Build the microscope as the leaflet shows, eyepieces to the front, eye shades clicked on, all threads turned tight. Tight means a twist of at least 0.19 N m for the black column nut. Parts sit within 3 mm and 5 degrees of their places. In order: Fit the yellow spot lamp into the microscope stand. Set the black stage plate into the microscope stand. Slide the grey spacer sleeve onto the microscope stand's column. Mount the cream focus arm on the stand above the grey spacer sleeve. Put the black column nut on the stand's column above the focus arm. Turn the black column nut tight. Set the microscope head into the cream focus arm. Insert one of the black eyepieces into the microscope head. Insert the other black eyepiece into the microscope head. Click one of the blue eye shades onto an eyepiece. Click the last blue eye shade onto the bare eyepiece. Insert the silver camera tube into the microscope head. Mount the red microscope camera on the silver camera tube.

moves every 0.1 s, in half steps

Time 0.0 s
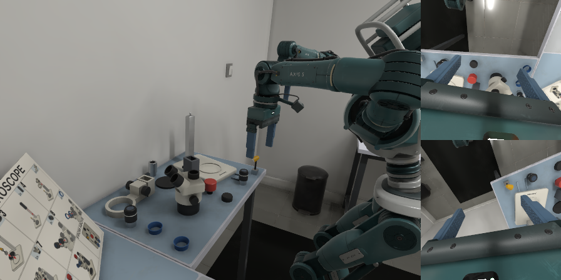C519 R576553519501600500440500420110e634509564 L540570424501600500440501420110e583510363

hold
B501501501
B504505502
B508511505
B512517508
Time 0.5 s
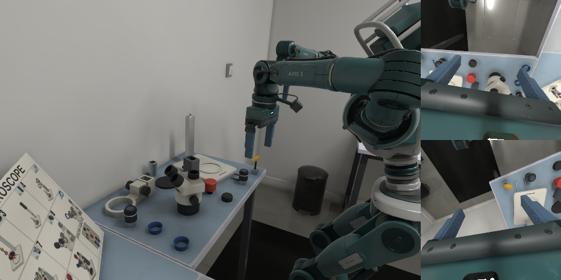C519 R573553518500600500441500419110e631509563 L538569423501600500440500420110e581510362

B515522510
B518526511
B521530513
B523533515
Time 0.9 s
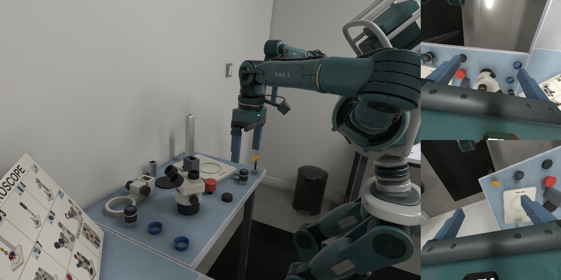C519 R561553512501600500443500418110e616509558 L528570416501600500443500418110e572510355

B525535516
B526537517
B526538517
B525537517
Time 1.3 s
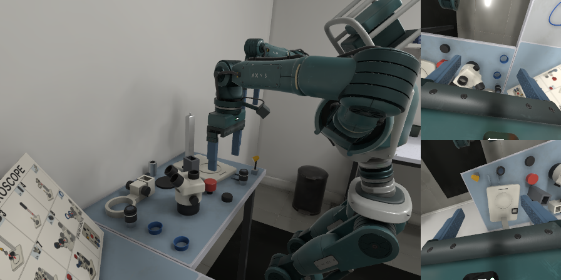C519 R538553499501600500448500415110e593509549 L511570402501600500447501415110e560510344

B525536517
B524534516
B522532514
B520528513
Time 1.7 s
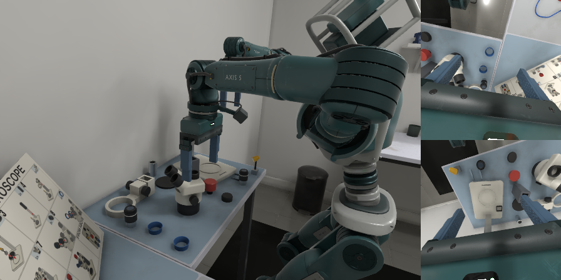C519 R522553489501600500451500413110e572509540 L498570390501600500451501413110e549510334

B517524511
B514519509
B510515506
B506509504
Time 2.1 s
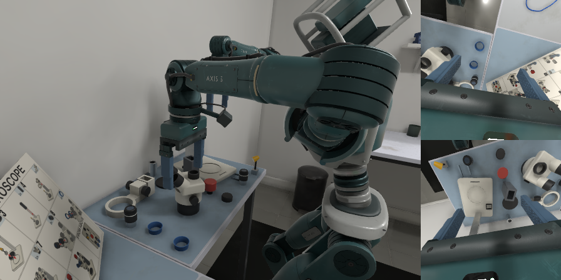C519 R509553480501600500454500411110e559509534 L489570381501600500454501411110e542510327

hold
hold
hold
hold
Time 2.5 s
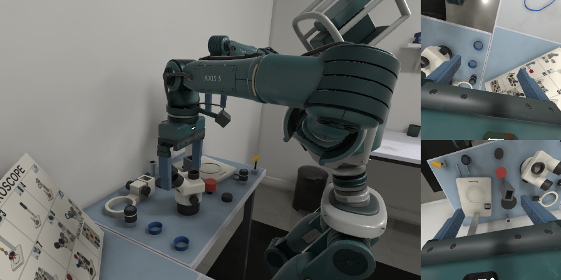C519 R508553480501600500454500411110e559509534 L489569380501600500454501411110e542510327

hold
hold
hold
R520514514500494500460
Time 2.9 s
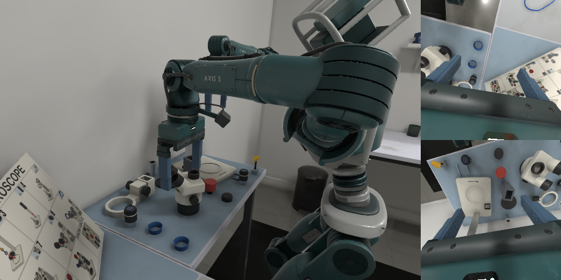C519 R508553480501600500455500411110e558509534 L488570380501600500454501411110e542510327

R541530529500486500460
R561542543500478500460
R569548549500472500460
R575554552500466500460
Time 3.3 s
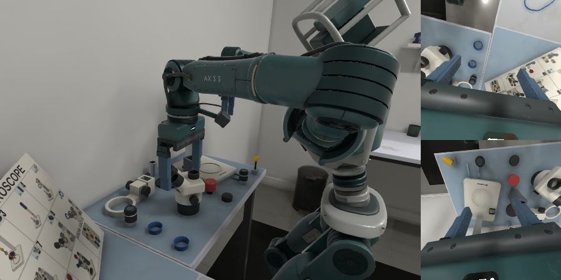C519 R522563489500600500471500404075e566514546 L488570380501600500454501411110e542510327

R577554553500462500467
R575552552500462500500e563532562
R573552551501462498500e566532556
R573556551503462499500e569536551
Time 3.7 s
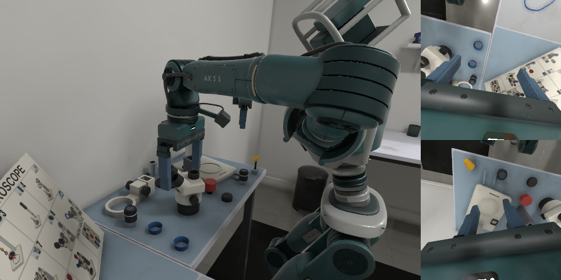C519 R538574500500600500499500400046e579522560 L488570380501600500454501411110e541510327

R573562551503462499500e576540550
R568568548501464498500
R560576542501468498500
R541580529500476500500
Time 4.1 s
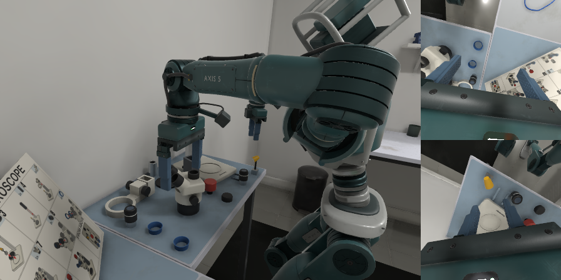C519 R552590509500600500525500403046e595531569 L488570380501600500454501411110e542510327

R522574515500484500500
R508546506
hold
hold
hold
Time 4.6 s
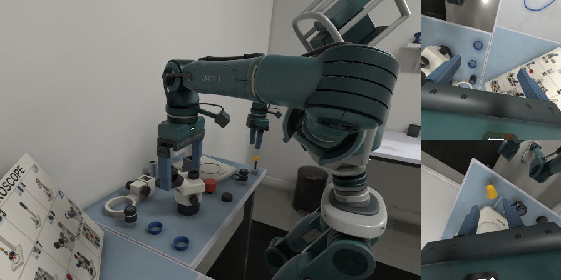C519 R553597510500600500529500404046e598537571 L488570380501600500454501411110e541510327

R501528498
R504558497501500498500
R504570497e492530498
R501566498e489524495
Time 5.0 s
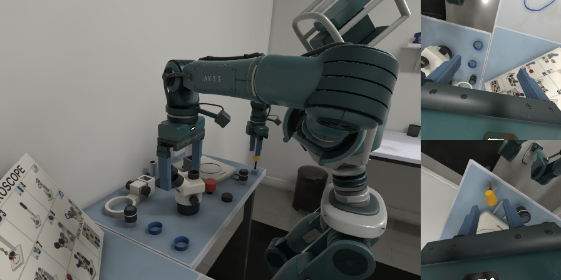C519 R554607510501600500529500404046e597541570 L488570380501600500454501411110e542510327

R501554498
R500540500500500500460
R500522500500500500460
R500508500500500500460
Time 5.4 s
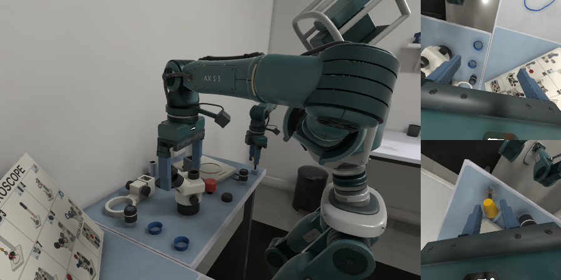C519 R554616510501600500529500404032e596545570 L488570380501600500454501411110e541510327

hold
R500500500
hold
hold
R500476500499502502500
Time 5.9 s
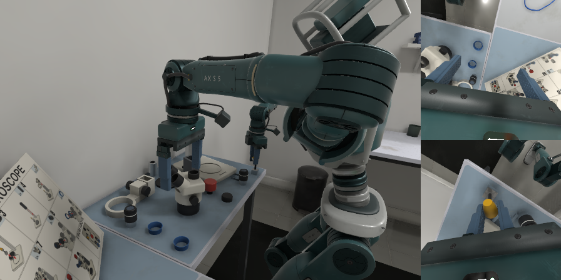C519 R554616510501600500529500404025e596545570 L488570380501600500454501411110e541510327

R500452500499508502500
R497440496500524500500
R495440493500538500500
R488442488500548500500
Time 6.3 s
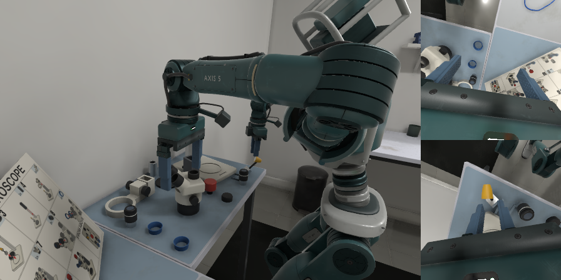C519 R553605509500600500514500401025e596540570 L488570380501600500454501411110e541510327

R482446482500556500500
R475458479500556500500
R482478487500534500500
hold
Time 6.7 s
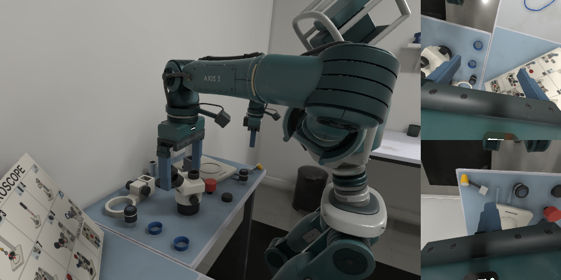C519 R550596506500600500480500402000e591537568 L488570380501600500454501411110e541510327

R500500500
hold
R501504503500494500538
R504514511498478499500
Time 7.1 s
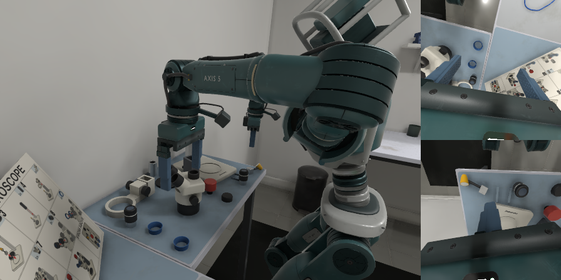C519 R549596506500600500479500402000e591537568 L488570380501600500454501411110e541510327

R506522519497460501500
R507524521497450501500
R508524520497446501500
R505524518496444503500
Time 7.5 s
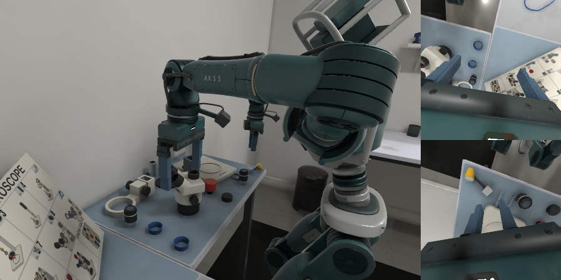C519 R551601510500600498513498401036e597540570 L488570380501600500454501411110e541510327

R506526516495442502500
R506526516496444503500
R505530513496450503500
R504536506499462502500
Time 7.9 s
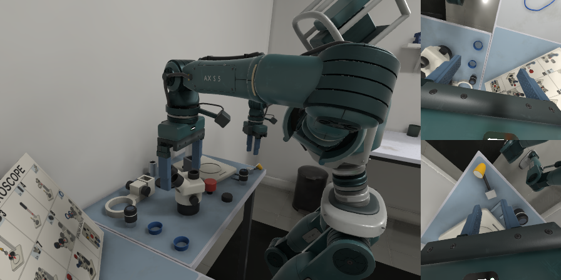C519 R552607513500600494551495414038e602543572 L488570380501600500454501411110e541510327

R501536503499474502500
R502520501
R500506500500496500500
R500500500
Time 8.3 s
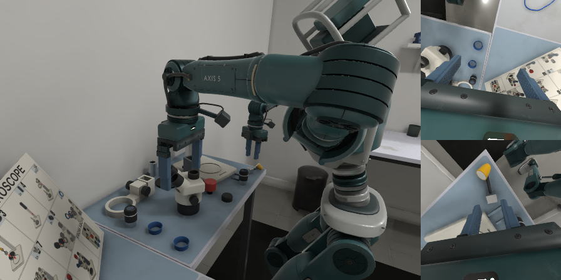C519 R552612513500600493561495421038e603545572 L488570380501600500454501411110e541510327

hold
R500510500e495496497
R498534495504502502500
R497556492505504503500
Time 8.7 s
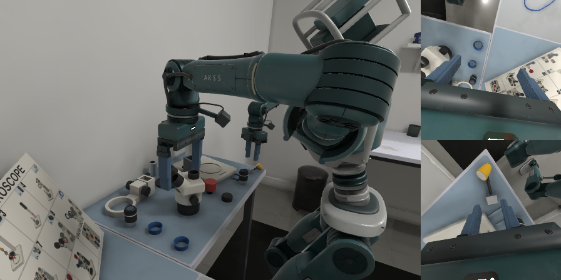C519 R552615513499600495561496421038e601545571 L488570380501600500454501411110e541509327

R498564495
R499558497502502501500
R501546498
R501532498502500501462
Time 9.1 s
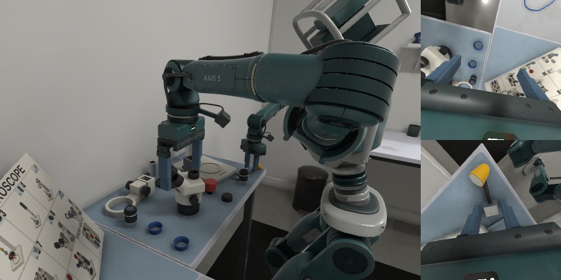C519 R552626512499600496560498420038e598552570 L488570380501600500454501411110e541509327

R500516500
R499506502500500500500
hold
hold
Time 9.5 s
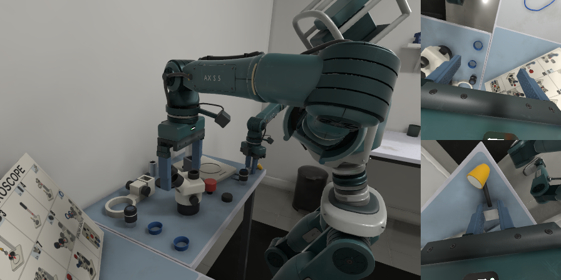C519 R552629512499600497560498420026e598553569 L488570380501600500454501411110e541509327

hold
R500480500498502499500
R500460500496508500500
R498458499488520503500
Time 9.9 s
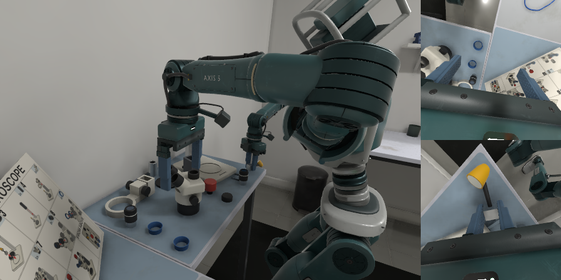C519 R552625512499600495557497418026e599551570 L488570380501600500454501411110e541509327

R496470500480534504500
R491478505474544503500
R488482507470548503500
R486486511467550499500
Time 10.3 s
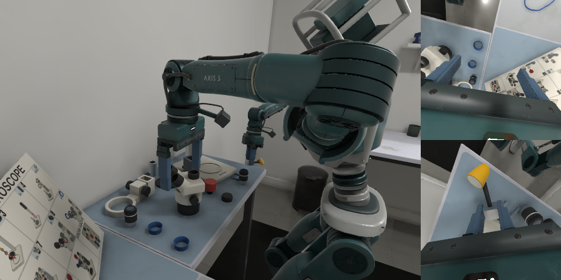C519 R550619513492597476527479406026e609550572 L488570380501600500454501411110e541509327

R488490512464550496500
R486494511463550493500
R486496511464548491500
R488496512463546489500
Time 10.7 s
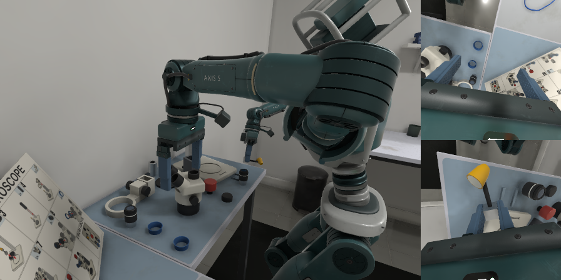C519 R547618515485588456491454412026e619550573 L488570380501600500454501411110e541509327

R488494510461546488500
R488496510461544483500
R487496509460542481500
R487496509459540480500
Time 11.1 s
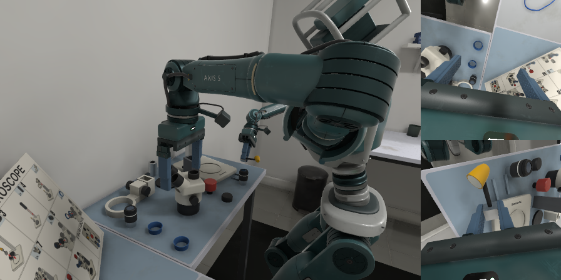C519 R544617517479577440461437432026e624552572 L488570380501600500454501411110e541509327

R488496510458538477500
R489498513457536475500e498508499
R488498512456534472500
R488496510456532472500
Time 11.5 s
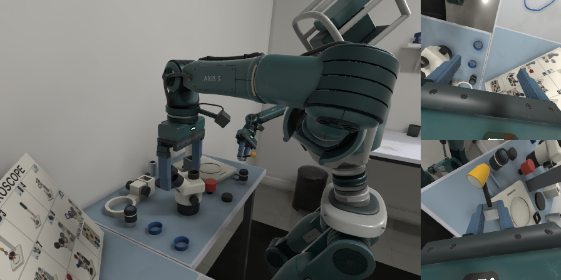C519 R541616520473558423432432473026e624554572 L488570380501600500454501411110e541510327

R488496510455528469500
R488498512456526467500
R488500512454524467500
R489502513455520465500
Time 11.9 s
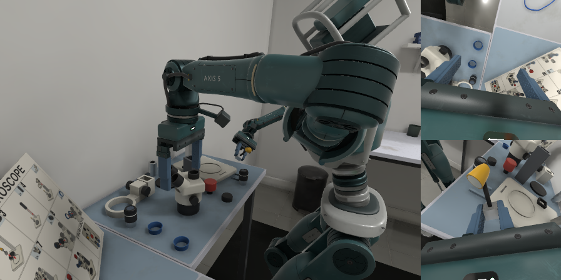C519 R539616522469540414416445504026e622559571 L488570380501600500454501411110e541510327

R489502514453518464500
R489504513453514464500
R490508511456512463500
R493512510459508465500e468528489
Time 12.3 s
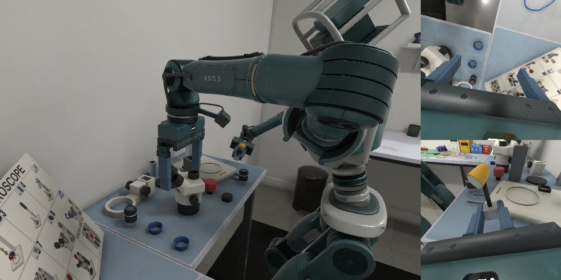C519 R536617526467516407407480529026e617565569 L488570380501600500454501411110e541510327

R495516506462506468500e469528487
R496524505471504477500e471530486
R499532502482502487500
R500526500
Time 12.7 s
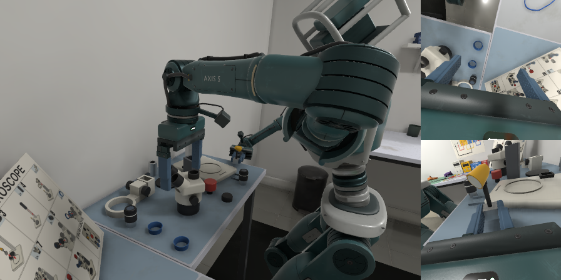C519 R536623527466503406406499534026e610572566 L488570380501600500454501411110e541510327

R501518498499500497500
R500516500
R500516500
R500510500
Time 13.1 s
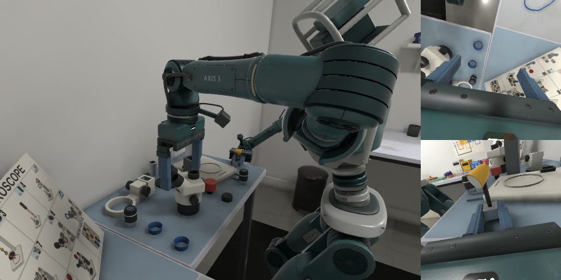C519 R536626526466504406406500534026e609574565 L488570380501600500454501411110e541510327

hold
hold
R500502500
R500504500
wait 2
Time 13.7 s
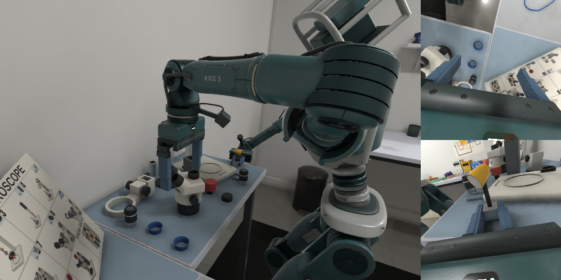C519 R536626526467503406406500533026e608574564 L488570380501600500454501411110e541510327

R500506500500500500515
hold
hold
hold
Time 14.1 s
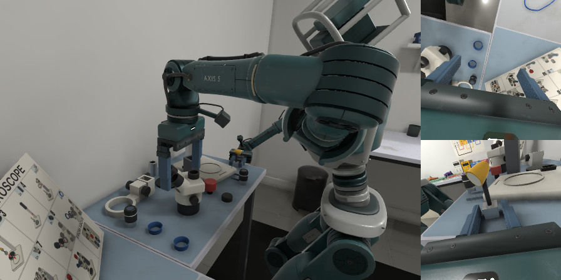C519 R536627526467503406406500533041e608575564 L488570380501600500454501411110e541510327

R503490512
R512476535
R516468545505502494500
R514468540511506483500
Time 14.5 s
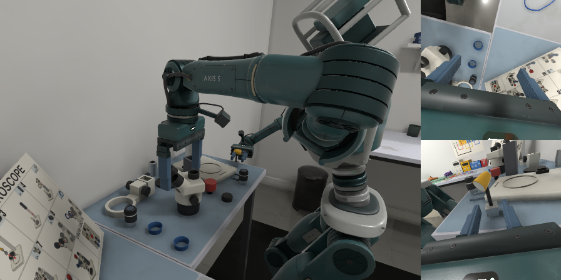C519 R538622533466507406406502535041e611572566 L488570380501600500454501411110e541510327

R508470529515508474500
R506472521519510469500
R503474512519512469500
R500476509519516469500
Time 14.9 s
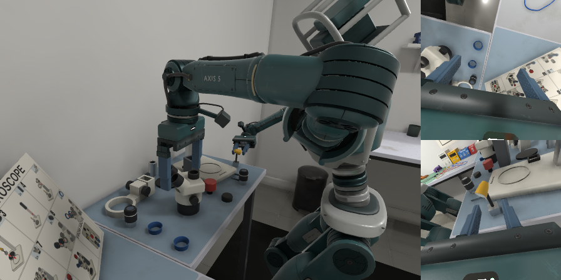C519 R539616537462527412412517544041e619561571 L488570380501600500454501411110e541510327

R499478506519518469514
R499478506518518471500
R499480506518520473500
R499480506518522473500
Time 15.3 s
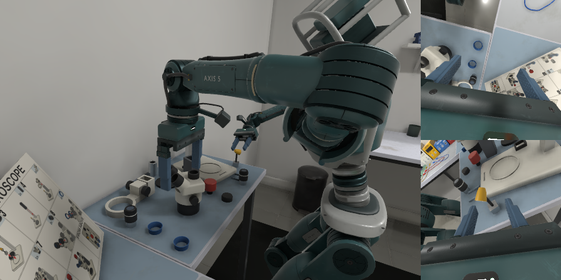C519 R539612538458545421422527557055e627552572 L488570380501600500454501411110e541510327

R500480504518522473500
R500480504517524475500
R498480504516526477500
R499480502516528477500
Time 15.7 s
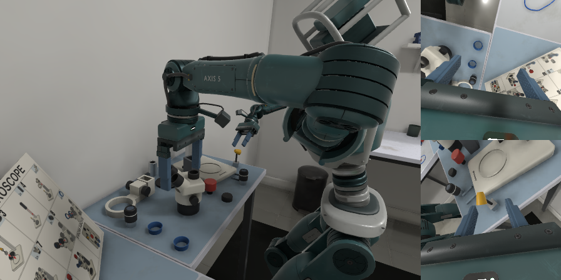C519 R539608539455564438441532575055e633546572 L488570380501600500454501411110e541510327

R498480499517530479500e516476499
R498482499516530481500e512478499
R497482496516532481500e507484499
R499484493517532484500e504488500
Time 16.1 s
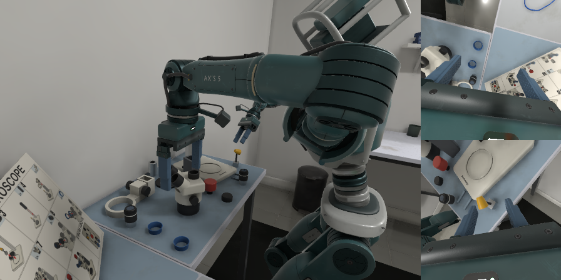C519 R538604538453577457464528589055e636541572 L488570380501600500454501411110e541510327

R499486488516532486500e497490501
R498490486515534487500e490490502
R497494483517536488500e482490505
R498498481516536490500e473492505
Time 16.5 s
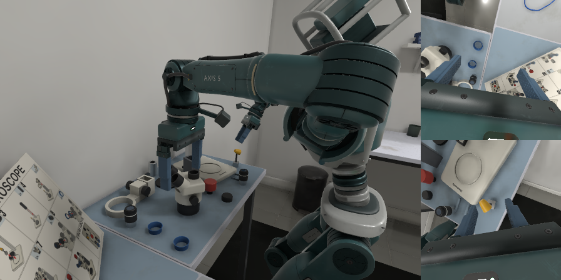C519 R538602535453585478489519598055e634539572 L488570380501600500454501411110e541510327

R498500481516536494500e466494506
R496502480515536496500
R495506478514538498500
R496510476516538499500
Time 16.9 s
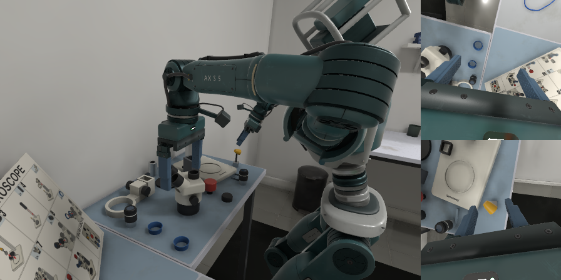C519 R538602531453588498512509599055e625538573 L488570380501600500454501411110e541510327

R494520479515534501500
R493534488512528503500
R495536496507520503500
R498520499504510502500
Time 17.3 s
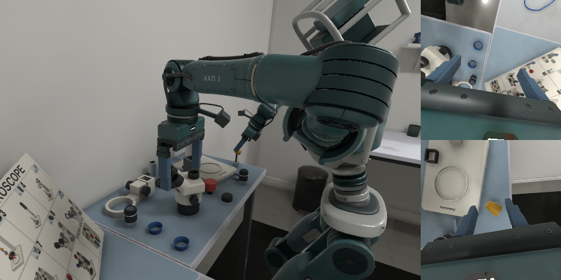C519 R537608528453587516532501595055e612542573 L488570380501600500454501411110e541510327

hold
hold
R500500500500500500500
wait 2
R502528501e497506501
R499554502498498499500e494518499
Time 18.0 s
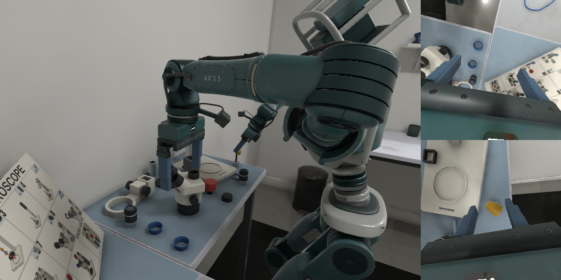C519 R537611528453587517533500594055e611542573 L488570380501600500454501411110e541510327

R496566503e488528497
R495560502e485528495
R495550502e488524497
R497536501500500500460e492516498
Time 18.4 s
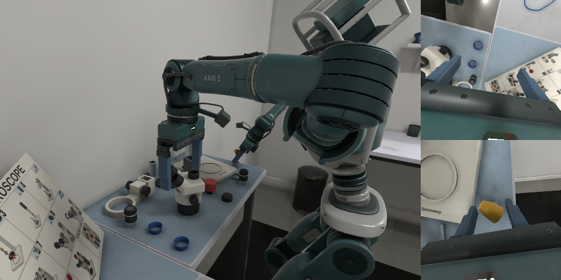C519 R536622528453587516533501594055e608548572 L488570380501600500454501411110e541510327

R500522500500500500460e494506499
R500508500500500500460e500504500
R499502502500500500460e502500501
R499500502500500500466
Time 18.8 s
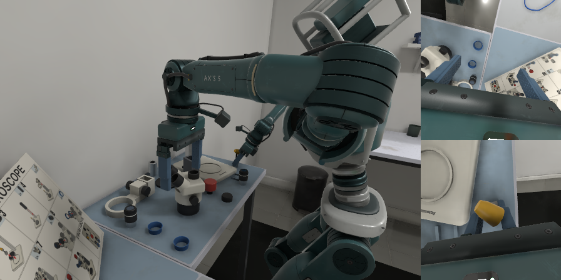C519 R536627529453587516533501594026e607549572 L488570380501600500454501411110e541510327

hold
hold
R501474498
R496450498500502500500
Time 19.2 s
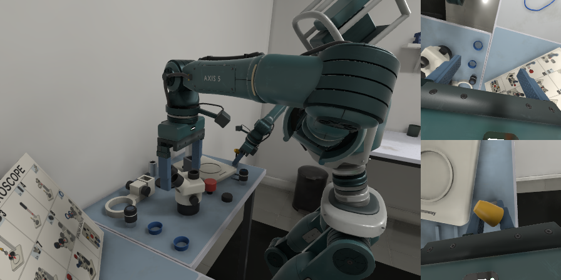C519 R536625529453587515533501595026e608548572 L488570380501600500454501411110e541510327

R478434491500506500500
R453432482498510499500
R429442472498514499500e414474480
R414458467500516500500e395480469
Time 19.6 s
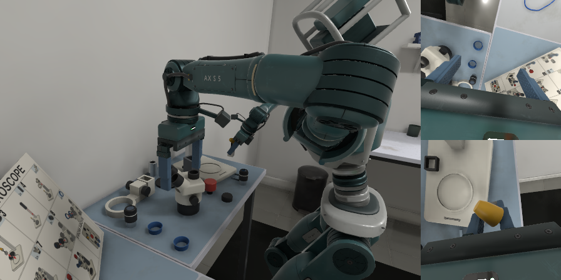C519 R529613526454587517538501593026e598543571 L488570380501600500454501411110e541510327

R406470465502516501500e394484462
R404476464500518500500
R404480464500520500500
R404484464500518500500
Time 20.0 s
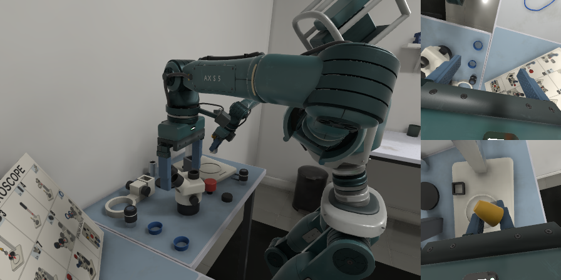C519 R506606518458587525551500586026e576541561 L488570380501600500454500411110e541510327

R404488464501516503500
R406496465501516503500
R417516469501514503500
R432534476502512501500
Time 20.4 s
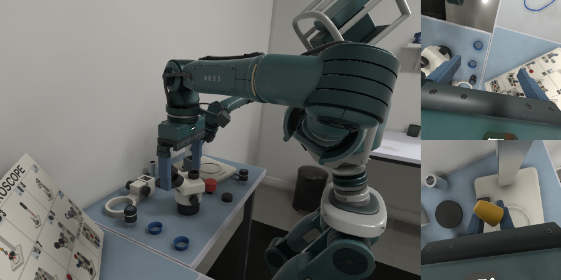C519 R487606511461587530561500579026e560543546 L488570380501600500454500411110e541510327

R460546487
R483546494501502503500
R497530501
hold
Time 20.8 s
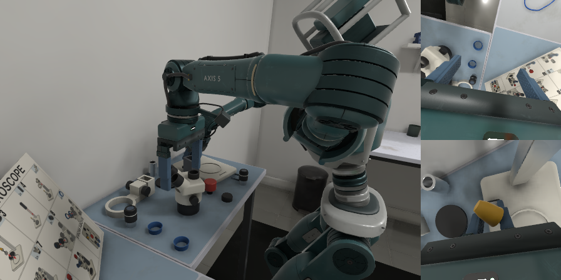C519 R481615509461586532564500577026e556548540 L488570380501600500454501411110e541510327

hold
hold
R499512502498500499500
R498522504499500497500
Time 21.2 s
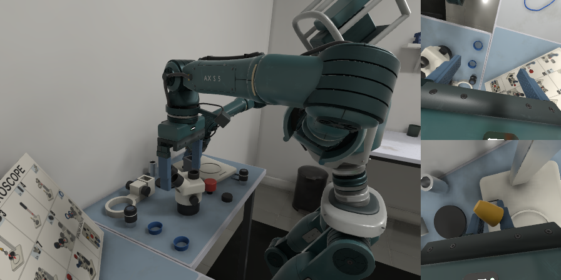C519 R481616509462587531564500577026e556549540 L488570380501600500454501411110e541510327

R499526502
R500522500
R500516500
R500510500
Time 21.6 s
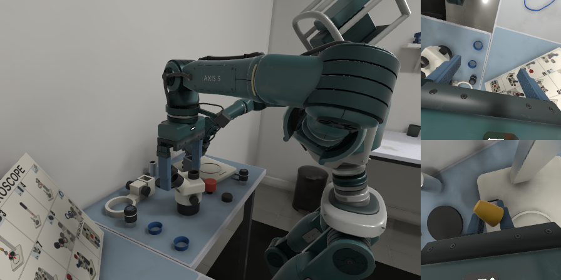C519 R481620509462587532564499577026e556552539 L488570380501600500454501411110e541510327

R500506500
hold
hold
R500504500
R500510500
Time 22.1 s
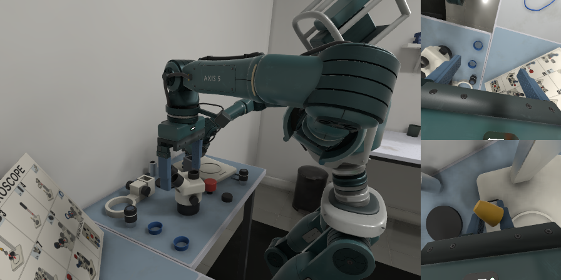C519 R481621509462587532564500577026e556552539 L488570380501600500454501411110e541510327

Re500496500
hold
hold
R500504500498500499513
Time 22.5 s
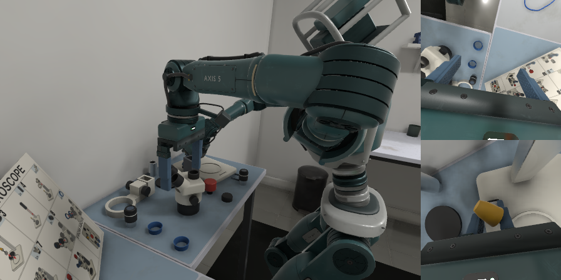C519 R481622509462587532564500577026e556552539 L488570380501600500454501411110e541510327

hold
hold
hold
R502498501
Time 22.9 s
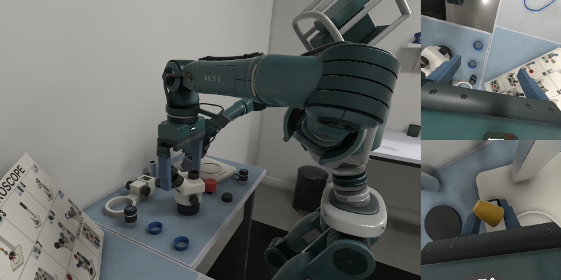C519 R481622509462587531564500577039e556552539 L488570380501600500454501411110e541510327

R509476491
R519450483
R535430479501496498500
R548422479500492496500
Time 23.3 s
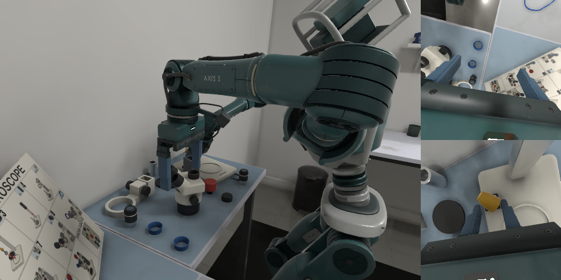C519 R484615507462587531563500578039e557547542 L488570380501600500454501411110e541510327

R560418482500486496500
R569420491499484493500
R575422496499482493500
R580424501499480493500e544452542
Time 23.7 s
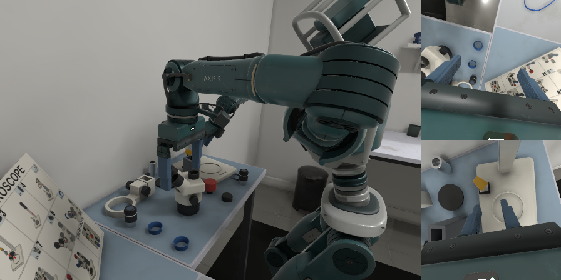C519 R499596504462589526553498585039e563538550 L488570380501600500454501411110e541510327

R581428502499478493500e550448540
R581428504500478491500e555456542
R582430504498476490500e558464537
R582430504497476492500
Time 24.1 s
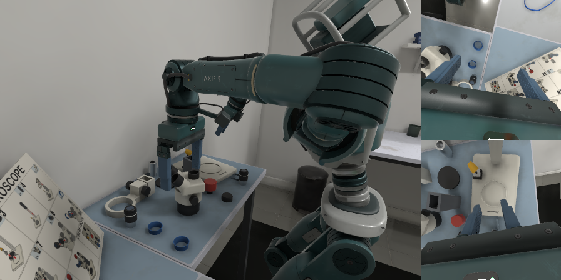C519 R516581504463591519538497592039e575528559 L488570380501600500454501411110e541510327

R586434511499476493500
R589440519499474493500
R590450530499474493500
R592460540498474495500
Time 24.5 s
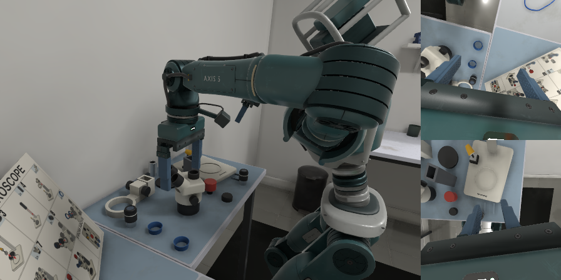C519 R535568508464593511521496598039e592524567 L488570380501600500454501411110e541510327

R591474551498474495500
R586486562498474495500
R575496574498476495500
R563500586497476496500
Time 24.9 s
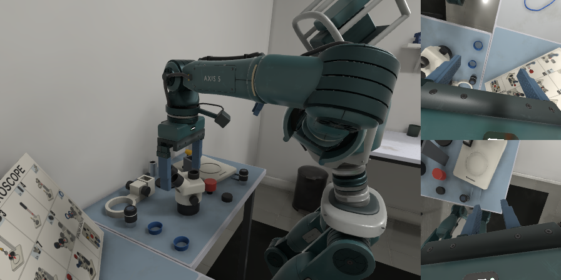C519 R552564521465594503502498600039e621530573 L488570380501600500454501411110e541510327

R544500597499478497500
R525500603499478497500
R507502605499480497500
R494502604498482499500
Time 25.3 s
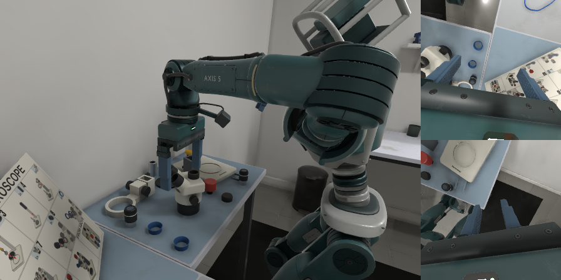C519 R559564539466594497488499599039e644536569 L488570380501600500454501411110e541510327

R489500592500486500500
R487500574500490500500
R491500542501494498500
hold
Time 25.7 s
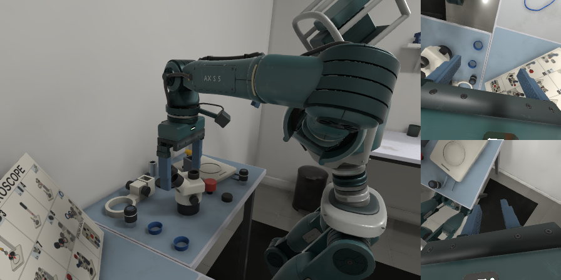C519 R556564558467594492478501598039e645537569 L488570380501600500454501411110e541510327

R499500502502500501500
hold
R500500500
hold
L499502502
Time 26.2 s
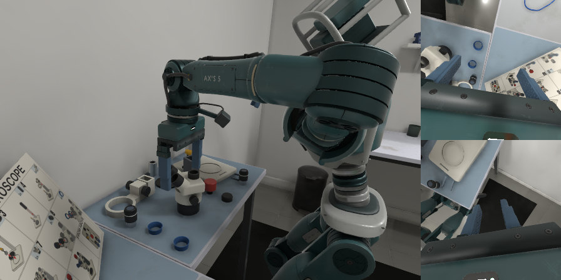C519 R556564558466594493478500598039e645537569 L488570380501600500454501411110e541510327

L496502505504502502500
L490506511509502504500
L482508518512504508500
L477510524515506510500
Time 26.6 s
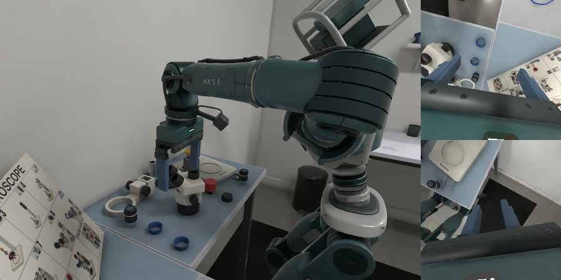C519 R556564558466594493478500598039e645537569 L487570382499600504453503412110e541512326

L472512531518506513500
L468512538523506516500
L464510547527510518500e491538491
L459506556530512521500e486544493
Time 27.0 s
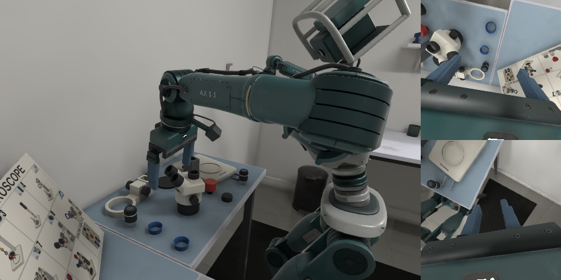C519 R556564558466594493478500598039e645537569 L481573389489598519448511415110e539518324

L455502565532512525500e482546496
L453496575533512527500e479548497
L451488583536514531500e475550501
L451480592539518534500e473546505
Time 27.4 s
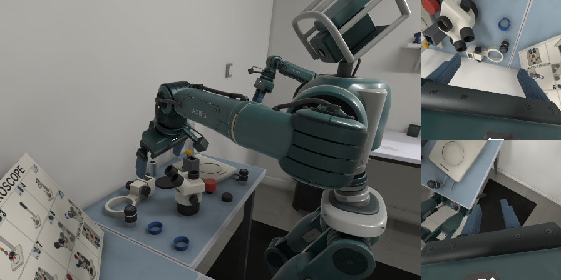C519 R556564558466594493478500598039e645537569 L470573406474585546436520426110e535529324

L454466600542518538500e466548510
L458454609543520541500
L465438614543520545500
L474426618543522548500e450546529
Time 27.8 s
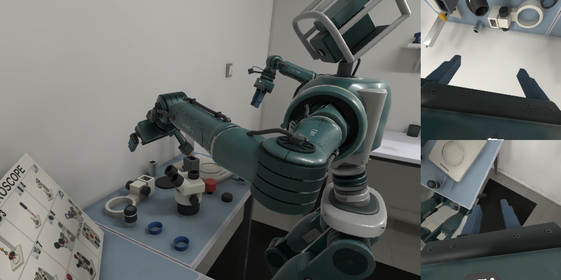C519 R556564558466594493478500598039e645537569 L461563429462556573420519443110e526539328

L487410623546524551500e448538535
L503396622547524554500e447530541
L517384615545524562500e443518548
L532372604543524576500e446512552
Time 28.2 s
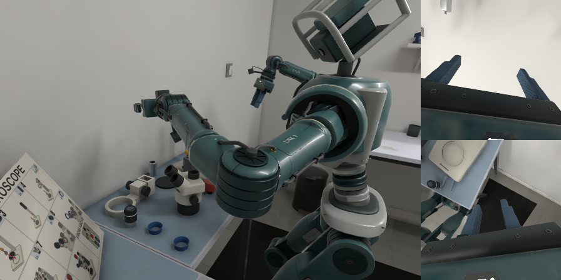C519 R556564558466594493478500598039e645537569 L461542455463513592407500462110e514546337

L544364584537520593500e449508551
L553376559529514605500
L560394540523508609500
L573410529521506608500
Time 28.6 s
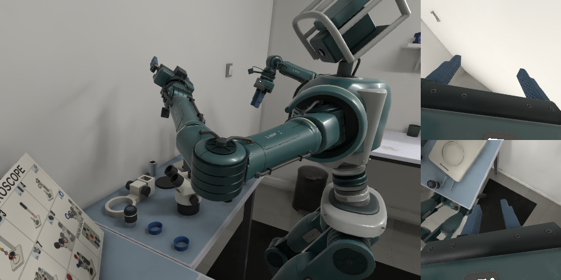C519 R556564558466594493478500598039e645537569 L472516469482470594425442467110e505546347

L586430524519506607500
L599448521519508607500
L608470519519512607500
L614492517518516604500
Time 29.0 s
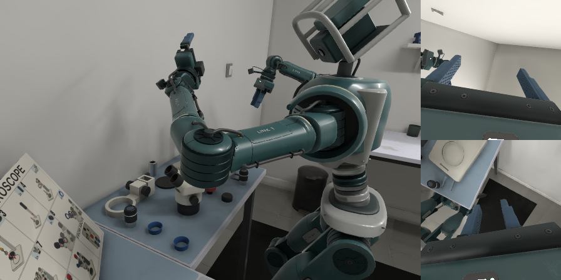C519 R556564558466594493478500598039e645537569 L493504474519456588485410458110e500544354

L614514513516518604500
L609536509516522604500
L600556504515524601500
L585574499513526597500e486472533
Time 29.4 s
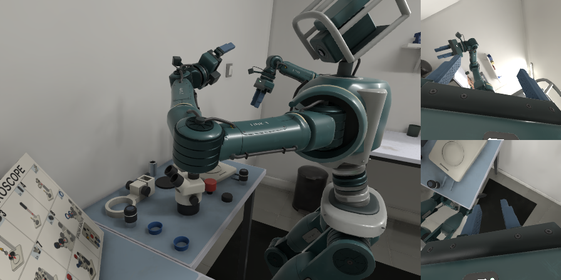C519 R556564558466594493478500598039e645537569 L516511476560476576542428445110e496541361

L569588496509530596500
L549596490506532592500
L530600488502532588500
L510600485499532584500
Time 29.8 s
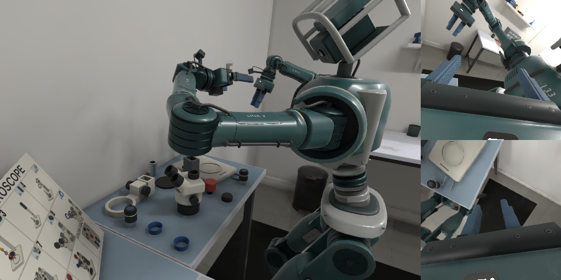C519 R556564558466594493478500598039e645537569 L527531474577521560563470429110e494535367

L492596480496534581500
L477590478492534576500
L464580478490530571500
L451570476488528565500
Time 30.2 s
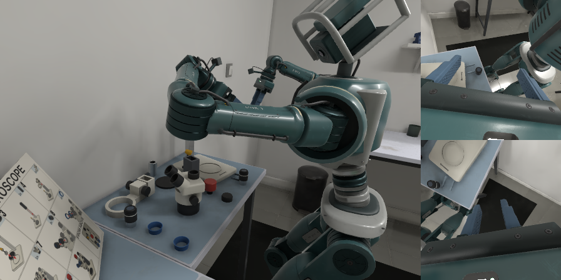C519 R556564558466594493478500598039e645537569 L524548470568560542554498416110e492530373

L445558476486528562500
L441546476484526557500
L440536477484522550500
L440526477484518546500e498486517
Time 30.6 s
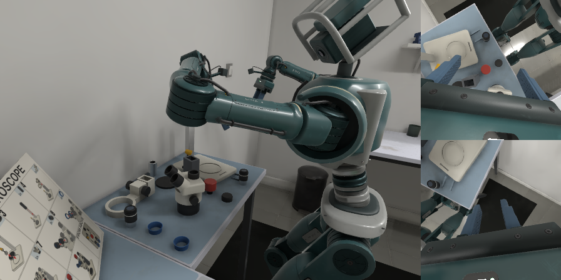C519 R556564558466594493478500598039e645537569 L510560464539590521532509406110e492525377

L442516478484516541500
L448510479484514537500
L453504482484512532500
L460500485487510527500
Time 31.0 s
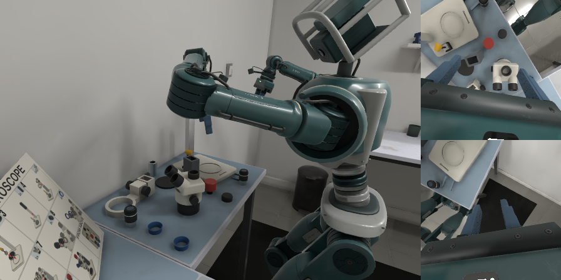C519 R556564558466594493478500598039e645537569 L499563460514599508519505402110e492521380

L466498488490508522500
L474498490492506516500e500494509
L481498493494504513500e499500506
L488498497497502507500
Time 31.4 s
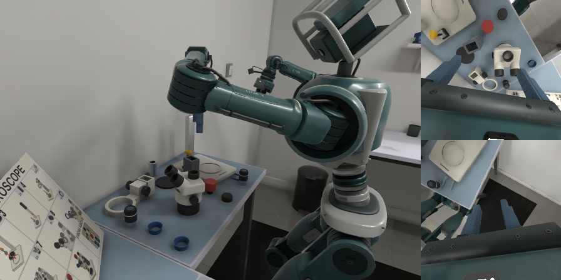C519 R556564558466594493478500598039e645537569 L493562458502600501514501401110e492520382

L496498498498500504500
hold
L500502500
hold
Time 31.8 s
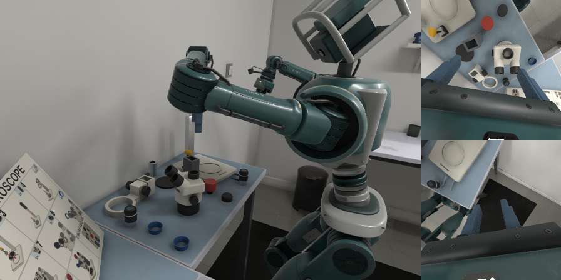C519 R556564558466594493478500598039e645537569 L492562457500600500514500401110e492520382

hold
hold
L485520513
L469544527
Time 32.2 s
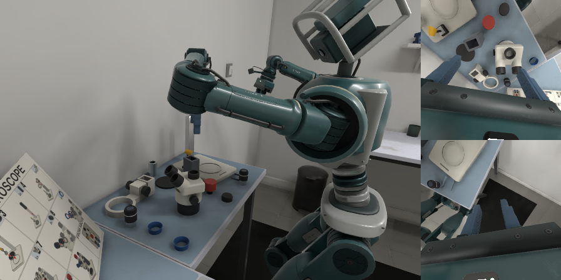C519 R556564558466594493478500598039e645537569 L490565459500600500514500401110e492521383

L455564538
L447574545
L442580550500500500500
L442582552
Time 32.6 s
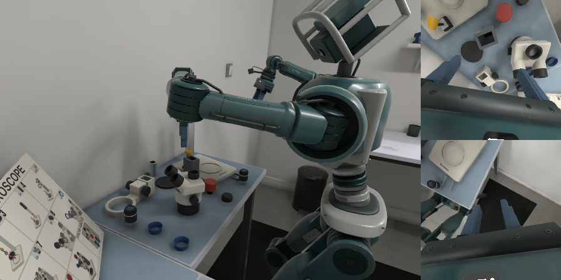C519 R556564558466594493478500598039e645537569 L479581469501600500514500401110e490528392

L441586549
L443588548
L447592545
L454592540
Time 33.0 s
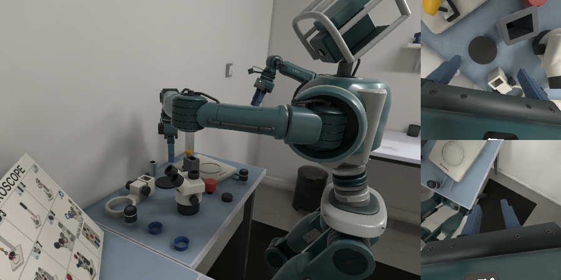C519 R556564558466594493478500598039e645537569 L468600479501600500514500401110e490537405

L467590526
L482580514
L493548505
L496516503
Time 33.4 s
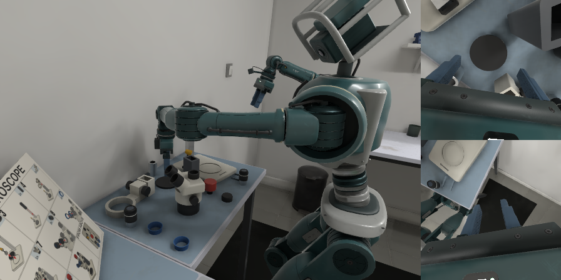C519 R556564558466594493478500598039e645537569 L464613481500600500514500401110e491546412

hold
hold
L500524504
L498548508500498500500
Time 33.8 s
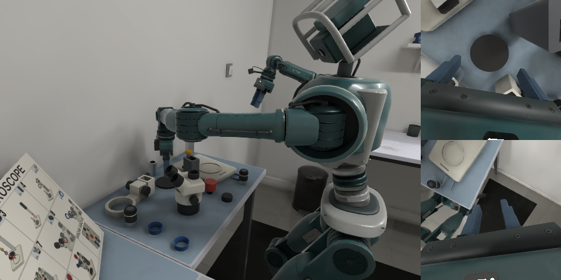C519 R556564558466594493478500598039e645537569 L464615482500600500514500401110e491547412

L499558506
L498552504
L500544500499500502500
L500532500499500502460
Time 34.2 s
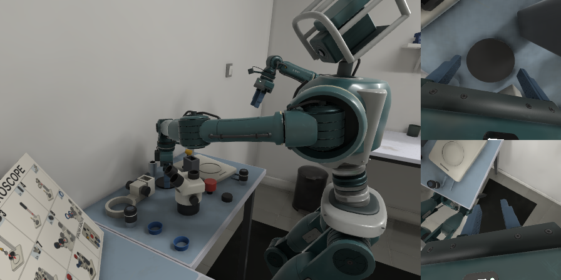C519 R556564558466594493478500598039e645537569 L464626483500600500515500401110e493553415

L502518501500500500460
L500508500500500500460
L500502500500500500460
L500502500500500500490
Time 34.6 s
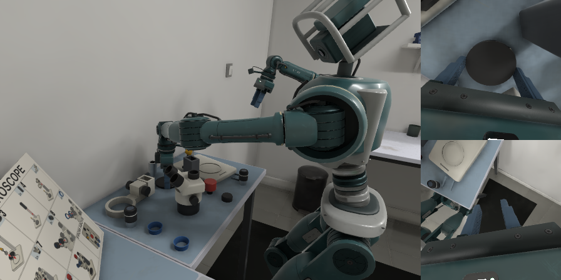C519 R556564558466594493478500598039e645537569 L464628483500600500515500401093e493554416

L500502500500500500490
L500502500500500500490
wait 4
L500476500
L500446500
L499414502
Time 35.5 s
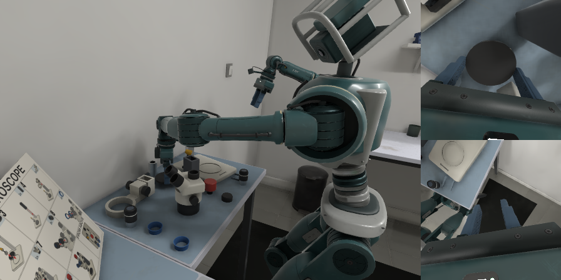C519 R556564558466594493478500598039e645537569 L464621483500600500515500401093e492551415

L500398500500502500500
L501388503
Re499500502 L508390506e497440496
L532406522501502498500e502444510
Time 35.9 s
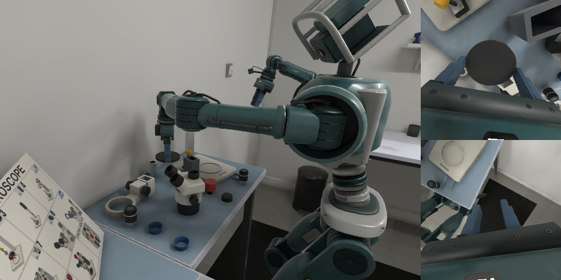C519 R556564558467594493478500598039e645537569 L465598484499600500514500401093e491539413

L557426539e507456523
L578454554498502499500e512476535
L588476561500502500500
L594492563500502500500
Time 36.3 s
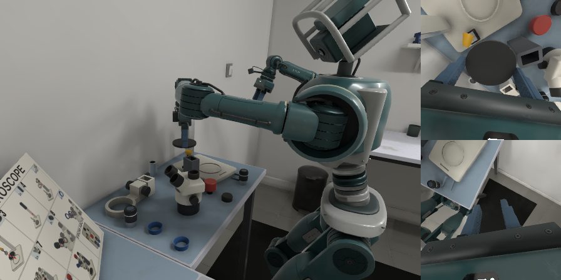C519 R556564558466594493478500598039e645537569 L482590495500600500512500401093e493533419

L595498566500502500500
L593506565500502500500
L588518561
L572546548501502498500
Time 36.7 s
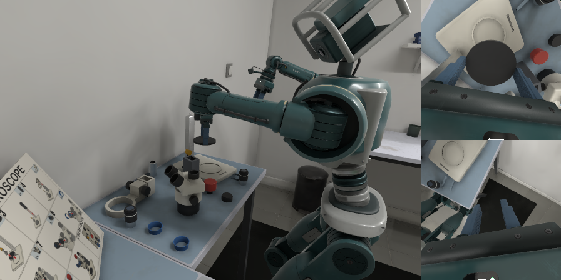C519 R556564558466594493478500598039e645537569 L501592508500600500511500401093e499534431

L550576533
L525594517500502500500
L506596505
L500580500
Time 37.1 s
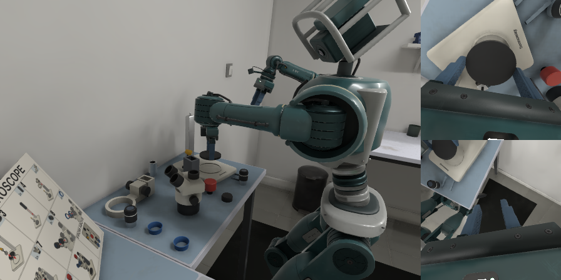C519 R556564558466594493478500598039e645537569 L506609511500600499510499400093e502543437

L498560499
L498532499
L500510500
hold
L501500498
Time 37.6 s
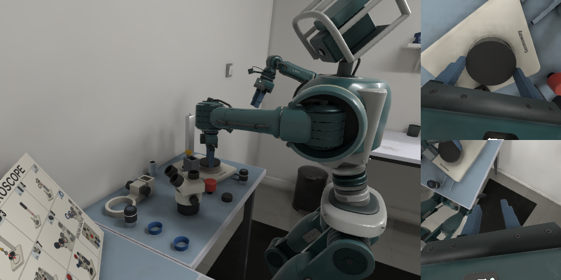C519 R556564558466594493478500598039e645537569 L506617511500600500510500400093e502547437

hold
L500502500
L500510500500502500500
L501520498500504500500
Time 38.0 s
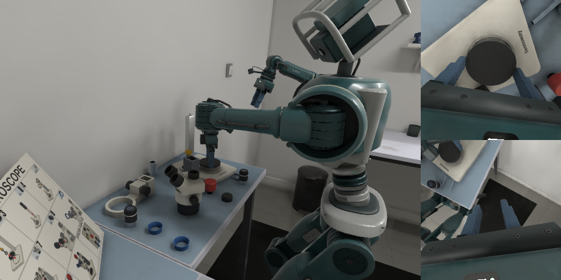C519 R556564558466594493478500598039e645537569 L506618511500600500509500400093e503548437

L501522498
L500518500
L502512501
L504506500
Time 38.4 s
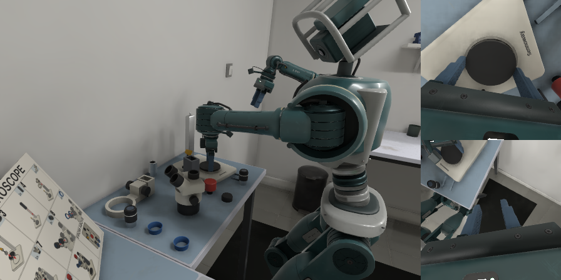C519 R556564558466594493478500598039e645537569 L506622511500600500508500400093e503550437

L503502499
L497502496
L496502498
L497500501
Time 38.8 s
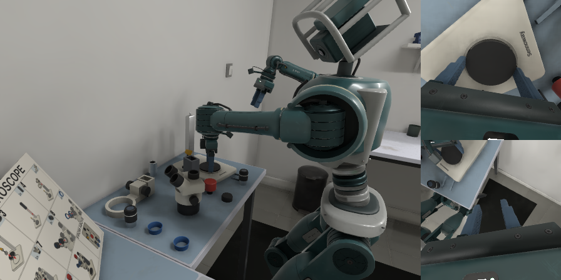C519 R556564558466594493478500598039e645537569 L506623511500600500508500400093e503550437

L498500504
L500500504
L502502501
L501504498
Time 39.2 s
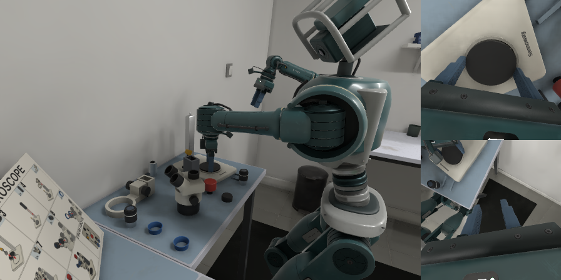C519 R556564558466594493478500598039e645537569 L506623511500600500508500400093e503551438

hold
hold
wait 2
L500502500500500500514
hold
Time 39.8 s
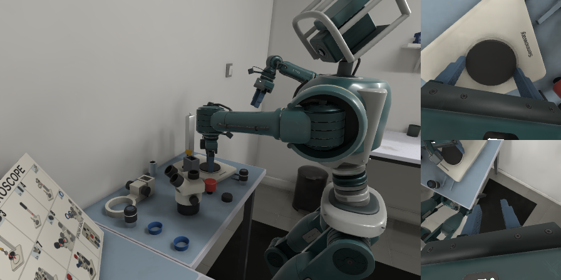C519 R556564558466594493478500598039e645537569 L506623511500600500508500400096e503551438

hold
hold
L500486500
L500460500
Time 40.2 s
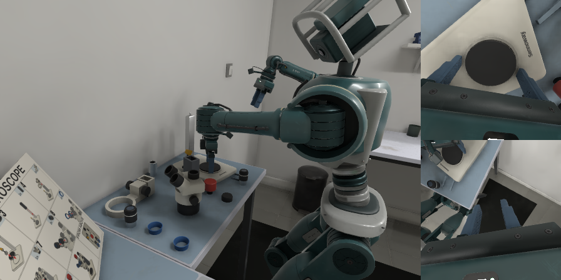C519 R556564558466594493478500598039e645537569 L506623511500600500508500400107e503550437

L500434496502498496500
L501418485505492494500
L500418464510484489465
L498428441512478484500
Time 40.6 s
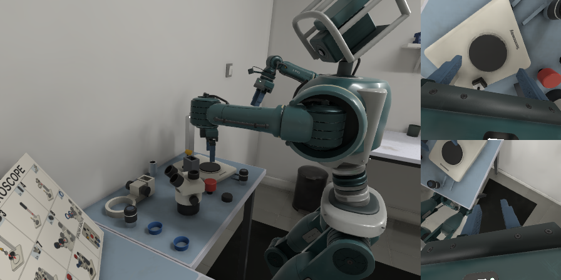C519 R556564558466594493478500598039e645537569 L506609509503600503512502401107e498543430

L496444425512476479500
L495458420512474479500
L490466420512474479500
L484468423511474477500
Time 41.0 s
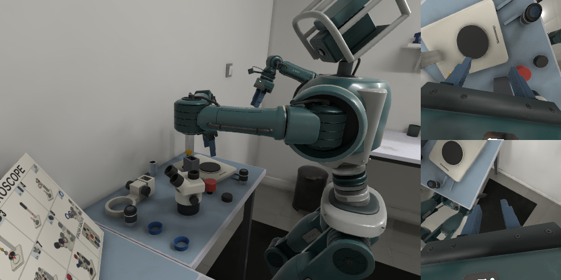C519 R556564558466594493478500598039e645537569 L505598493515598514531509405074e490541407

L472470429510476476500
L463470435510476476500
L451468441509476473500e503500415
L440468444509476473500
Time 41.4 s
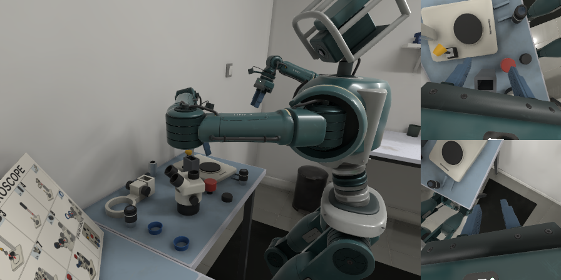C519 R556564558466594493478500598039e645537569 L497590477530592527551509415072e489542387

L430470448508476475500
L422476449505478476500
L441500467504482478500
L474532494503488484500
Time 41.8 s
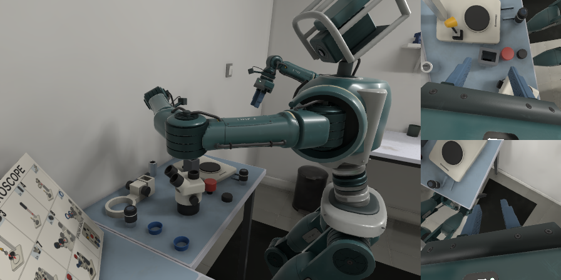C519 R556564558466594493478500598039e645537569 L484585468539585536564503423072e491544377

L498542508502494492500
L505524509
hold
L500500500
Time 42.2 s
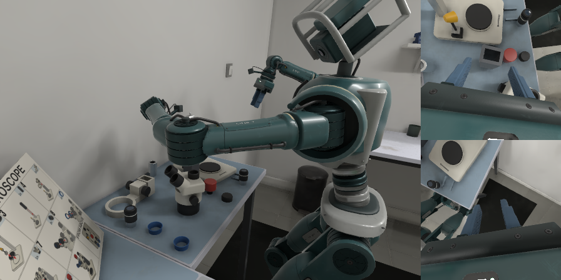C519 R556564558466594493478500598039e645537569 L483591469543582539567500426072e491547378

hold
L505512504
L514530511498500499500
L522544519497502501500
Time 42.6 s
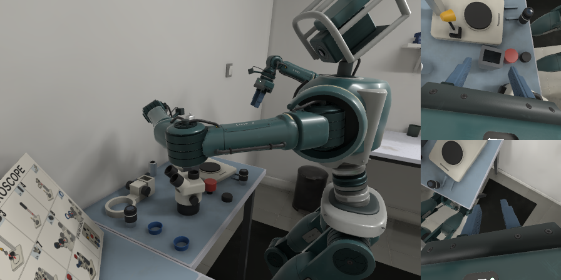C519 R556564558466594493478500598039e645537569 L485595470543582538567499426072e491548379

L523546520
L522540519
L517532515
L511522510500500500460
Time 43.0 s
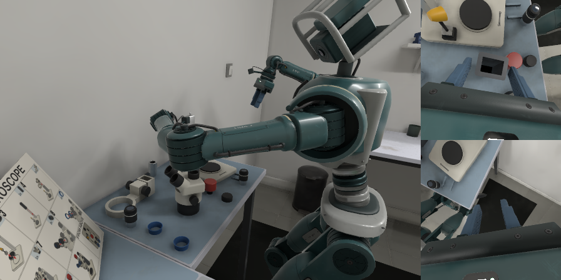C519 R556564558466594493478500598039e645537569 L489603474542583537567500425072e491552382

L505510504500500500460
L502504501500500500460
L500500500500500500460
L500500500500500500460
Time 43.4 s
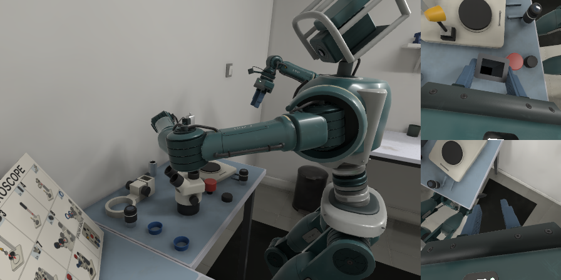C519 R556564558466594493478500598039e645537569 L489604474542583537567500425052e491553382

L500500500500500500490
L500500500500500500490
L500500500500500500490
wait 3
L500474500500498500500
L500444504497492501500
L498418519492480503500
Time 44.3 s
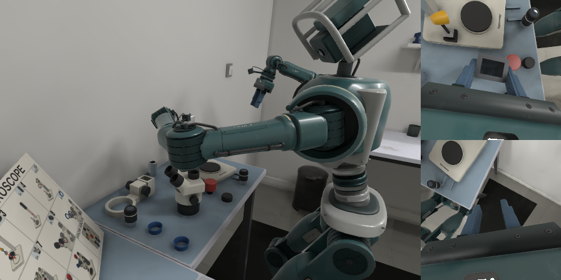C519 R556564558467594493478500598039e645537569 L489601474542583538568499426052e491550382

L495408533487466505500e491440522
Re500500500 L493406550484454506500e492430534
L494410559483446507500
L492414567486442506500
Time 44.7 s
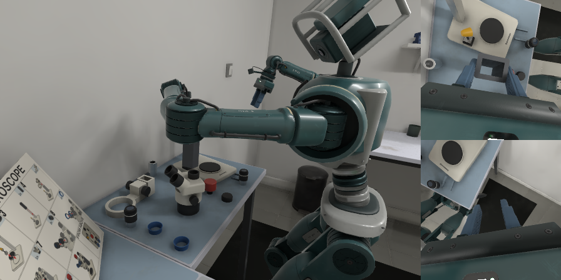C519 R556564558466594493478500598039e645537569 L488582482528588538585496448052e489537389

L489420568489440508500
L491424569492438507500
L492426567497436507500
L490426566499436506500
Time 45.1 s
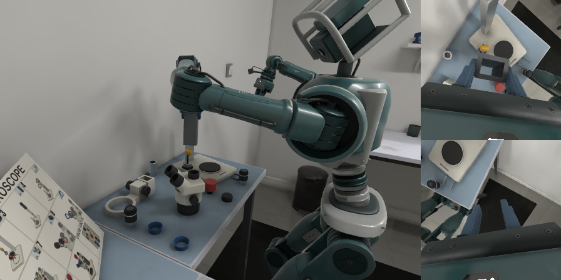C519 R556564558467594493478500598039e645537569 L486565497505592539599498490052e491523402

L491426565503436508500
L492424567507436508500
L491422569512438508500
L492420572514440507500
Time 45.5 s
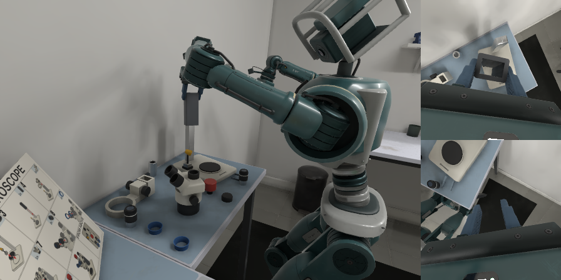C519 R556564558466594493478500598039e645537569 L484547513479590539591504541052e498510417

L491422573516444508500
L493436579516450508500
L494458577514458507500
L495500551511472505500
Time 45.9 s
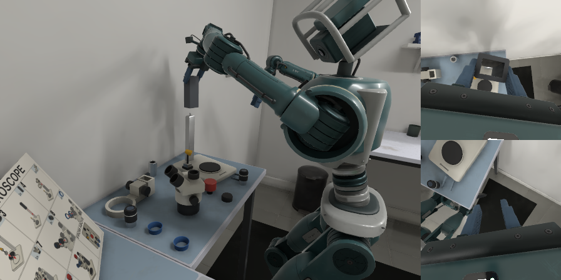C519 R556564558466594493478500598039e645537569 L482534529460584537570502572052e511504435

L497532521507486503500
L495532502504494500500
hold
L501500498500500500500
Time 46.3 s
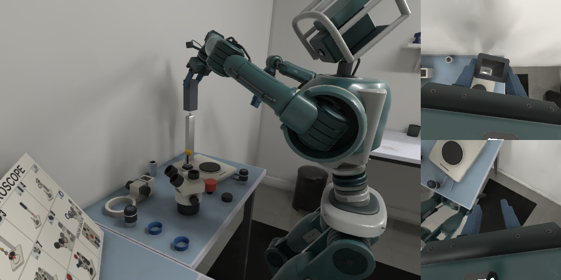C519 R556564558467594493478500598039e645537569 L481539532457582537564499577052e511506437

L503498499
hold
L500500500
L500510500499500502500
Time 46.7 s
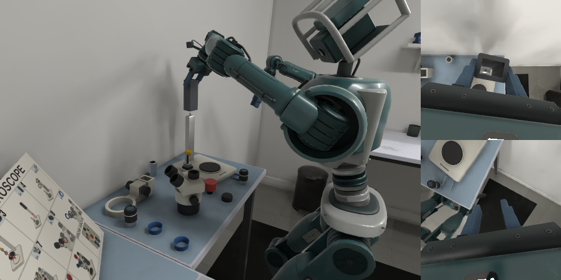C519 R556564558466594493478500598039e645537569 L482539532456582537564500577052e511506437

L500520500
L498524499499500502500
L498524499
L500522500
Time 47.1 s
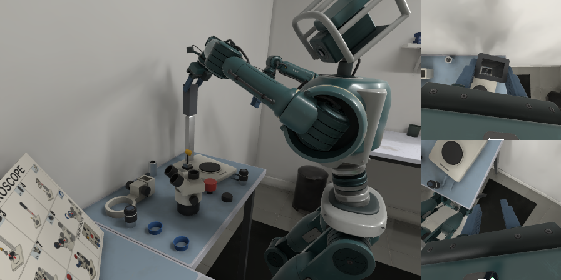C519 R556564558466594493478500598039e645537569 L481544532456582536564501577052e510507437

L500518500
L500512500
L502508501
hold
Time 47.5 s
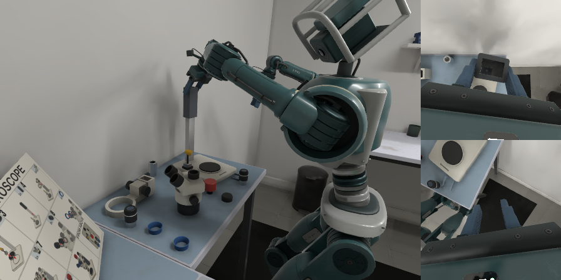C519 R556564558466594493478500598039e645537569 L481547532456582536564501576052e509509436

hold
hold
L500512500e502496501
L500526500
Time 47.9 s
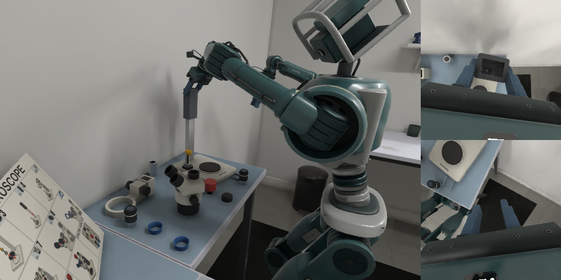C519 R556564558466594493478500598039e645537569 L481549532456582536564501577052e510509437

L500538500
L498546499
L498558499
L498564499
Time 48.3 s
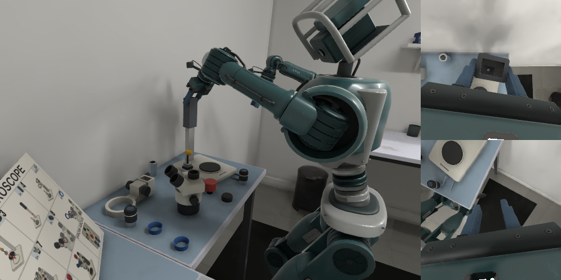C519 R556564558466594493478500598039e645537569 L481560532456582536564501576052e508512436

L498570499
L498574499
L498576499499498502500
L498576499
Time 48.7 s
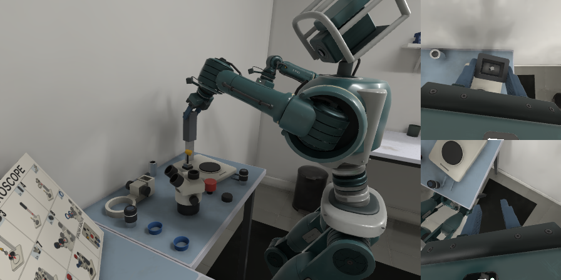C519 R556564558466594493478500598039e645537569 L481576532455582536564501577052e505519437

L498574499
L498572499
L498568499
L498558499
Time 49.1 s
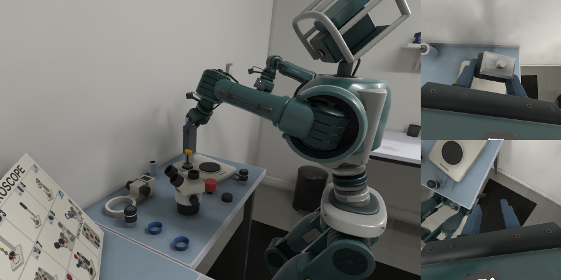C519 R556564558466594493478500598039e645537569 L482589532456582537564501577052e504526438

L498548499
L498540499
L498530499
L498520499
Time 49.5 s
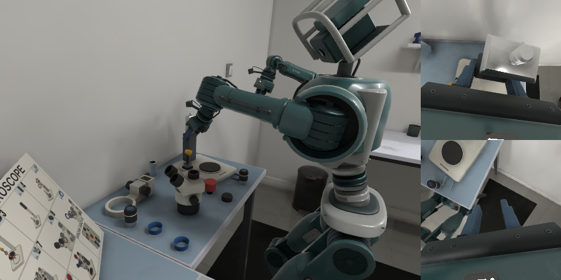C519 R556564558466594493478500598039e645537569 L482599532456582537564501577052e504531439

L498510499
hold
hold
L498506499497500501512
hold
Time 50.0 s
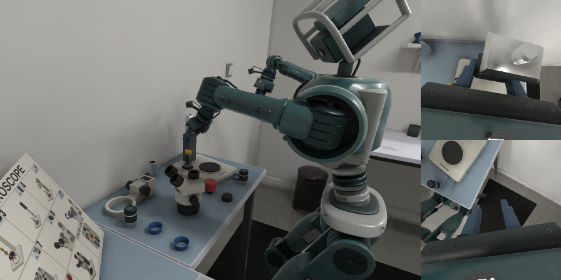C519 R556564558466594493478500598039e645537569 L481599532455582536564501577056e504532439

hold
hold
L504496497
L513476491
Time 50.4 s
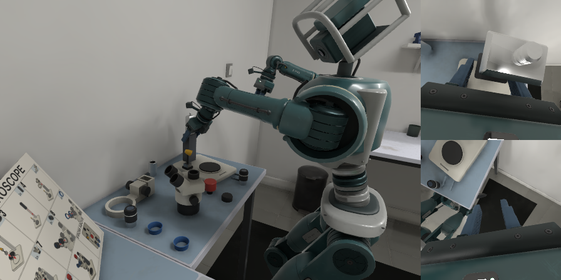C519 R556564558466594493478500598039e645537569 L482599532455582536564502576064e504532440

L522454477
L522440455496508498500
L509442431490520497540e471444431
L483462412485530495540e464458409
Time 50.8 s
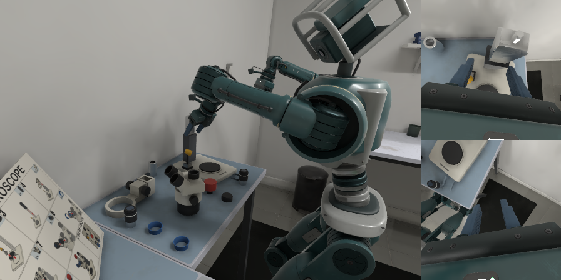C519 R556564558466594493478500598039e645537569 L485589523458583536569504572064e500522430

L458484399483536494540e459482396
L442504396483542494535e461502392
L436512398480546495500
L439516401483548494500
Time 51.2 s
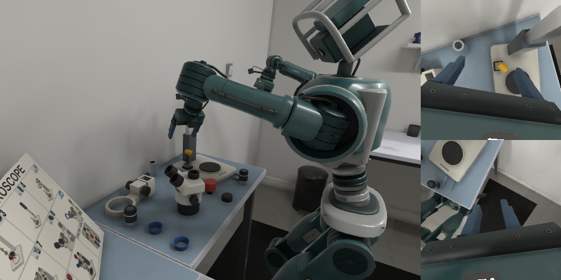C519 R556564558466594493478500598039e645537569 L474588501472589535587509548100e493520408

L442514405485550495500
L441514407487550494500
L443514408489550495500
L441512407492550494500
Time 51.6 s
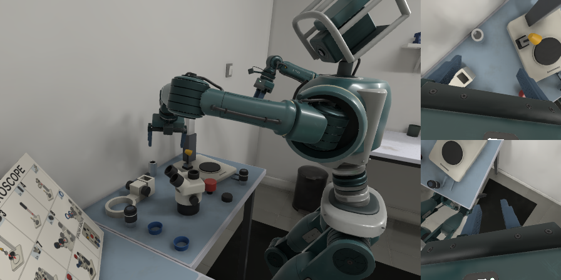C519 R556564558466594493478500598039e645537569 L462591481489593534599507513108e490527391

L439512406494552495500
L438516403496552494500
L439518401498550495500
L440528404500544496500
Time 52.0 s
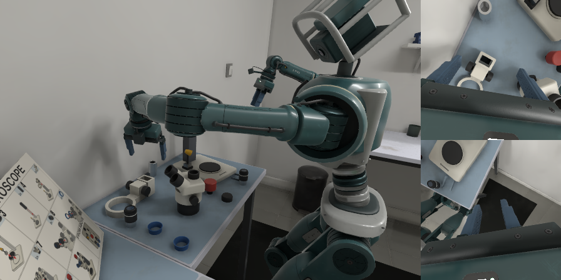C519 R556564558466594493478500598039e645537569 L448594461506595532597502476108e490534382

L444542417502538496500
L465560449502530496500
L486566484501520498500
L497544501500510500500
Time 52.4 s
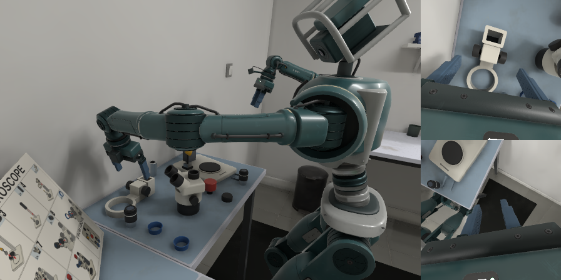C519 R556564558466594493478500598039e645537569 L441603449515594531590500456108e490542384

hold
L500500500
hold
L501504503
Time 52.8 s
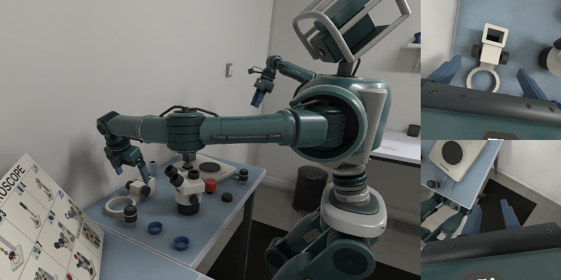C519 R556564558466594493478500598039e645537569 L441607449516594531589500454108e490543385

L504526511497502501500
L506550519
L509562522497502501500
L508558520e499520524
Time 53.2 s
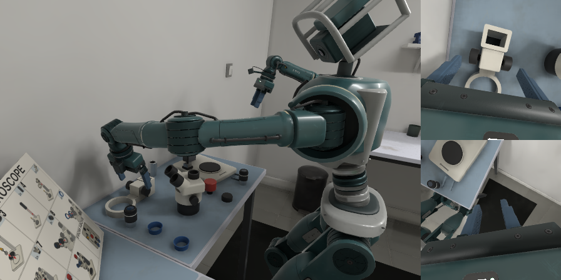C519 R556564558466594493478500598039e645537569 L442615453516594529588500453108e489547388

L508548515
L505534512500500500460
L504520506500500500460
L501508503500500500460
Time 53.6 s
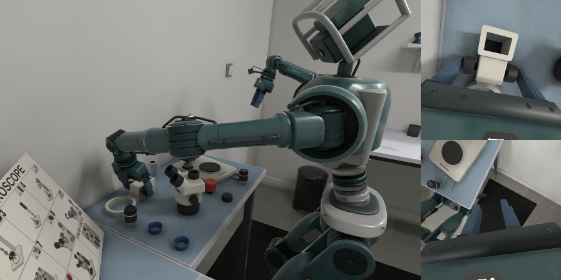C519 R556564558466594493478500598039e645537569 L443623455516594529588500453095e490550392

L499502502500500500460
L500500500500500500460
L500500500500500500490
L500500500500500500490
L500500500500500500490
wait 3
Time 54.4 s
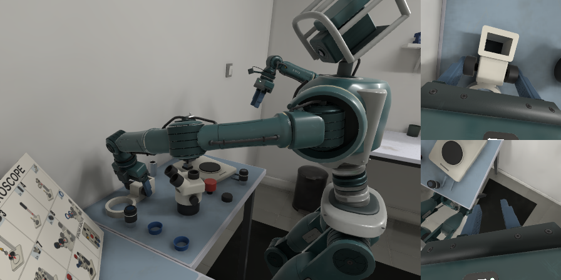C519 R556564558466594493478500598039e645537569 L443623455516594529588500453088e490550392

L500474500500498500500
L502444505500496500500
L510414520497486501500
L524404534496478500500
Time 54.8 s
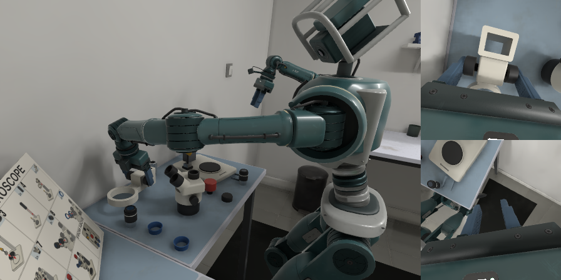C519 R556564558467594493478500598039e645537569 L445612458513595528591499459088e489545389

L534406550496472500500
L541416562496466500500
L545426568496464500500
L546430569496462500500
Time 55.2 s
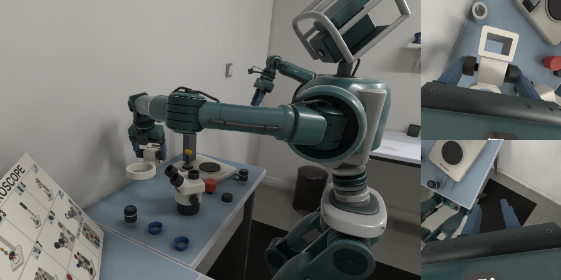C519 R556564558467594493478500598039e645537569 L453595471506596527599499483088e489534390

L545434568496462500500
L545436567497462501500e508448539
L543440563499462502500e509446545
L541440562499462502500e513452546
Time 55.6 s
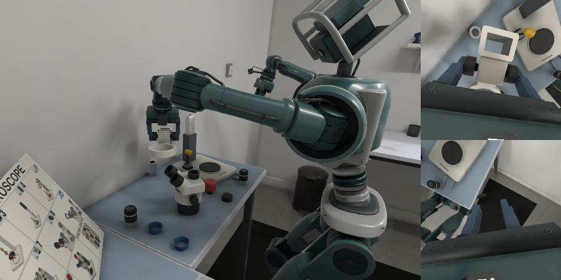C519 R556564558467594493478500598039e645537569 L463582485497597526599500512088e491524398

L543440563499460502500
L543440563501460503500
L543438563502462501500
L542436565502462501500
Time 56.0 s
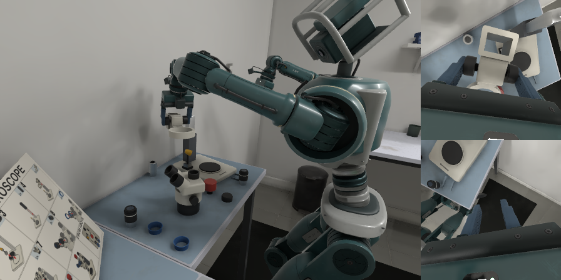C519 R556564558467594493478500598039e645537569 L471570498489596524592501540088e495515409

L544436566504462502500
L546434569505462503500
L549434573505464503500
L552436576505464503500
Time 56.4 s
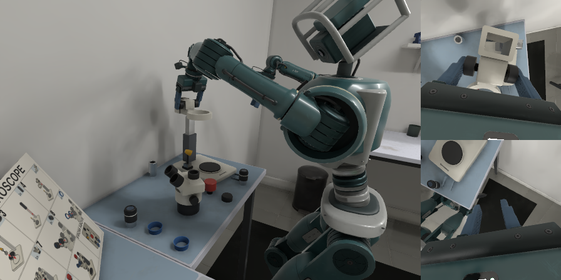C519 R556564558467594493478500598039e645537569 L481557513480595523577501564088e503507424

L553456575505468503500
L547480567504474502500
L530514543504484502500
L512536517502492501500
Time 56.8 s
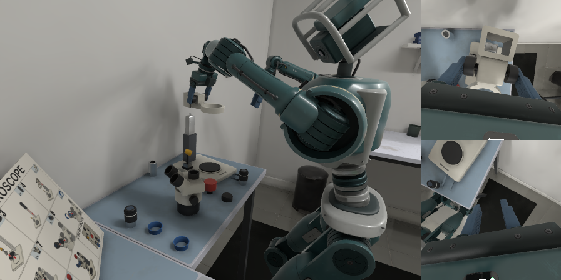C519 R556564558466594493478500598039e645537569 L490556526475594522565500576088e512506438

L500530500
L499510497500498500500
hold
hold
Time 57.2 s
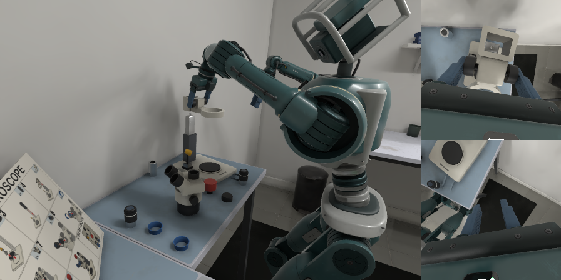C519 R556564558466594493478500598039e645537569 L490559525474594521564500577088e512507438

L501506498499502502500
L501518498
L501524498
L501522498
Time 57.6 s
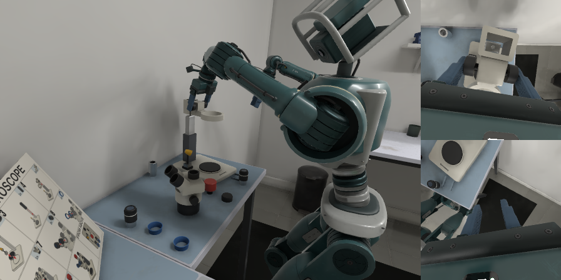C519 R556564558466594493478500598039e645537569 L490563525474594521565501576088e511508438

L501520498498500499500
L500516500
L500510500
L502506501
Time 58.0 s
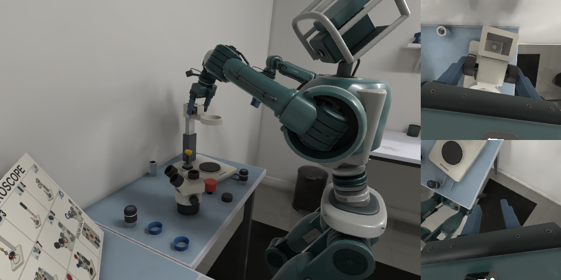C519 R556564558466594493478500598039e645537569 L489567525474594520565501576088e510510438

hold
hold
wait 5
L504508500
L504522502
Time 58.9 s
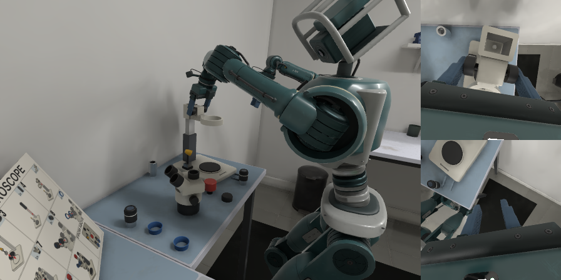C519 R556564558466594493478500598039e645537569 L490568525474594520564502576088e510510439

L504536502
L504546502e496512503
L504550502
L504550502
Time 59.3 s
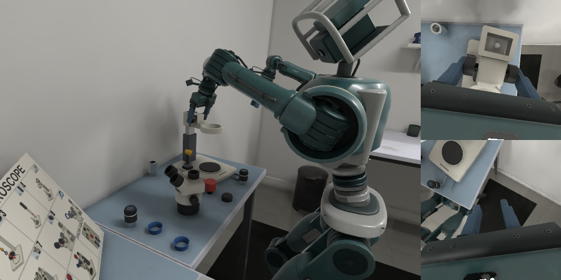C519 R556564558466594493478500598039e645537569 L490577525474594520564501577088e509513439

L504546502
L504540502
L504528502
L504518502
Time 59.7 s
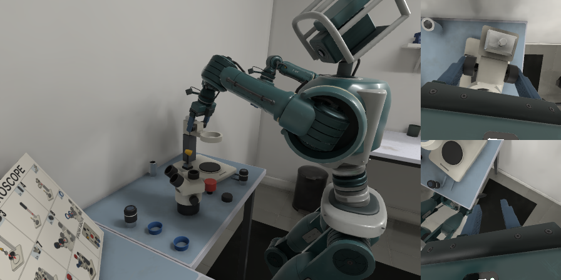C519 R556564558466594493478500598039e645537569 L490586525474594521564501576088e508517440

L504508502
hold
hold
L502508501499500502512
hold
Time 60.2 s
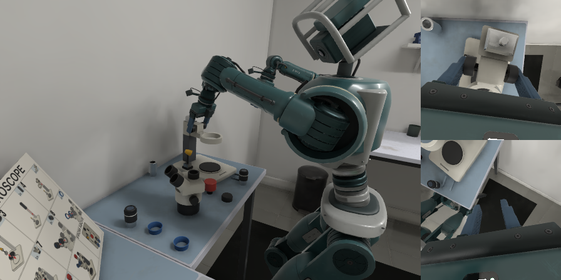C519 R556564558466594493478500598039e645537569 L490586525473594521564501577091e508517440

L502506501498502499500
hold
R494498484500500500523 L504488495
R486498460499498502500e488492503 L511464492
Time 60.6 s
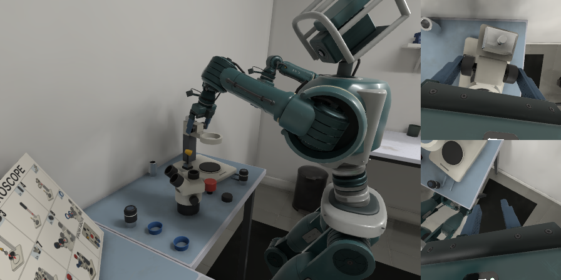C519 R556564557466594493478500598044e644537569 L490586525474594521565501576100e508517440

R479500434498494504500e478488505 L515440478
R473498414497494505500e464488509 L517426460500504500500
R468498400496492505500e447488512 L514432435500508500500
R466498392496490505500e436484513 L505450416500510500500
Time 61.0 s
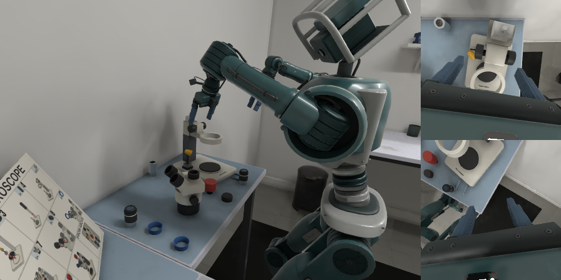C519 R550564540464593489474501596062e637535571 L493572517474594522567501574100e506507430

R466498392497490507500e432484512 L499472402499512497500
R466498392496490509500e425484508 L493484395499514497500
R466498392494490508500e418482505 L492492394498514499500
R466500392494488508500e410480498 L490496393498514499500
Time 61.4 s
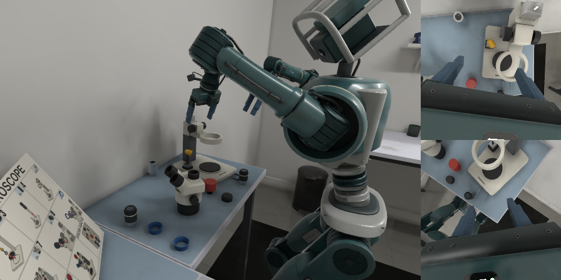C519 R543563517460590484467502594062e620531573 L492568496477594524574501568100e501501408

R467506395496488509500e406480492 L490496393498516499500
R467514395496488509500 L490496393500516500500
R469534403495488511500 L490498393500516500500
R473560418495490511500 L490498393499516497500
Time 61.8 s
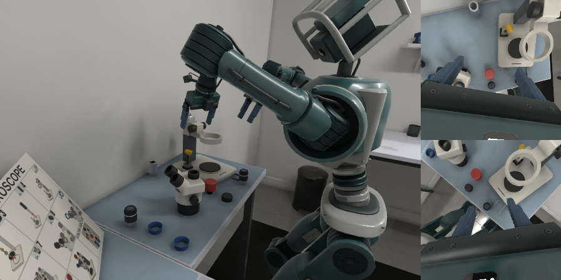C519 R537566497457588478459503591062e600528570 L491567476479594527580501560100e499502383

R480582441495490511500 L490496393499516497500
R488598465495488511500 L490496393500516500500e525534383
R495606482496488509500 L490498393500514500500e534538388
R501608485497490510500 L492498394500514500500e541546393
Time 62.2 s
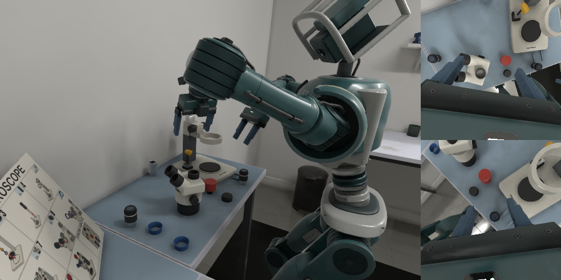C519 R534587485453583471451503587062e592540569 L488566450483594530587500549100e504510359

R502598468497492510500 L490498393500514500500
R506584443497492510500 L490498393500512500500
R504568424498492508500e441570460 L490496402498510499500
R496558411498494508500e428568447 L491498413498508499500
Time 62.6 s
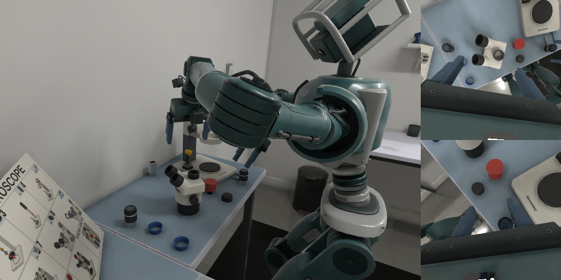C519 R535605474449579466445501584062e585556564 L486565428486594532591500541100e515523339

R485554421497494507500 L494500439498506499500
R473556442497496505500 L496500471
R473544469
R486522489
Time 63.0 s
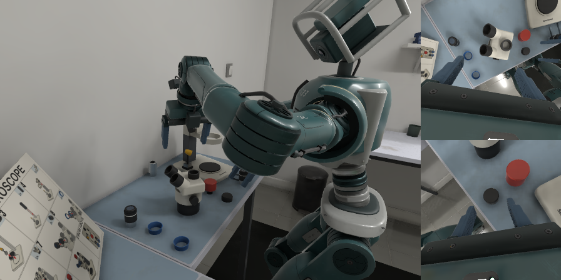C519 R530616461447577463443500582062e576568554 L485564421487594532592500538100e519528334

R496504498
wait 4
L498500499
hold
hold
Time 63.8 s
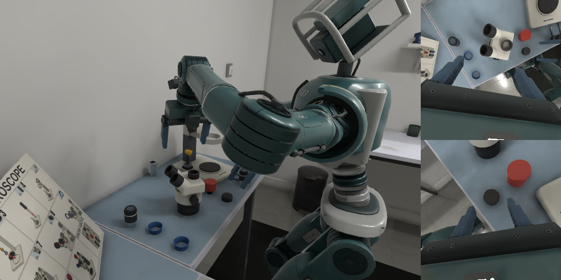C519 R530616460447577463443500582062e576568553 L485564421487594531592500539100e519528334

hold
R487518494500496500500
R474536485
R469544481
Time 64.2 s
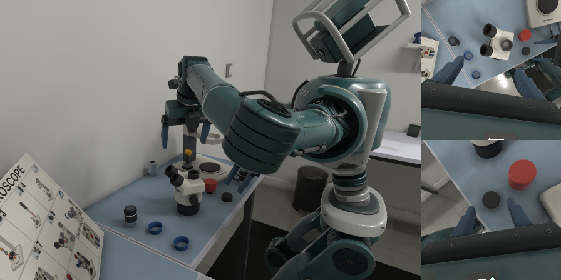C519 R526621458448577462441500581062e575570552 L485564421487594531592500539100e519528334

R474540481500498500500e483516476
R479532483
R483524489500500500460
R492514494500500500460
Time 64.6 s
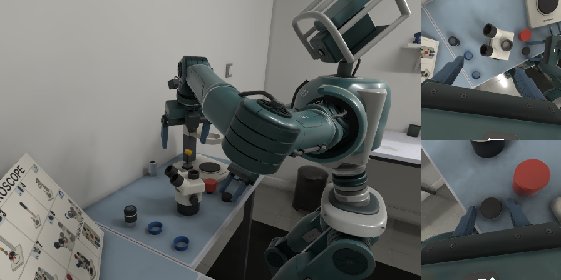C519 R522628455448577462441500581055e572573547 L485564421487594531592500539100e519528334

R497506496500500500460
R498500499500500500460
R500500500500500500460
hold
R500500500
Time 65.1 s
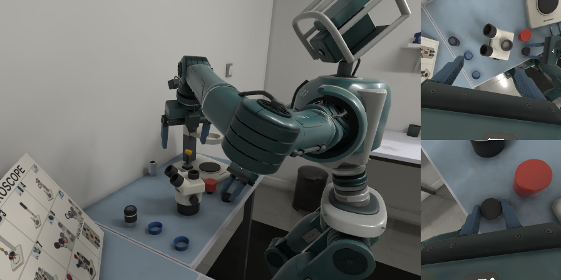C519 R522628455448577462441500581040e571574547 L485564421487594531592500539100e519528334

hold
hold
R500474500
R499446502
R497424516e490448520
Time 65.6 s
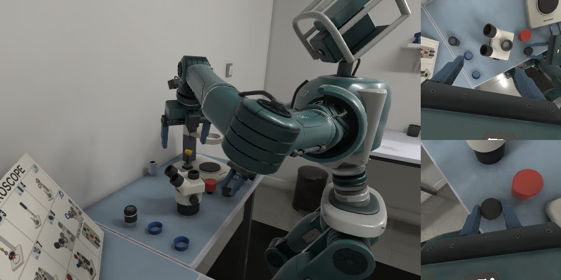C519 R522621455448577462441500581040e571571548 L485564421487594531592500539100e519528334

R494414530e497434530
R489410546e509426540
R486412556e524424547
R484416565e537426547 L500500500
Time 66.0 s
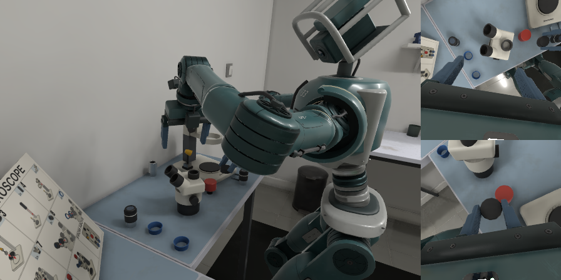C519 R519602466448577462441500581040e572556556 L485564421487594531592500539100e519528334

R484420570e545430544
R479424574e551438541
R475426575e550446533
R468428576e545452526
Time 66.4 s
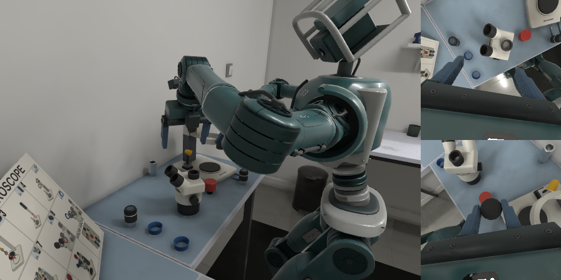C519 R514586482448577462441500581040e583543565 L485565421487594531592500539100e519528334

R465434576e540460519 Le500502500
R458436577
R454438576500502500500
R448442575
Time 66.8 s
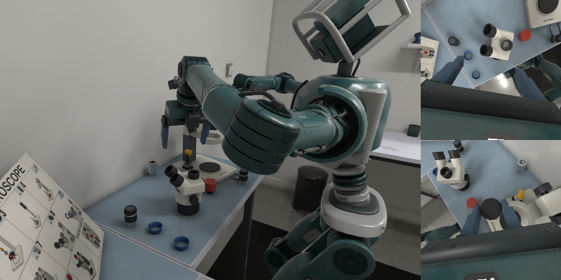C519 R506574496448577462441500581040e590536568 L485565421487594531592500539100e519528334

R445444576
R444446573
R444446573500500500500
R444450575
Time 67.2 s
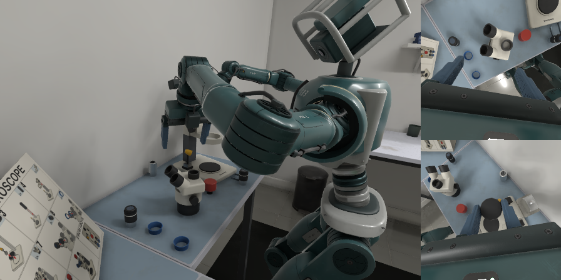C519 R493560514448577462441500581040e588533567 L485565421487594531592500539100e519528334

R443456577
R444478573
R451502565
R469528541
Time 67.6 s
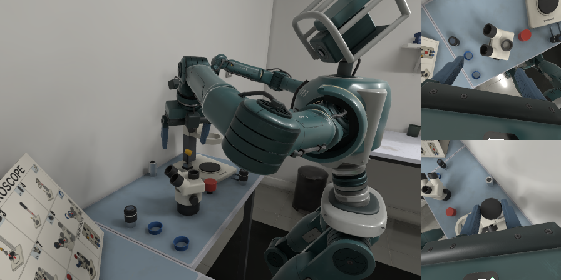C519 R482557529448577462441500581040e582533564 L485565421487594531592500539100e519528334

R487540518
R498530504
R500512500
hold
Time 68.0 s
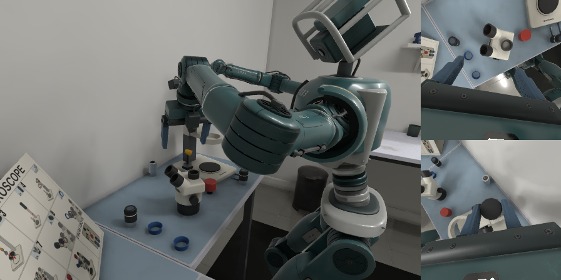C519 R481562530448577463442500581040e582535564 L485565421487594531592500539100e519528334

hold
R500512500498502499500
R500522500e504504502
R500526500e504506502
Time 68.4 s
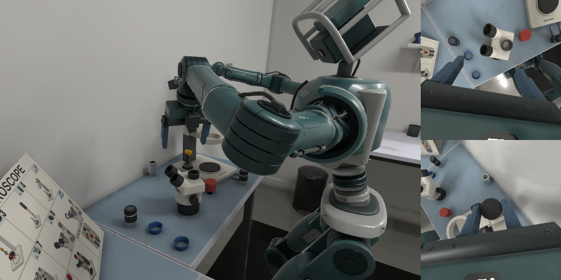C519 R481566529448576462442501582040e582536564 L485565421487594531592500539100e519528334

R498520499e502504501
R500518500
R500512500
R501508498
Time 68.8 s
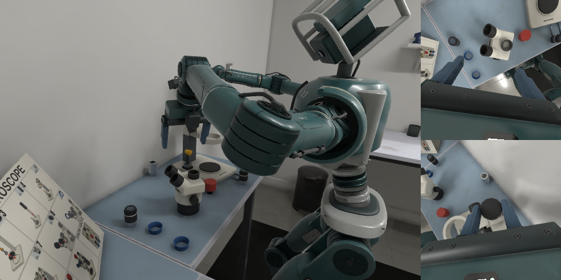C519 R481568529447576463443500582040e583537564 L485564421487594531592500539100e519528334

hold
hold
R500506500499516497500
R499506502498532499500
R499506502498538499500
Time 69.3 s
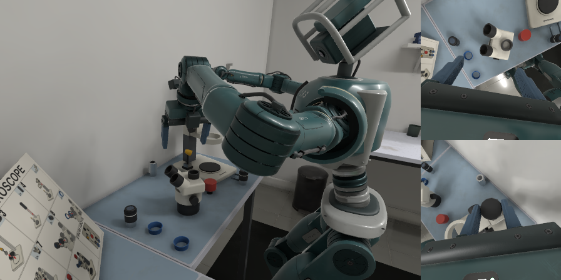C519 R481568530442576471455500589040e584536565 L485565420487594531592500539100e519528334

R499506502498538499500
R499504502498540499500
R499504502498540499500
R499504502498538499500
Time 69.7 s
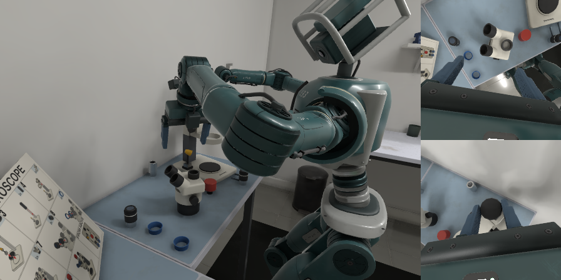C519 R481568530437576488482500598040e585532565 L485565420487594531592500539100e519528334

R499504502498538499500
R499504502498540499500
R499504502498538499515
R499504502497524501500
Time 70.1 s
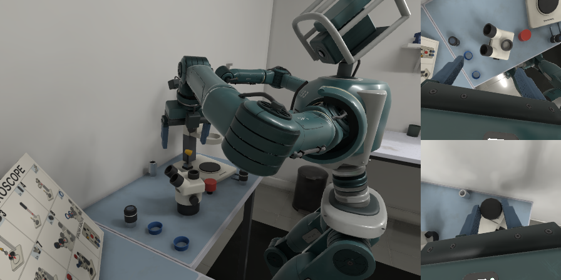C519 R481569530436577504506500600042e582529563 L485564420487594531592500539100e519528334

hold
hold
R500496500498500499500
R500486500493504497500
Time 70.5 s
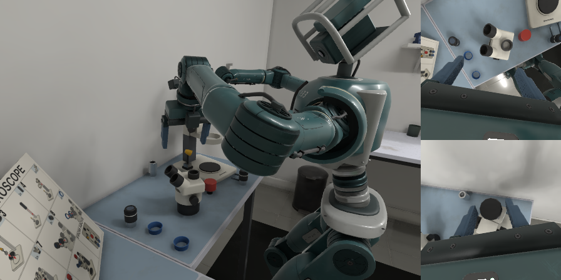C519 R481569530436577505511502599055e582529563 L485564421487594531592500539100e519528334

R500476500487510496500
R501476503478516494500
R501486507472522493500
R502494514470524492500
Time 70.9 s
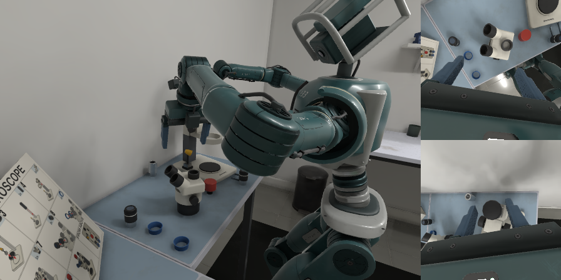C519 R481564531440580500524518595055e581528563 L485565421487594531592500539100e519528334

R500500518473522491500
R500500513485514495500
hold
hold
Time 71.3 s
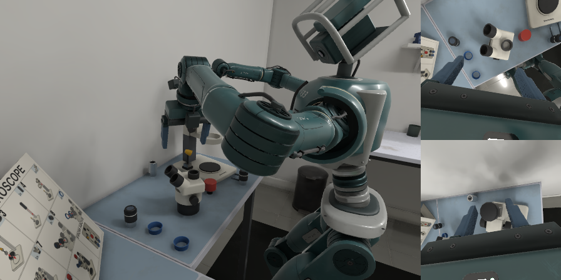C519 R481564534443582497533526591055e581529563 L485565421487594531592500539100e519528334

R500512500
R498522504
R488518516
R481508531
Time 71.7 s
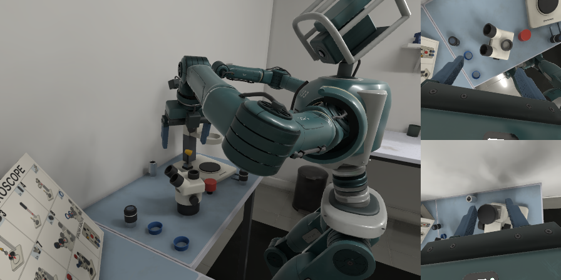C519 R479567535442582497532526591056e581530563 L485564420487594531592500539100e519528334

R493508541
R517508539
R538508523
R546508498
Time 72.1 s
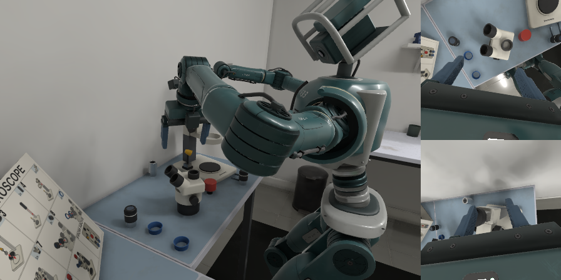C519 R482567541442581497532526591056e585531565 L485565420487594531592500539100e519528334

R532508471
R508508455e489492495
R481508457e468492484 L498500499
R461508475e461492479
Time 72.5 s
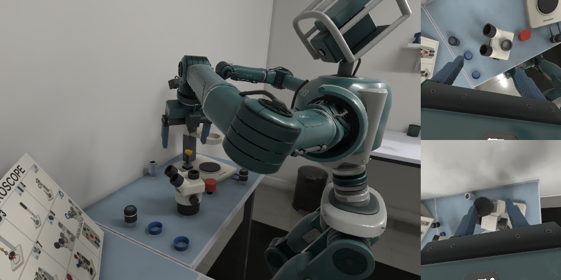C519 R483567534442581497533526591055e585530565 L485564420487594531592500539100e519528334

R457508506
R467508531
R492508543
R517508542
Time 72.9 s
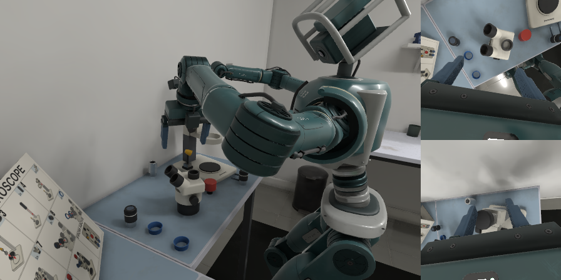C519 R479567539442581497532527591056e581530563 L485564420487594531592500539100e519528334

R538508523
R546506498
R532508471
R510508456
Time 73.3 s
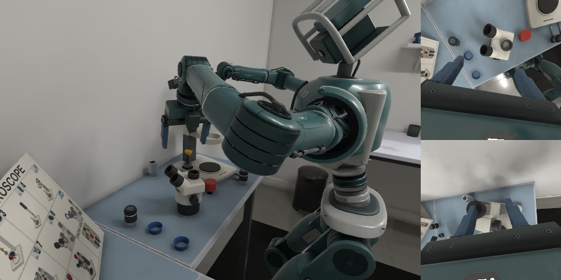C519 R486567538441581498533526591055e587531566 L485564421487594531592500539100e519528334

R483508458
R461508475
R456508503
R466508528
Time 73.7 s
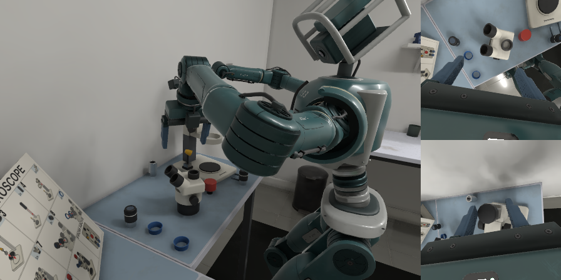C519 R479567535442582497532526591056e581530563 L485564420487594531592500539100e519528334

R492508543
R518508545
R539506525
R546506498
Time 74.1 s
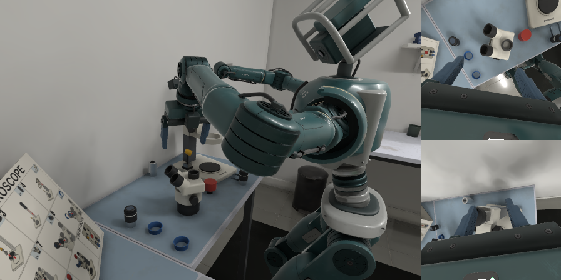C519 R482567541442581497532527591056e585532565 L485564420487594531592500539100e519528334

R532506471
R508506455
R482508460
R461508475e461490479
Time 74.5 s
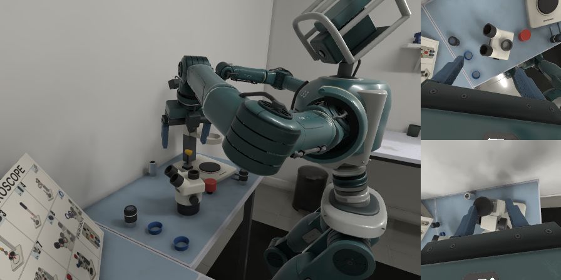C519 R484567534442581497532526591055e585531565 L485564420487594531592500539100e519528334

R457508506e468492482
R467508531e480502490
R492508543
R517506542
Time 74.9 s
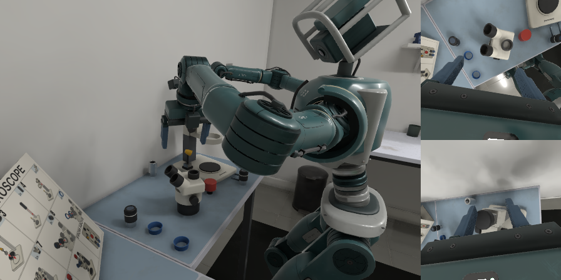C519 R479567539442581497532527591056e581531563 L485565420487594531592500539100e519528334

R539506525
R546506498
R532506471
R510506456
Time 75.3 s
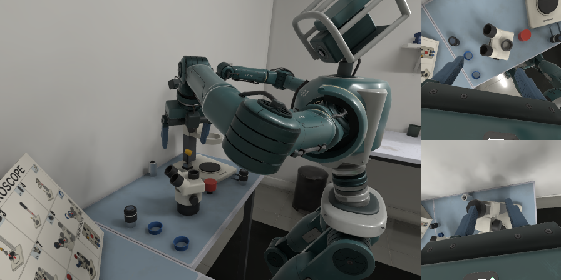C519 R486567538442581498533526591055e587531566 L485564421487594531592500539100e519528334

R483508463
R464508478
R470508492
hold
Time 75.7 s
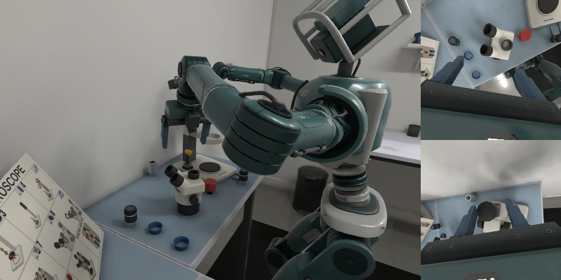C519 R481567534442582497532526591055e582531563 L485564420487594531592500539100e519528334

R496506498
hold
R496506500
R485506513
R477506529
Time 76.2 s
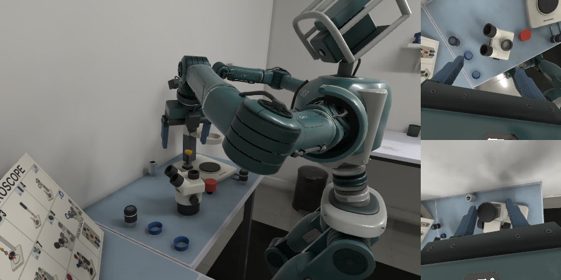C519 R480567534442582497532526591056e581531563 L485564420487594531592500539100e519528334

R492506540
R516506541
R537506525
R545506499
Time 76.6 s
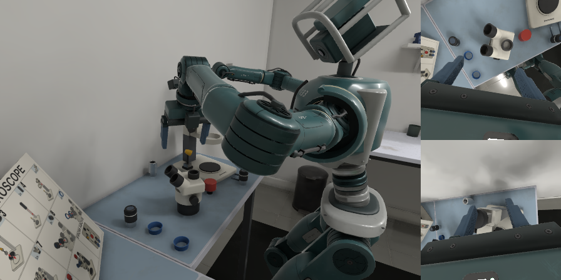C519 R482568541442581497532527591056e585532565 L485564420487594531592500539100e519528334

R532506471
R510506456
R483506458
R459506474e461490479
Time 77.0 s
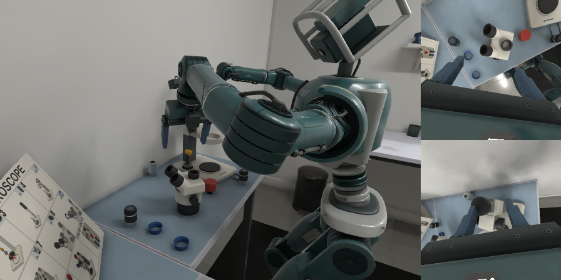C519 R485568535442581497533526591055e585531565 L485564421487594531592500539100e519528334

R455506505
R468506529
R492506543
R519506543
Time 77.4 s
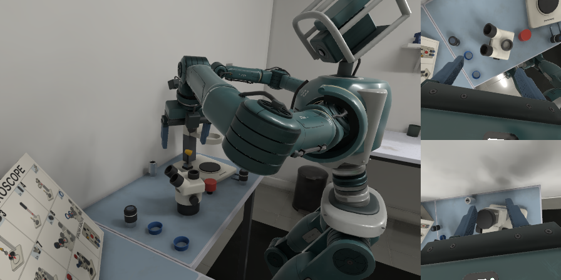C519 R478568538442582497532526591056e581531563 L485564420487594531592500539100e519528334

R539506525
R546506498
R532506471
R510506456
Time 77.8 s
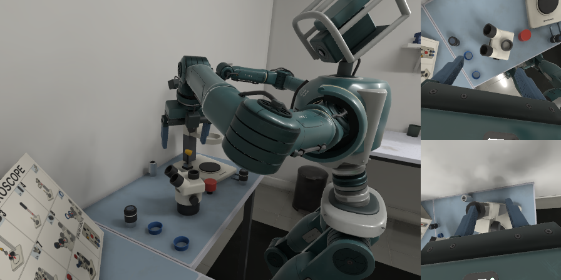C519 R486568539442581498533526591055e587531566 L485564421487594531592500539100e519528334

R482506460
R459506474
R458506504
R467506531
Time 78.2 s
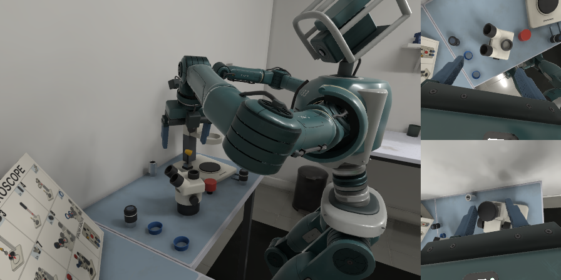C519 R480568534443582497532526591056e581531563 L485564420487594531592500539100e519528334

R492506545
R517506544
R536506526
R546506502
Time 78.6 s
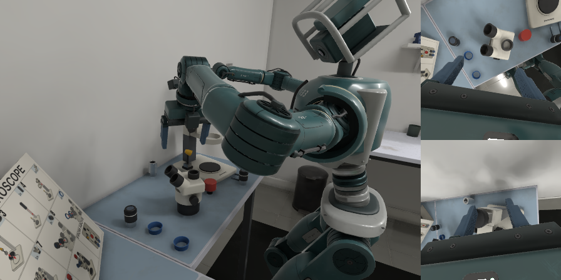C519 R482568541441581496532527591056e585532565 L485564420487594531592500539100e519528334

R533506474
R512506457
R483506456
R464506469e461490479
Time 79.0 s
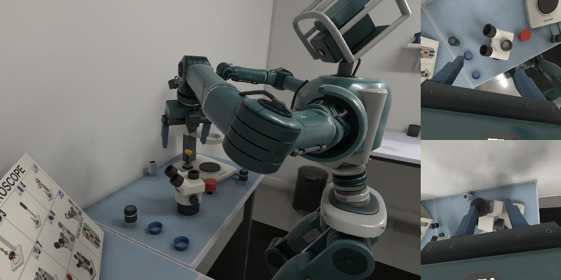C519 R485568535442581498533526591055e585531565 L485564421487594531592500539100e519528334

R457506501
R465508530
R490506544
R516506545
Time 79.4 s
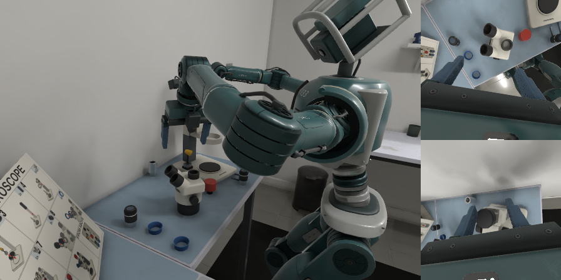C519 R479568537443582496531526591057e581531563 L485564420487594531592500539100e519528334

R537506529
R545506499
R534506472
R513506455
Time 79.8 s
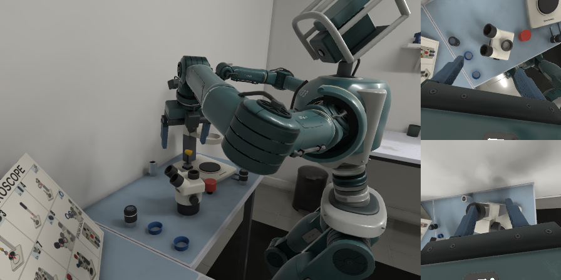C519 R485568539442581498533526591055e587531566 L485564421487594531592500539100e519528334

R483506456
R464508469
R462506501
R469508527
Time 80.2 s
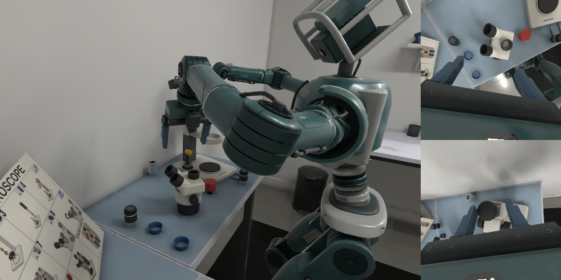C519 R481568534442582497532526591055e581531563 L485564420487594531592500539100e519528334

R482506527
R492506516
hold
hold
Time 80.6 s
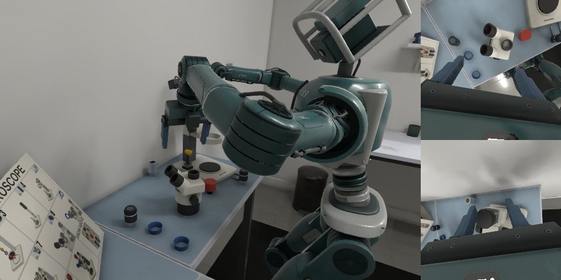C519 R478568537442582496532526591056e580531563 L485564420487594531592500539100e519528334

R508506524
R520504536
R536504526501502498500
R544504501
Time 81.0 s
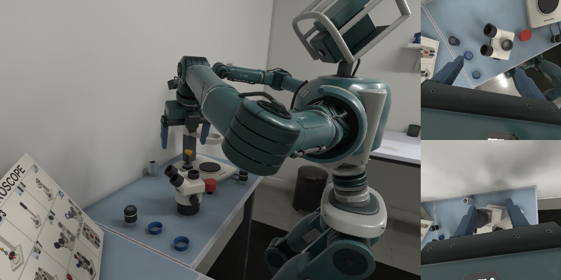C519 R482568541442581497532527591056e585532565 L485565420487594531592500539100e519528334

R533504474
R511504454
R483506456e469492485
R462506468e461490479
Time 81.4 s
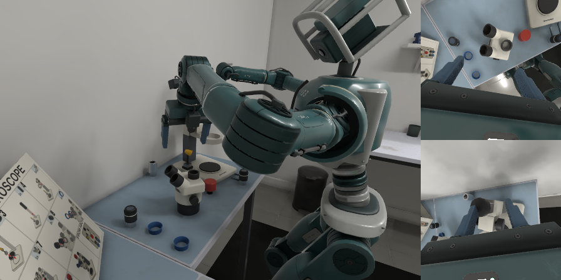C519 R484568535442582497533526591055e585531565 L485564421487594531592500538100e519528334

R457506501
R467506531
R491506547
R516506545
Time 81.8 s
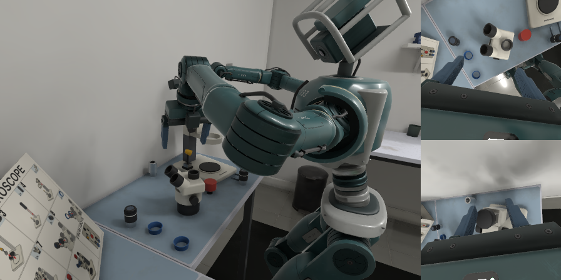C519 R478568538443582496531527591056e581531563 L485564420487594531592500539100e519528334

R537506525
R545506499
R535506473
R515506456
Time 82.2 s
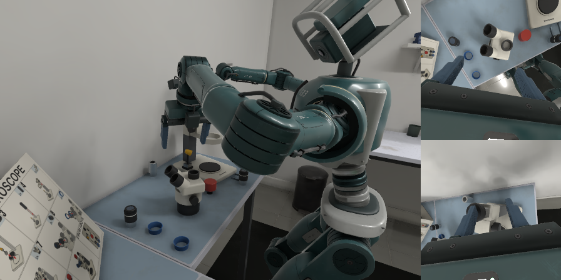C519 R485568539441581497533527590055e587531566 L485564421487594531592500539100e519528334

R486506455
R463506466
R458508500
R468508529
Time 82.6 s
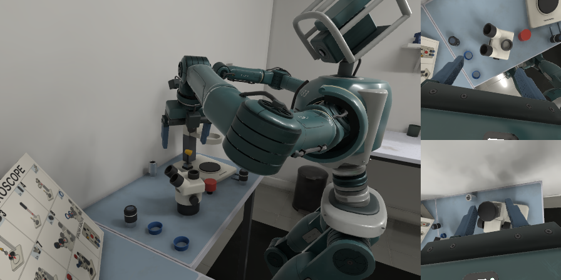C519 R480568534443582497532526591056e581531563 L485564420487594531592500539100e519528334

R493506541
R514506540
R517506528
hold
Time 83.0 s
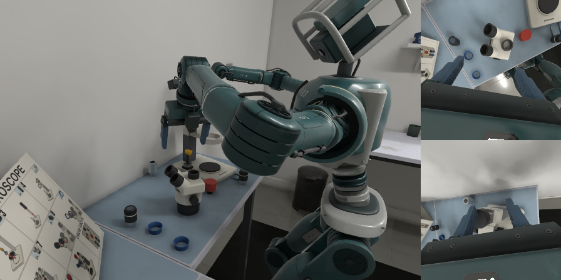C519 R480568540443582496532526591057e583532564 L485564420487594531592500539100e519528334

hold
hold
R504490502509504500500
R503478495516506499500
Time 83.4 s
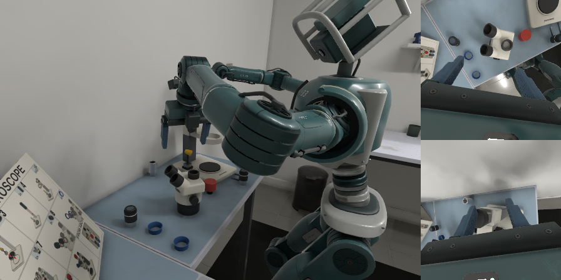C519 R481568541442582499533525591055e583531564 L485564420487594531592500539100e519528334

R501476476524508501500
R499486462530510503500
R497500456531512504500
R497510461530512503500e465474472
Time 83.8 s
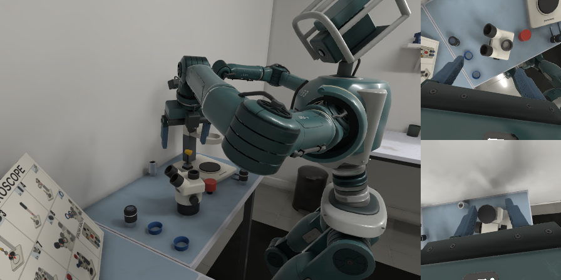C519 R481565535442580516538510592055e578526560 L485564420487594531592500539100e519528334

R499520475519506502500
R500526491508502502500
R502522501
hold
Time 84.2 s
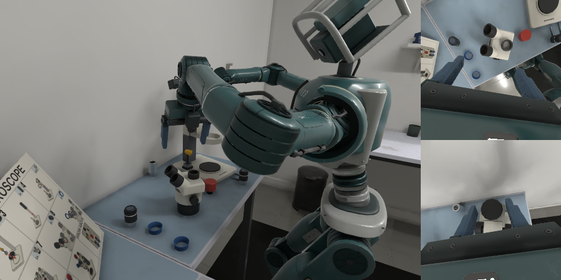C519 R480569531441576527542499591055e575525558 L485564420487594531592500539100e519528334

hold
R501500498498500499493
R500500500
R500500500500500500493
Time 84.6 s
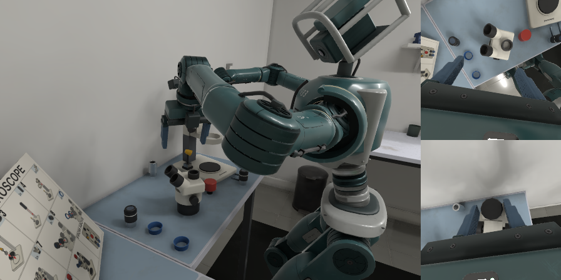C519 R481570531442577527542500591048e575525558 L485564420487594531592500539100e519528334

R500500500500500500493
R500500500500500500493
R500500500500500500493
hold
R498500499500500500493
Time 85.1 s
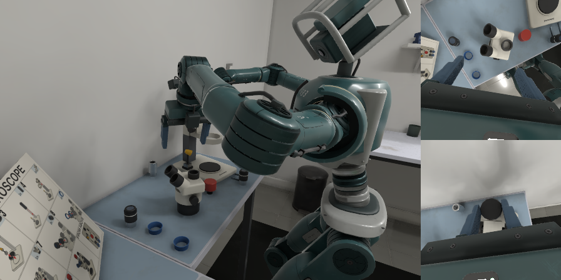C519 R481570531442577527542500591041e575525558 L485564420487594531592500539100e519528334

R498500499500502500500
R498500499500512500500
R500500500500524500500
R500500500500532500500
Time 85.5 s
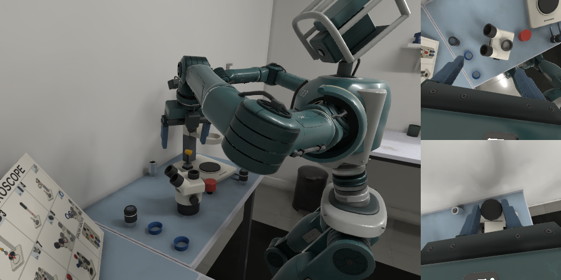C519 R480570531444577531548500588041e573525557 L485564421487594531592500539100e519528334

R503500499499534502500
R500500500499536502500
R500500500500534500500
R501500498498534499500
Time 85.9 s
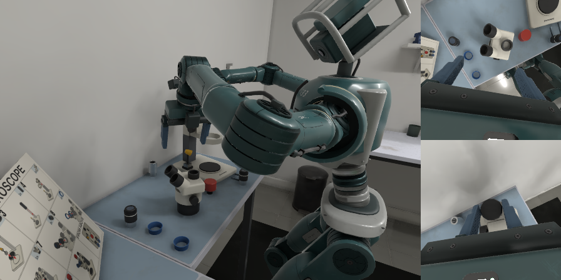C519 R481570531452576544567499574042e567524552 L485564420487594531592500539100e519528334

R503500499498532499500
R501500498499520502500
hold
R501500498500502500500
hold
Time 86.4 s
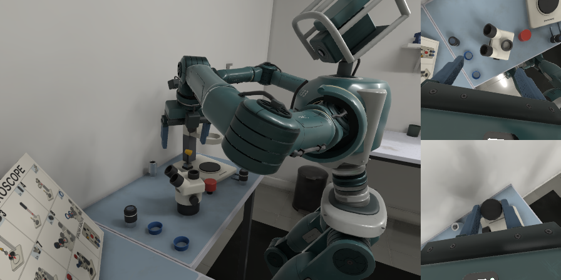C519 R481570532459576550577500564041e564524548 L485564421487594531592500539100e519528334

R501500498500502500514
hold
hold
hold
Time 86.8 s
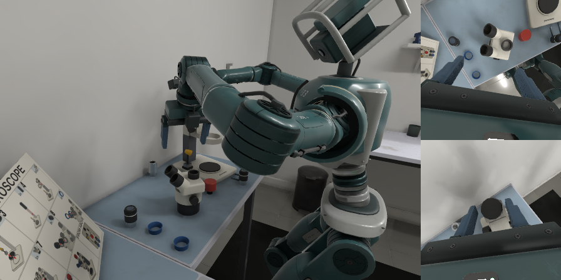C519 R481569531459576550578500563055e564524548 L485564420487594531592500539100e519528334

R501498498 L499502502500502500510
R511480486 L500508509496514503500
R526460475498498499500 L500516518493526505500
R549450477497488492500 L500518522490534506500
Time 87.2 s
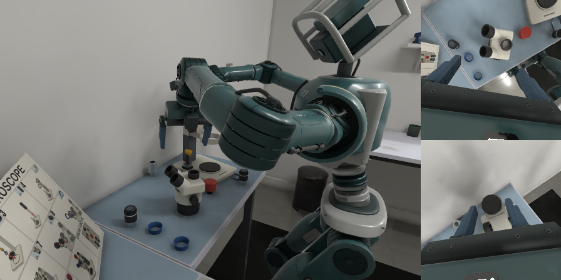C519 R483567529459576550577500563055e564522548 L485566422488595530595502532110e517527336

R571452488498480486500 L499518520488534505500
R584468510497474483500 L500516518488534505500
R587488527495470482500e582492560 L501514516491534505500e485478522
R583500536494466481500 L501514516491534505500e485480522
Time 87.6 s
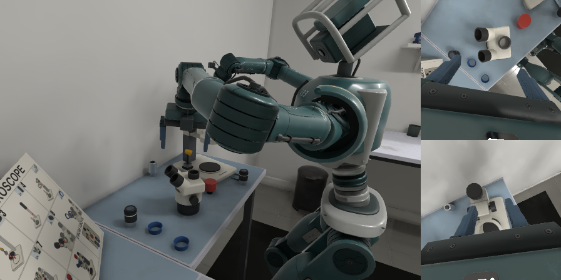C519 R500558529460582540564494576055e577518558 L485570426492597525600507504110e513523341

R579508538494466481500 L499512515491534505500
R572510539495466482500 L500514513492536503500
R570510539494466484500 L500514513492536503500
R569510536494464486500 L500514513492534503500
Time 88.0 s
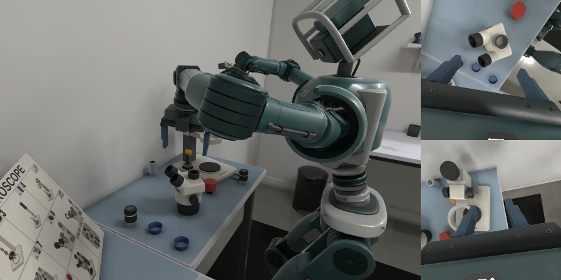C519 R516560537461588527542491590055e596521568 L485573429496598520597509477110e509520345

R569510536495464488500 L500512513492534503500
R568510538495464488500 L500512513493536501500
R570510539495464488500 L501514512493536501500
R571508537494464490500 L501514512493534501500
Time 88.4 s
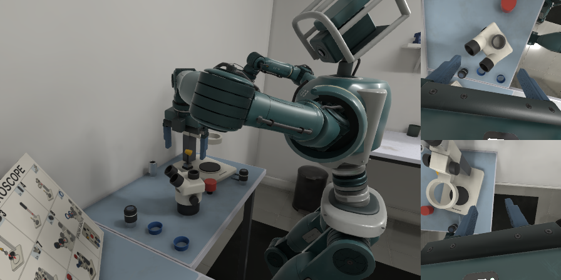C519 R530562545463592513516493599055e615527572 L485576432499599515587508452110e506519350

R575508539493464492500 L500514513495534502500
R579508543494464495500 L500514513496536500500e487490527
R585510546493464497500 L501516512494536499500
R579510543495470497500 L501516512494534499500
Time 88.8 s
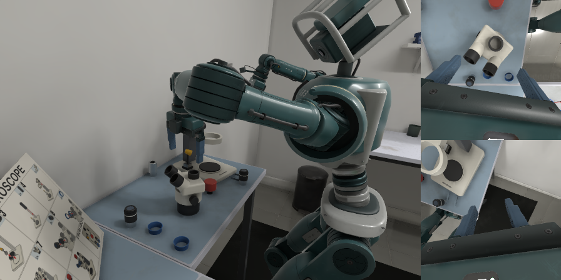C519 R547563554465594498489498599055e636534571 L485579435503599510572505430110e503517356

R565508536496476498500 L501518512495534497500
R537504520 L500520513496536498500
R513502506499496497500 L500524513496536498500
L502532510496530498500
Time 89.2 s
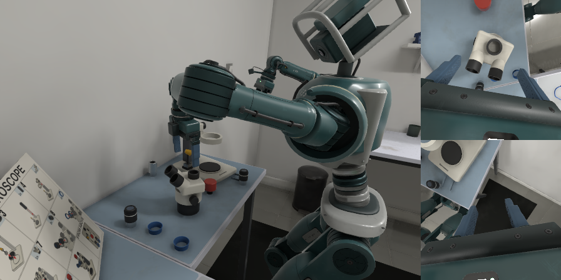C519 R556564559466594493478500598055e646537569 L486582437506600506554502416110e499518361

L501534507496522498500
L501524503498512499500
hold
hold
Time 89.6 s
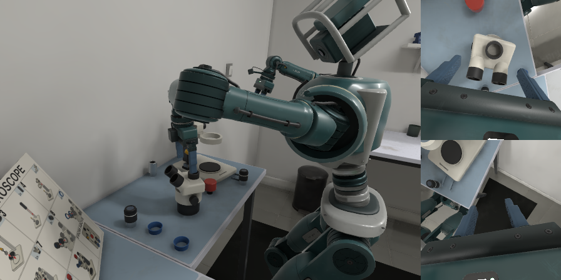C519 R556564559467594492478500598055e645536569 L486588438508600503541500409110e498520364

hold
L503528499500502500500
L503558499
L505572498500502500500e491520509
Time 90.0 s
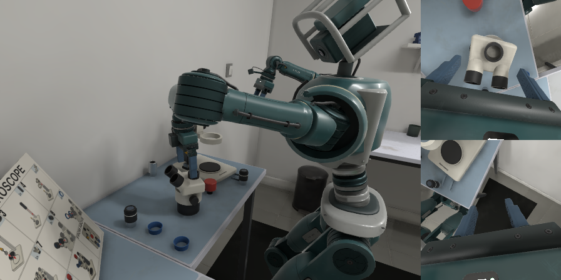C519 R556564559467594492478500598055e645536569 L486594438508600503541500409110e497523364

L504566500
L504552502
L502540501500500500460
L500522500500500500460
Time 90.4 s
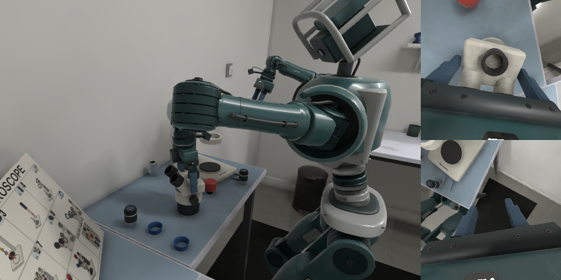C519 R556564559467594492478500598055e645536569 L487606438508600503540500408107e495526366

L500510500499500502460
L500502500499500502460
L500502500500500500490
L500502500500500500490
L500502500500500500490
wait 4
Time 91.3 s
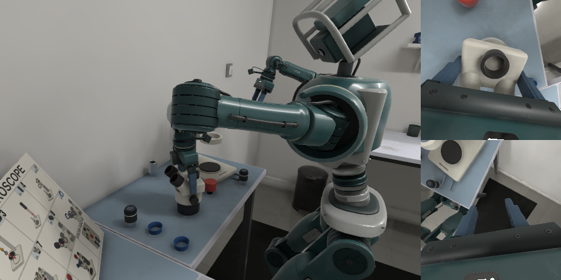C519 R556564559467594492478500598055e645536569 L487607438508600503540500408098e495526366

L502476501500496500500
L503448504500492500500
L504418524501478503500
L510400543499462502500e504450524
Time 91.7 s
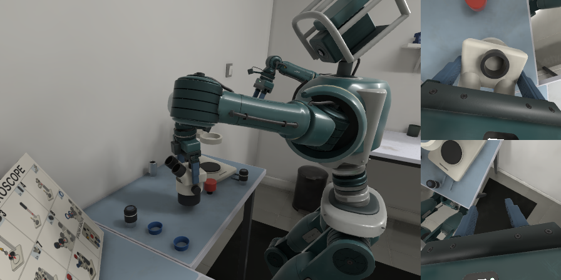C519 R556564558467594492478500598055e645536569 L488596441507600503551499414098e496523366

L517406562499450502500e500446547
L521418572498442504500e498448559
L521434575499440502500e499454566
L522438578499438502500e502454570
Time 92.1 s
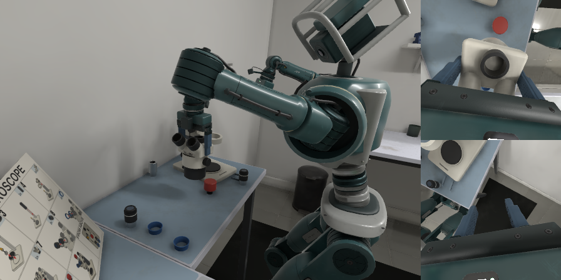C519 R556564559467594492478500598055e645536569 L492582454504600504578499438098e495513378

R502500501 L521444575499438502500e506456570
L521444575501436503500e512456568
L521448572501436503500e517460566
L521448572501436503500e520460568
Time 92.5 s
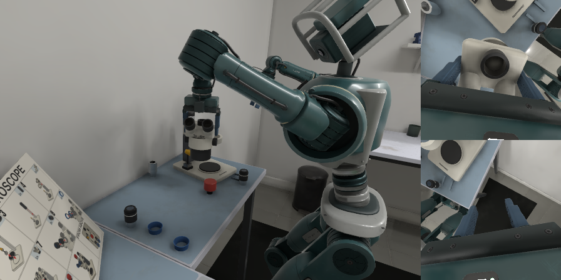C519 R556565559467594492478500598055e645536569 L496571472500600504599501486098e498504393

L521448572502438501500e525462568
L521446572504438502500e528464565
L520446574504438502500e534466568
L522446578504438502500e538468572
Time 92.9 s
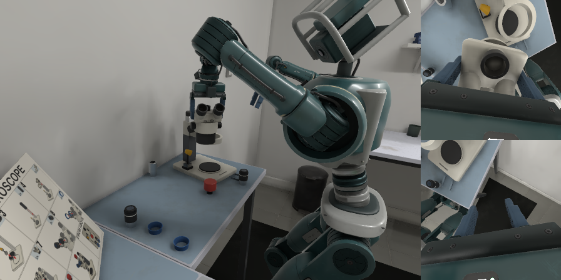C519 R556564559467594492478500598055e645536569 L501561488497600505595501532098e503497408

L523444580504438502500e544472575
L524448583504440502500e547480578
L523466585505446503500e546492580
L523490580504454500500e539504575
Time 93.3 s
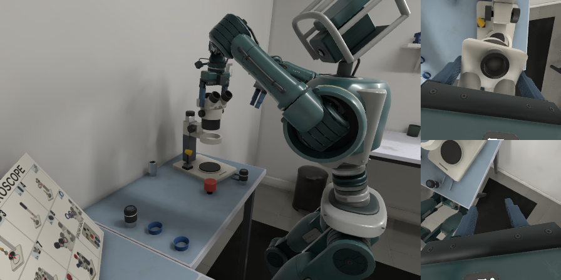C519 R556564559467594492478500598055e645536569 L506554506493600506573501568098e513493425

L515518552504468500500e522512551
L504536520502482501500e505512522
L498528499e497508505
Le498500499
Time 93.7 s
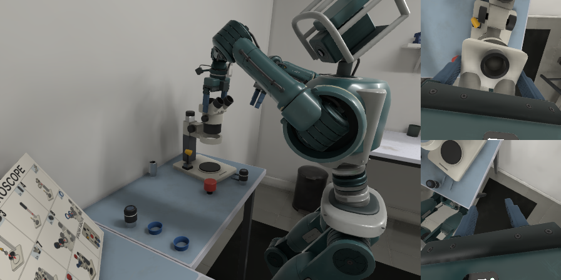C519 R556564559467594492478500598055e645536569 L507560511493600506564500577098e515496432

hold
hold
L499504497
L499514497501502503500
L499520497
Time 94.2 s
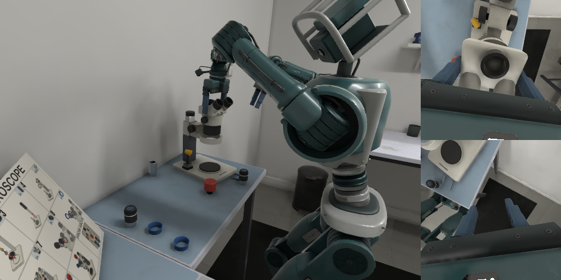C519 R556565559467594492478500598055e645536569 L507562510492599506565501576098e515496432

L501514498499500502500
L501510498
L501504498
L501500498
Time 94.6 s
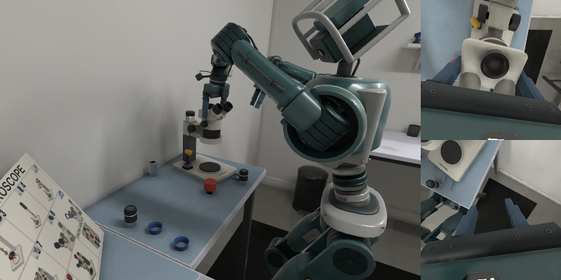C519 R556565559467594492478500598055e645536569 L507566510491599506565501576098e514497432

hold
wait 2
L500492500
L500494500
L500506500
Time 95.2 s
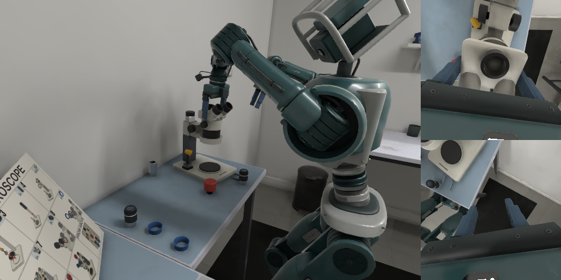C519 R556565559467594492478500598055e645536569 L507566510491599506565501576098e514497432

L501520498
L501530498
L500532500
L502526501
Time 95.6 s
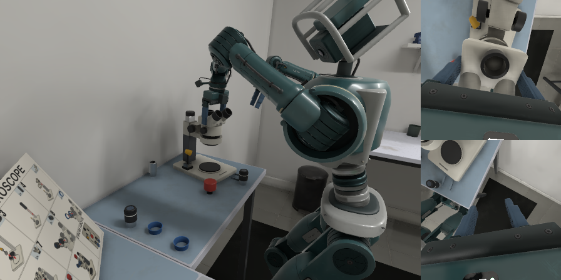C519 R556565559467594492478500598055e645536569 L507573510491599506565501576098e513500433

L502516501
L501504498
L501500498
hold
hold
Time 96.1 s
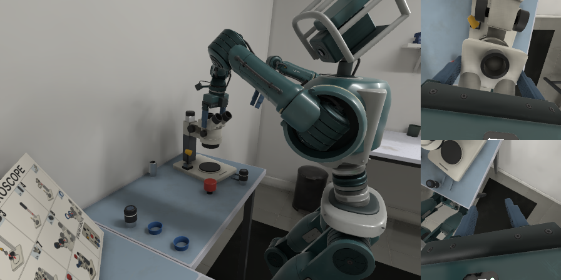C519 R556565559467594492478500598055e645536569 L507576510491599506565501576098e512501434

L501506498500500500512
hold
hold
hold
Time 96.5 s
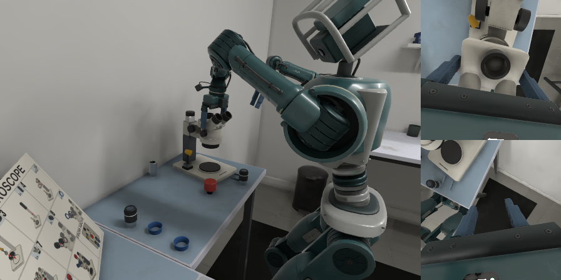C519 R556565559467594492478500598055e645536569 L507576510491599506565501576110e512501434

L500496500
L503472499
L506444496
L511418492501498498500
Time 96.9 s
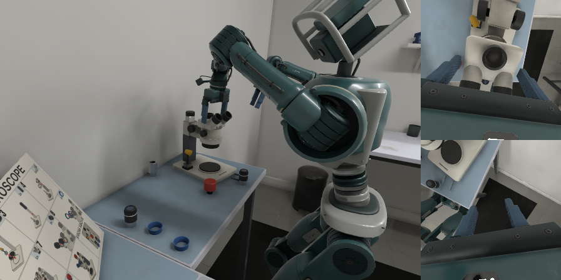C519 R556565559467594492478500598055e645536569 L507571510491599506565501576110e513499433

L520406487501496498460
L534404476499492497460e527450473
L548410465497492496460e531446468
L564426455497490496460
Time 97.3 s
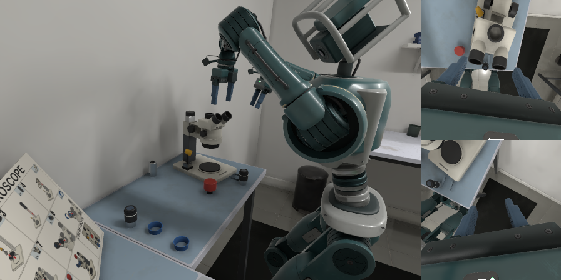C519 R556564559467594492478500598055e645536569 L515549504493600505560500580085e518489426

L574452449497490496468
L574502449497488496500
L567550455498488495500
L551584465498488495500
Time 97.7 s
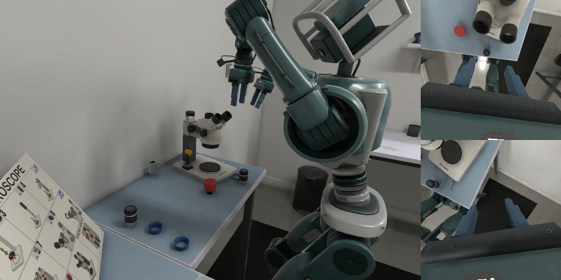C519 R556564559467594492478500598055e645536569 L530552493495600503553500585057e521482419

L536598475498488495500
L527606482498488495500
L522608486497488496500
L520610487497488496500e500520540
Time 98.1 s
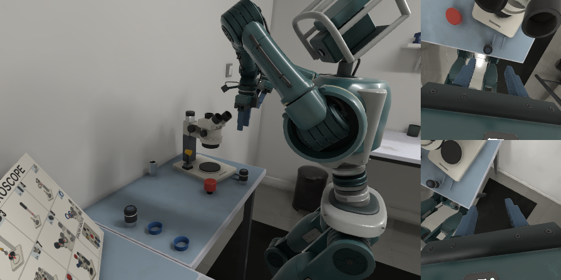C519 R556564559467594492478500598055e645536569 L536575490498600501545500589057e519485422

L518608486497488496500
L517606488497490496500
L514606489499492497500
L510598494501494498500
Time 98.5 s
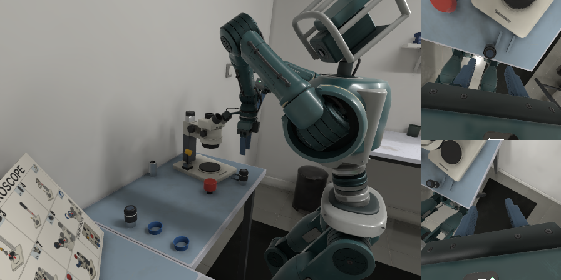C519 R556564559467594492478500598055e645536569 L539598487500600500539500592057e519491432

L504580495500496500500e495540538
L501546498
L500514500500498500500
hold
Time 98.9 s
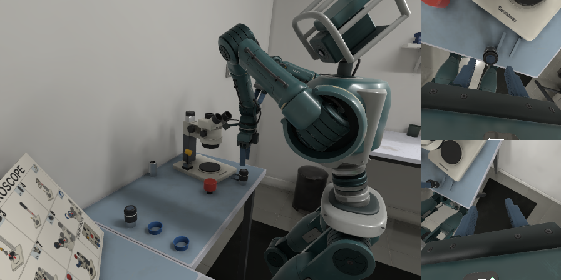C519 R556564559467594492478500598055e645536569 L539606487500600500537500593057e519497438

hold
hold
L500500500
L500514500e491514505
L501536498e478536509
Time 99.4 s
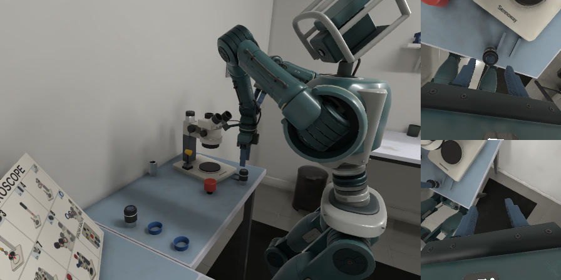C519 R556564559467594492478500598055e645536569 L540608487500600500537500593057e518498438

L501552498497500501500e472552516
L499556497e477554515
L500548500e482548514
L500538500e485536508
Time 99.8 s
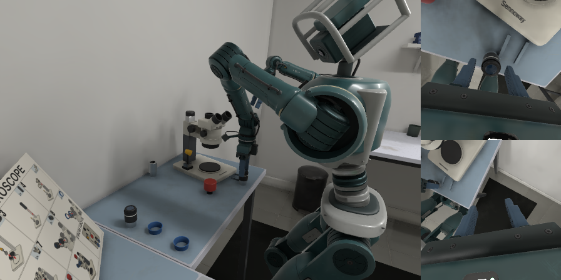C519 R556564559467594492478500598055e645537569 L540618486500600499537501593057e513509441

L498526499502500501460e489526504
L498514499500500500460e491518500
L500504500500500500460e491512496
L500500500500500500460
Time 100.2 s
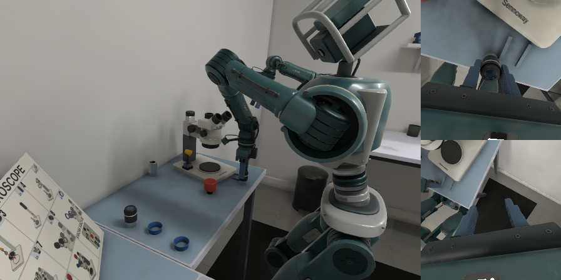C519 R556564559467594492478500598055e645536569 L540621486500600499537501593037e511513441

L500500500500500500463
hold
hold
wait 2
L500474500502500501500
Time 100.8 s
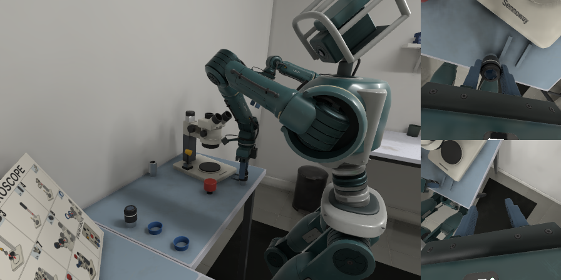C519 R556564559467594492478500598055e645536569 L540621486500600499537501593036e511513441

L501444498503502504500
L506418492508502511500
L511406486514502518500
L516396481520502523500
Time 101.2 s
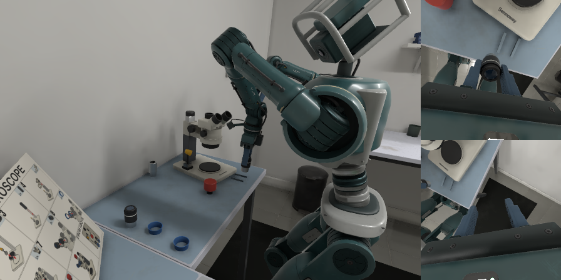C519 R556564559467594492478500598055e645536569 L541603484490599507539497592036e514500435

L515394478523502527500
L507394481524502529500
L496398489524502529500
L481398498524502529500
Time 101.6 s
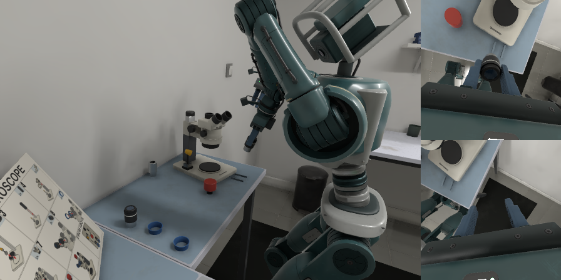C519 R556564559467594492478500598055e645536569 L541580481470592525542489590036e527480423

L465398503524502529500
L451398510524504529500e518466426
L441402516524502529500e498484435
L434412521520502527500e477502447
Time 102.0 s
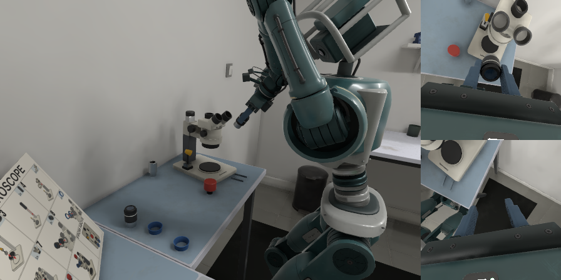C519 R556564559467594492478500598055e645536569 L531559484452578540546483587036e531472407

L433428523516500521500e468512460
L443464526511500514500e475514488
L459500525506500510500
L479512516
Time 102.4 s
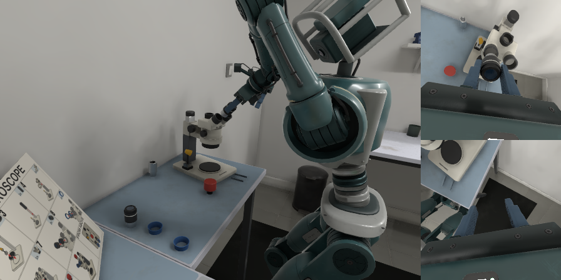C519 R556564559467594492478500598055e645536569 L520554489445570546548482586036e525475404

L493506505
hold
hold
L493506505
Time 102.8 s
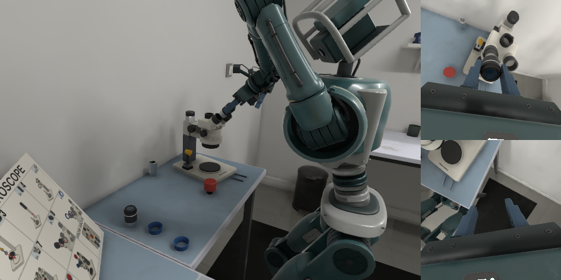C519 R556564559467594492478500598055e645536569 L520554489445570546548482586036e525475405

L486512511498500499500
L486516511
L488512510
L490510506
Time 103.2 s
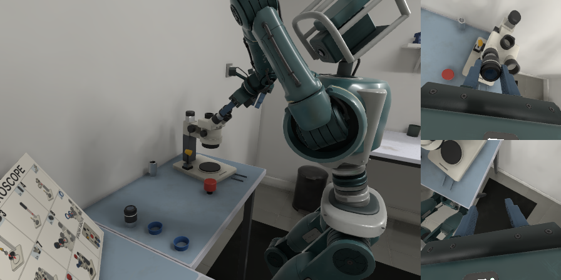C519 R556564559467594492478500598055e645536569 L517557491446571545548482586036e523477407

L494508504
L496504503
hold
hold
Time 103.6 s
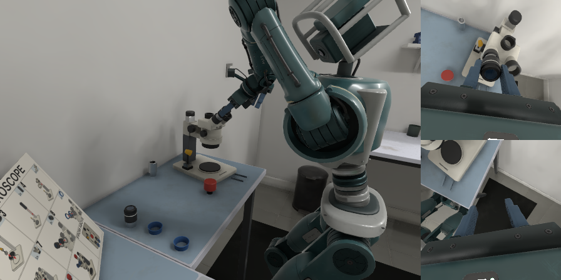C519 R556564559467594492478500598055e645536569 L516558492446571545548482586036e522477408

L496508505
L488514510
L488516510
L490512506
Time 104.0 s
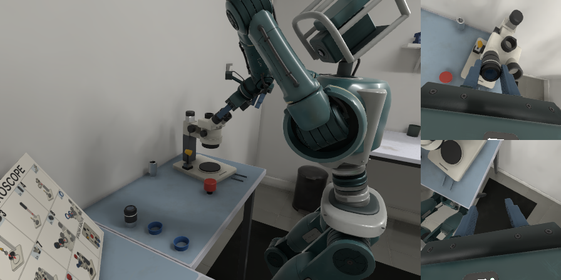C519 R556564559467594492478500598055e645536569 L514560494445570545548482586036e521479410

L496506505
hold
hold
L499504502500500500513
hold
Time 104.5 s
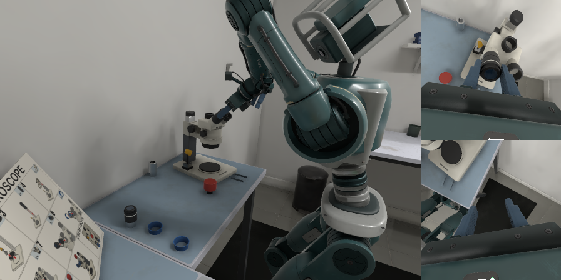C519 R556564559467594492478500598055e645536569 L514560494445570545548482586036e521479410

hold
hold
L502496496
L515480487e513484482
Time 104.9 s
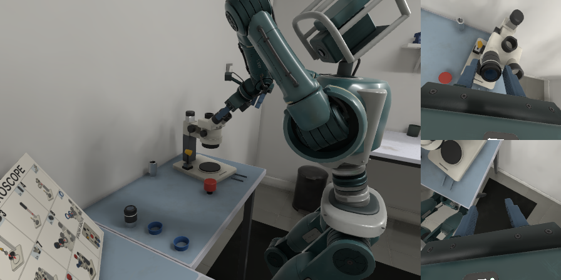C519 R556564559467594492478500598055e645536569 L514561494445570545548482586049e521479411

L527462473498500499500e522476464
L524456447495500496500e514478435
L506466427495500493508e497490410
L472494420493500488500e476512404
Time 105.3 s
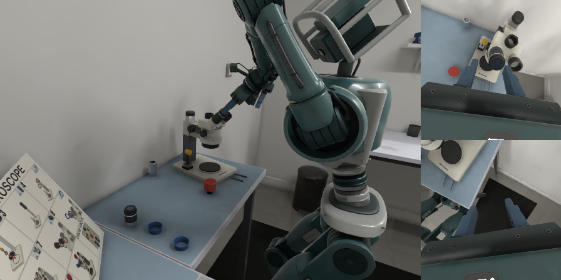C519 R556564559467594492478500598055e645536569 L517553484447573544548483586053e523475398

L443524421489500486500e460532407
L428542425487498485500e454546416
L426546428488498483500e458552422
L425546430486498482500e453566422
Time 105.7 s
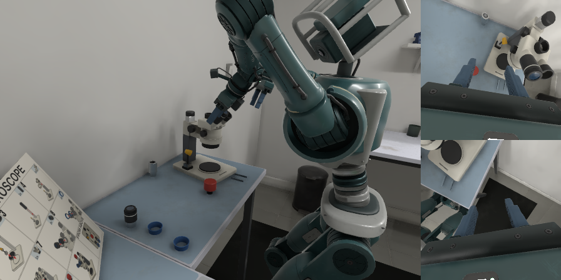C519 R556564559467594492478500598055e645536569 L504560467456582537546484588057e514484379

L423546429486498482500e457576428
L422546431485498481500e463582431
L423546429485498481500e470582439
L425546430485498481500e475582446
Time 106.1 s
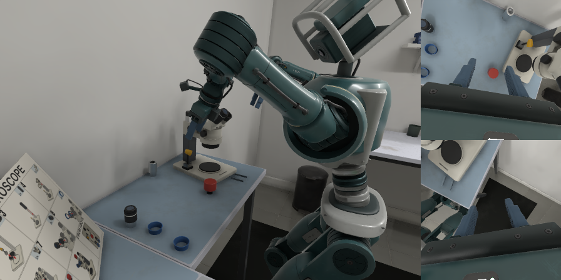C519 R556565559467594492478500598055e645536569 L490568455466589529543487589057e506501364

L426544428484498483500e484568459
L425544430484498483500e490556471
L425544430485498481500e492550476
L427544431485498481500e492536489
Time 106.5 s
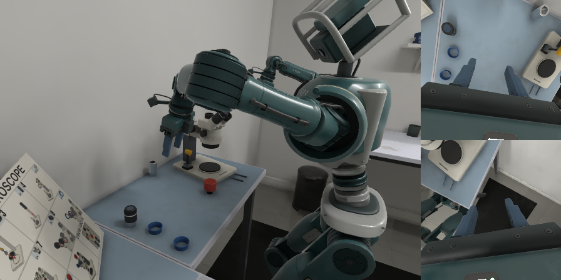C519 R556564559467594492478500598055e645536569 L474578440479596518540492591057e503515356

L427544431486498484500
L427546431486498484500
L429550432487498485500
L432560438488500488500e482536514
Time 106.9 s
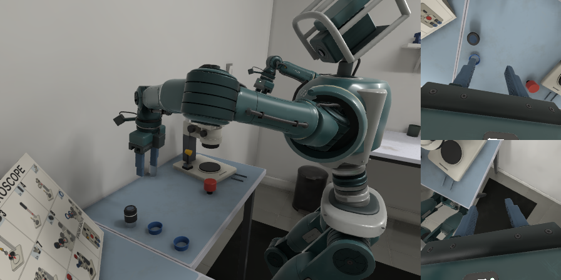C519 R556564559467594492478500598055e645536569 L456589423493600507538496592057e501520357

L440568444490500488500e480540519
L459574460491498491500
L478570481494498495500
L492544494
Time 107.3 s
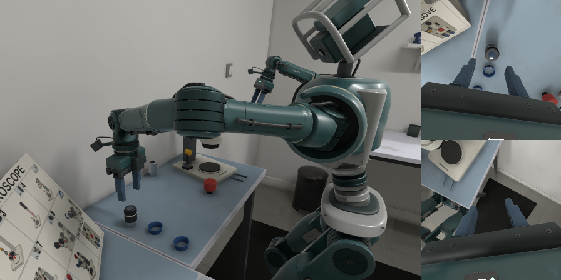C519 R556564559467594492478500598055e645537569 L447604414501600500537499593057e497528361

L498516499
hold
hold
L500522504497500501500
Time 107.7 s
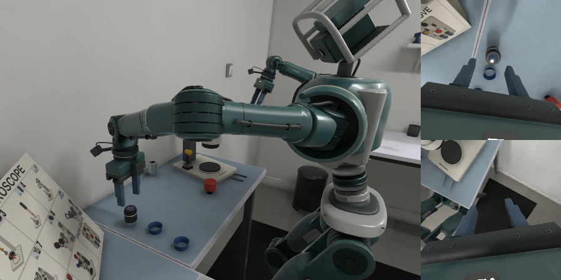C519 R556564559467594492478500598055e645536569 L447606414500600500537500593057e497529362

L500544509
L500554509499500502500
L498550504499500502500
L500542500
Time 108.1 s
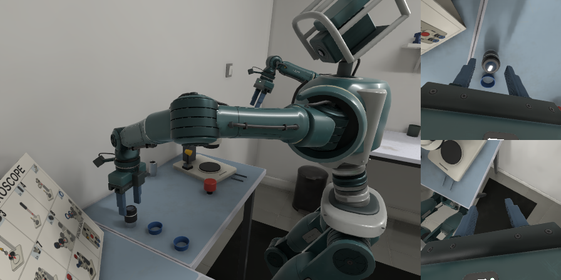C519 R556564559467594492478500598055e645536569 L447616416500600499537501593057e495532365

L500530500500500500460
L500518500500500500460
L498508499500500500460
L498502499500500500460
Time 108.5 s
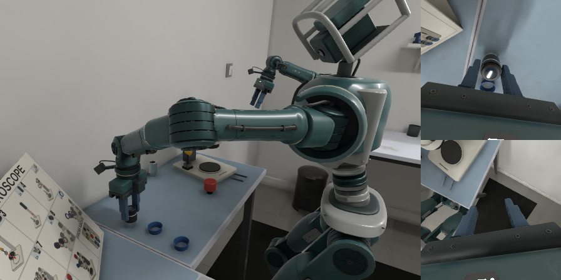C519 R556564559467594492478500598055e645536569 L447621416500600499537501593037e494534366

L500500500500500500464
hold
hold
L500474500502500501500
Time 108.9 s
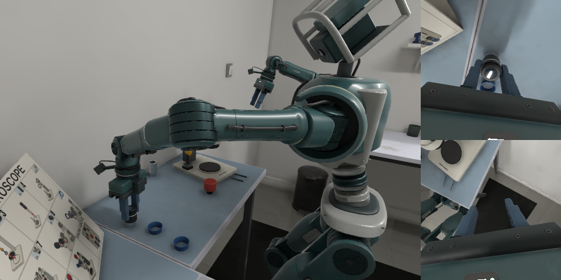C519 R556564559467594492478500598055e645536569 L447620416500600499537501593036e494534366

L504446502
L513420506503498504500e514464476
L523410511505498507500e520458468
L534404517507498508500
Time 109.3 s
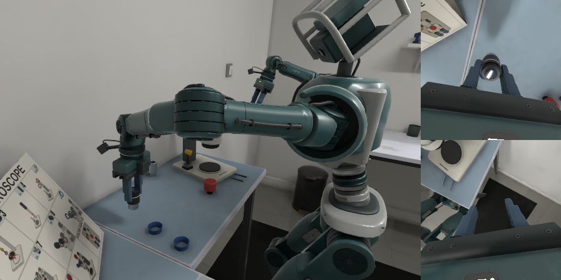C519 R556564559467594492478500598055e645536569 L449606417496600501536500593036e497528360

L546406520507498508500
L553408524509496509500
L557410525509496509500
L558410526509496509500
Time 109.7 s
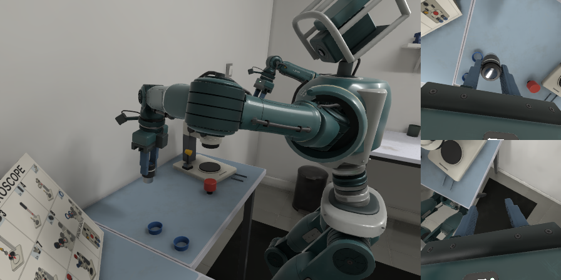C519 R556564559467594492478500598055e645536569 L461584422488599508534497594036e503522352

L558412528511496510500e525474476
L559412529513496511500
L560412527513498511500
L561414530512498512500
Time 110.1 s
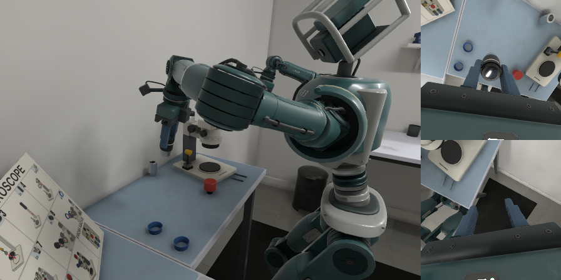C519 R556564559467594492478500598055e645536569 L474565428479596516532491594036e509518347

L564418533512496512500
L568428542513496511500
L574438549513496511500e508458515
L578450555512496512500
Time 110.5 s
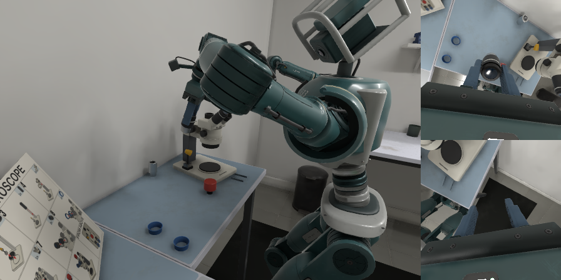C519 R556564559467594492478500598055e645536569 L489550437470592524530485594036e511511348

L581462562514496513500
L583478567514496511500
L581490571513496511500e500438560
L580494574513498511500e504432573
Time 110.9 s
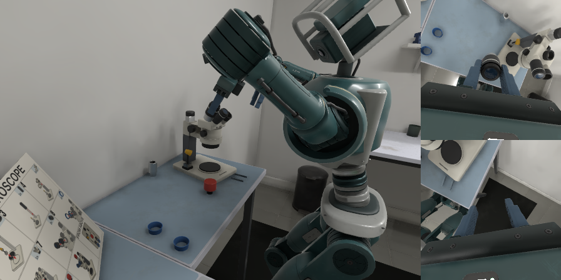C519 R556564559467594492478500598055e645537569 L507546451460586531529479594036e511499358

L578496578513498511500e508432584
L576496581514498509500e515432598
L571496583514498509500
L565496590514498509500
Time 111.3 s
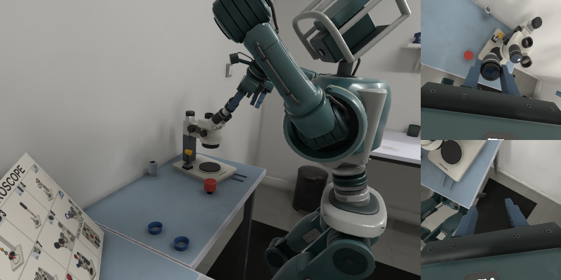C519 R556564559467594492478500598055e645536569 L522545468454580538529473592036e514484379

L559498593513498511500
L550500598511498510500
L541504600512498508500e545476613
L522518597510498507500e537492602
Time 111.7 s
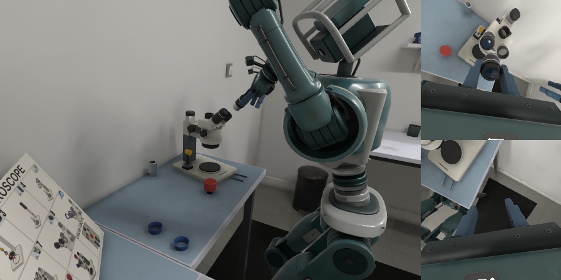C519 R556564559467594492478500598055e645536569 L532546489448573543529468590036e522477404

L501530585508498506500e522506587
L484536561505498503500
L475532537504500502500
L481520517
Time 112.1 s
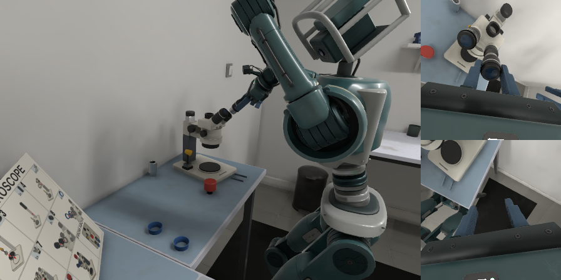C519 R556564559467594492478500598055e645536569 L530553501446571545530466589036e524479418

hold
L498500499
hold
L498500499
L496508505
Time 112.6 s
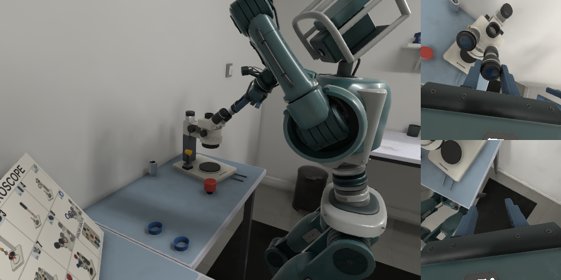C519 R556564559467594492478500598055e645536569 L529554501446570545530466589036e524480419

L491514509502498501500
L488516510
L489514508
L491510505
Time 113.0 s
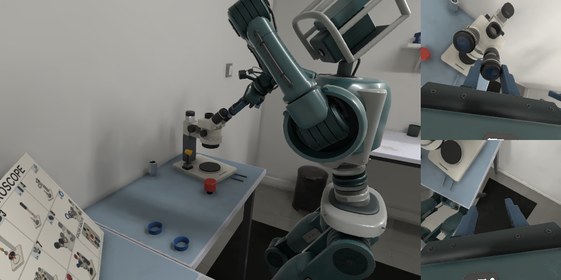C519 R556564559467594492478500598055e645536569 L527557503445570546529465589036e523481421

L494506504
L496504503
hold
hold
hold
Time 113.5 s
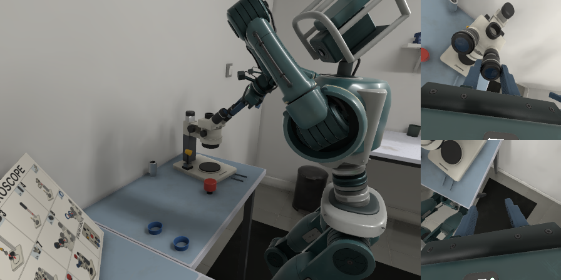C519 R556564559467594492478500598055e645536569 L526558503445570546529465589036e523482422

L494508504
L489514508
L487516509
L489512508
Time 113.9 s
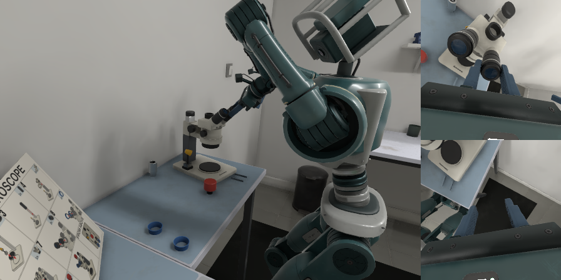C519 R556564559467594492478500598055e645536569 L524560505445570546529465589036e522483423

L494506504
hold
hold
L497504501500500500513
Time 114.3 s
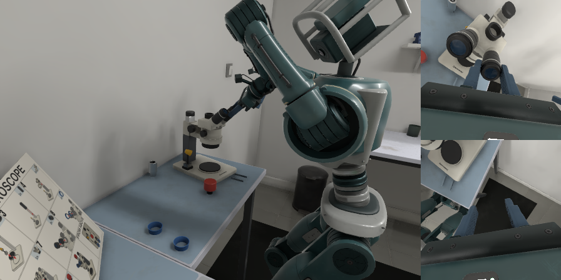C519 R556564559467594492478500598055e645536569 L524561505445570546529465589037e521484424

hold
hold
L500498500
L504494497
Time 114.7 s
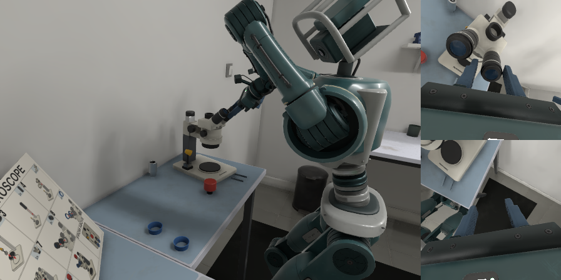C519 R556564559467594492478500598055e645536569 L524561505445570546529465589049e521484424

L515478487
L529462472e517474470
L531448450496502498500e513468446
L518446431492502494515e497472423
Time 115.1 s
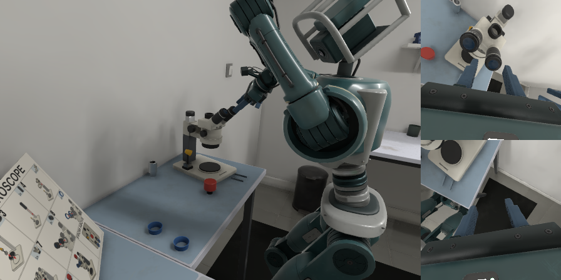C519 R556565559467594492478500598055e645537569 L528554500445570545530466589049e523480417

L486460415491502491500
L453480408489502490500
L434496408487502489500
L428502410486502489500e457538383
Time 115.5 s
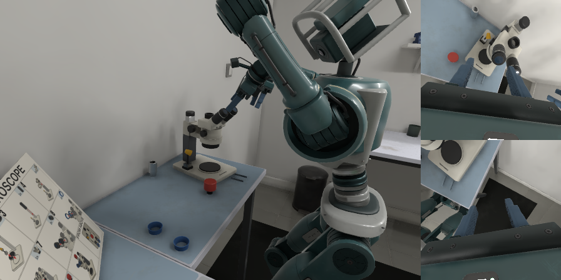C519 R556564559467594492478500598055e645536569 L519548479452578540529471591064e516481395

L427504411486504489500e466546386
L429504412486504489500e476550388
L427506411486504487500e484556396
L429504412485504486500
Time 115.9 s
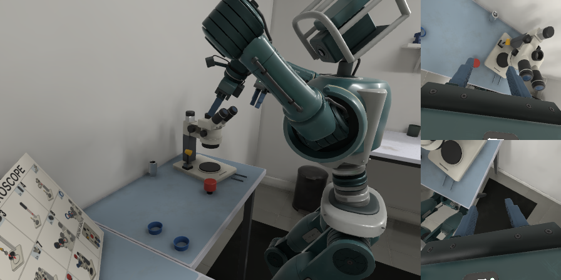C519 R556564559467594492478500598055e645536569 L506549462460585534529477593064e510492371

L429508412485504486500
L431514413484504488500
L433528414484504488500
L436540418485504486500e505552449
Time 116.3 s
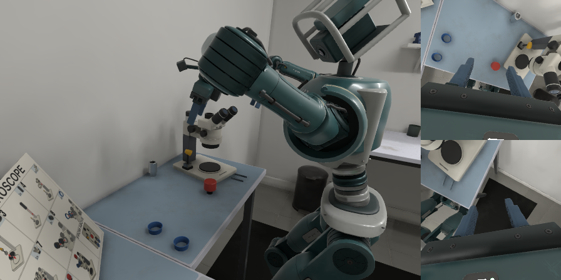C519 R556564559467594492478500598055e645536569 L489553442472593524530485594064e509505354

L441558425485504486500e505548458
L446570432485504486500e501544471
L453582442485504486500e496542480
L457590446486504487500e495536488
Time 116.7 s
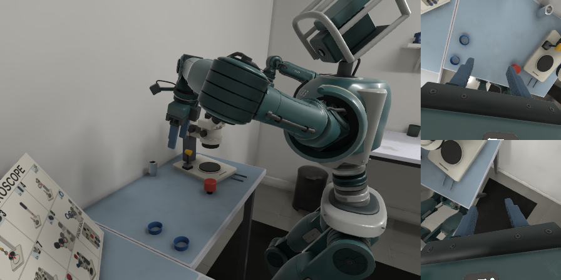C519 R556564559467594492478500598055e645536569 L478569428483597515532491594064e510515347

L463596449486506487500
L464594451488506488500
L465596454488504488500e487544498
L466598455487502489500e485542504
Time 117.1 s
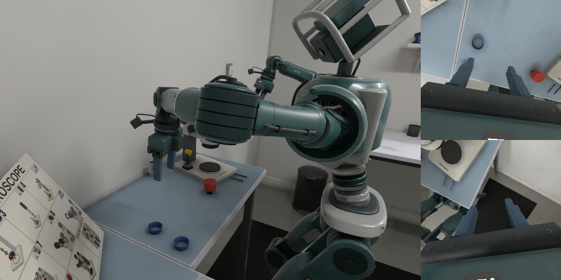C519 R556564559467594492478500598055e645536569 L471590417493600506535496593064e508523346

L469600458489502490500e485536508
L475598465491504491500e486532511
L483594476495502493500
L490580488495502496500
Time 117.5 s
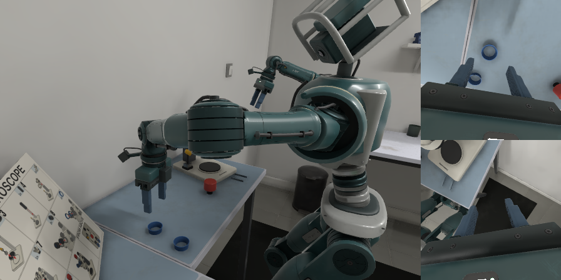C519 R556564559467594492478500598055e645537569 L466610411500600501537499593064e504531349

L496546494
L501516498
hold
hold
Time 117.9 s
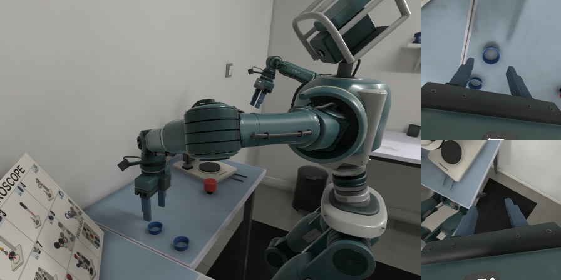C519 R556564559467594492478500598055e645537569 L466614410500600500538500593064e503532350

L499522502
L499546502499498502500
L500556500e491528509
L500552500e491532509
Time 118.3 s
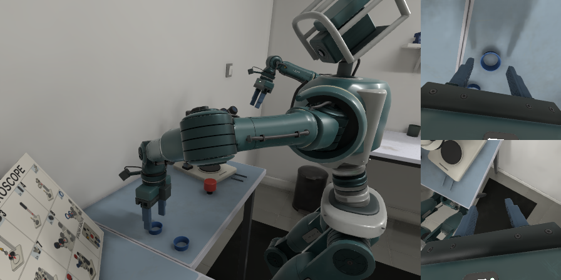C519 R556564559467594492478500598055e645537569 L466623411500600499537501593064e502535352

L498542499500500500500e493522510
L500530500500500500460e493512510
L500518500500500500460e498504504
L500506500500500500460
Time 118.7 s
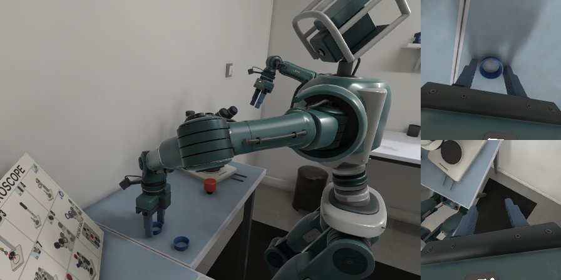C519 R556564559467594492478500598055e645536569 L466629411500600499537501593047e500539353

L500502500500500500460
L500500500500500500460
L500500500500500500490
L500500500500500500490
L500500500500500500490
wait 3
L500476500
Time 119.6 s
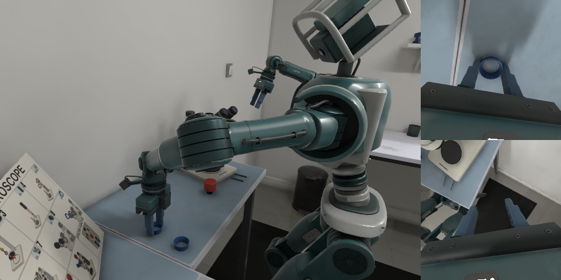C519 R556564559467594492478500598055e645536569 L466629411500600499537501593042e500539353

L503450504502500501500
L511426514505500504500
L523418527507502508500
L534418541508502511500
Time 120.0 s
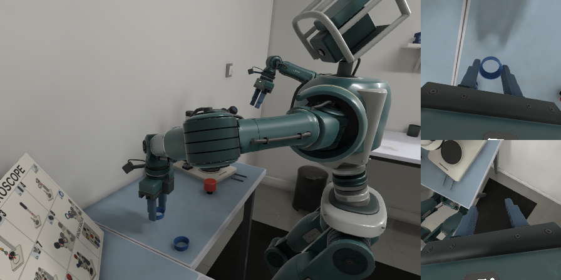C519 R556564559467594492478500598055e645536569 L468615414496600503537499593042e503535349

L544424552510502512500
L551430560511502514500e504474500
L555434565513500515500e500474504
L554436566513502515500
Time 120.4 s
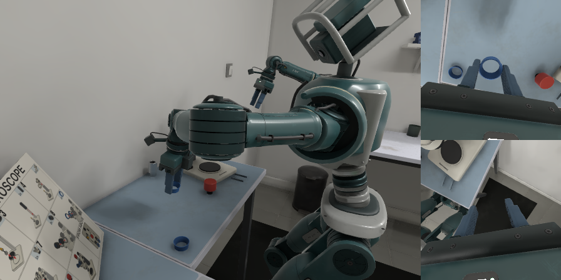C519 R556565559467594492478500598055e645537569 L479600426486598511538496592042e505530348

L554436566513502515500
L554436566514502516500
L554436566514502516500
L555438565514502516500
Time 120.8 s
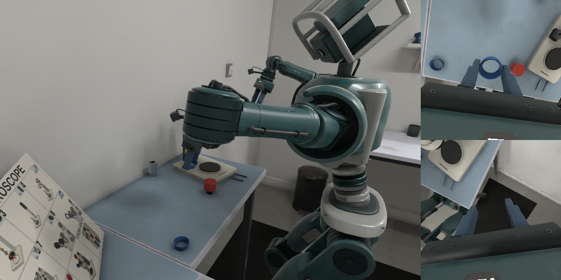C519 R556564559467594492478500598055e645536569 L490586440475594521541491591042e502525353

L554436566515502519500e484454550
L556434567515502519500e485446559
L556434567514502518500e486444569
L556436567513502515500e490444575
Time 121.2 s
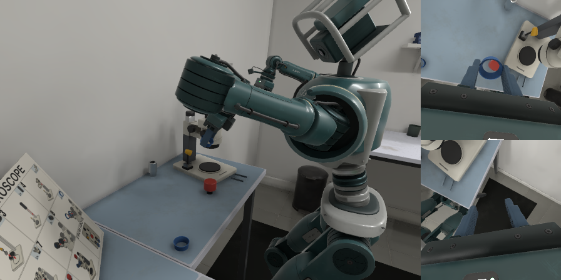C519 R556564559467594492478500598055e645536569 L501574452464588530543488589042e499514366

L555436565513502515500e497442579
L555434565514502518500e506440583
L557434566512502517500e513436582
L555436569511502514500e523440585
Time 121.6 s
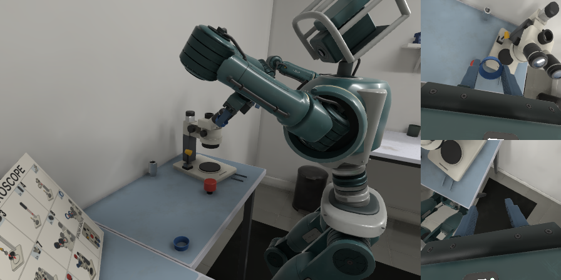C519 R556565559467594492478500598055e645536569 L514558468452579539546485587042e500501384

L552442572512502512500e528446585
L537460576510502512500e526462584
L521480575508502511500e521478577
L498504559e509498555
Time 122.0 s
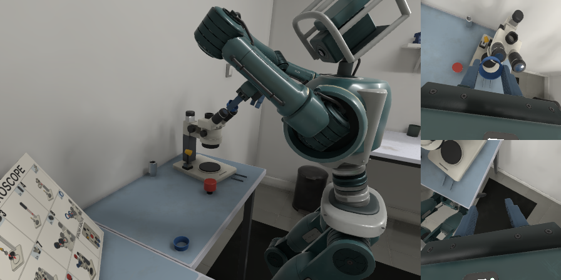C519 R556564559467594492478500598055e645536569 L523549484446572545548483586042e505492402

L483520536503500504500
L483520516
hold
hold
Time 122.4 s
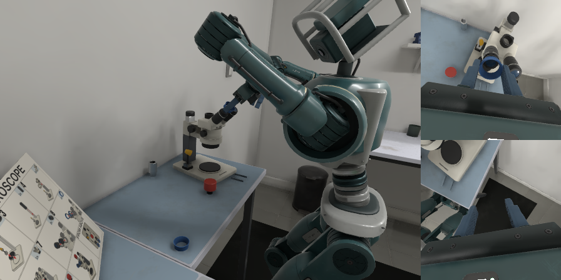C519 R556564559467594492478500598055e645536569 L520552489445570546549483586042e505494406

hold
L494508504
L489516508
L490518511
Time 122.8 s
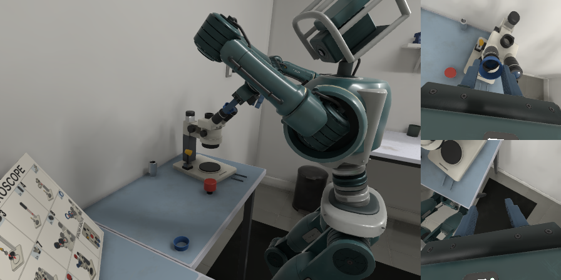C519 R556564559467594492478500598055e645536569 L519554489445570546549483586042e504495407

L491514509502502501500
L492510507
L493508505
hold
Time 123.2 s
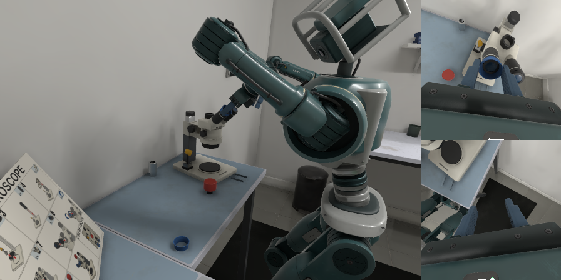C519 R556564559467594492478500598055e645536569 L518556491445570547550482585042e503497408

hold
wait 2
L496504503
L494506504
L493510505
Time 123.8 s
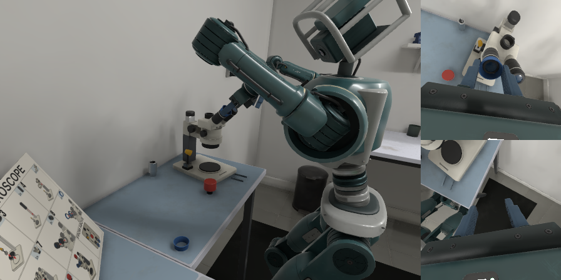C519 R556564558467594492478500598055e645536569 L517557491445570547550482585042e503497408

L489512508
L489514508
L489514508
L489514508
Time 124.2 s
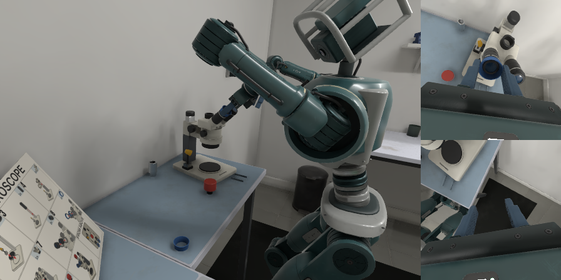C519 R557564558467594493478500598055e645536569 L517557491445569547550482585042e503497408

hold
L489514508499498497500
L490512506
L494506504
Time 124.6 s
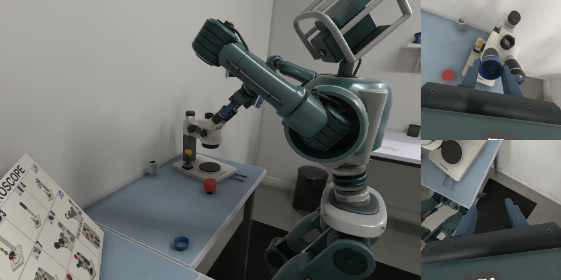C519 R557564558467594493478500598055e645536569 L517557491445570547549482585041e503497408

L497502501
L502496496
L505492494
hold
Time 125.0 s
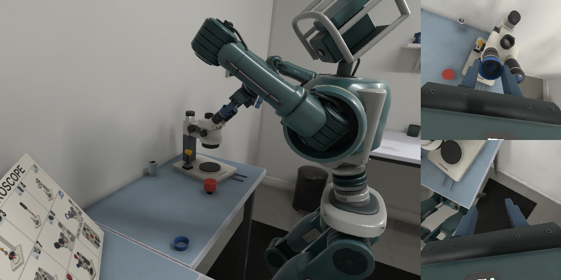C519 R556564559467594492478500598055e645536569 L518556491446570546549482585041e503497407

hold
hold
L499502502
L496504503
L496506503
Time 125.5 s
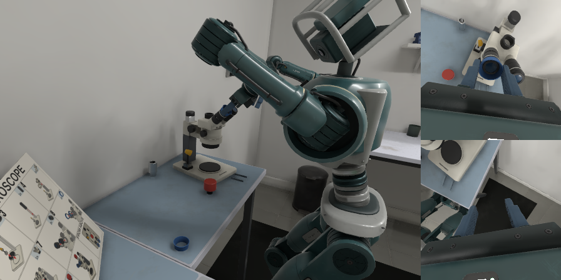C519 R556564559467594492478500598055e645536569 L517556491446570546549482585041e503497408

L496504503
hold
hold
hold
L500500500500500500515
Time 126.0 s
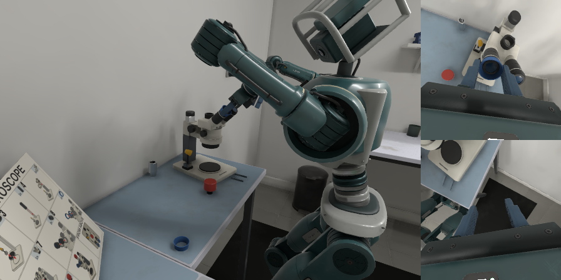C519 R556564559467594492478500598055e645536569 L517557491446570546549482585041e503497408

hold
hold
hold
L508490493
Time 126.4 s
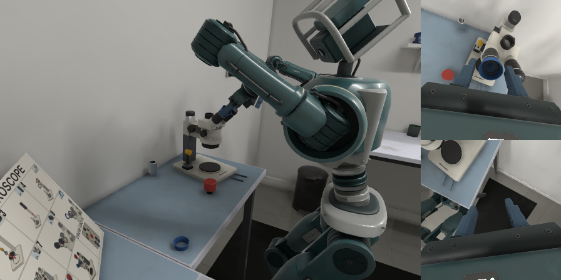C519 R556564559467594492478500598055e645536569 L517557491446570546549482585056e503497408

L523472480
L534454463497502501500e517468470
L534446443494504499500e518466449
L520452423490506497508e507480421
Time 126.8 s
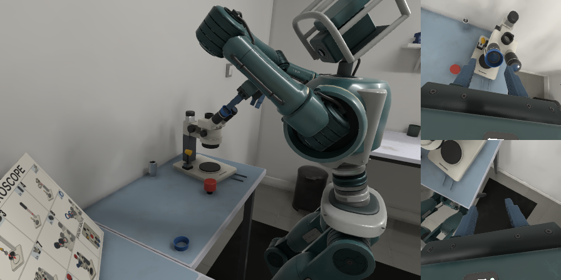C519 R556565559467594492478500598055e645536569 L523548484446571546550483585056e506492402

L494470408488508497500e493506395
L471486399487510496500e487530376
L460498398485512495500e489548368
L456502399485514495500e498560366
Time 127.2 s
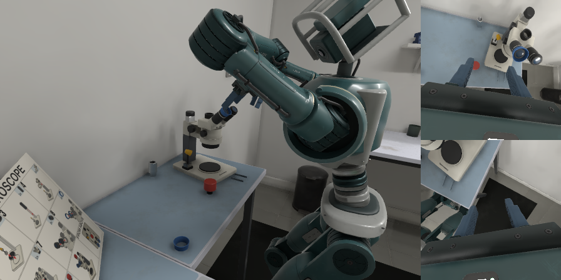C519 R556564559467594492478500598055e645537569 L519544464452576543556490582064e504497377

L454506398483514494500e510568369
L454506398483514494500
L456504399483514494500
L456508399483514494500
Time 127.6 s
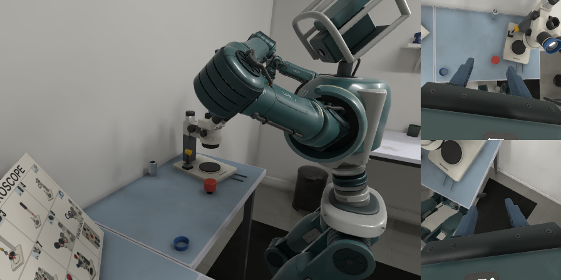C519 R556564559467594492478500598055e645536569 L508545440460584538565497576064e508513350

L456516399481516493500
L459530402482516491500
L461546410484516492500
L464564418484518492500
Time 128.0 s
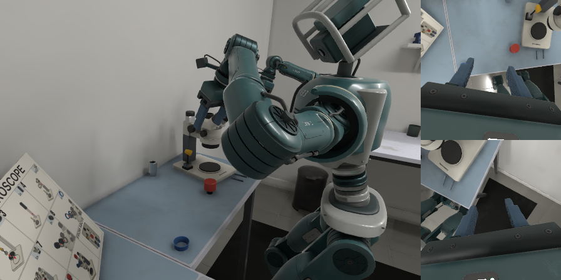C519 R556564559467594492478500598055e645536569 L500552420470590532574501567064e519529333

L469578427484518492500
L475588437484516492500
L478594445486516493500
L480596450486518491500
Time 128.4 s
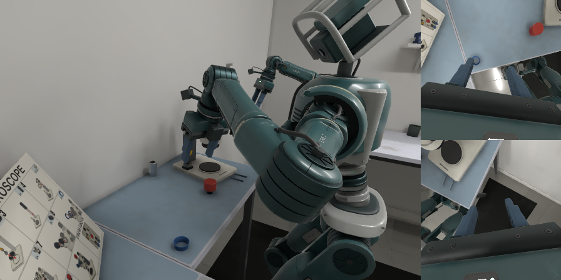C519 R556564559467594492478500598055e645536569 L495569408478594526581503558064e530540325

L481596453488516492500
Re500498500 L482596454490516493500e531520486
L482596455490514493500e521514493
L482598460490514493500e510508498
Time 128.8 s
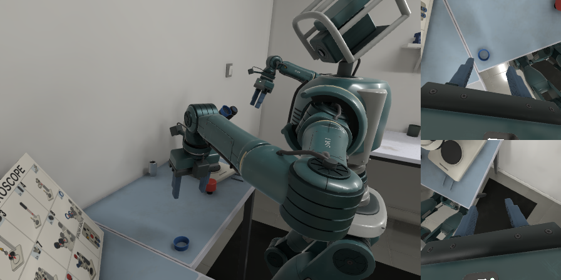C519 R556564559467594492478500598055e645536569 L490592397488597520589501546064e537543322

L484602468492514494500
L488598479494510495500
L491586491495508496500
L494560499496504498500
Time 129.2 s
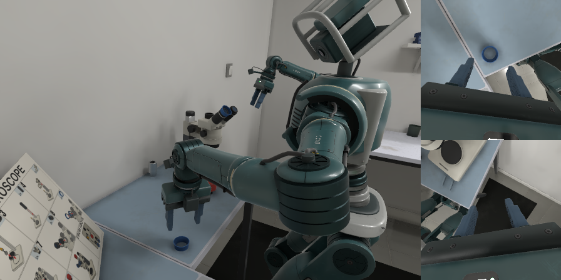C519 R556564559467594492478500598055e645536569 L488612393494598516592499539064e535543323

L496528503
hold
hold
hold
hold
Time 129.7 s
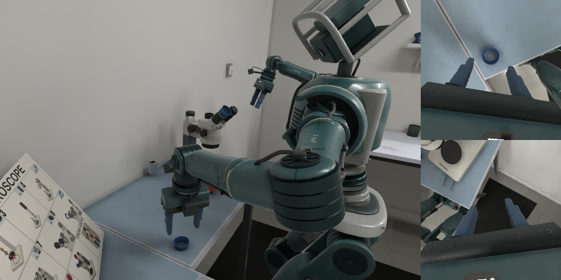C519 R556564559467594492478500598055e645536569 L488614393493599516592500539064e533542324

L498524504
L496546509
L494556508
L496552509
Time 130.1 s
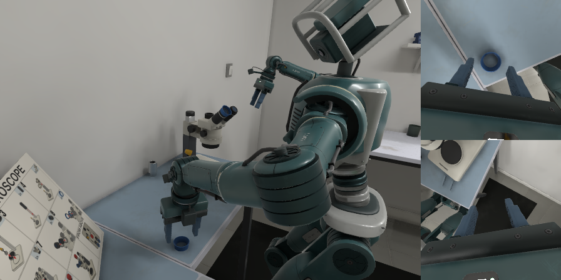C519 R556564559467594492478500598055e645536569 L487623395494599516592500539064e529542326

L497542505
L498530504500500500460
L499518502500500500460
L499508502500500500460
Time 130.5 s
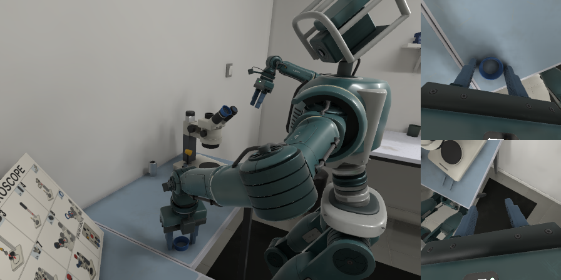C519 R556564559467594492478500598055e645536569 L487629396494599516592500539056e525542328

L499502502500500500460
L500500500500500500460
L500500500500500500490
L500500500500500500490
L500500500500500500490
hold
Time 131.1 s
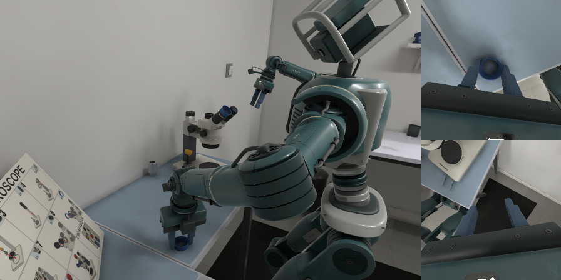C519 R556564559467594492478500598055e645536569 L486629396494599516592500539041e525542328

hold
hold
L500474500
L501446503501502503500
L505422509505506504500
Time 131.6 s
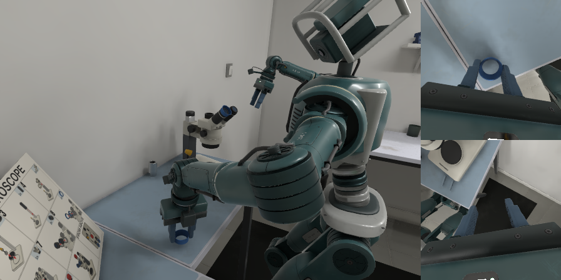C519 R556564559467594492478500598055e645536569 L487621396492598517592501538041e527542327

L507410517504510506500
L512402526505512507500
L516400535506514510500
L519400538506516510500
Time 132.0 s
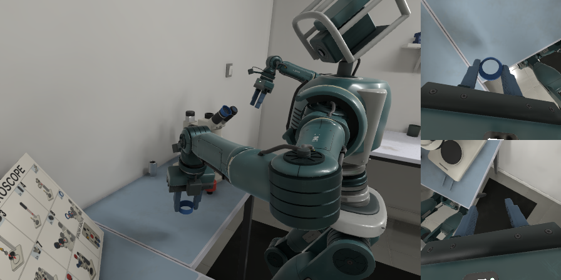C519 R556564559467594492478500598055e645536569 L489600402488597522595505530041e533541324

L520402541506516510500
L521402544508516511500
L520402545509516513500
L520402545508518515500
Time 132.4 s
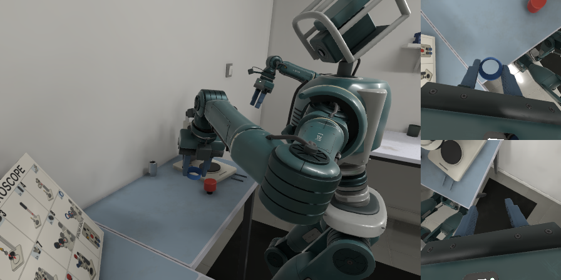C519 R556564559467594492478500598055e645536569 L494579411482594529597513519041e531540325

L520402545508520515500
L522404546508518515500
Re500502500 L525406550508518515500e463464526
L527412558506518516500e457450533
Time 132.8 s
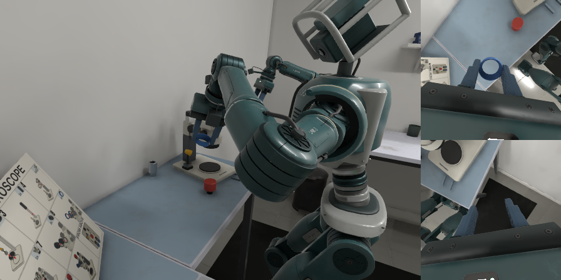C519 R556564559467594492478500598055e645536569 L499558421475590536597524506041e524535329

L532420567506518519500
L538436576506518519500
L543450585506518519500
L547468592506518519500
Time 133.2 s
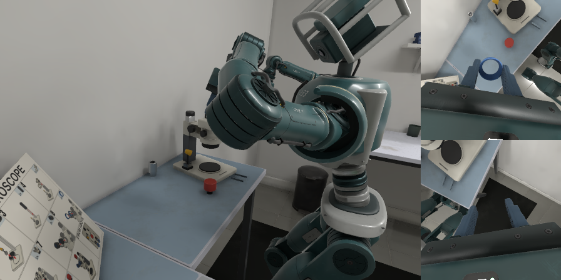C519 R556564559467594492478500598055e645537569 L506547436469585542593536496041e513521340

L549480595506518519500e459428580
L551490596506518519500e465426590
L553496597505516518500e470428603
L553498597505516518500e478434614
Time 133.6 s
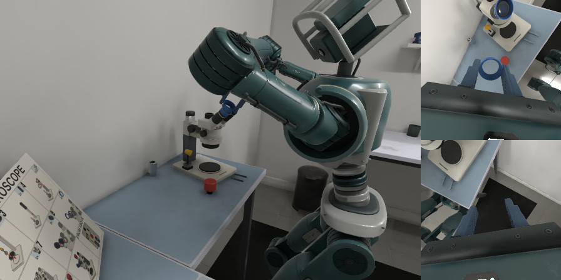C519 R556565559467594492478500598055e645537569 L519544459463578550585550485041e505506360

L550496598505514518500e489436619
L551496596505514518500e500440624
L551498596505512518500e510450625
L548500599504512515500e522458624
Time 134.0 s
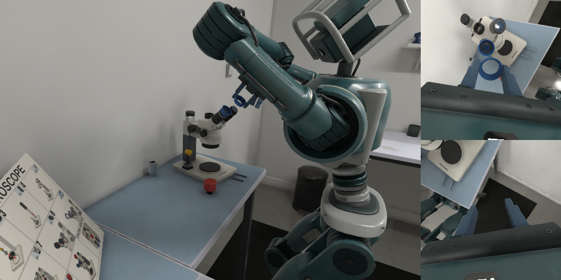C519 R556565559467594492478500598055e645537569 L530544479458572556576561479041e505493387

L541506598504510515500
L523518591502508514500
L503532581503508512500
L485536559
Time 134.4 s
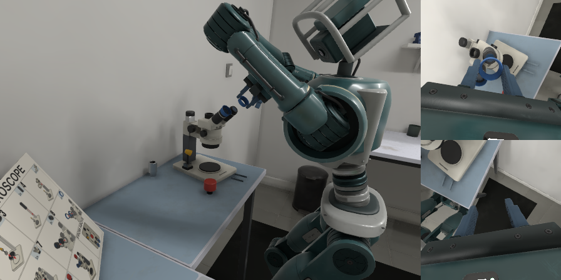C519 R556564559467594492478500598055e645537569 L534548496455567559569568475041e509489410

L475534537503502504500
L481520517
hold
hold
hold
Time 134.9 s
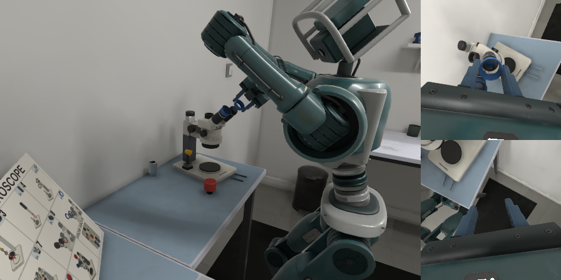C519 R556564559467594492478500598055e645537569 L531552501455566560568569476041e508492414

L492508503
L486516506
L485518508
L487514509
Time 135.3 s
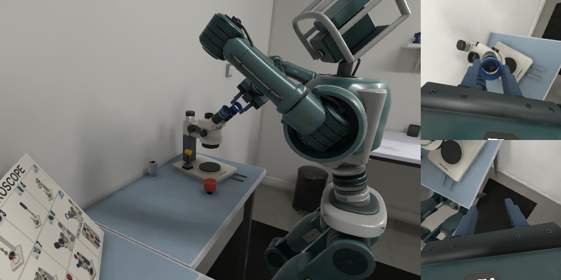C519 R556564559467594492478500598055e645537569 L529555502455566560568569475041e507494414

L492510507
L493508505
L496506503
hold
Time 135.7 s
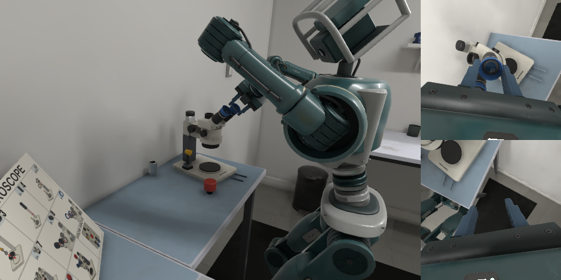C519 R556564559467594492478500598055e645537569 L528556503455566560568569476041e506495415

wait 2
L496504503
L494506504
L493510505
L489512508
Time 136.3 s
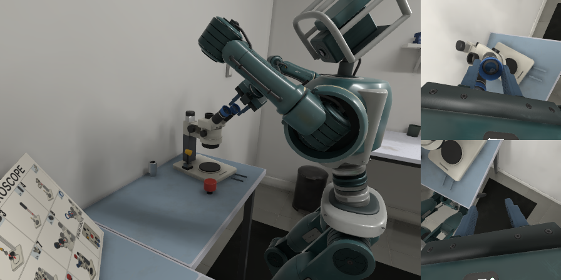C519 R557564558467594493478500598055e645537569 L528556503455565561568569476041e506496415

L487514509
hold
L488514507
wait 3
L491508505
L496504500e505492498
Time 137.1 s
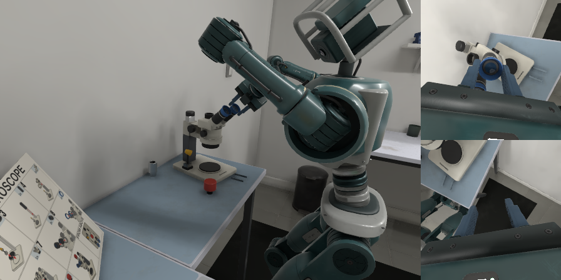C519 R557564558467594493478500598055e645537569 L528557503455565561568569476041e506496415

L499498497e507490499
L503494495
hold
L502496496
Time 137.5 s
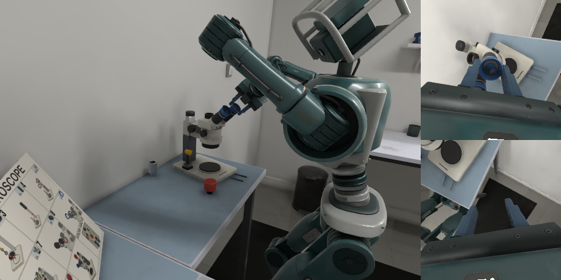C519 R556564559467594492478500598055e645537569 L528556503455566560568569475041e507494415

hold
hold
L497502501
L496504503
L496506503
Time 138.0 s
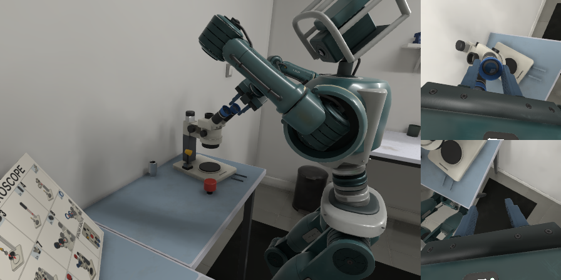C519 R556564559467594492478500598055e645537569 L528556503455566560568569475041e507495415

L496504503
L497502501
hold
hold
L497502501497500501515
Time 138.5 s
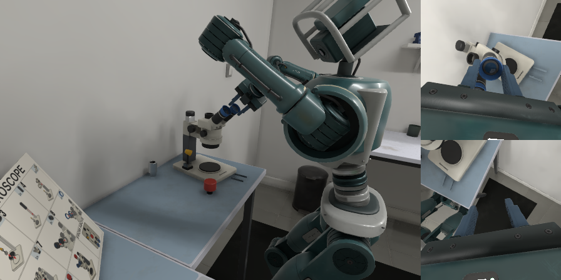C519 R556564559467594492478500598055e645537569 L528557503455566560568569475041e506495415

hold
L499502502500500500500
hold
L507490490
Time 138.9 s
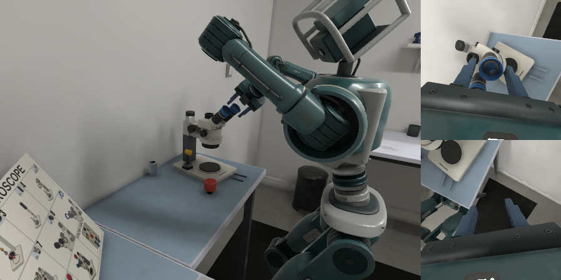C519 R556564559467594492478500598055e645537569 L527557503455566560568569475056e507495415

L519474476
L525456457501498498500
L526446442503496495500
L504452433504492491500
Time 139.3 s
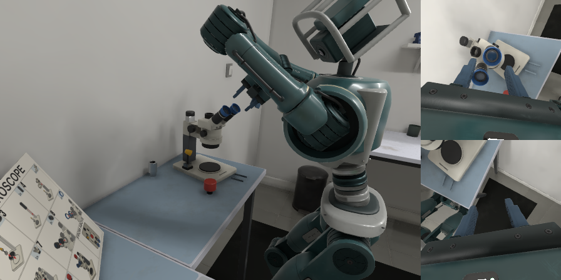C519 R556564559467594492478500598055e645537569 L532547493455566560570568477056e508491408

L462470432506490487500
L426488442506488483500e467536389
L406498456507488481500e471550395
L400502472507488481500e474554412
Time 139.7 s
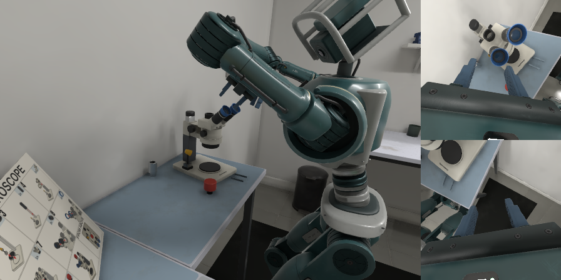C519 R556564559467594492478500598055e645537569 L516544482459568560579559487056e502497386

L397502483507486481500e479554430
L395510487508484479500e484552446
L398522490510482480500e485550457
L402538495510482480500e485548471
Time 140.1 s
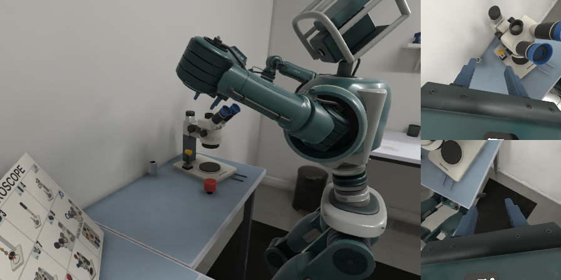C519 R556564559467594492478500598055e645537569 L497547480462570560587549498056e498508374

L410554498509484478500e486548482
L418566500509484478500
L428574503508482479500
L433580505508482479500
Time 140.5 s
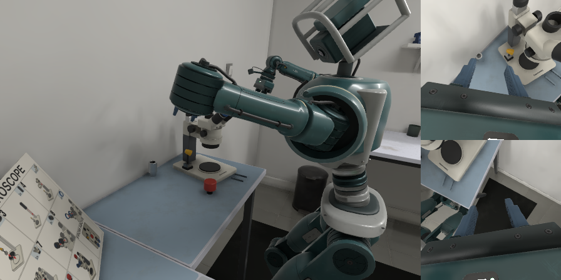C519 R556564559467594492478500598055e645537569 L480560480466573560593533512056e495518372

L435584506508482479500
L437584505508484479500
L439586506505484480500e489538514
L438586508505484480500e489534523
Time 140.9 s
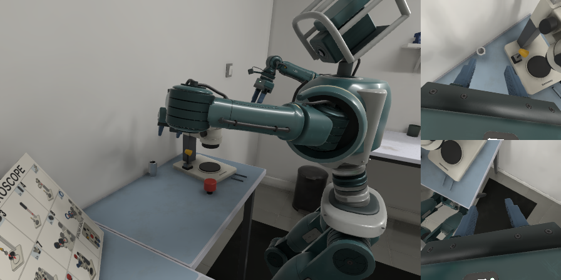C519 R556564559467594492478500598055e645537569 L464581482471575559595516527056e492528374

L441586511506484483500
L444586515505486485500
L447586521505488485500
L455578529503490488500
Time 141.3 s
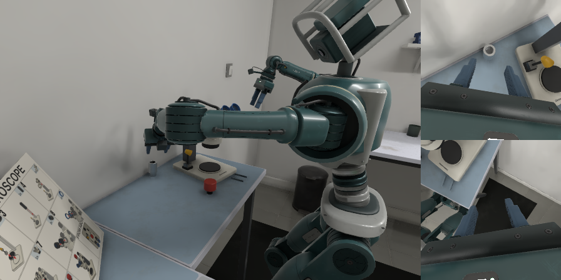C519 R556564559467594492478500598055e645537569 L454597485474576559593504535056e490538382

L466570534502492492500
L479548530503494495500
L492522516
hold
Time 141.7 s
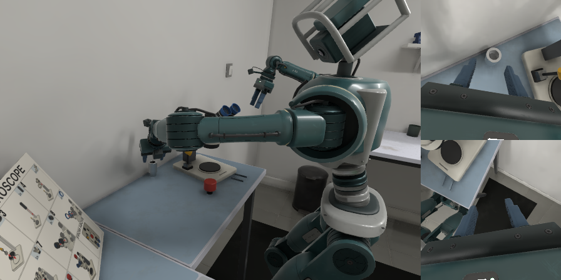C519 R556564559467594492478500598055e645537569 L449608490475577559592499539056e489545390

hold
hold
hold
L497518516497500501500
L494536530
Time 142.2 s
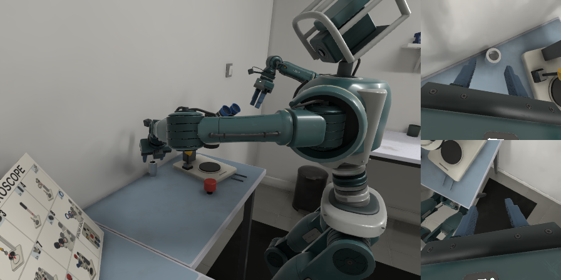C519 R556564559467594492478500598055e645537569 L449609492475577559592500539056e489545391

L493546537
L489540532
L490532526
L490524520499500502460
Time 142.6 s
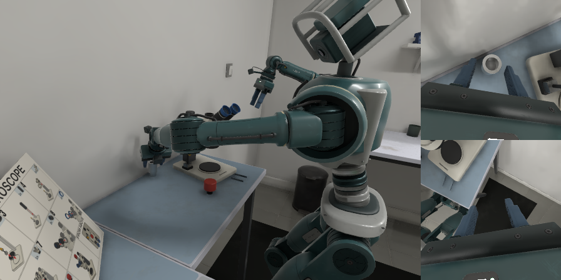C519 R556564559467594492478500598055e645537569 L447617499475577558592500539056e490551401

L495514511500500500460
L498508504500500500460
L498502499500500500460
L500500500500500500490
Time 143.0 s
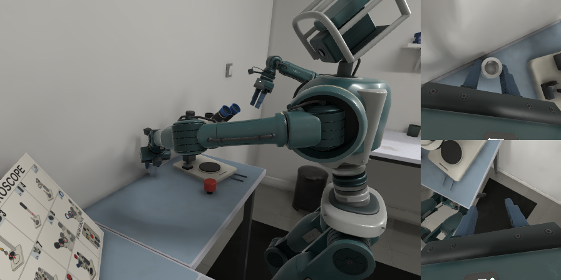C519 R556564559467594492478500598055e645537569 L446619500475577558592500539036e490553403

L500500500500500500490
L500500500500500500490
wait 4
L502472501
L504444502
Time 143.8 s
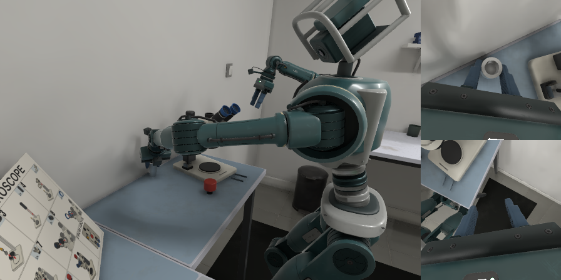C519 R556564559467594492478500598055e645537569 L446618500475577558592500539035e490552402

L513416502e492446485
L528404502500502500500
L542398505
L551398505500504500500
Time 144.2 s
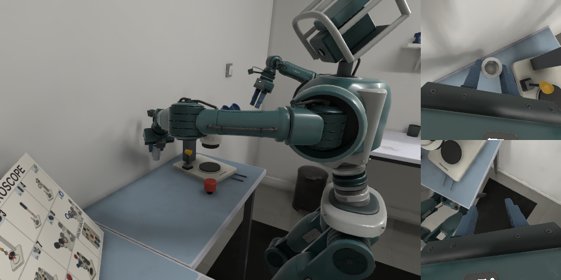C519 R556564559467594492478500598055e645537569 L451599500475577558592501539035e489540398

L559402506
L562404506
L566406506500504500500
L566404506e509444491
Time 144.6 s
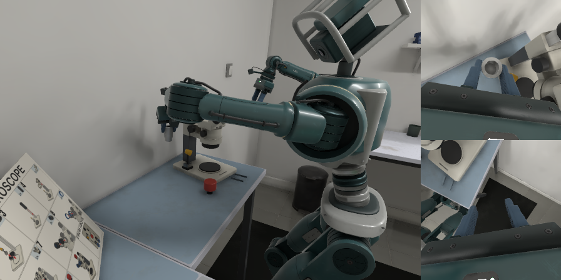C519 R556564559467594492478500598055e645537569 L464578501476577559593501537035e490528394

L564406505502504501500e511444496
L566406506e512446497
L566406506e513450500
L568408506501504498500e515450505
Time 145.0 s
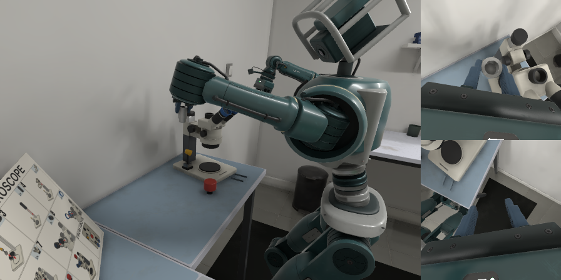C519 R556564559467594492478500598055e645537569 L478558502476576560594501535035e492517393

L568416506
L564430505500502500500
L549472504
L532510502500502500500
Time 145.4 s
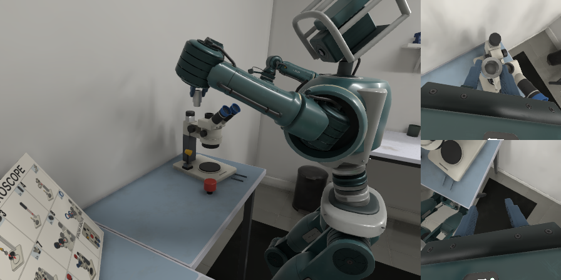C519 R556564559467594492478500598055e645536569 L490544503477576560594501534035e495508395

L513520502
hold
L500502500
hold
L502500501
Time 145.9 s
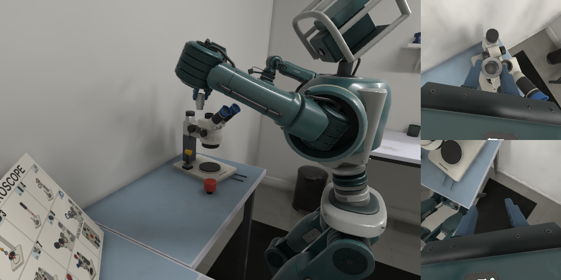C519 R556564559467594492478500598055e645536569 L493547503478577560594501533035e495509395

L508500511
L519500520
L524502527
L527502531
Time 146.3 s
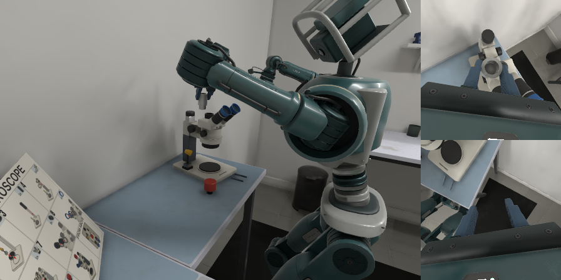C519 R556564559467594492478500598055e645536569 L496547506478577560594501533035e495508399

L529506532
L527512531502500501500
L521518526
L515522519
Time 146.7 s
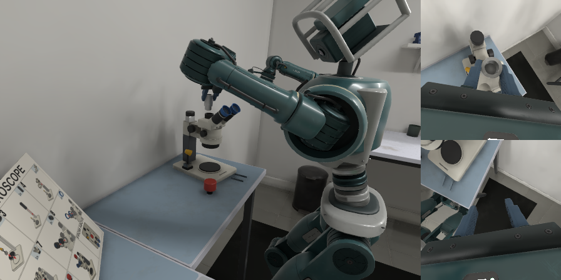C519 R556564559467594492478500598055e645536569 L502550513478576561594501533035e496508406

L509524509
L504522502
L500518500e502500501
L500512500
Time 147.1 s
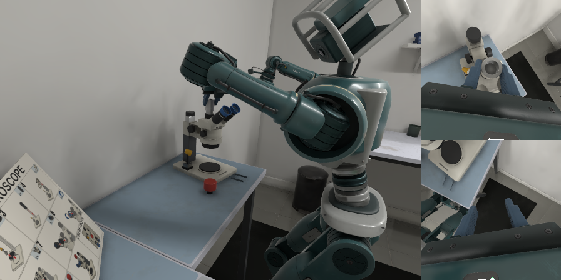C519 R556564559467594492478500598055e645537569 L503555515478576561594501533035e496509408

L500506500
hold
hold
hold
L500508500
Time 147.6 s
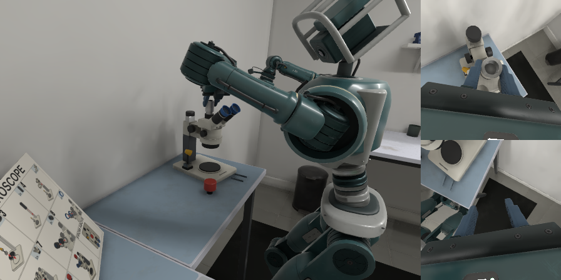C519 R556564559467594492478500598055e645537569 L503556515478576561594501533035e496509408

L500516500
L500516500
L501512498
hold
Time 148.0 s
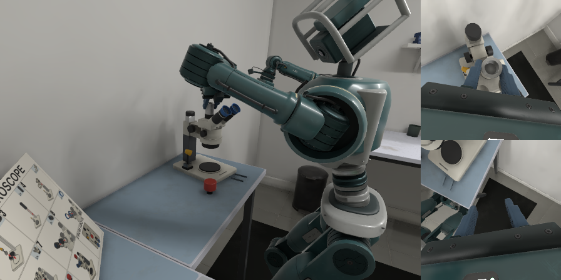C519 R556564559467594492478500598055e645537569 L503558515477576561594501533035e496510408

hold
hold
L500506500498498499513
hold
hold
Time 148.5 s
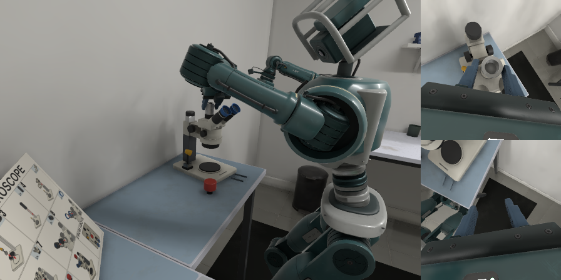C519 R556564559467594492478500598055e645537569 L503559515477576561594501534048e496510408

hold
L503488490
L510468474
L516444454498502499520
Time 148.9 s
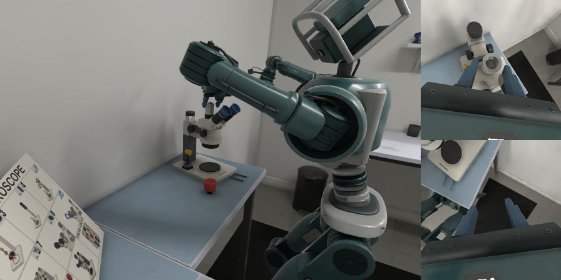C519 R556564559467594492478500598055e645537569 L504554511477576560594501534048e496509406

L519430438494504499500
L517430424490504497500
L510436411486504497500
L502456399482506496500
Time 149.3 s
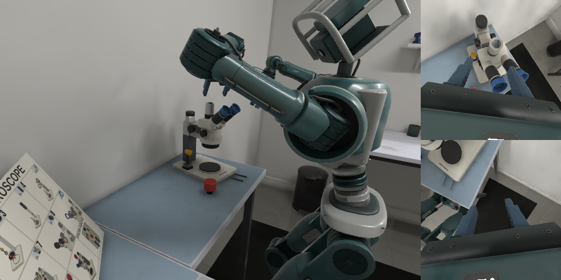C519 R556564559467594492478500598055e645537569 L507540494480581555595503531068e498503393

L501486394482506496500e506500419
L499526402480506495500e502512428
L500570422478506494500e494528448
L499600446478508494500e488538474
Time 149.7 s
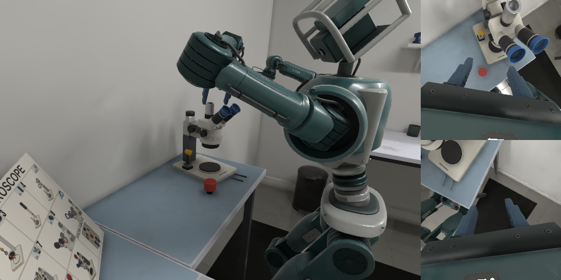C519 R556564559467594492478500598055e645537569 L507549475485589544596503526068e498506378

L500612462478508494500e486536491
L501612470480508495500
L502614472480506495500
L501612474481506493500
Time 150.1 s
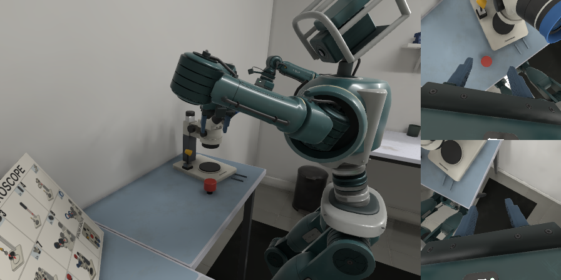C519 R556564559467594492478500598055e645537569 L507570469490594533598503521068e495514378

L502612479483508494500
L502612481483506494500e485540522
L501612485485506495500e486540524
L500606491488504497500e487542527
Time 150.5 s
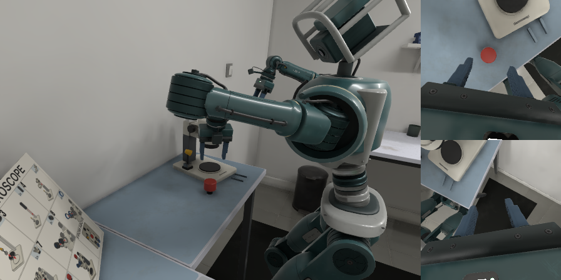C519 R556564559467594492478500598055e645537569 L507597465497598520599500515068e491524382

L500594500492504498500e489544532
L500566504494502499500e491530522
L501530503e497514512
L500506500500500500500e500502504
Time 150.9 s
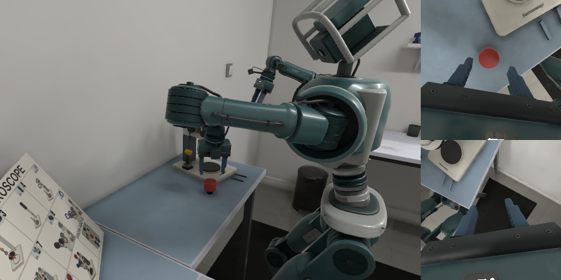C519 R556565559467594492478500598055e645537569 L508608465498599517599500514068e490530387

hold
hold
L496524500
L493546501
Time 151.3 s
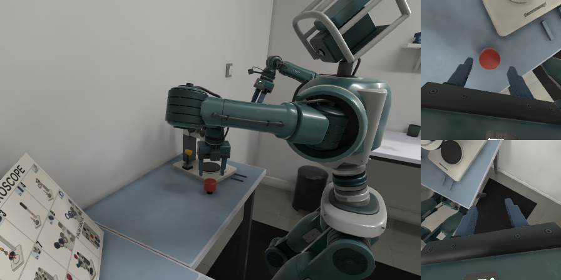C519 R556564559467594492478500598055e645537569 L507612465498599517599500514068e490531387

L494556504
L497550505
L499542506
L499530506499500502460
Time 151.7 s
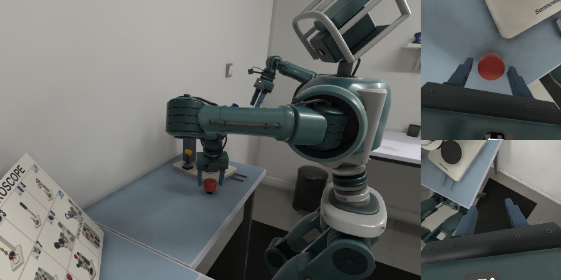C519 R556564559467594492478500598055e645537569 L506621467498599517599500514068e489537389

L498518504499498502460
L499508502500498500460
L500502500500500500460
L500500500500500500460
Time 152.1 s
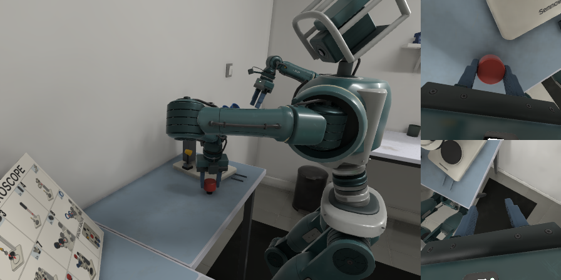C519 R556564559467594492478500598055e645537569 L506623467497599517599500515047e489539391

L500500500500500500490
L500500500500500500490
L500500500500500500490
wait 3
L500476500
L500448500e502464492
L501422503502502501500
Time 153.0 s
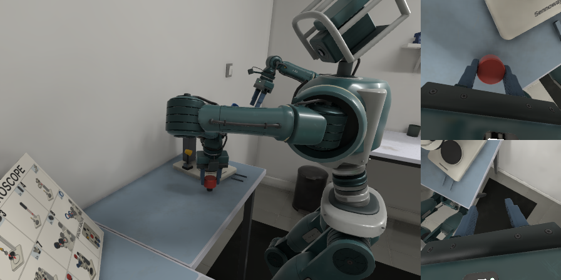C519 R556564559467594492478500598055e645537569 L506618467497599517599500515047e489535390

L501408507
L499398511
L499396515
L498396517498502499500
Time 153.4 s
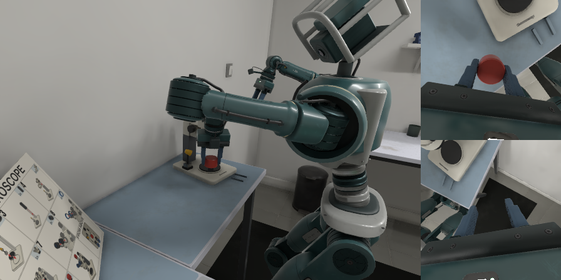C519 R556564559467594492478500598055e645537569 L506597469497598517599501514047e490525388

L498396517e511448505
L500394518500502500500e513448506
L500394518e514452507
L499396520500502500500e515456510
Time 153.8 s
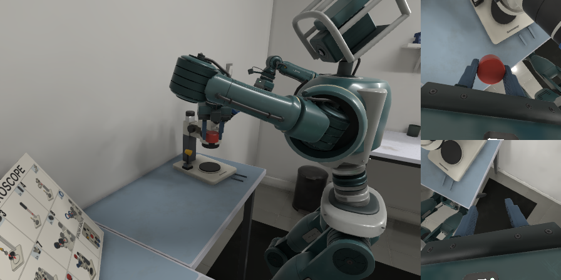C519 R556564559467594492478500598055e645537569 L506575473497599517599501513047e493515389

L499396520500504500500e515458514
L499396520e516458517
L498398519500502500500e518458518
L498398521
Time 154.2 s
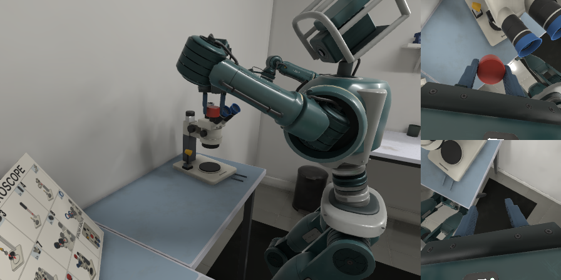C519 R556564559467594492478500598055e645537569 L506553477498599517599501511047e497506393

L499398526500502500500
L499402539
L497414556502502501500
L496446578502502501500
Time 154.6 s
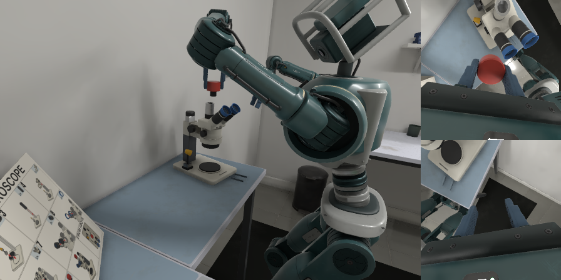C519 R556564559467594493478500598055e645537569 L505532485498599517600501509047e502498403

L494474595500502500500
L493494606
L492506603
L494532581
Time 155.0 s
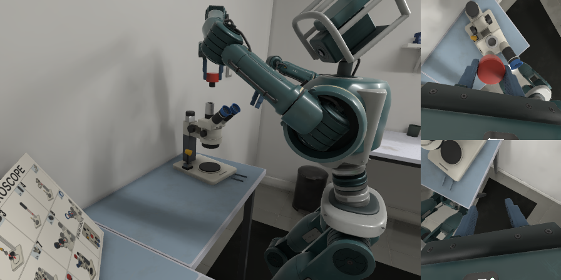C519 R556564559467594492478500598055e645537569 L504529506499599516600500508047e509498425

L494556557502502501500
L494562530
L497554512502500501500
L499532502
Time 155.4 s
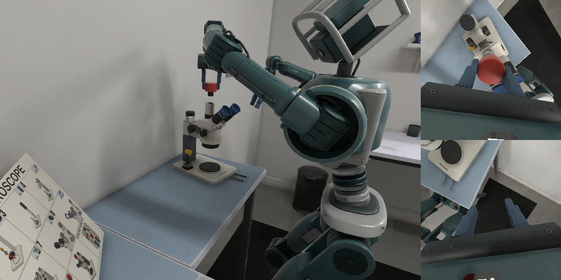C519 R556564559467594492478500598055e645537569 L503540514498598517600501507047e509503431

hold
hold
hold
L499510497
L499522497499498502500
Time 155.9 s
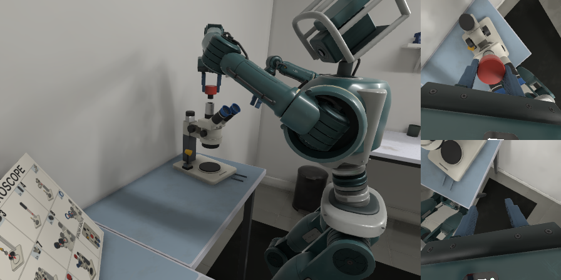C519 R556564559467594492478500598055e645537569 L503542514498598518600501507047e508504430

L498524499
L500520500
L500516500
L500512500
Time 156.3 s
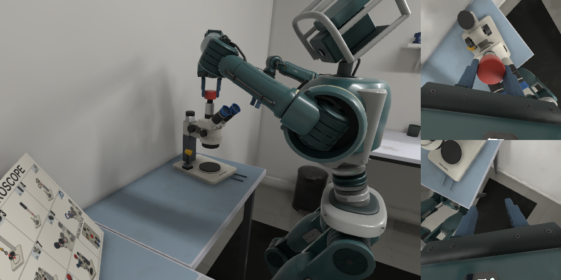C519 R556564559467594492478500598055e645537569 L503547514497598517600501508047e506506430

hold
hold
hold
L500510500e501496498
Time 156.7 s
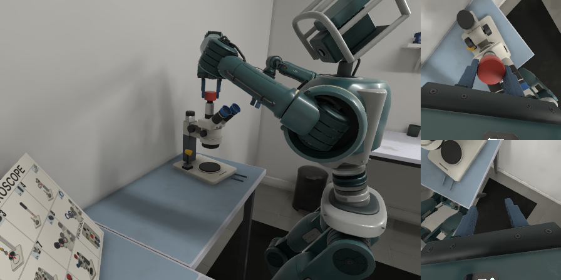C519 R556564559467594492478500598055e645537569 L503548514497598517600501508047e506506430

L500518500
L500518500
L498514499
L498510499
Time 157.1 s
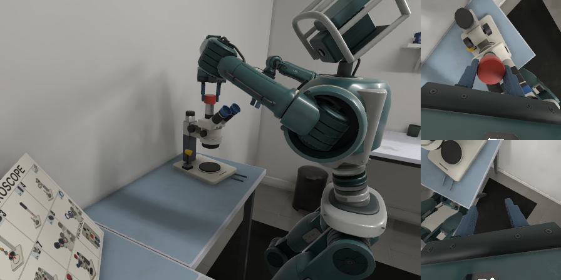C519 R556564559467594492478500598055e645537569 L503551514497598517600502508047e506506429

L500504500
hold
hold
L500506500500500500513
hold
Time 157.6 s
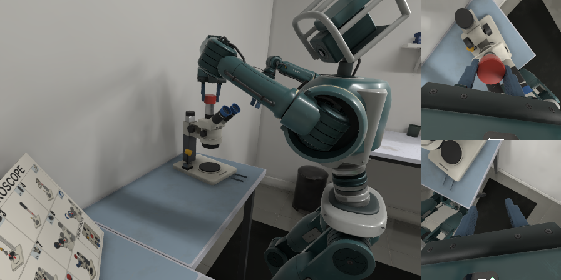C519 R556564559467594492478500598055e645537569 L503551514497598517600502508052e506506429

hold
hold
L501486498
L501464494
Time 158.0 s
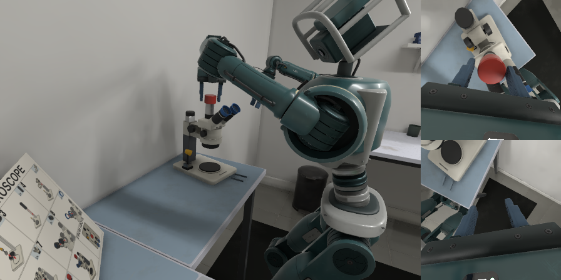C519 R556564559467594492478500598055e645537569 L503551514497598517600502508060e506506429

L502442483
L501430470
L502434450500500500540
L499450428498500499540
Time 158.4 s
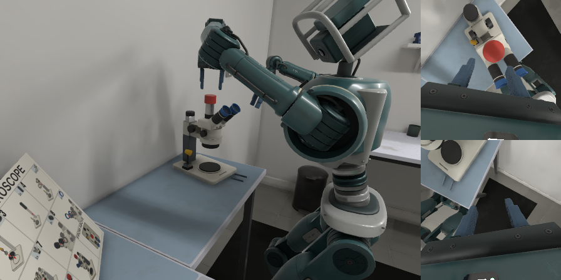C519 R556564559467594492478500598055e645537569 L503537506497598517600502508065e506501424

L498464412498500499540
L497478405500500500540
L497486405500502500532
L496490411
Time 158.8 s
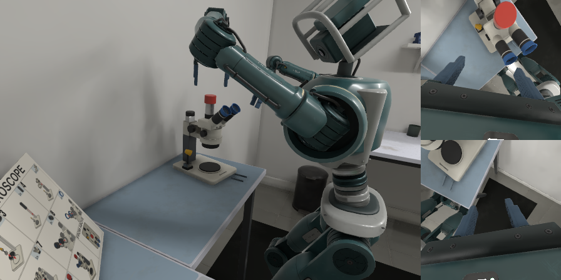C519 R556564559467594492478500598055e645537569 L503532486497598518600502508101e502498405

L497492423498500499500
L498494439
L500496460
L498500481
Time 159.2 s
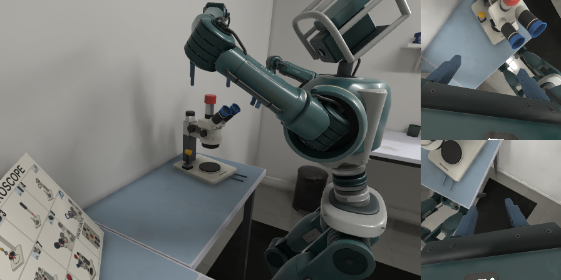C519 R556564559467594492478500598055e645537569 L502531474497598517600502508110e500499393

hold
hold
hold
L500500500
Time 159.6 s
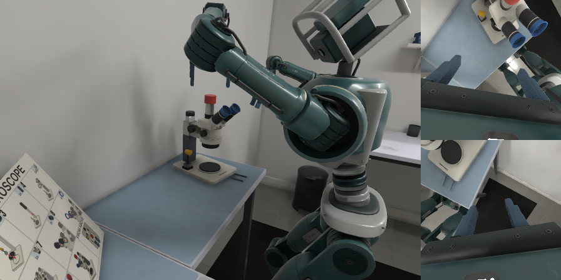C519 R556564559467594492478500598055e645537569 L502531474497599517600501508110e500499392

hold
hold
hold
hold
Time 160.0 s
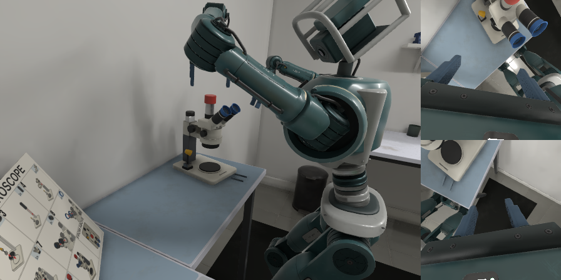C519 R556564559467594492478500598055e645537569 L502531474497599517600501508110e500499393

hold
hold
hold
hold
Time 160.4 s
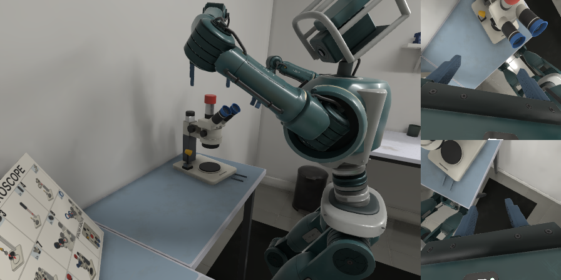C519 R556564559467594492478500598055e645537569 L502531474497599517600501508110e500499393

done
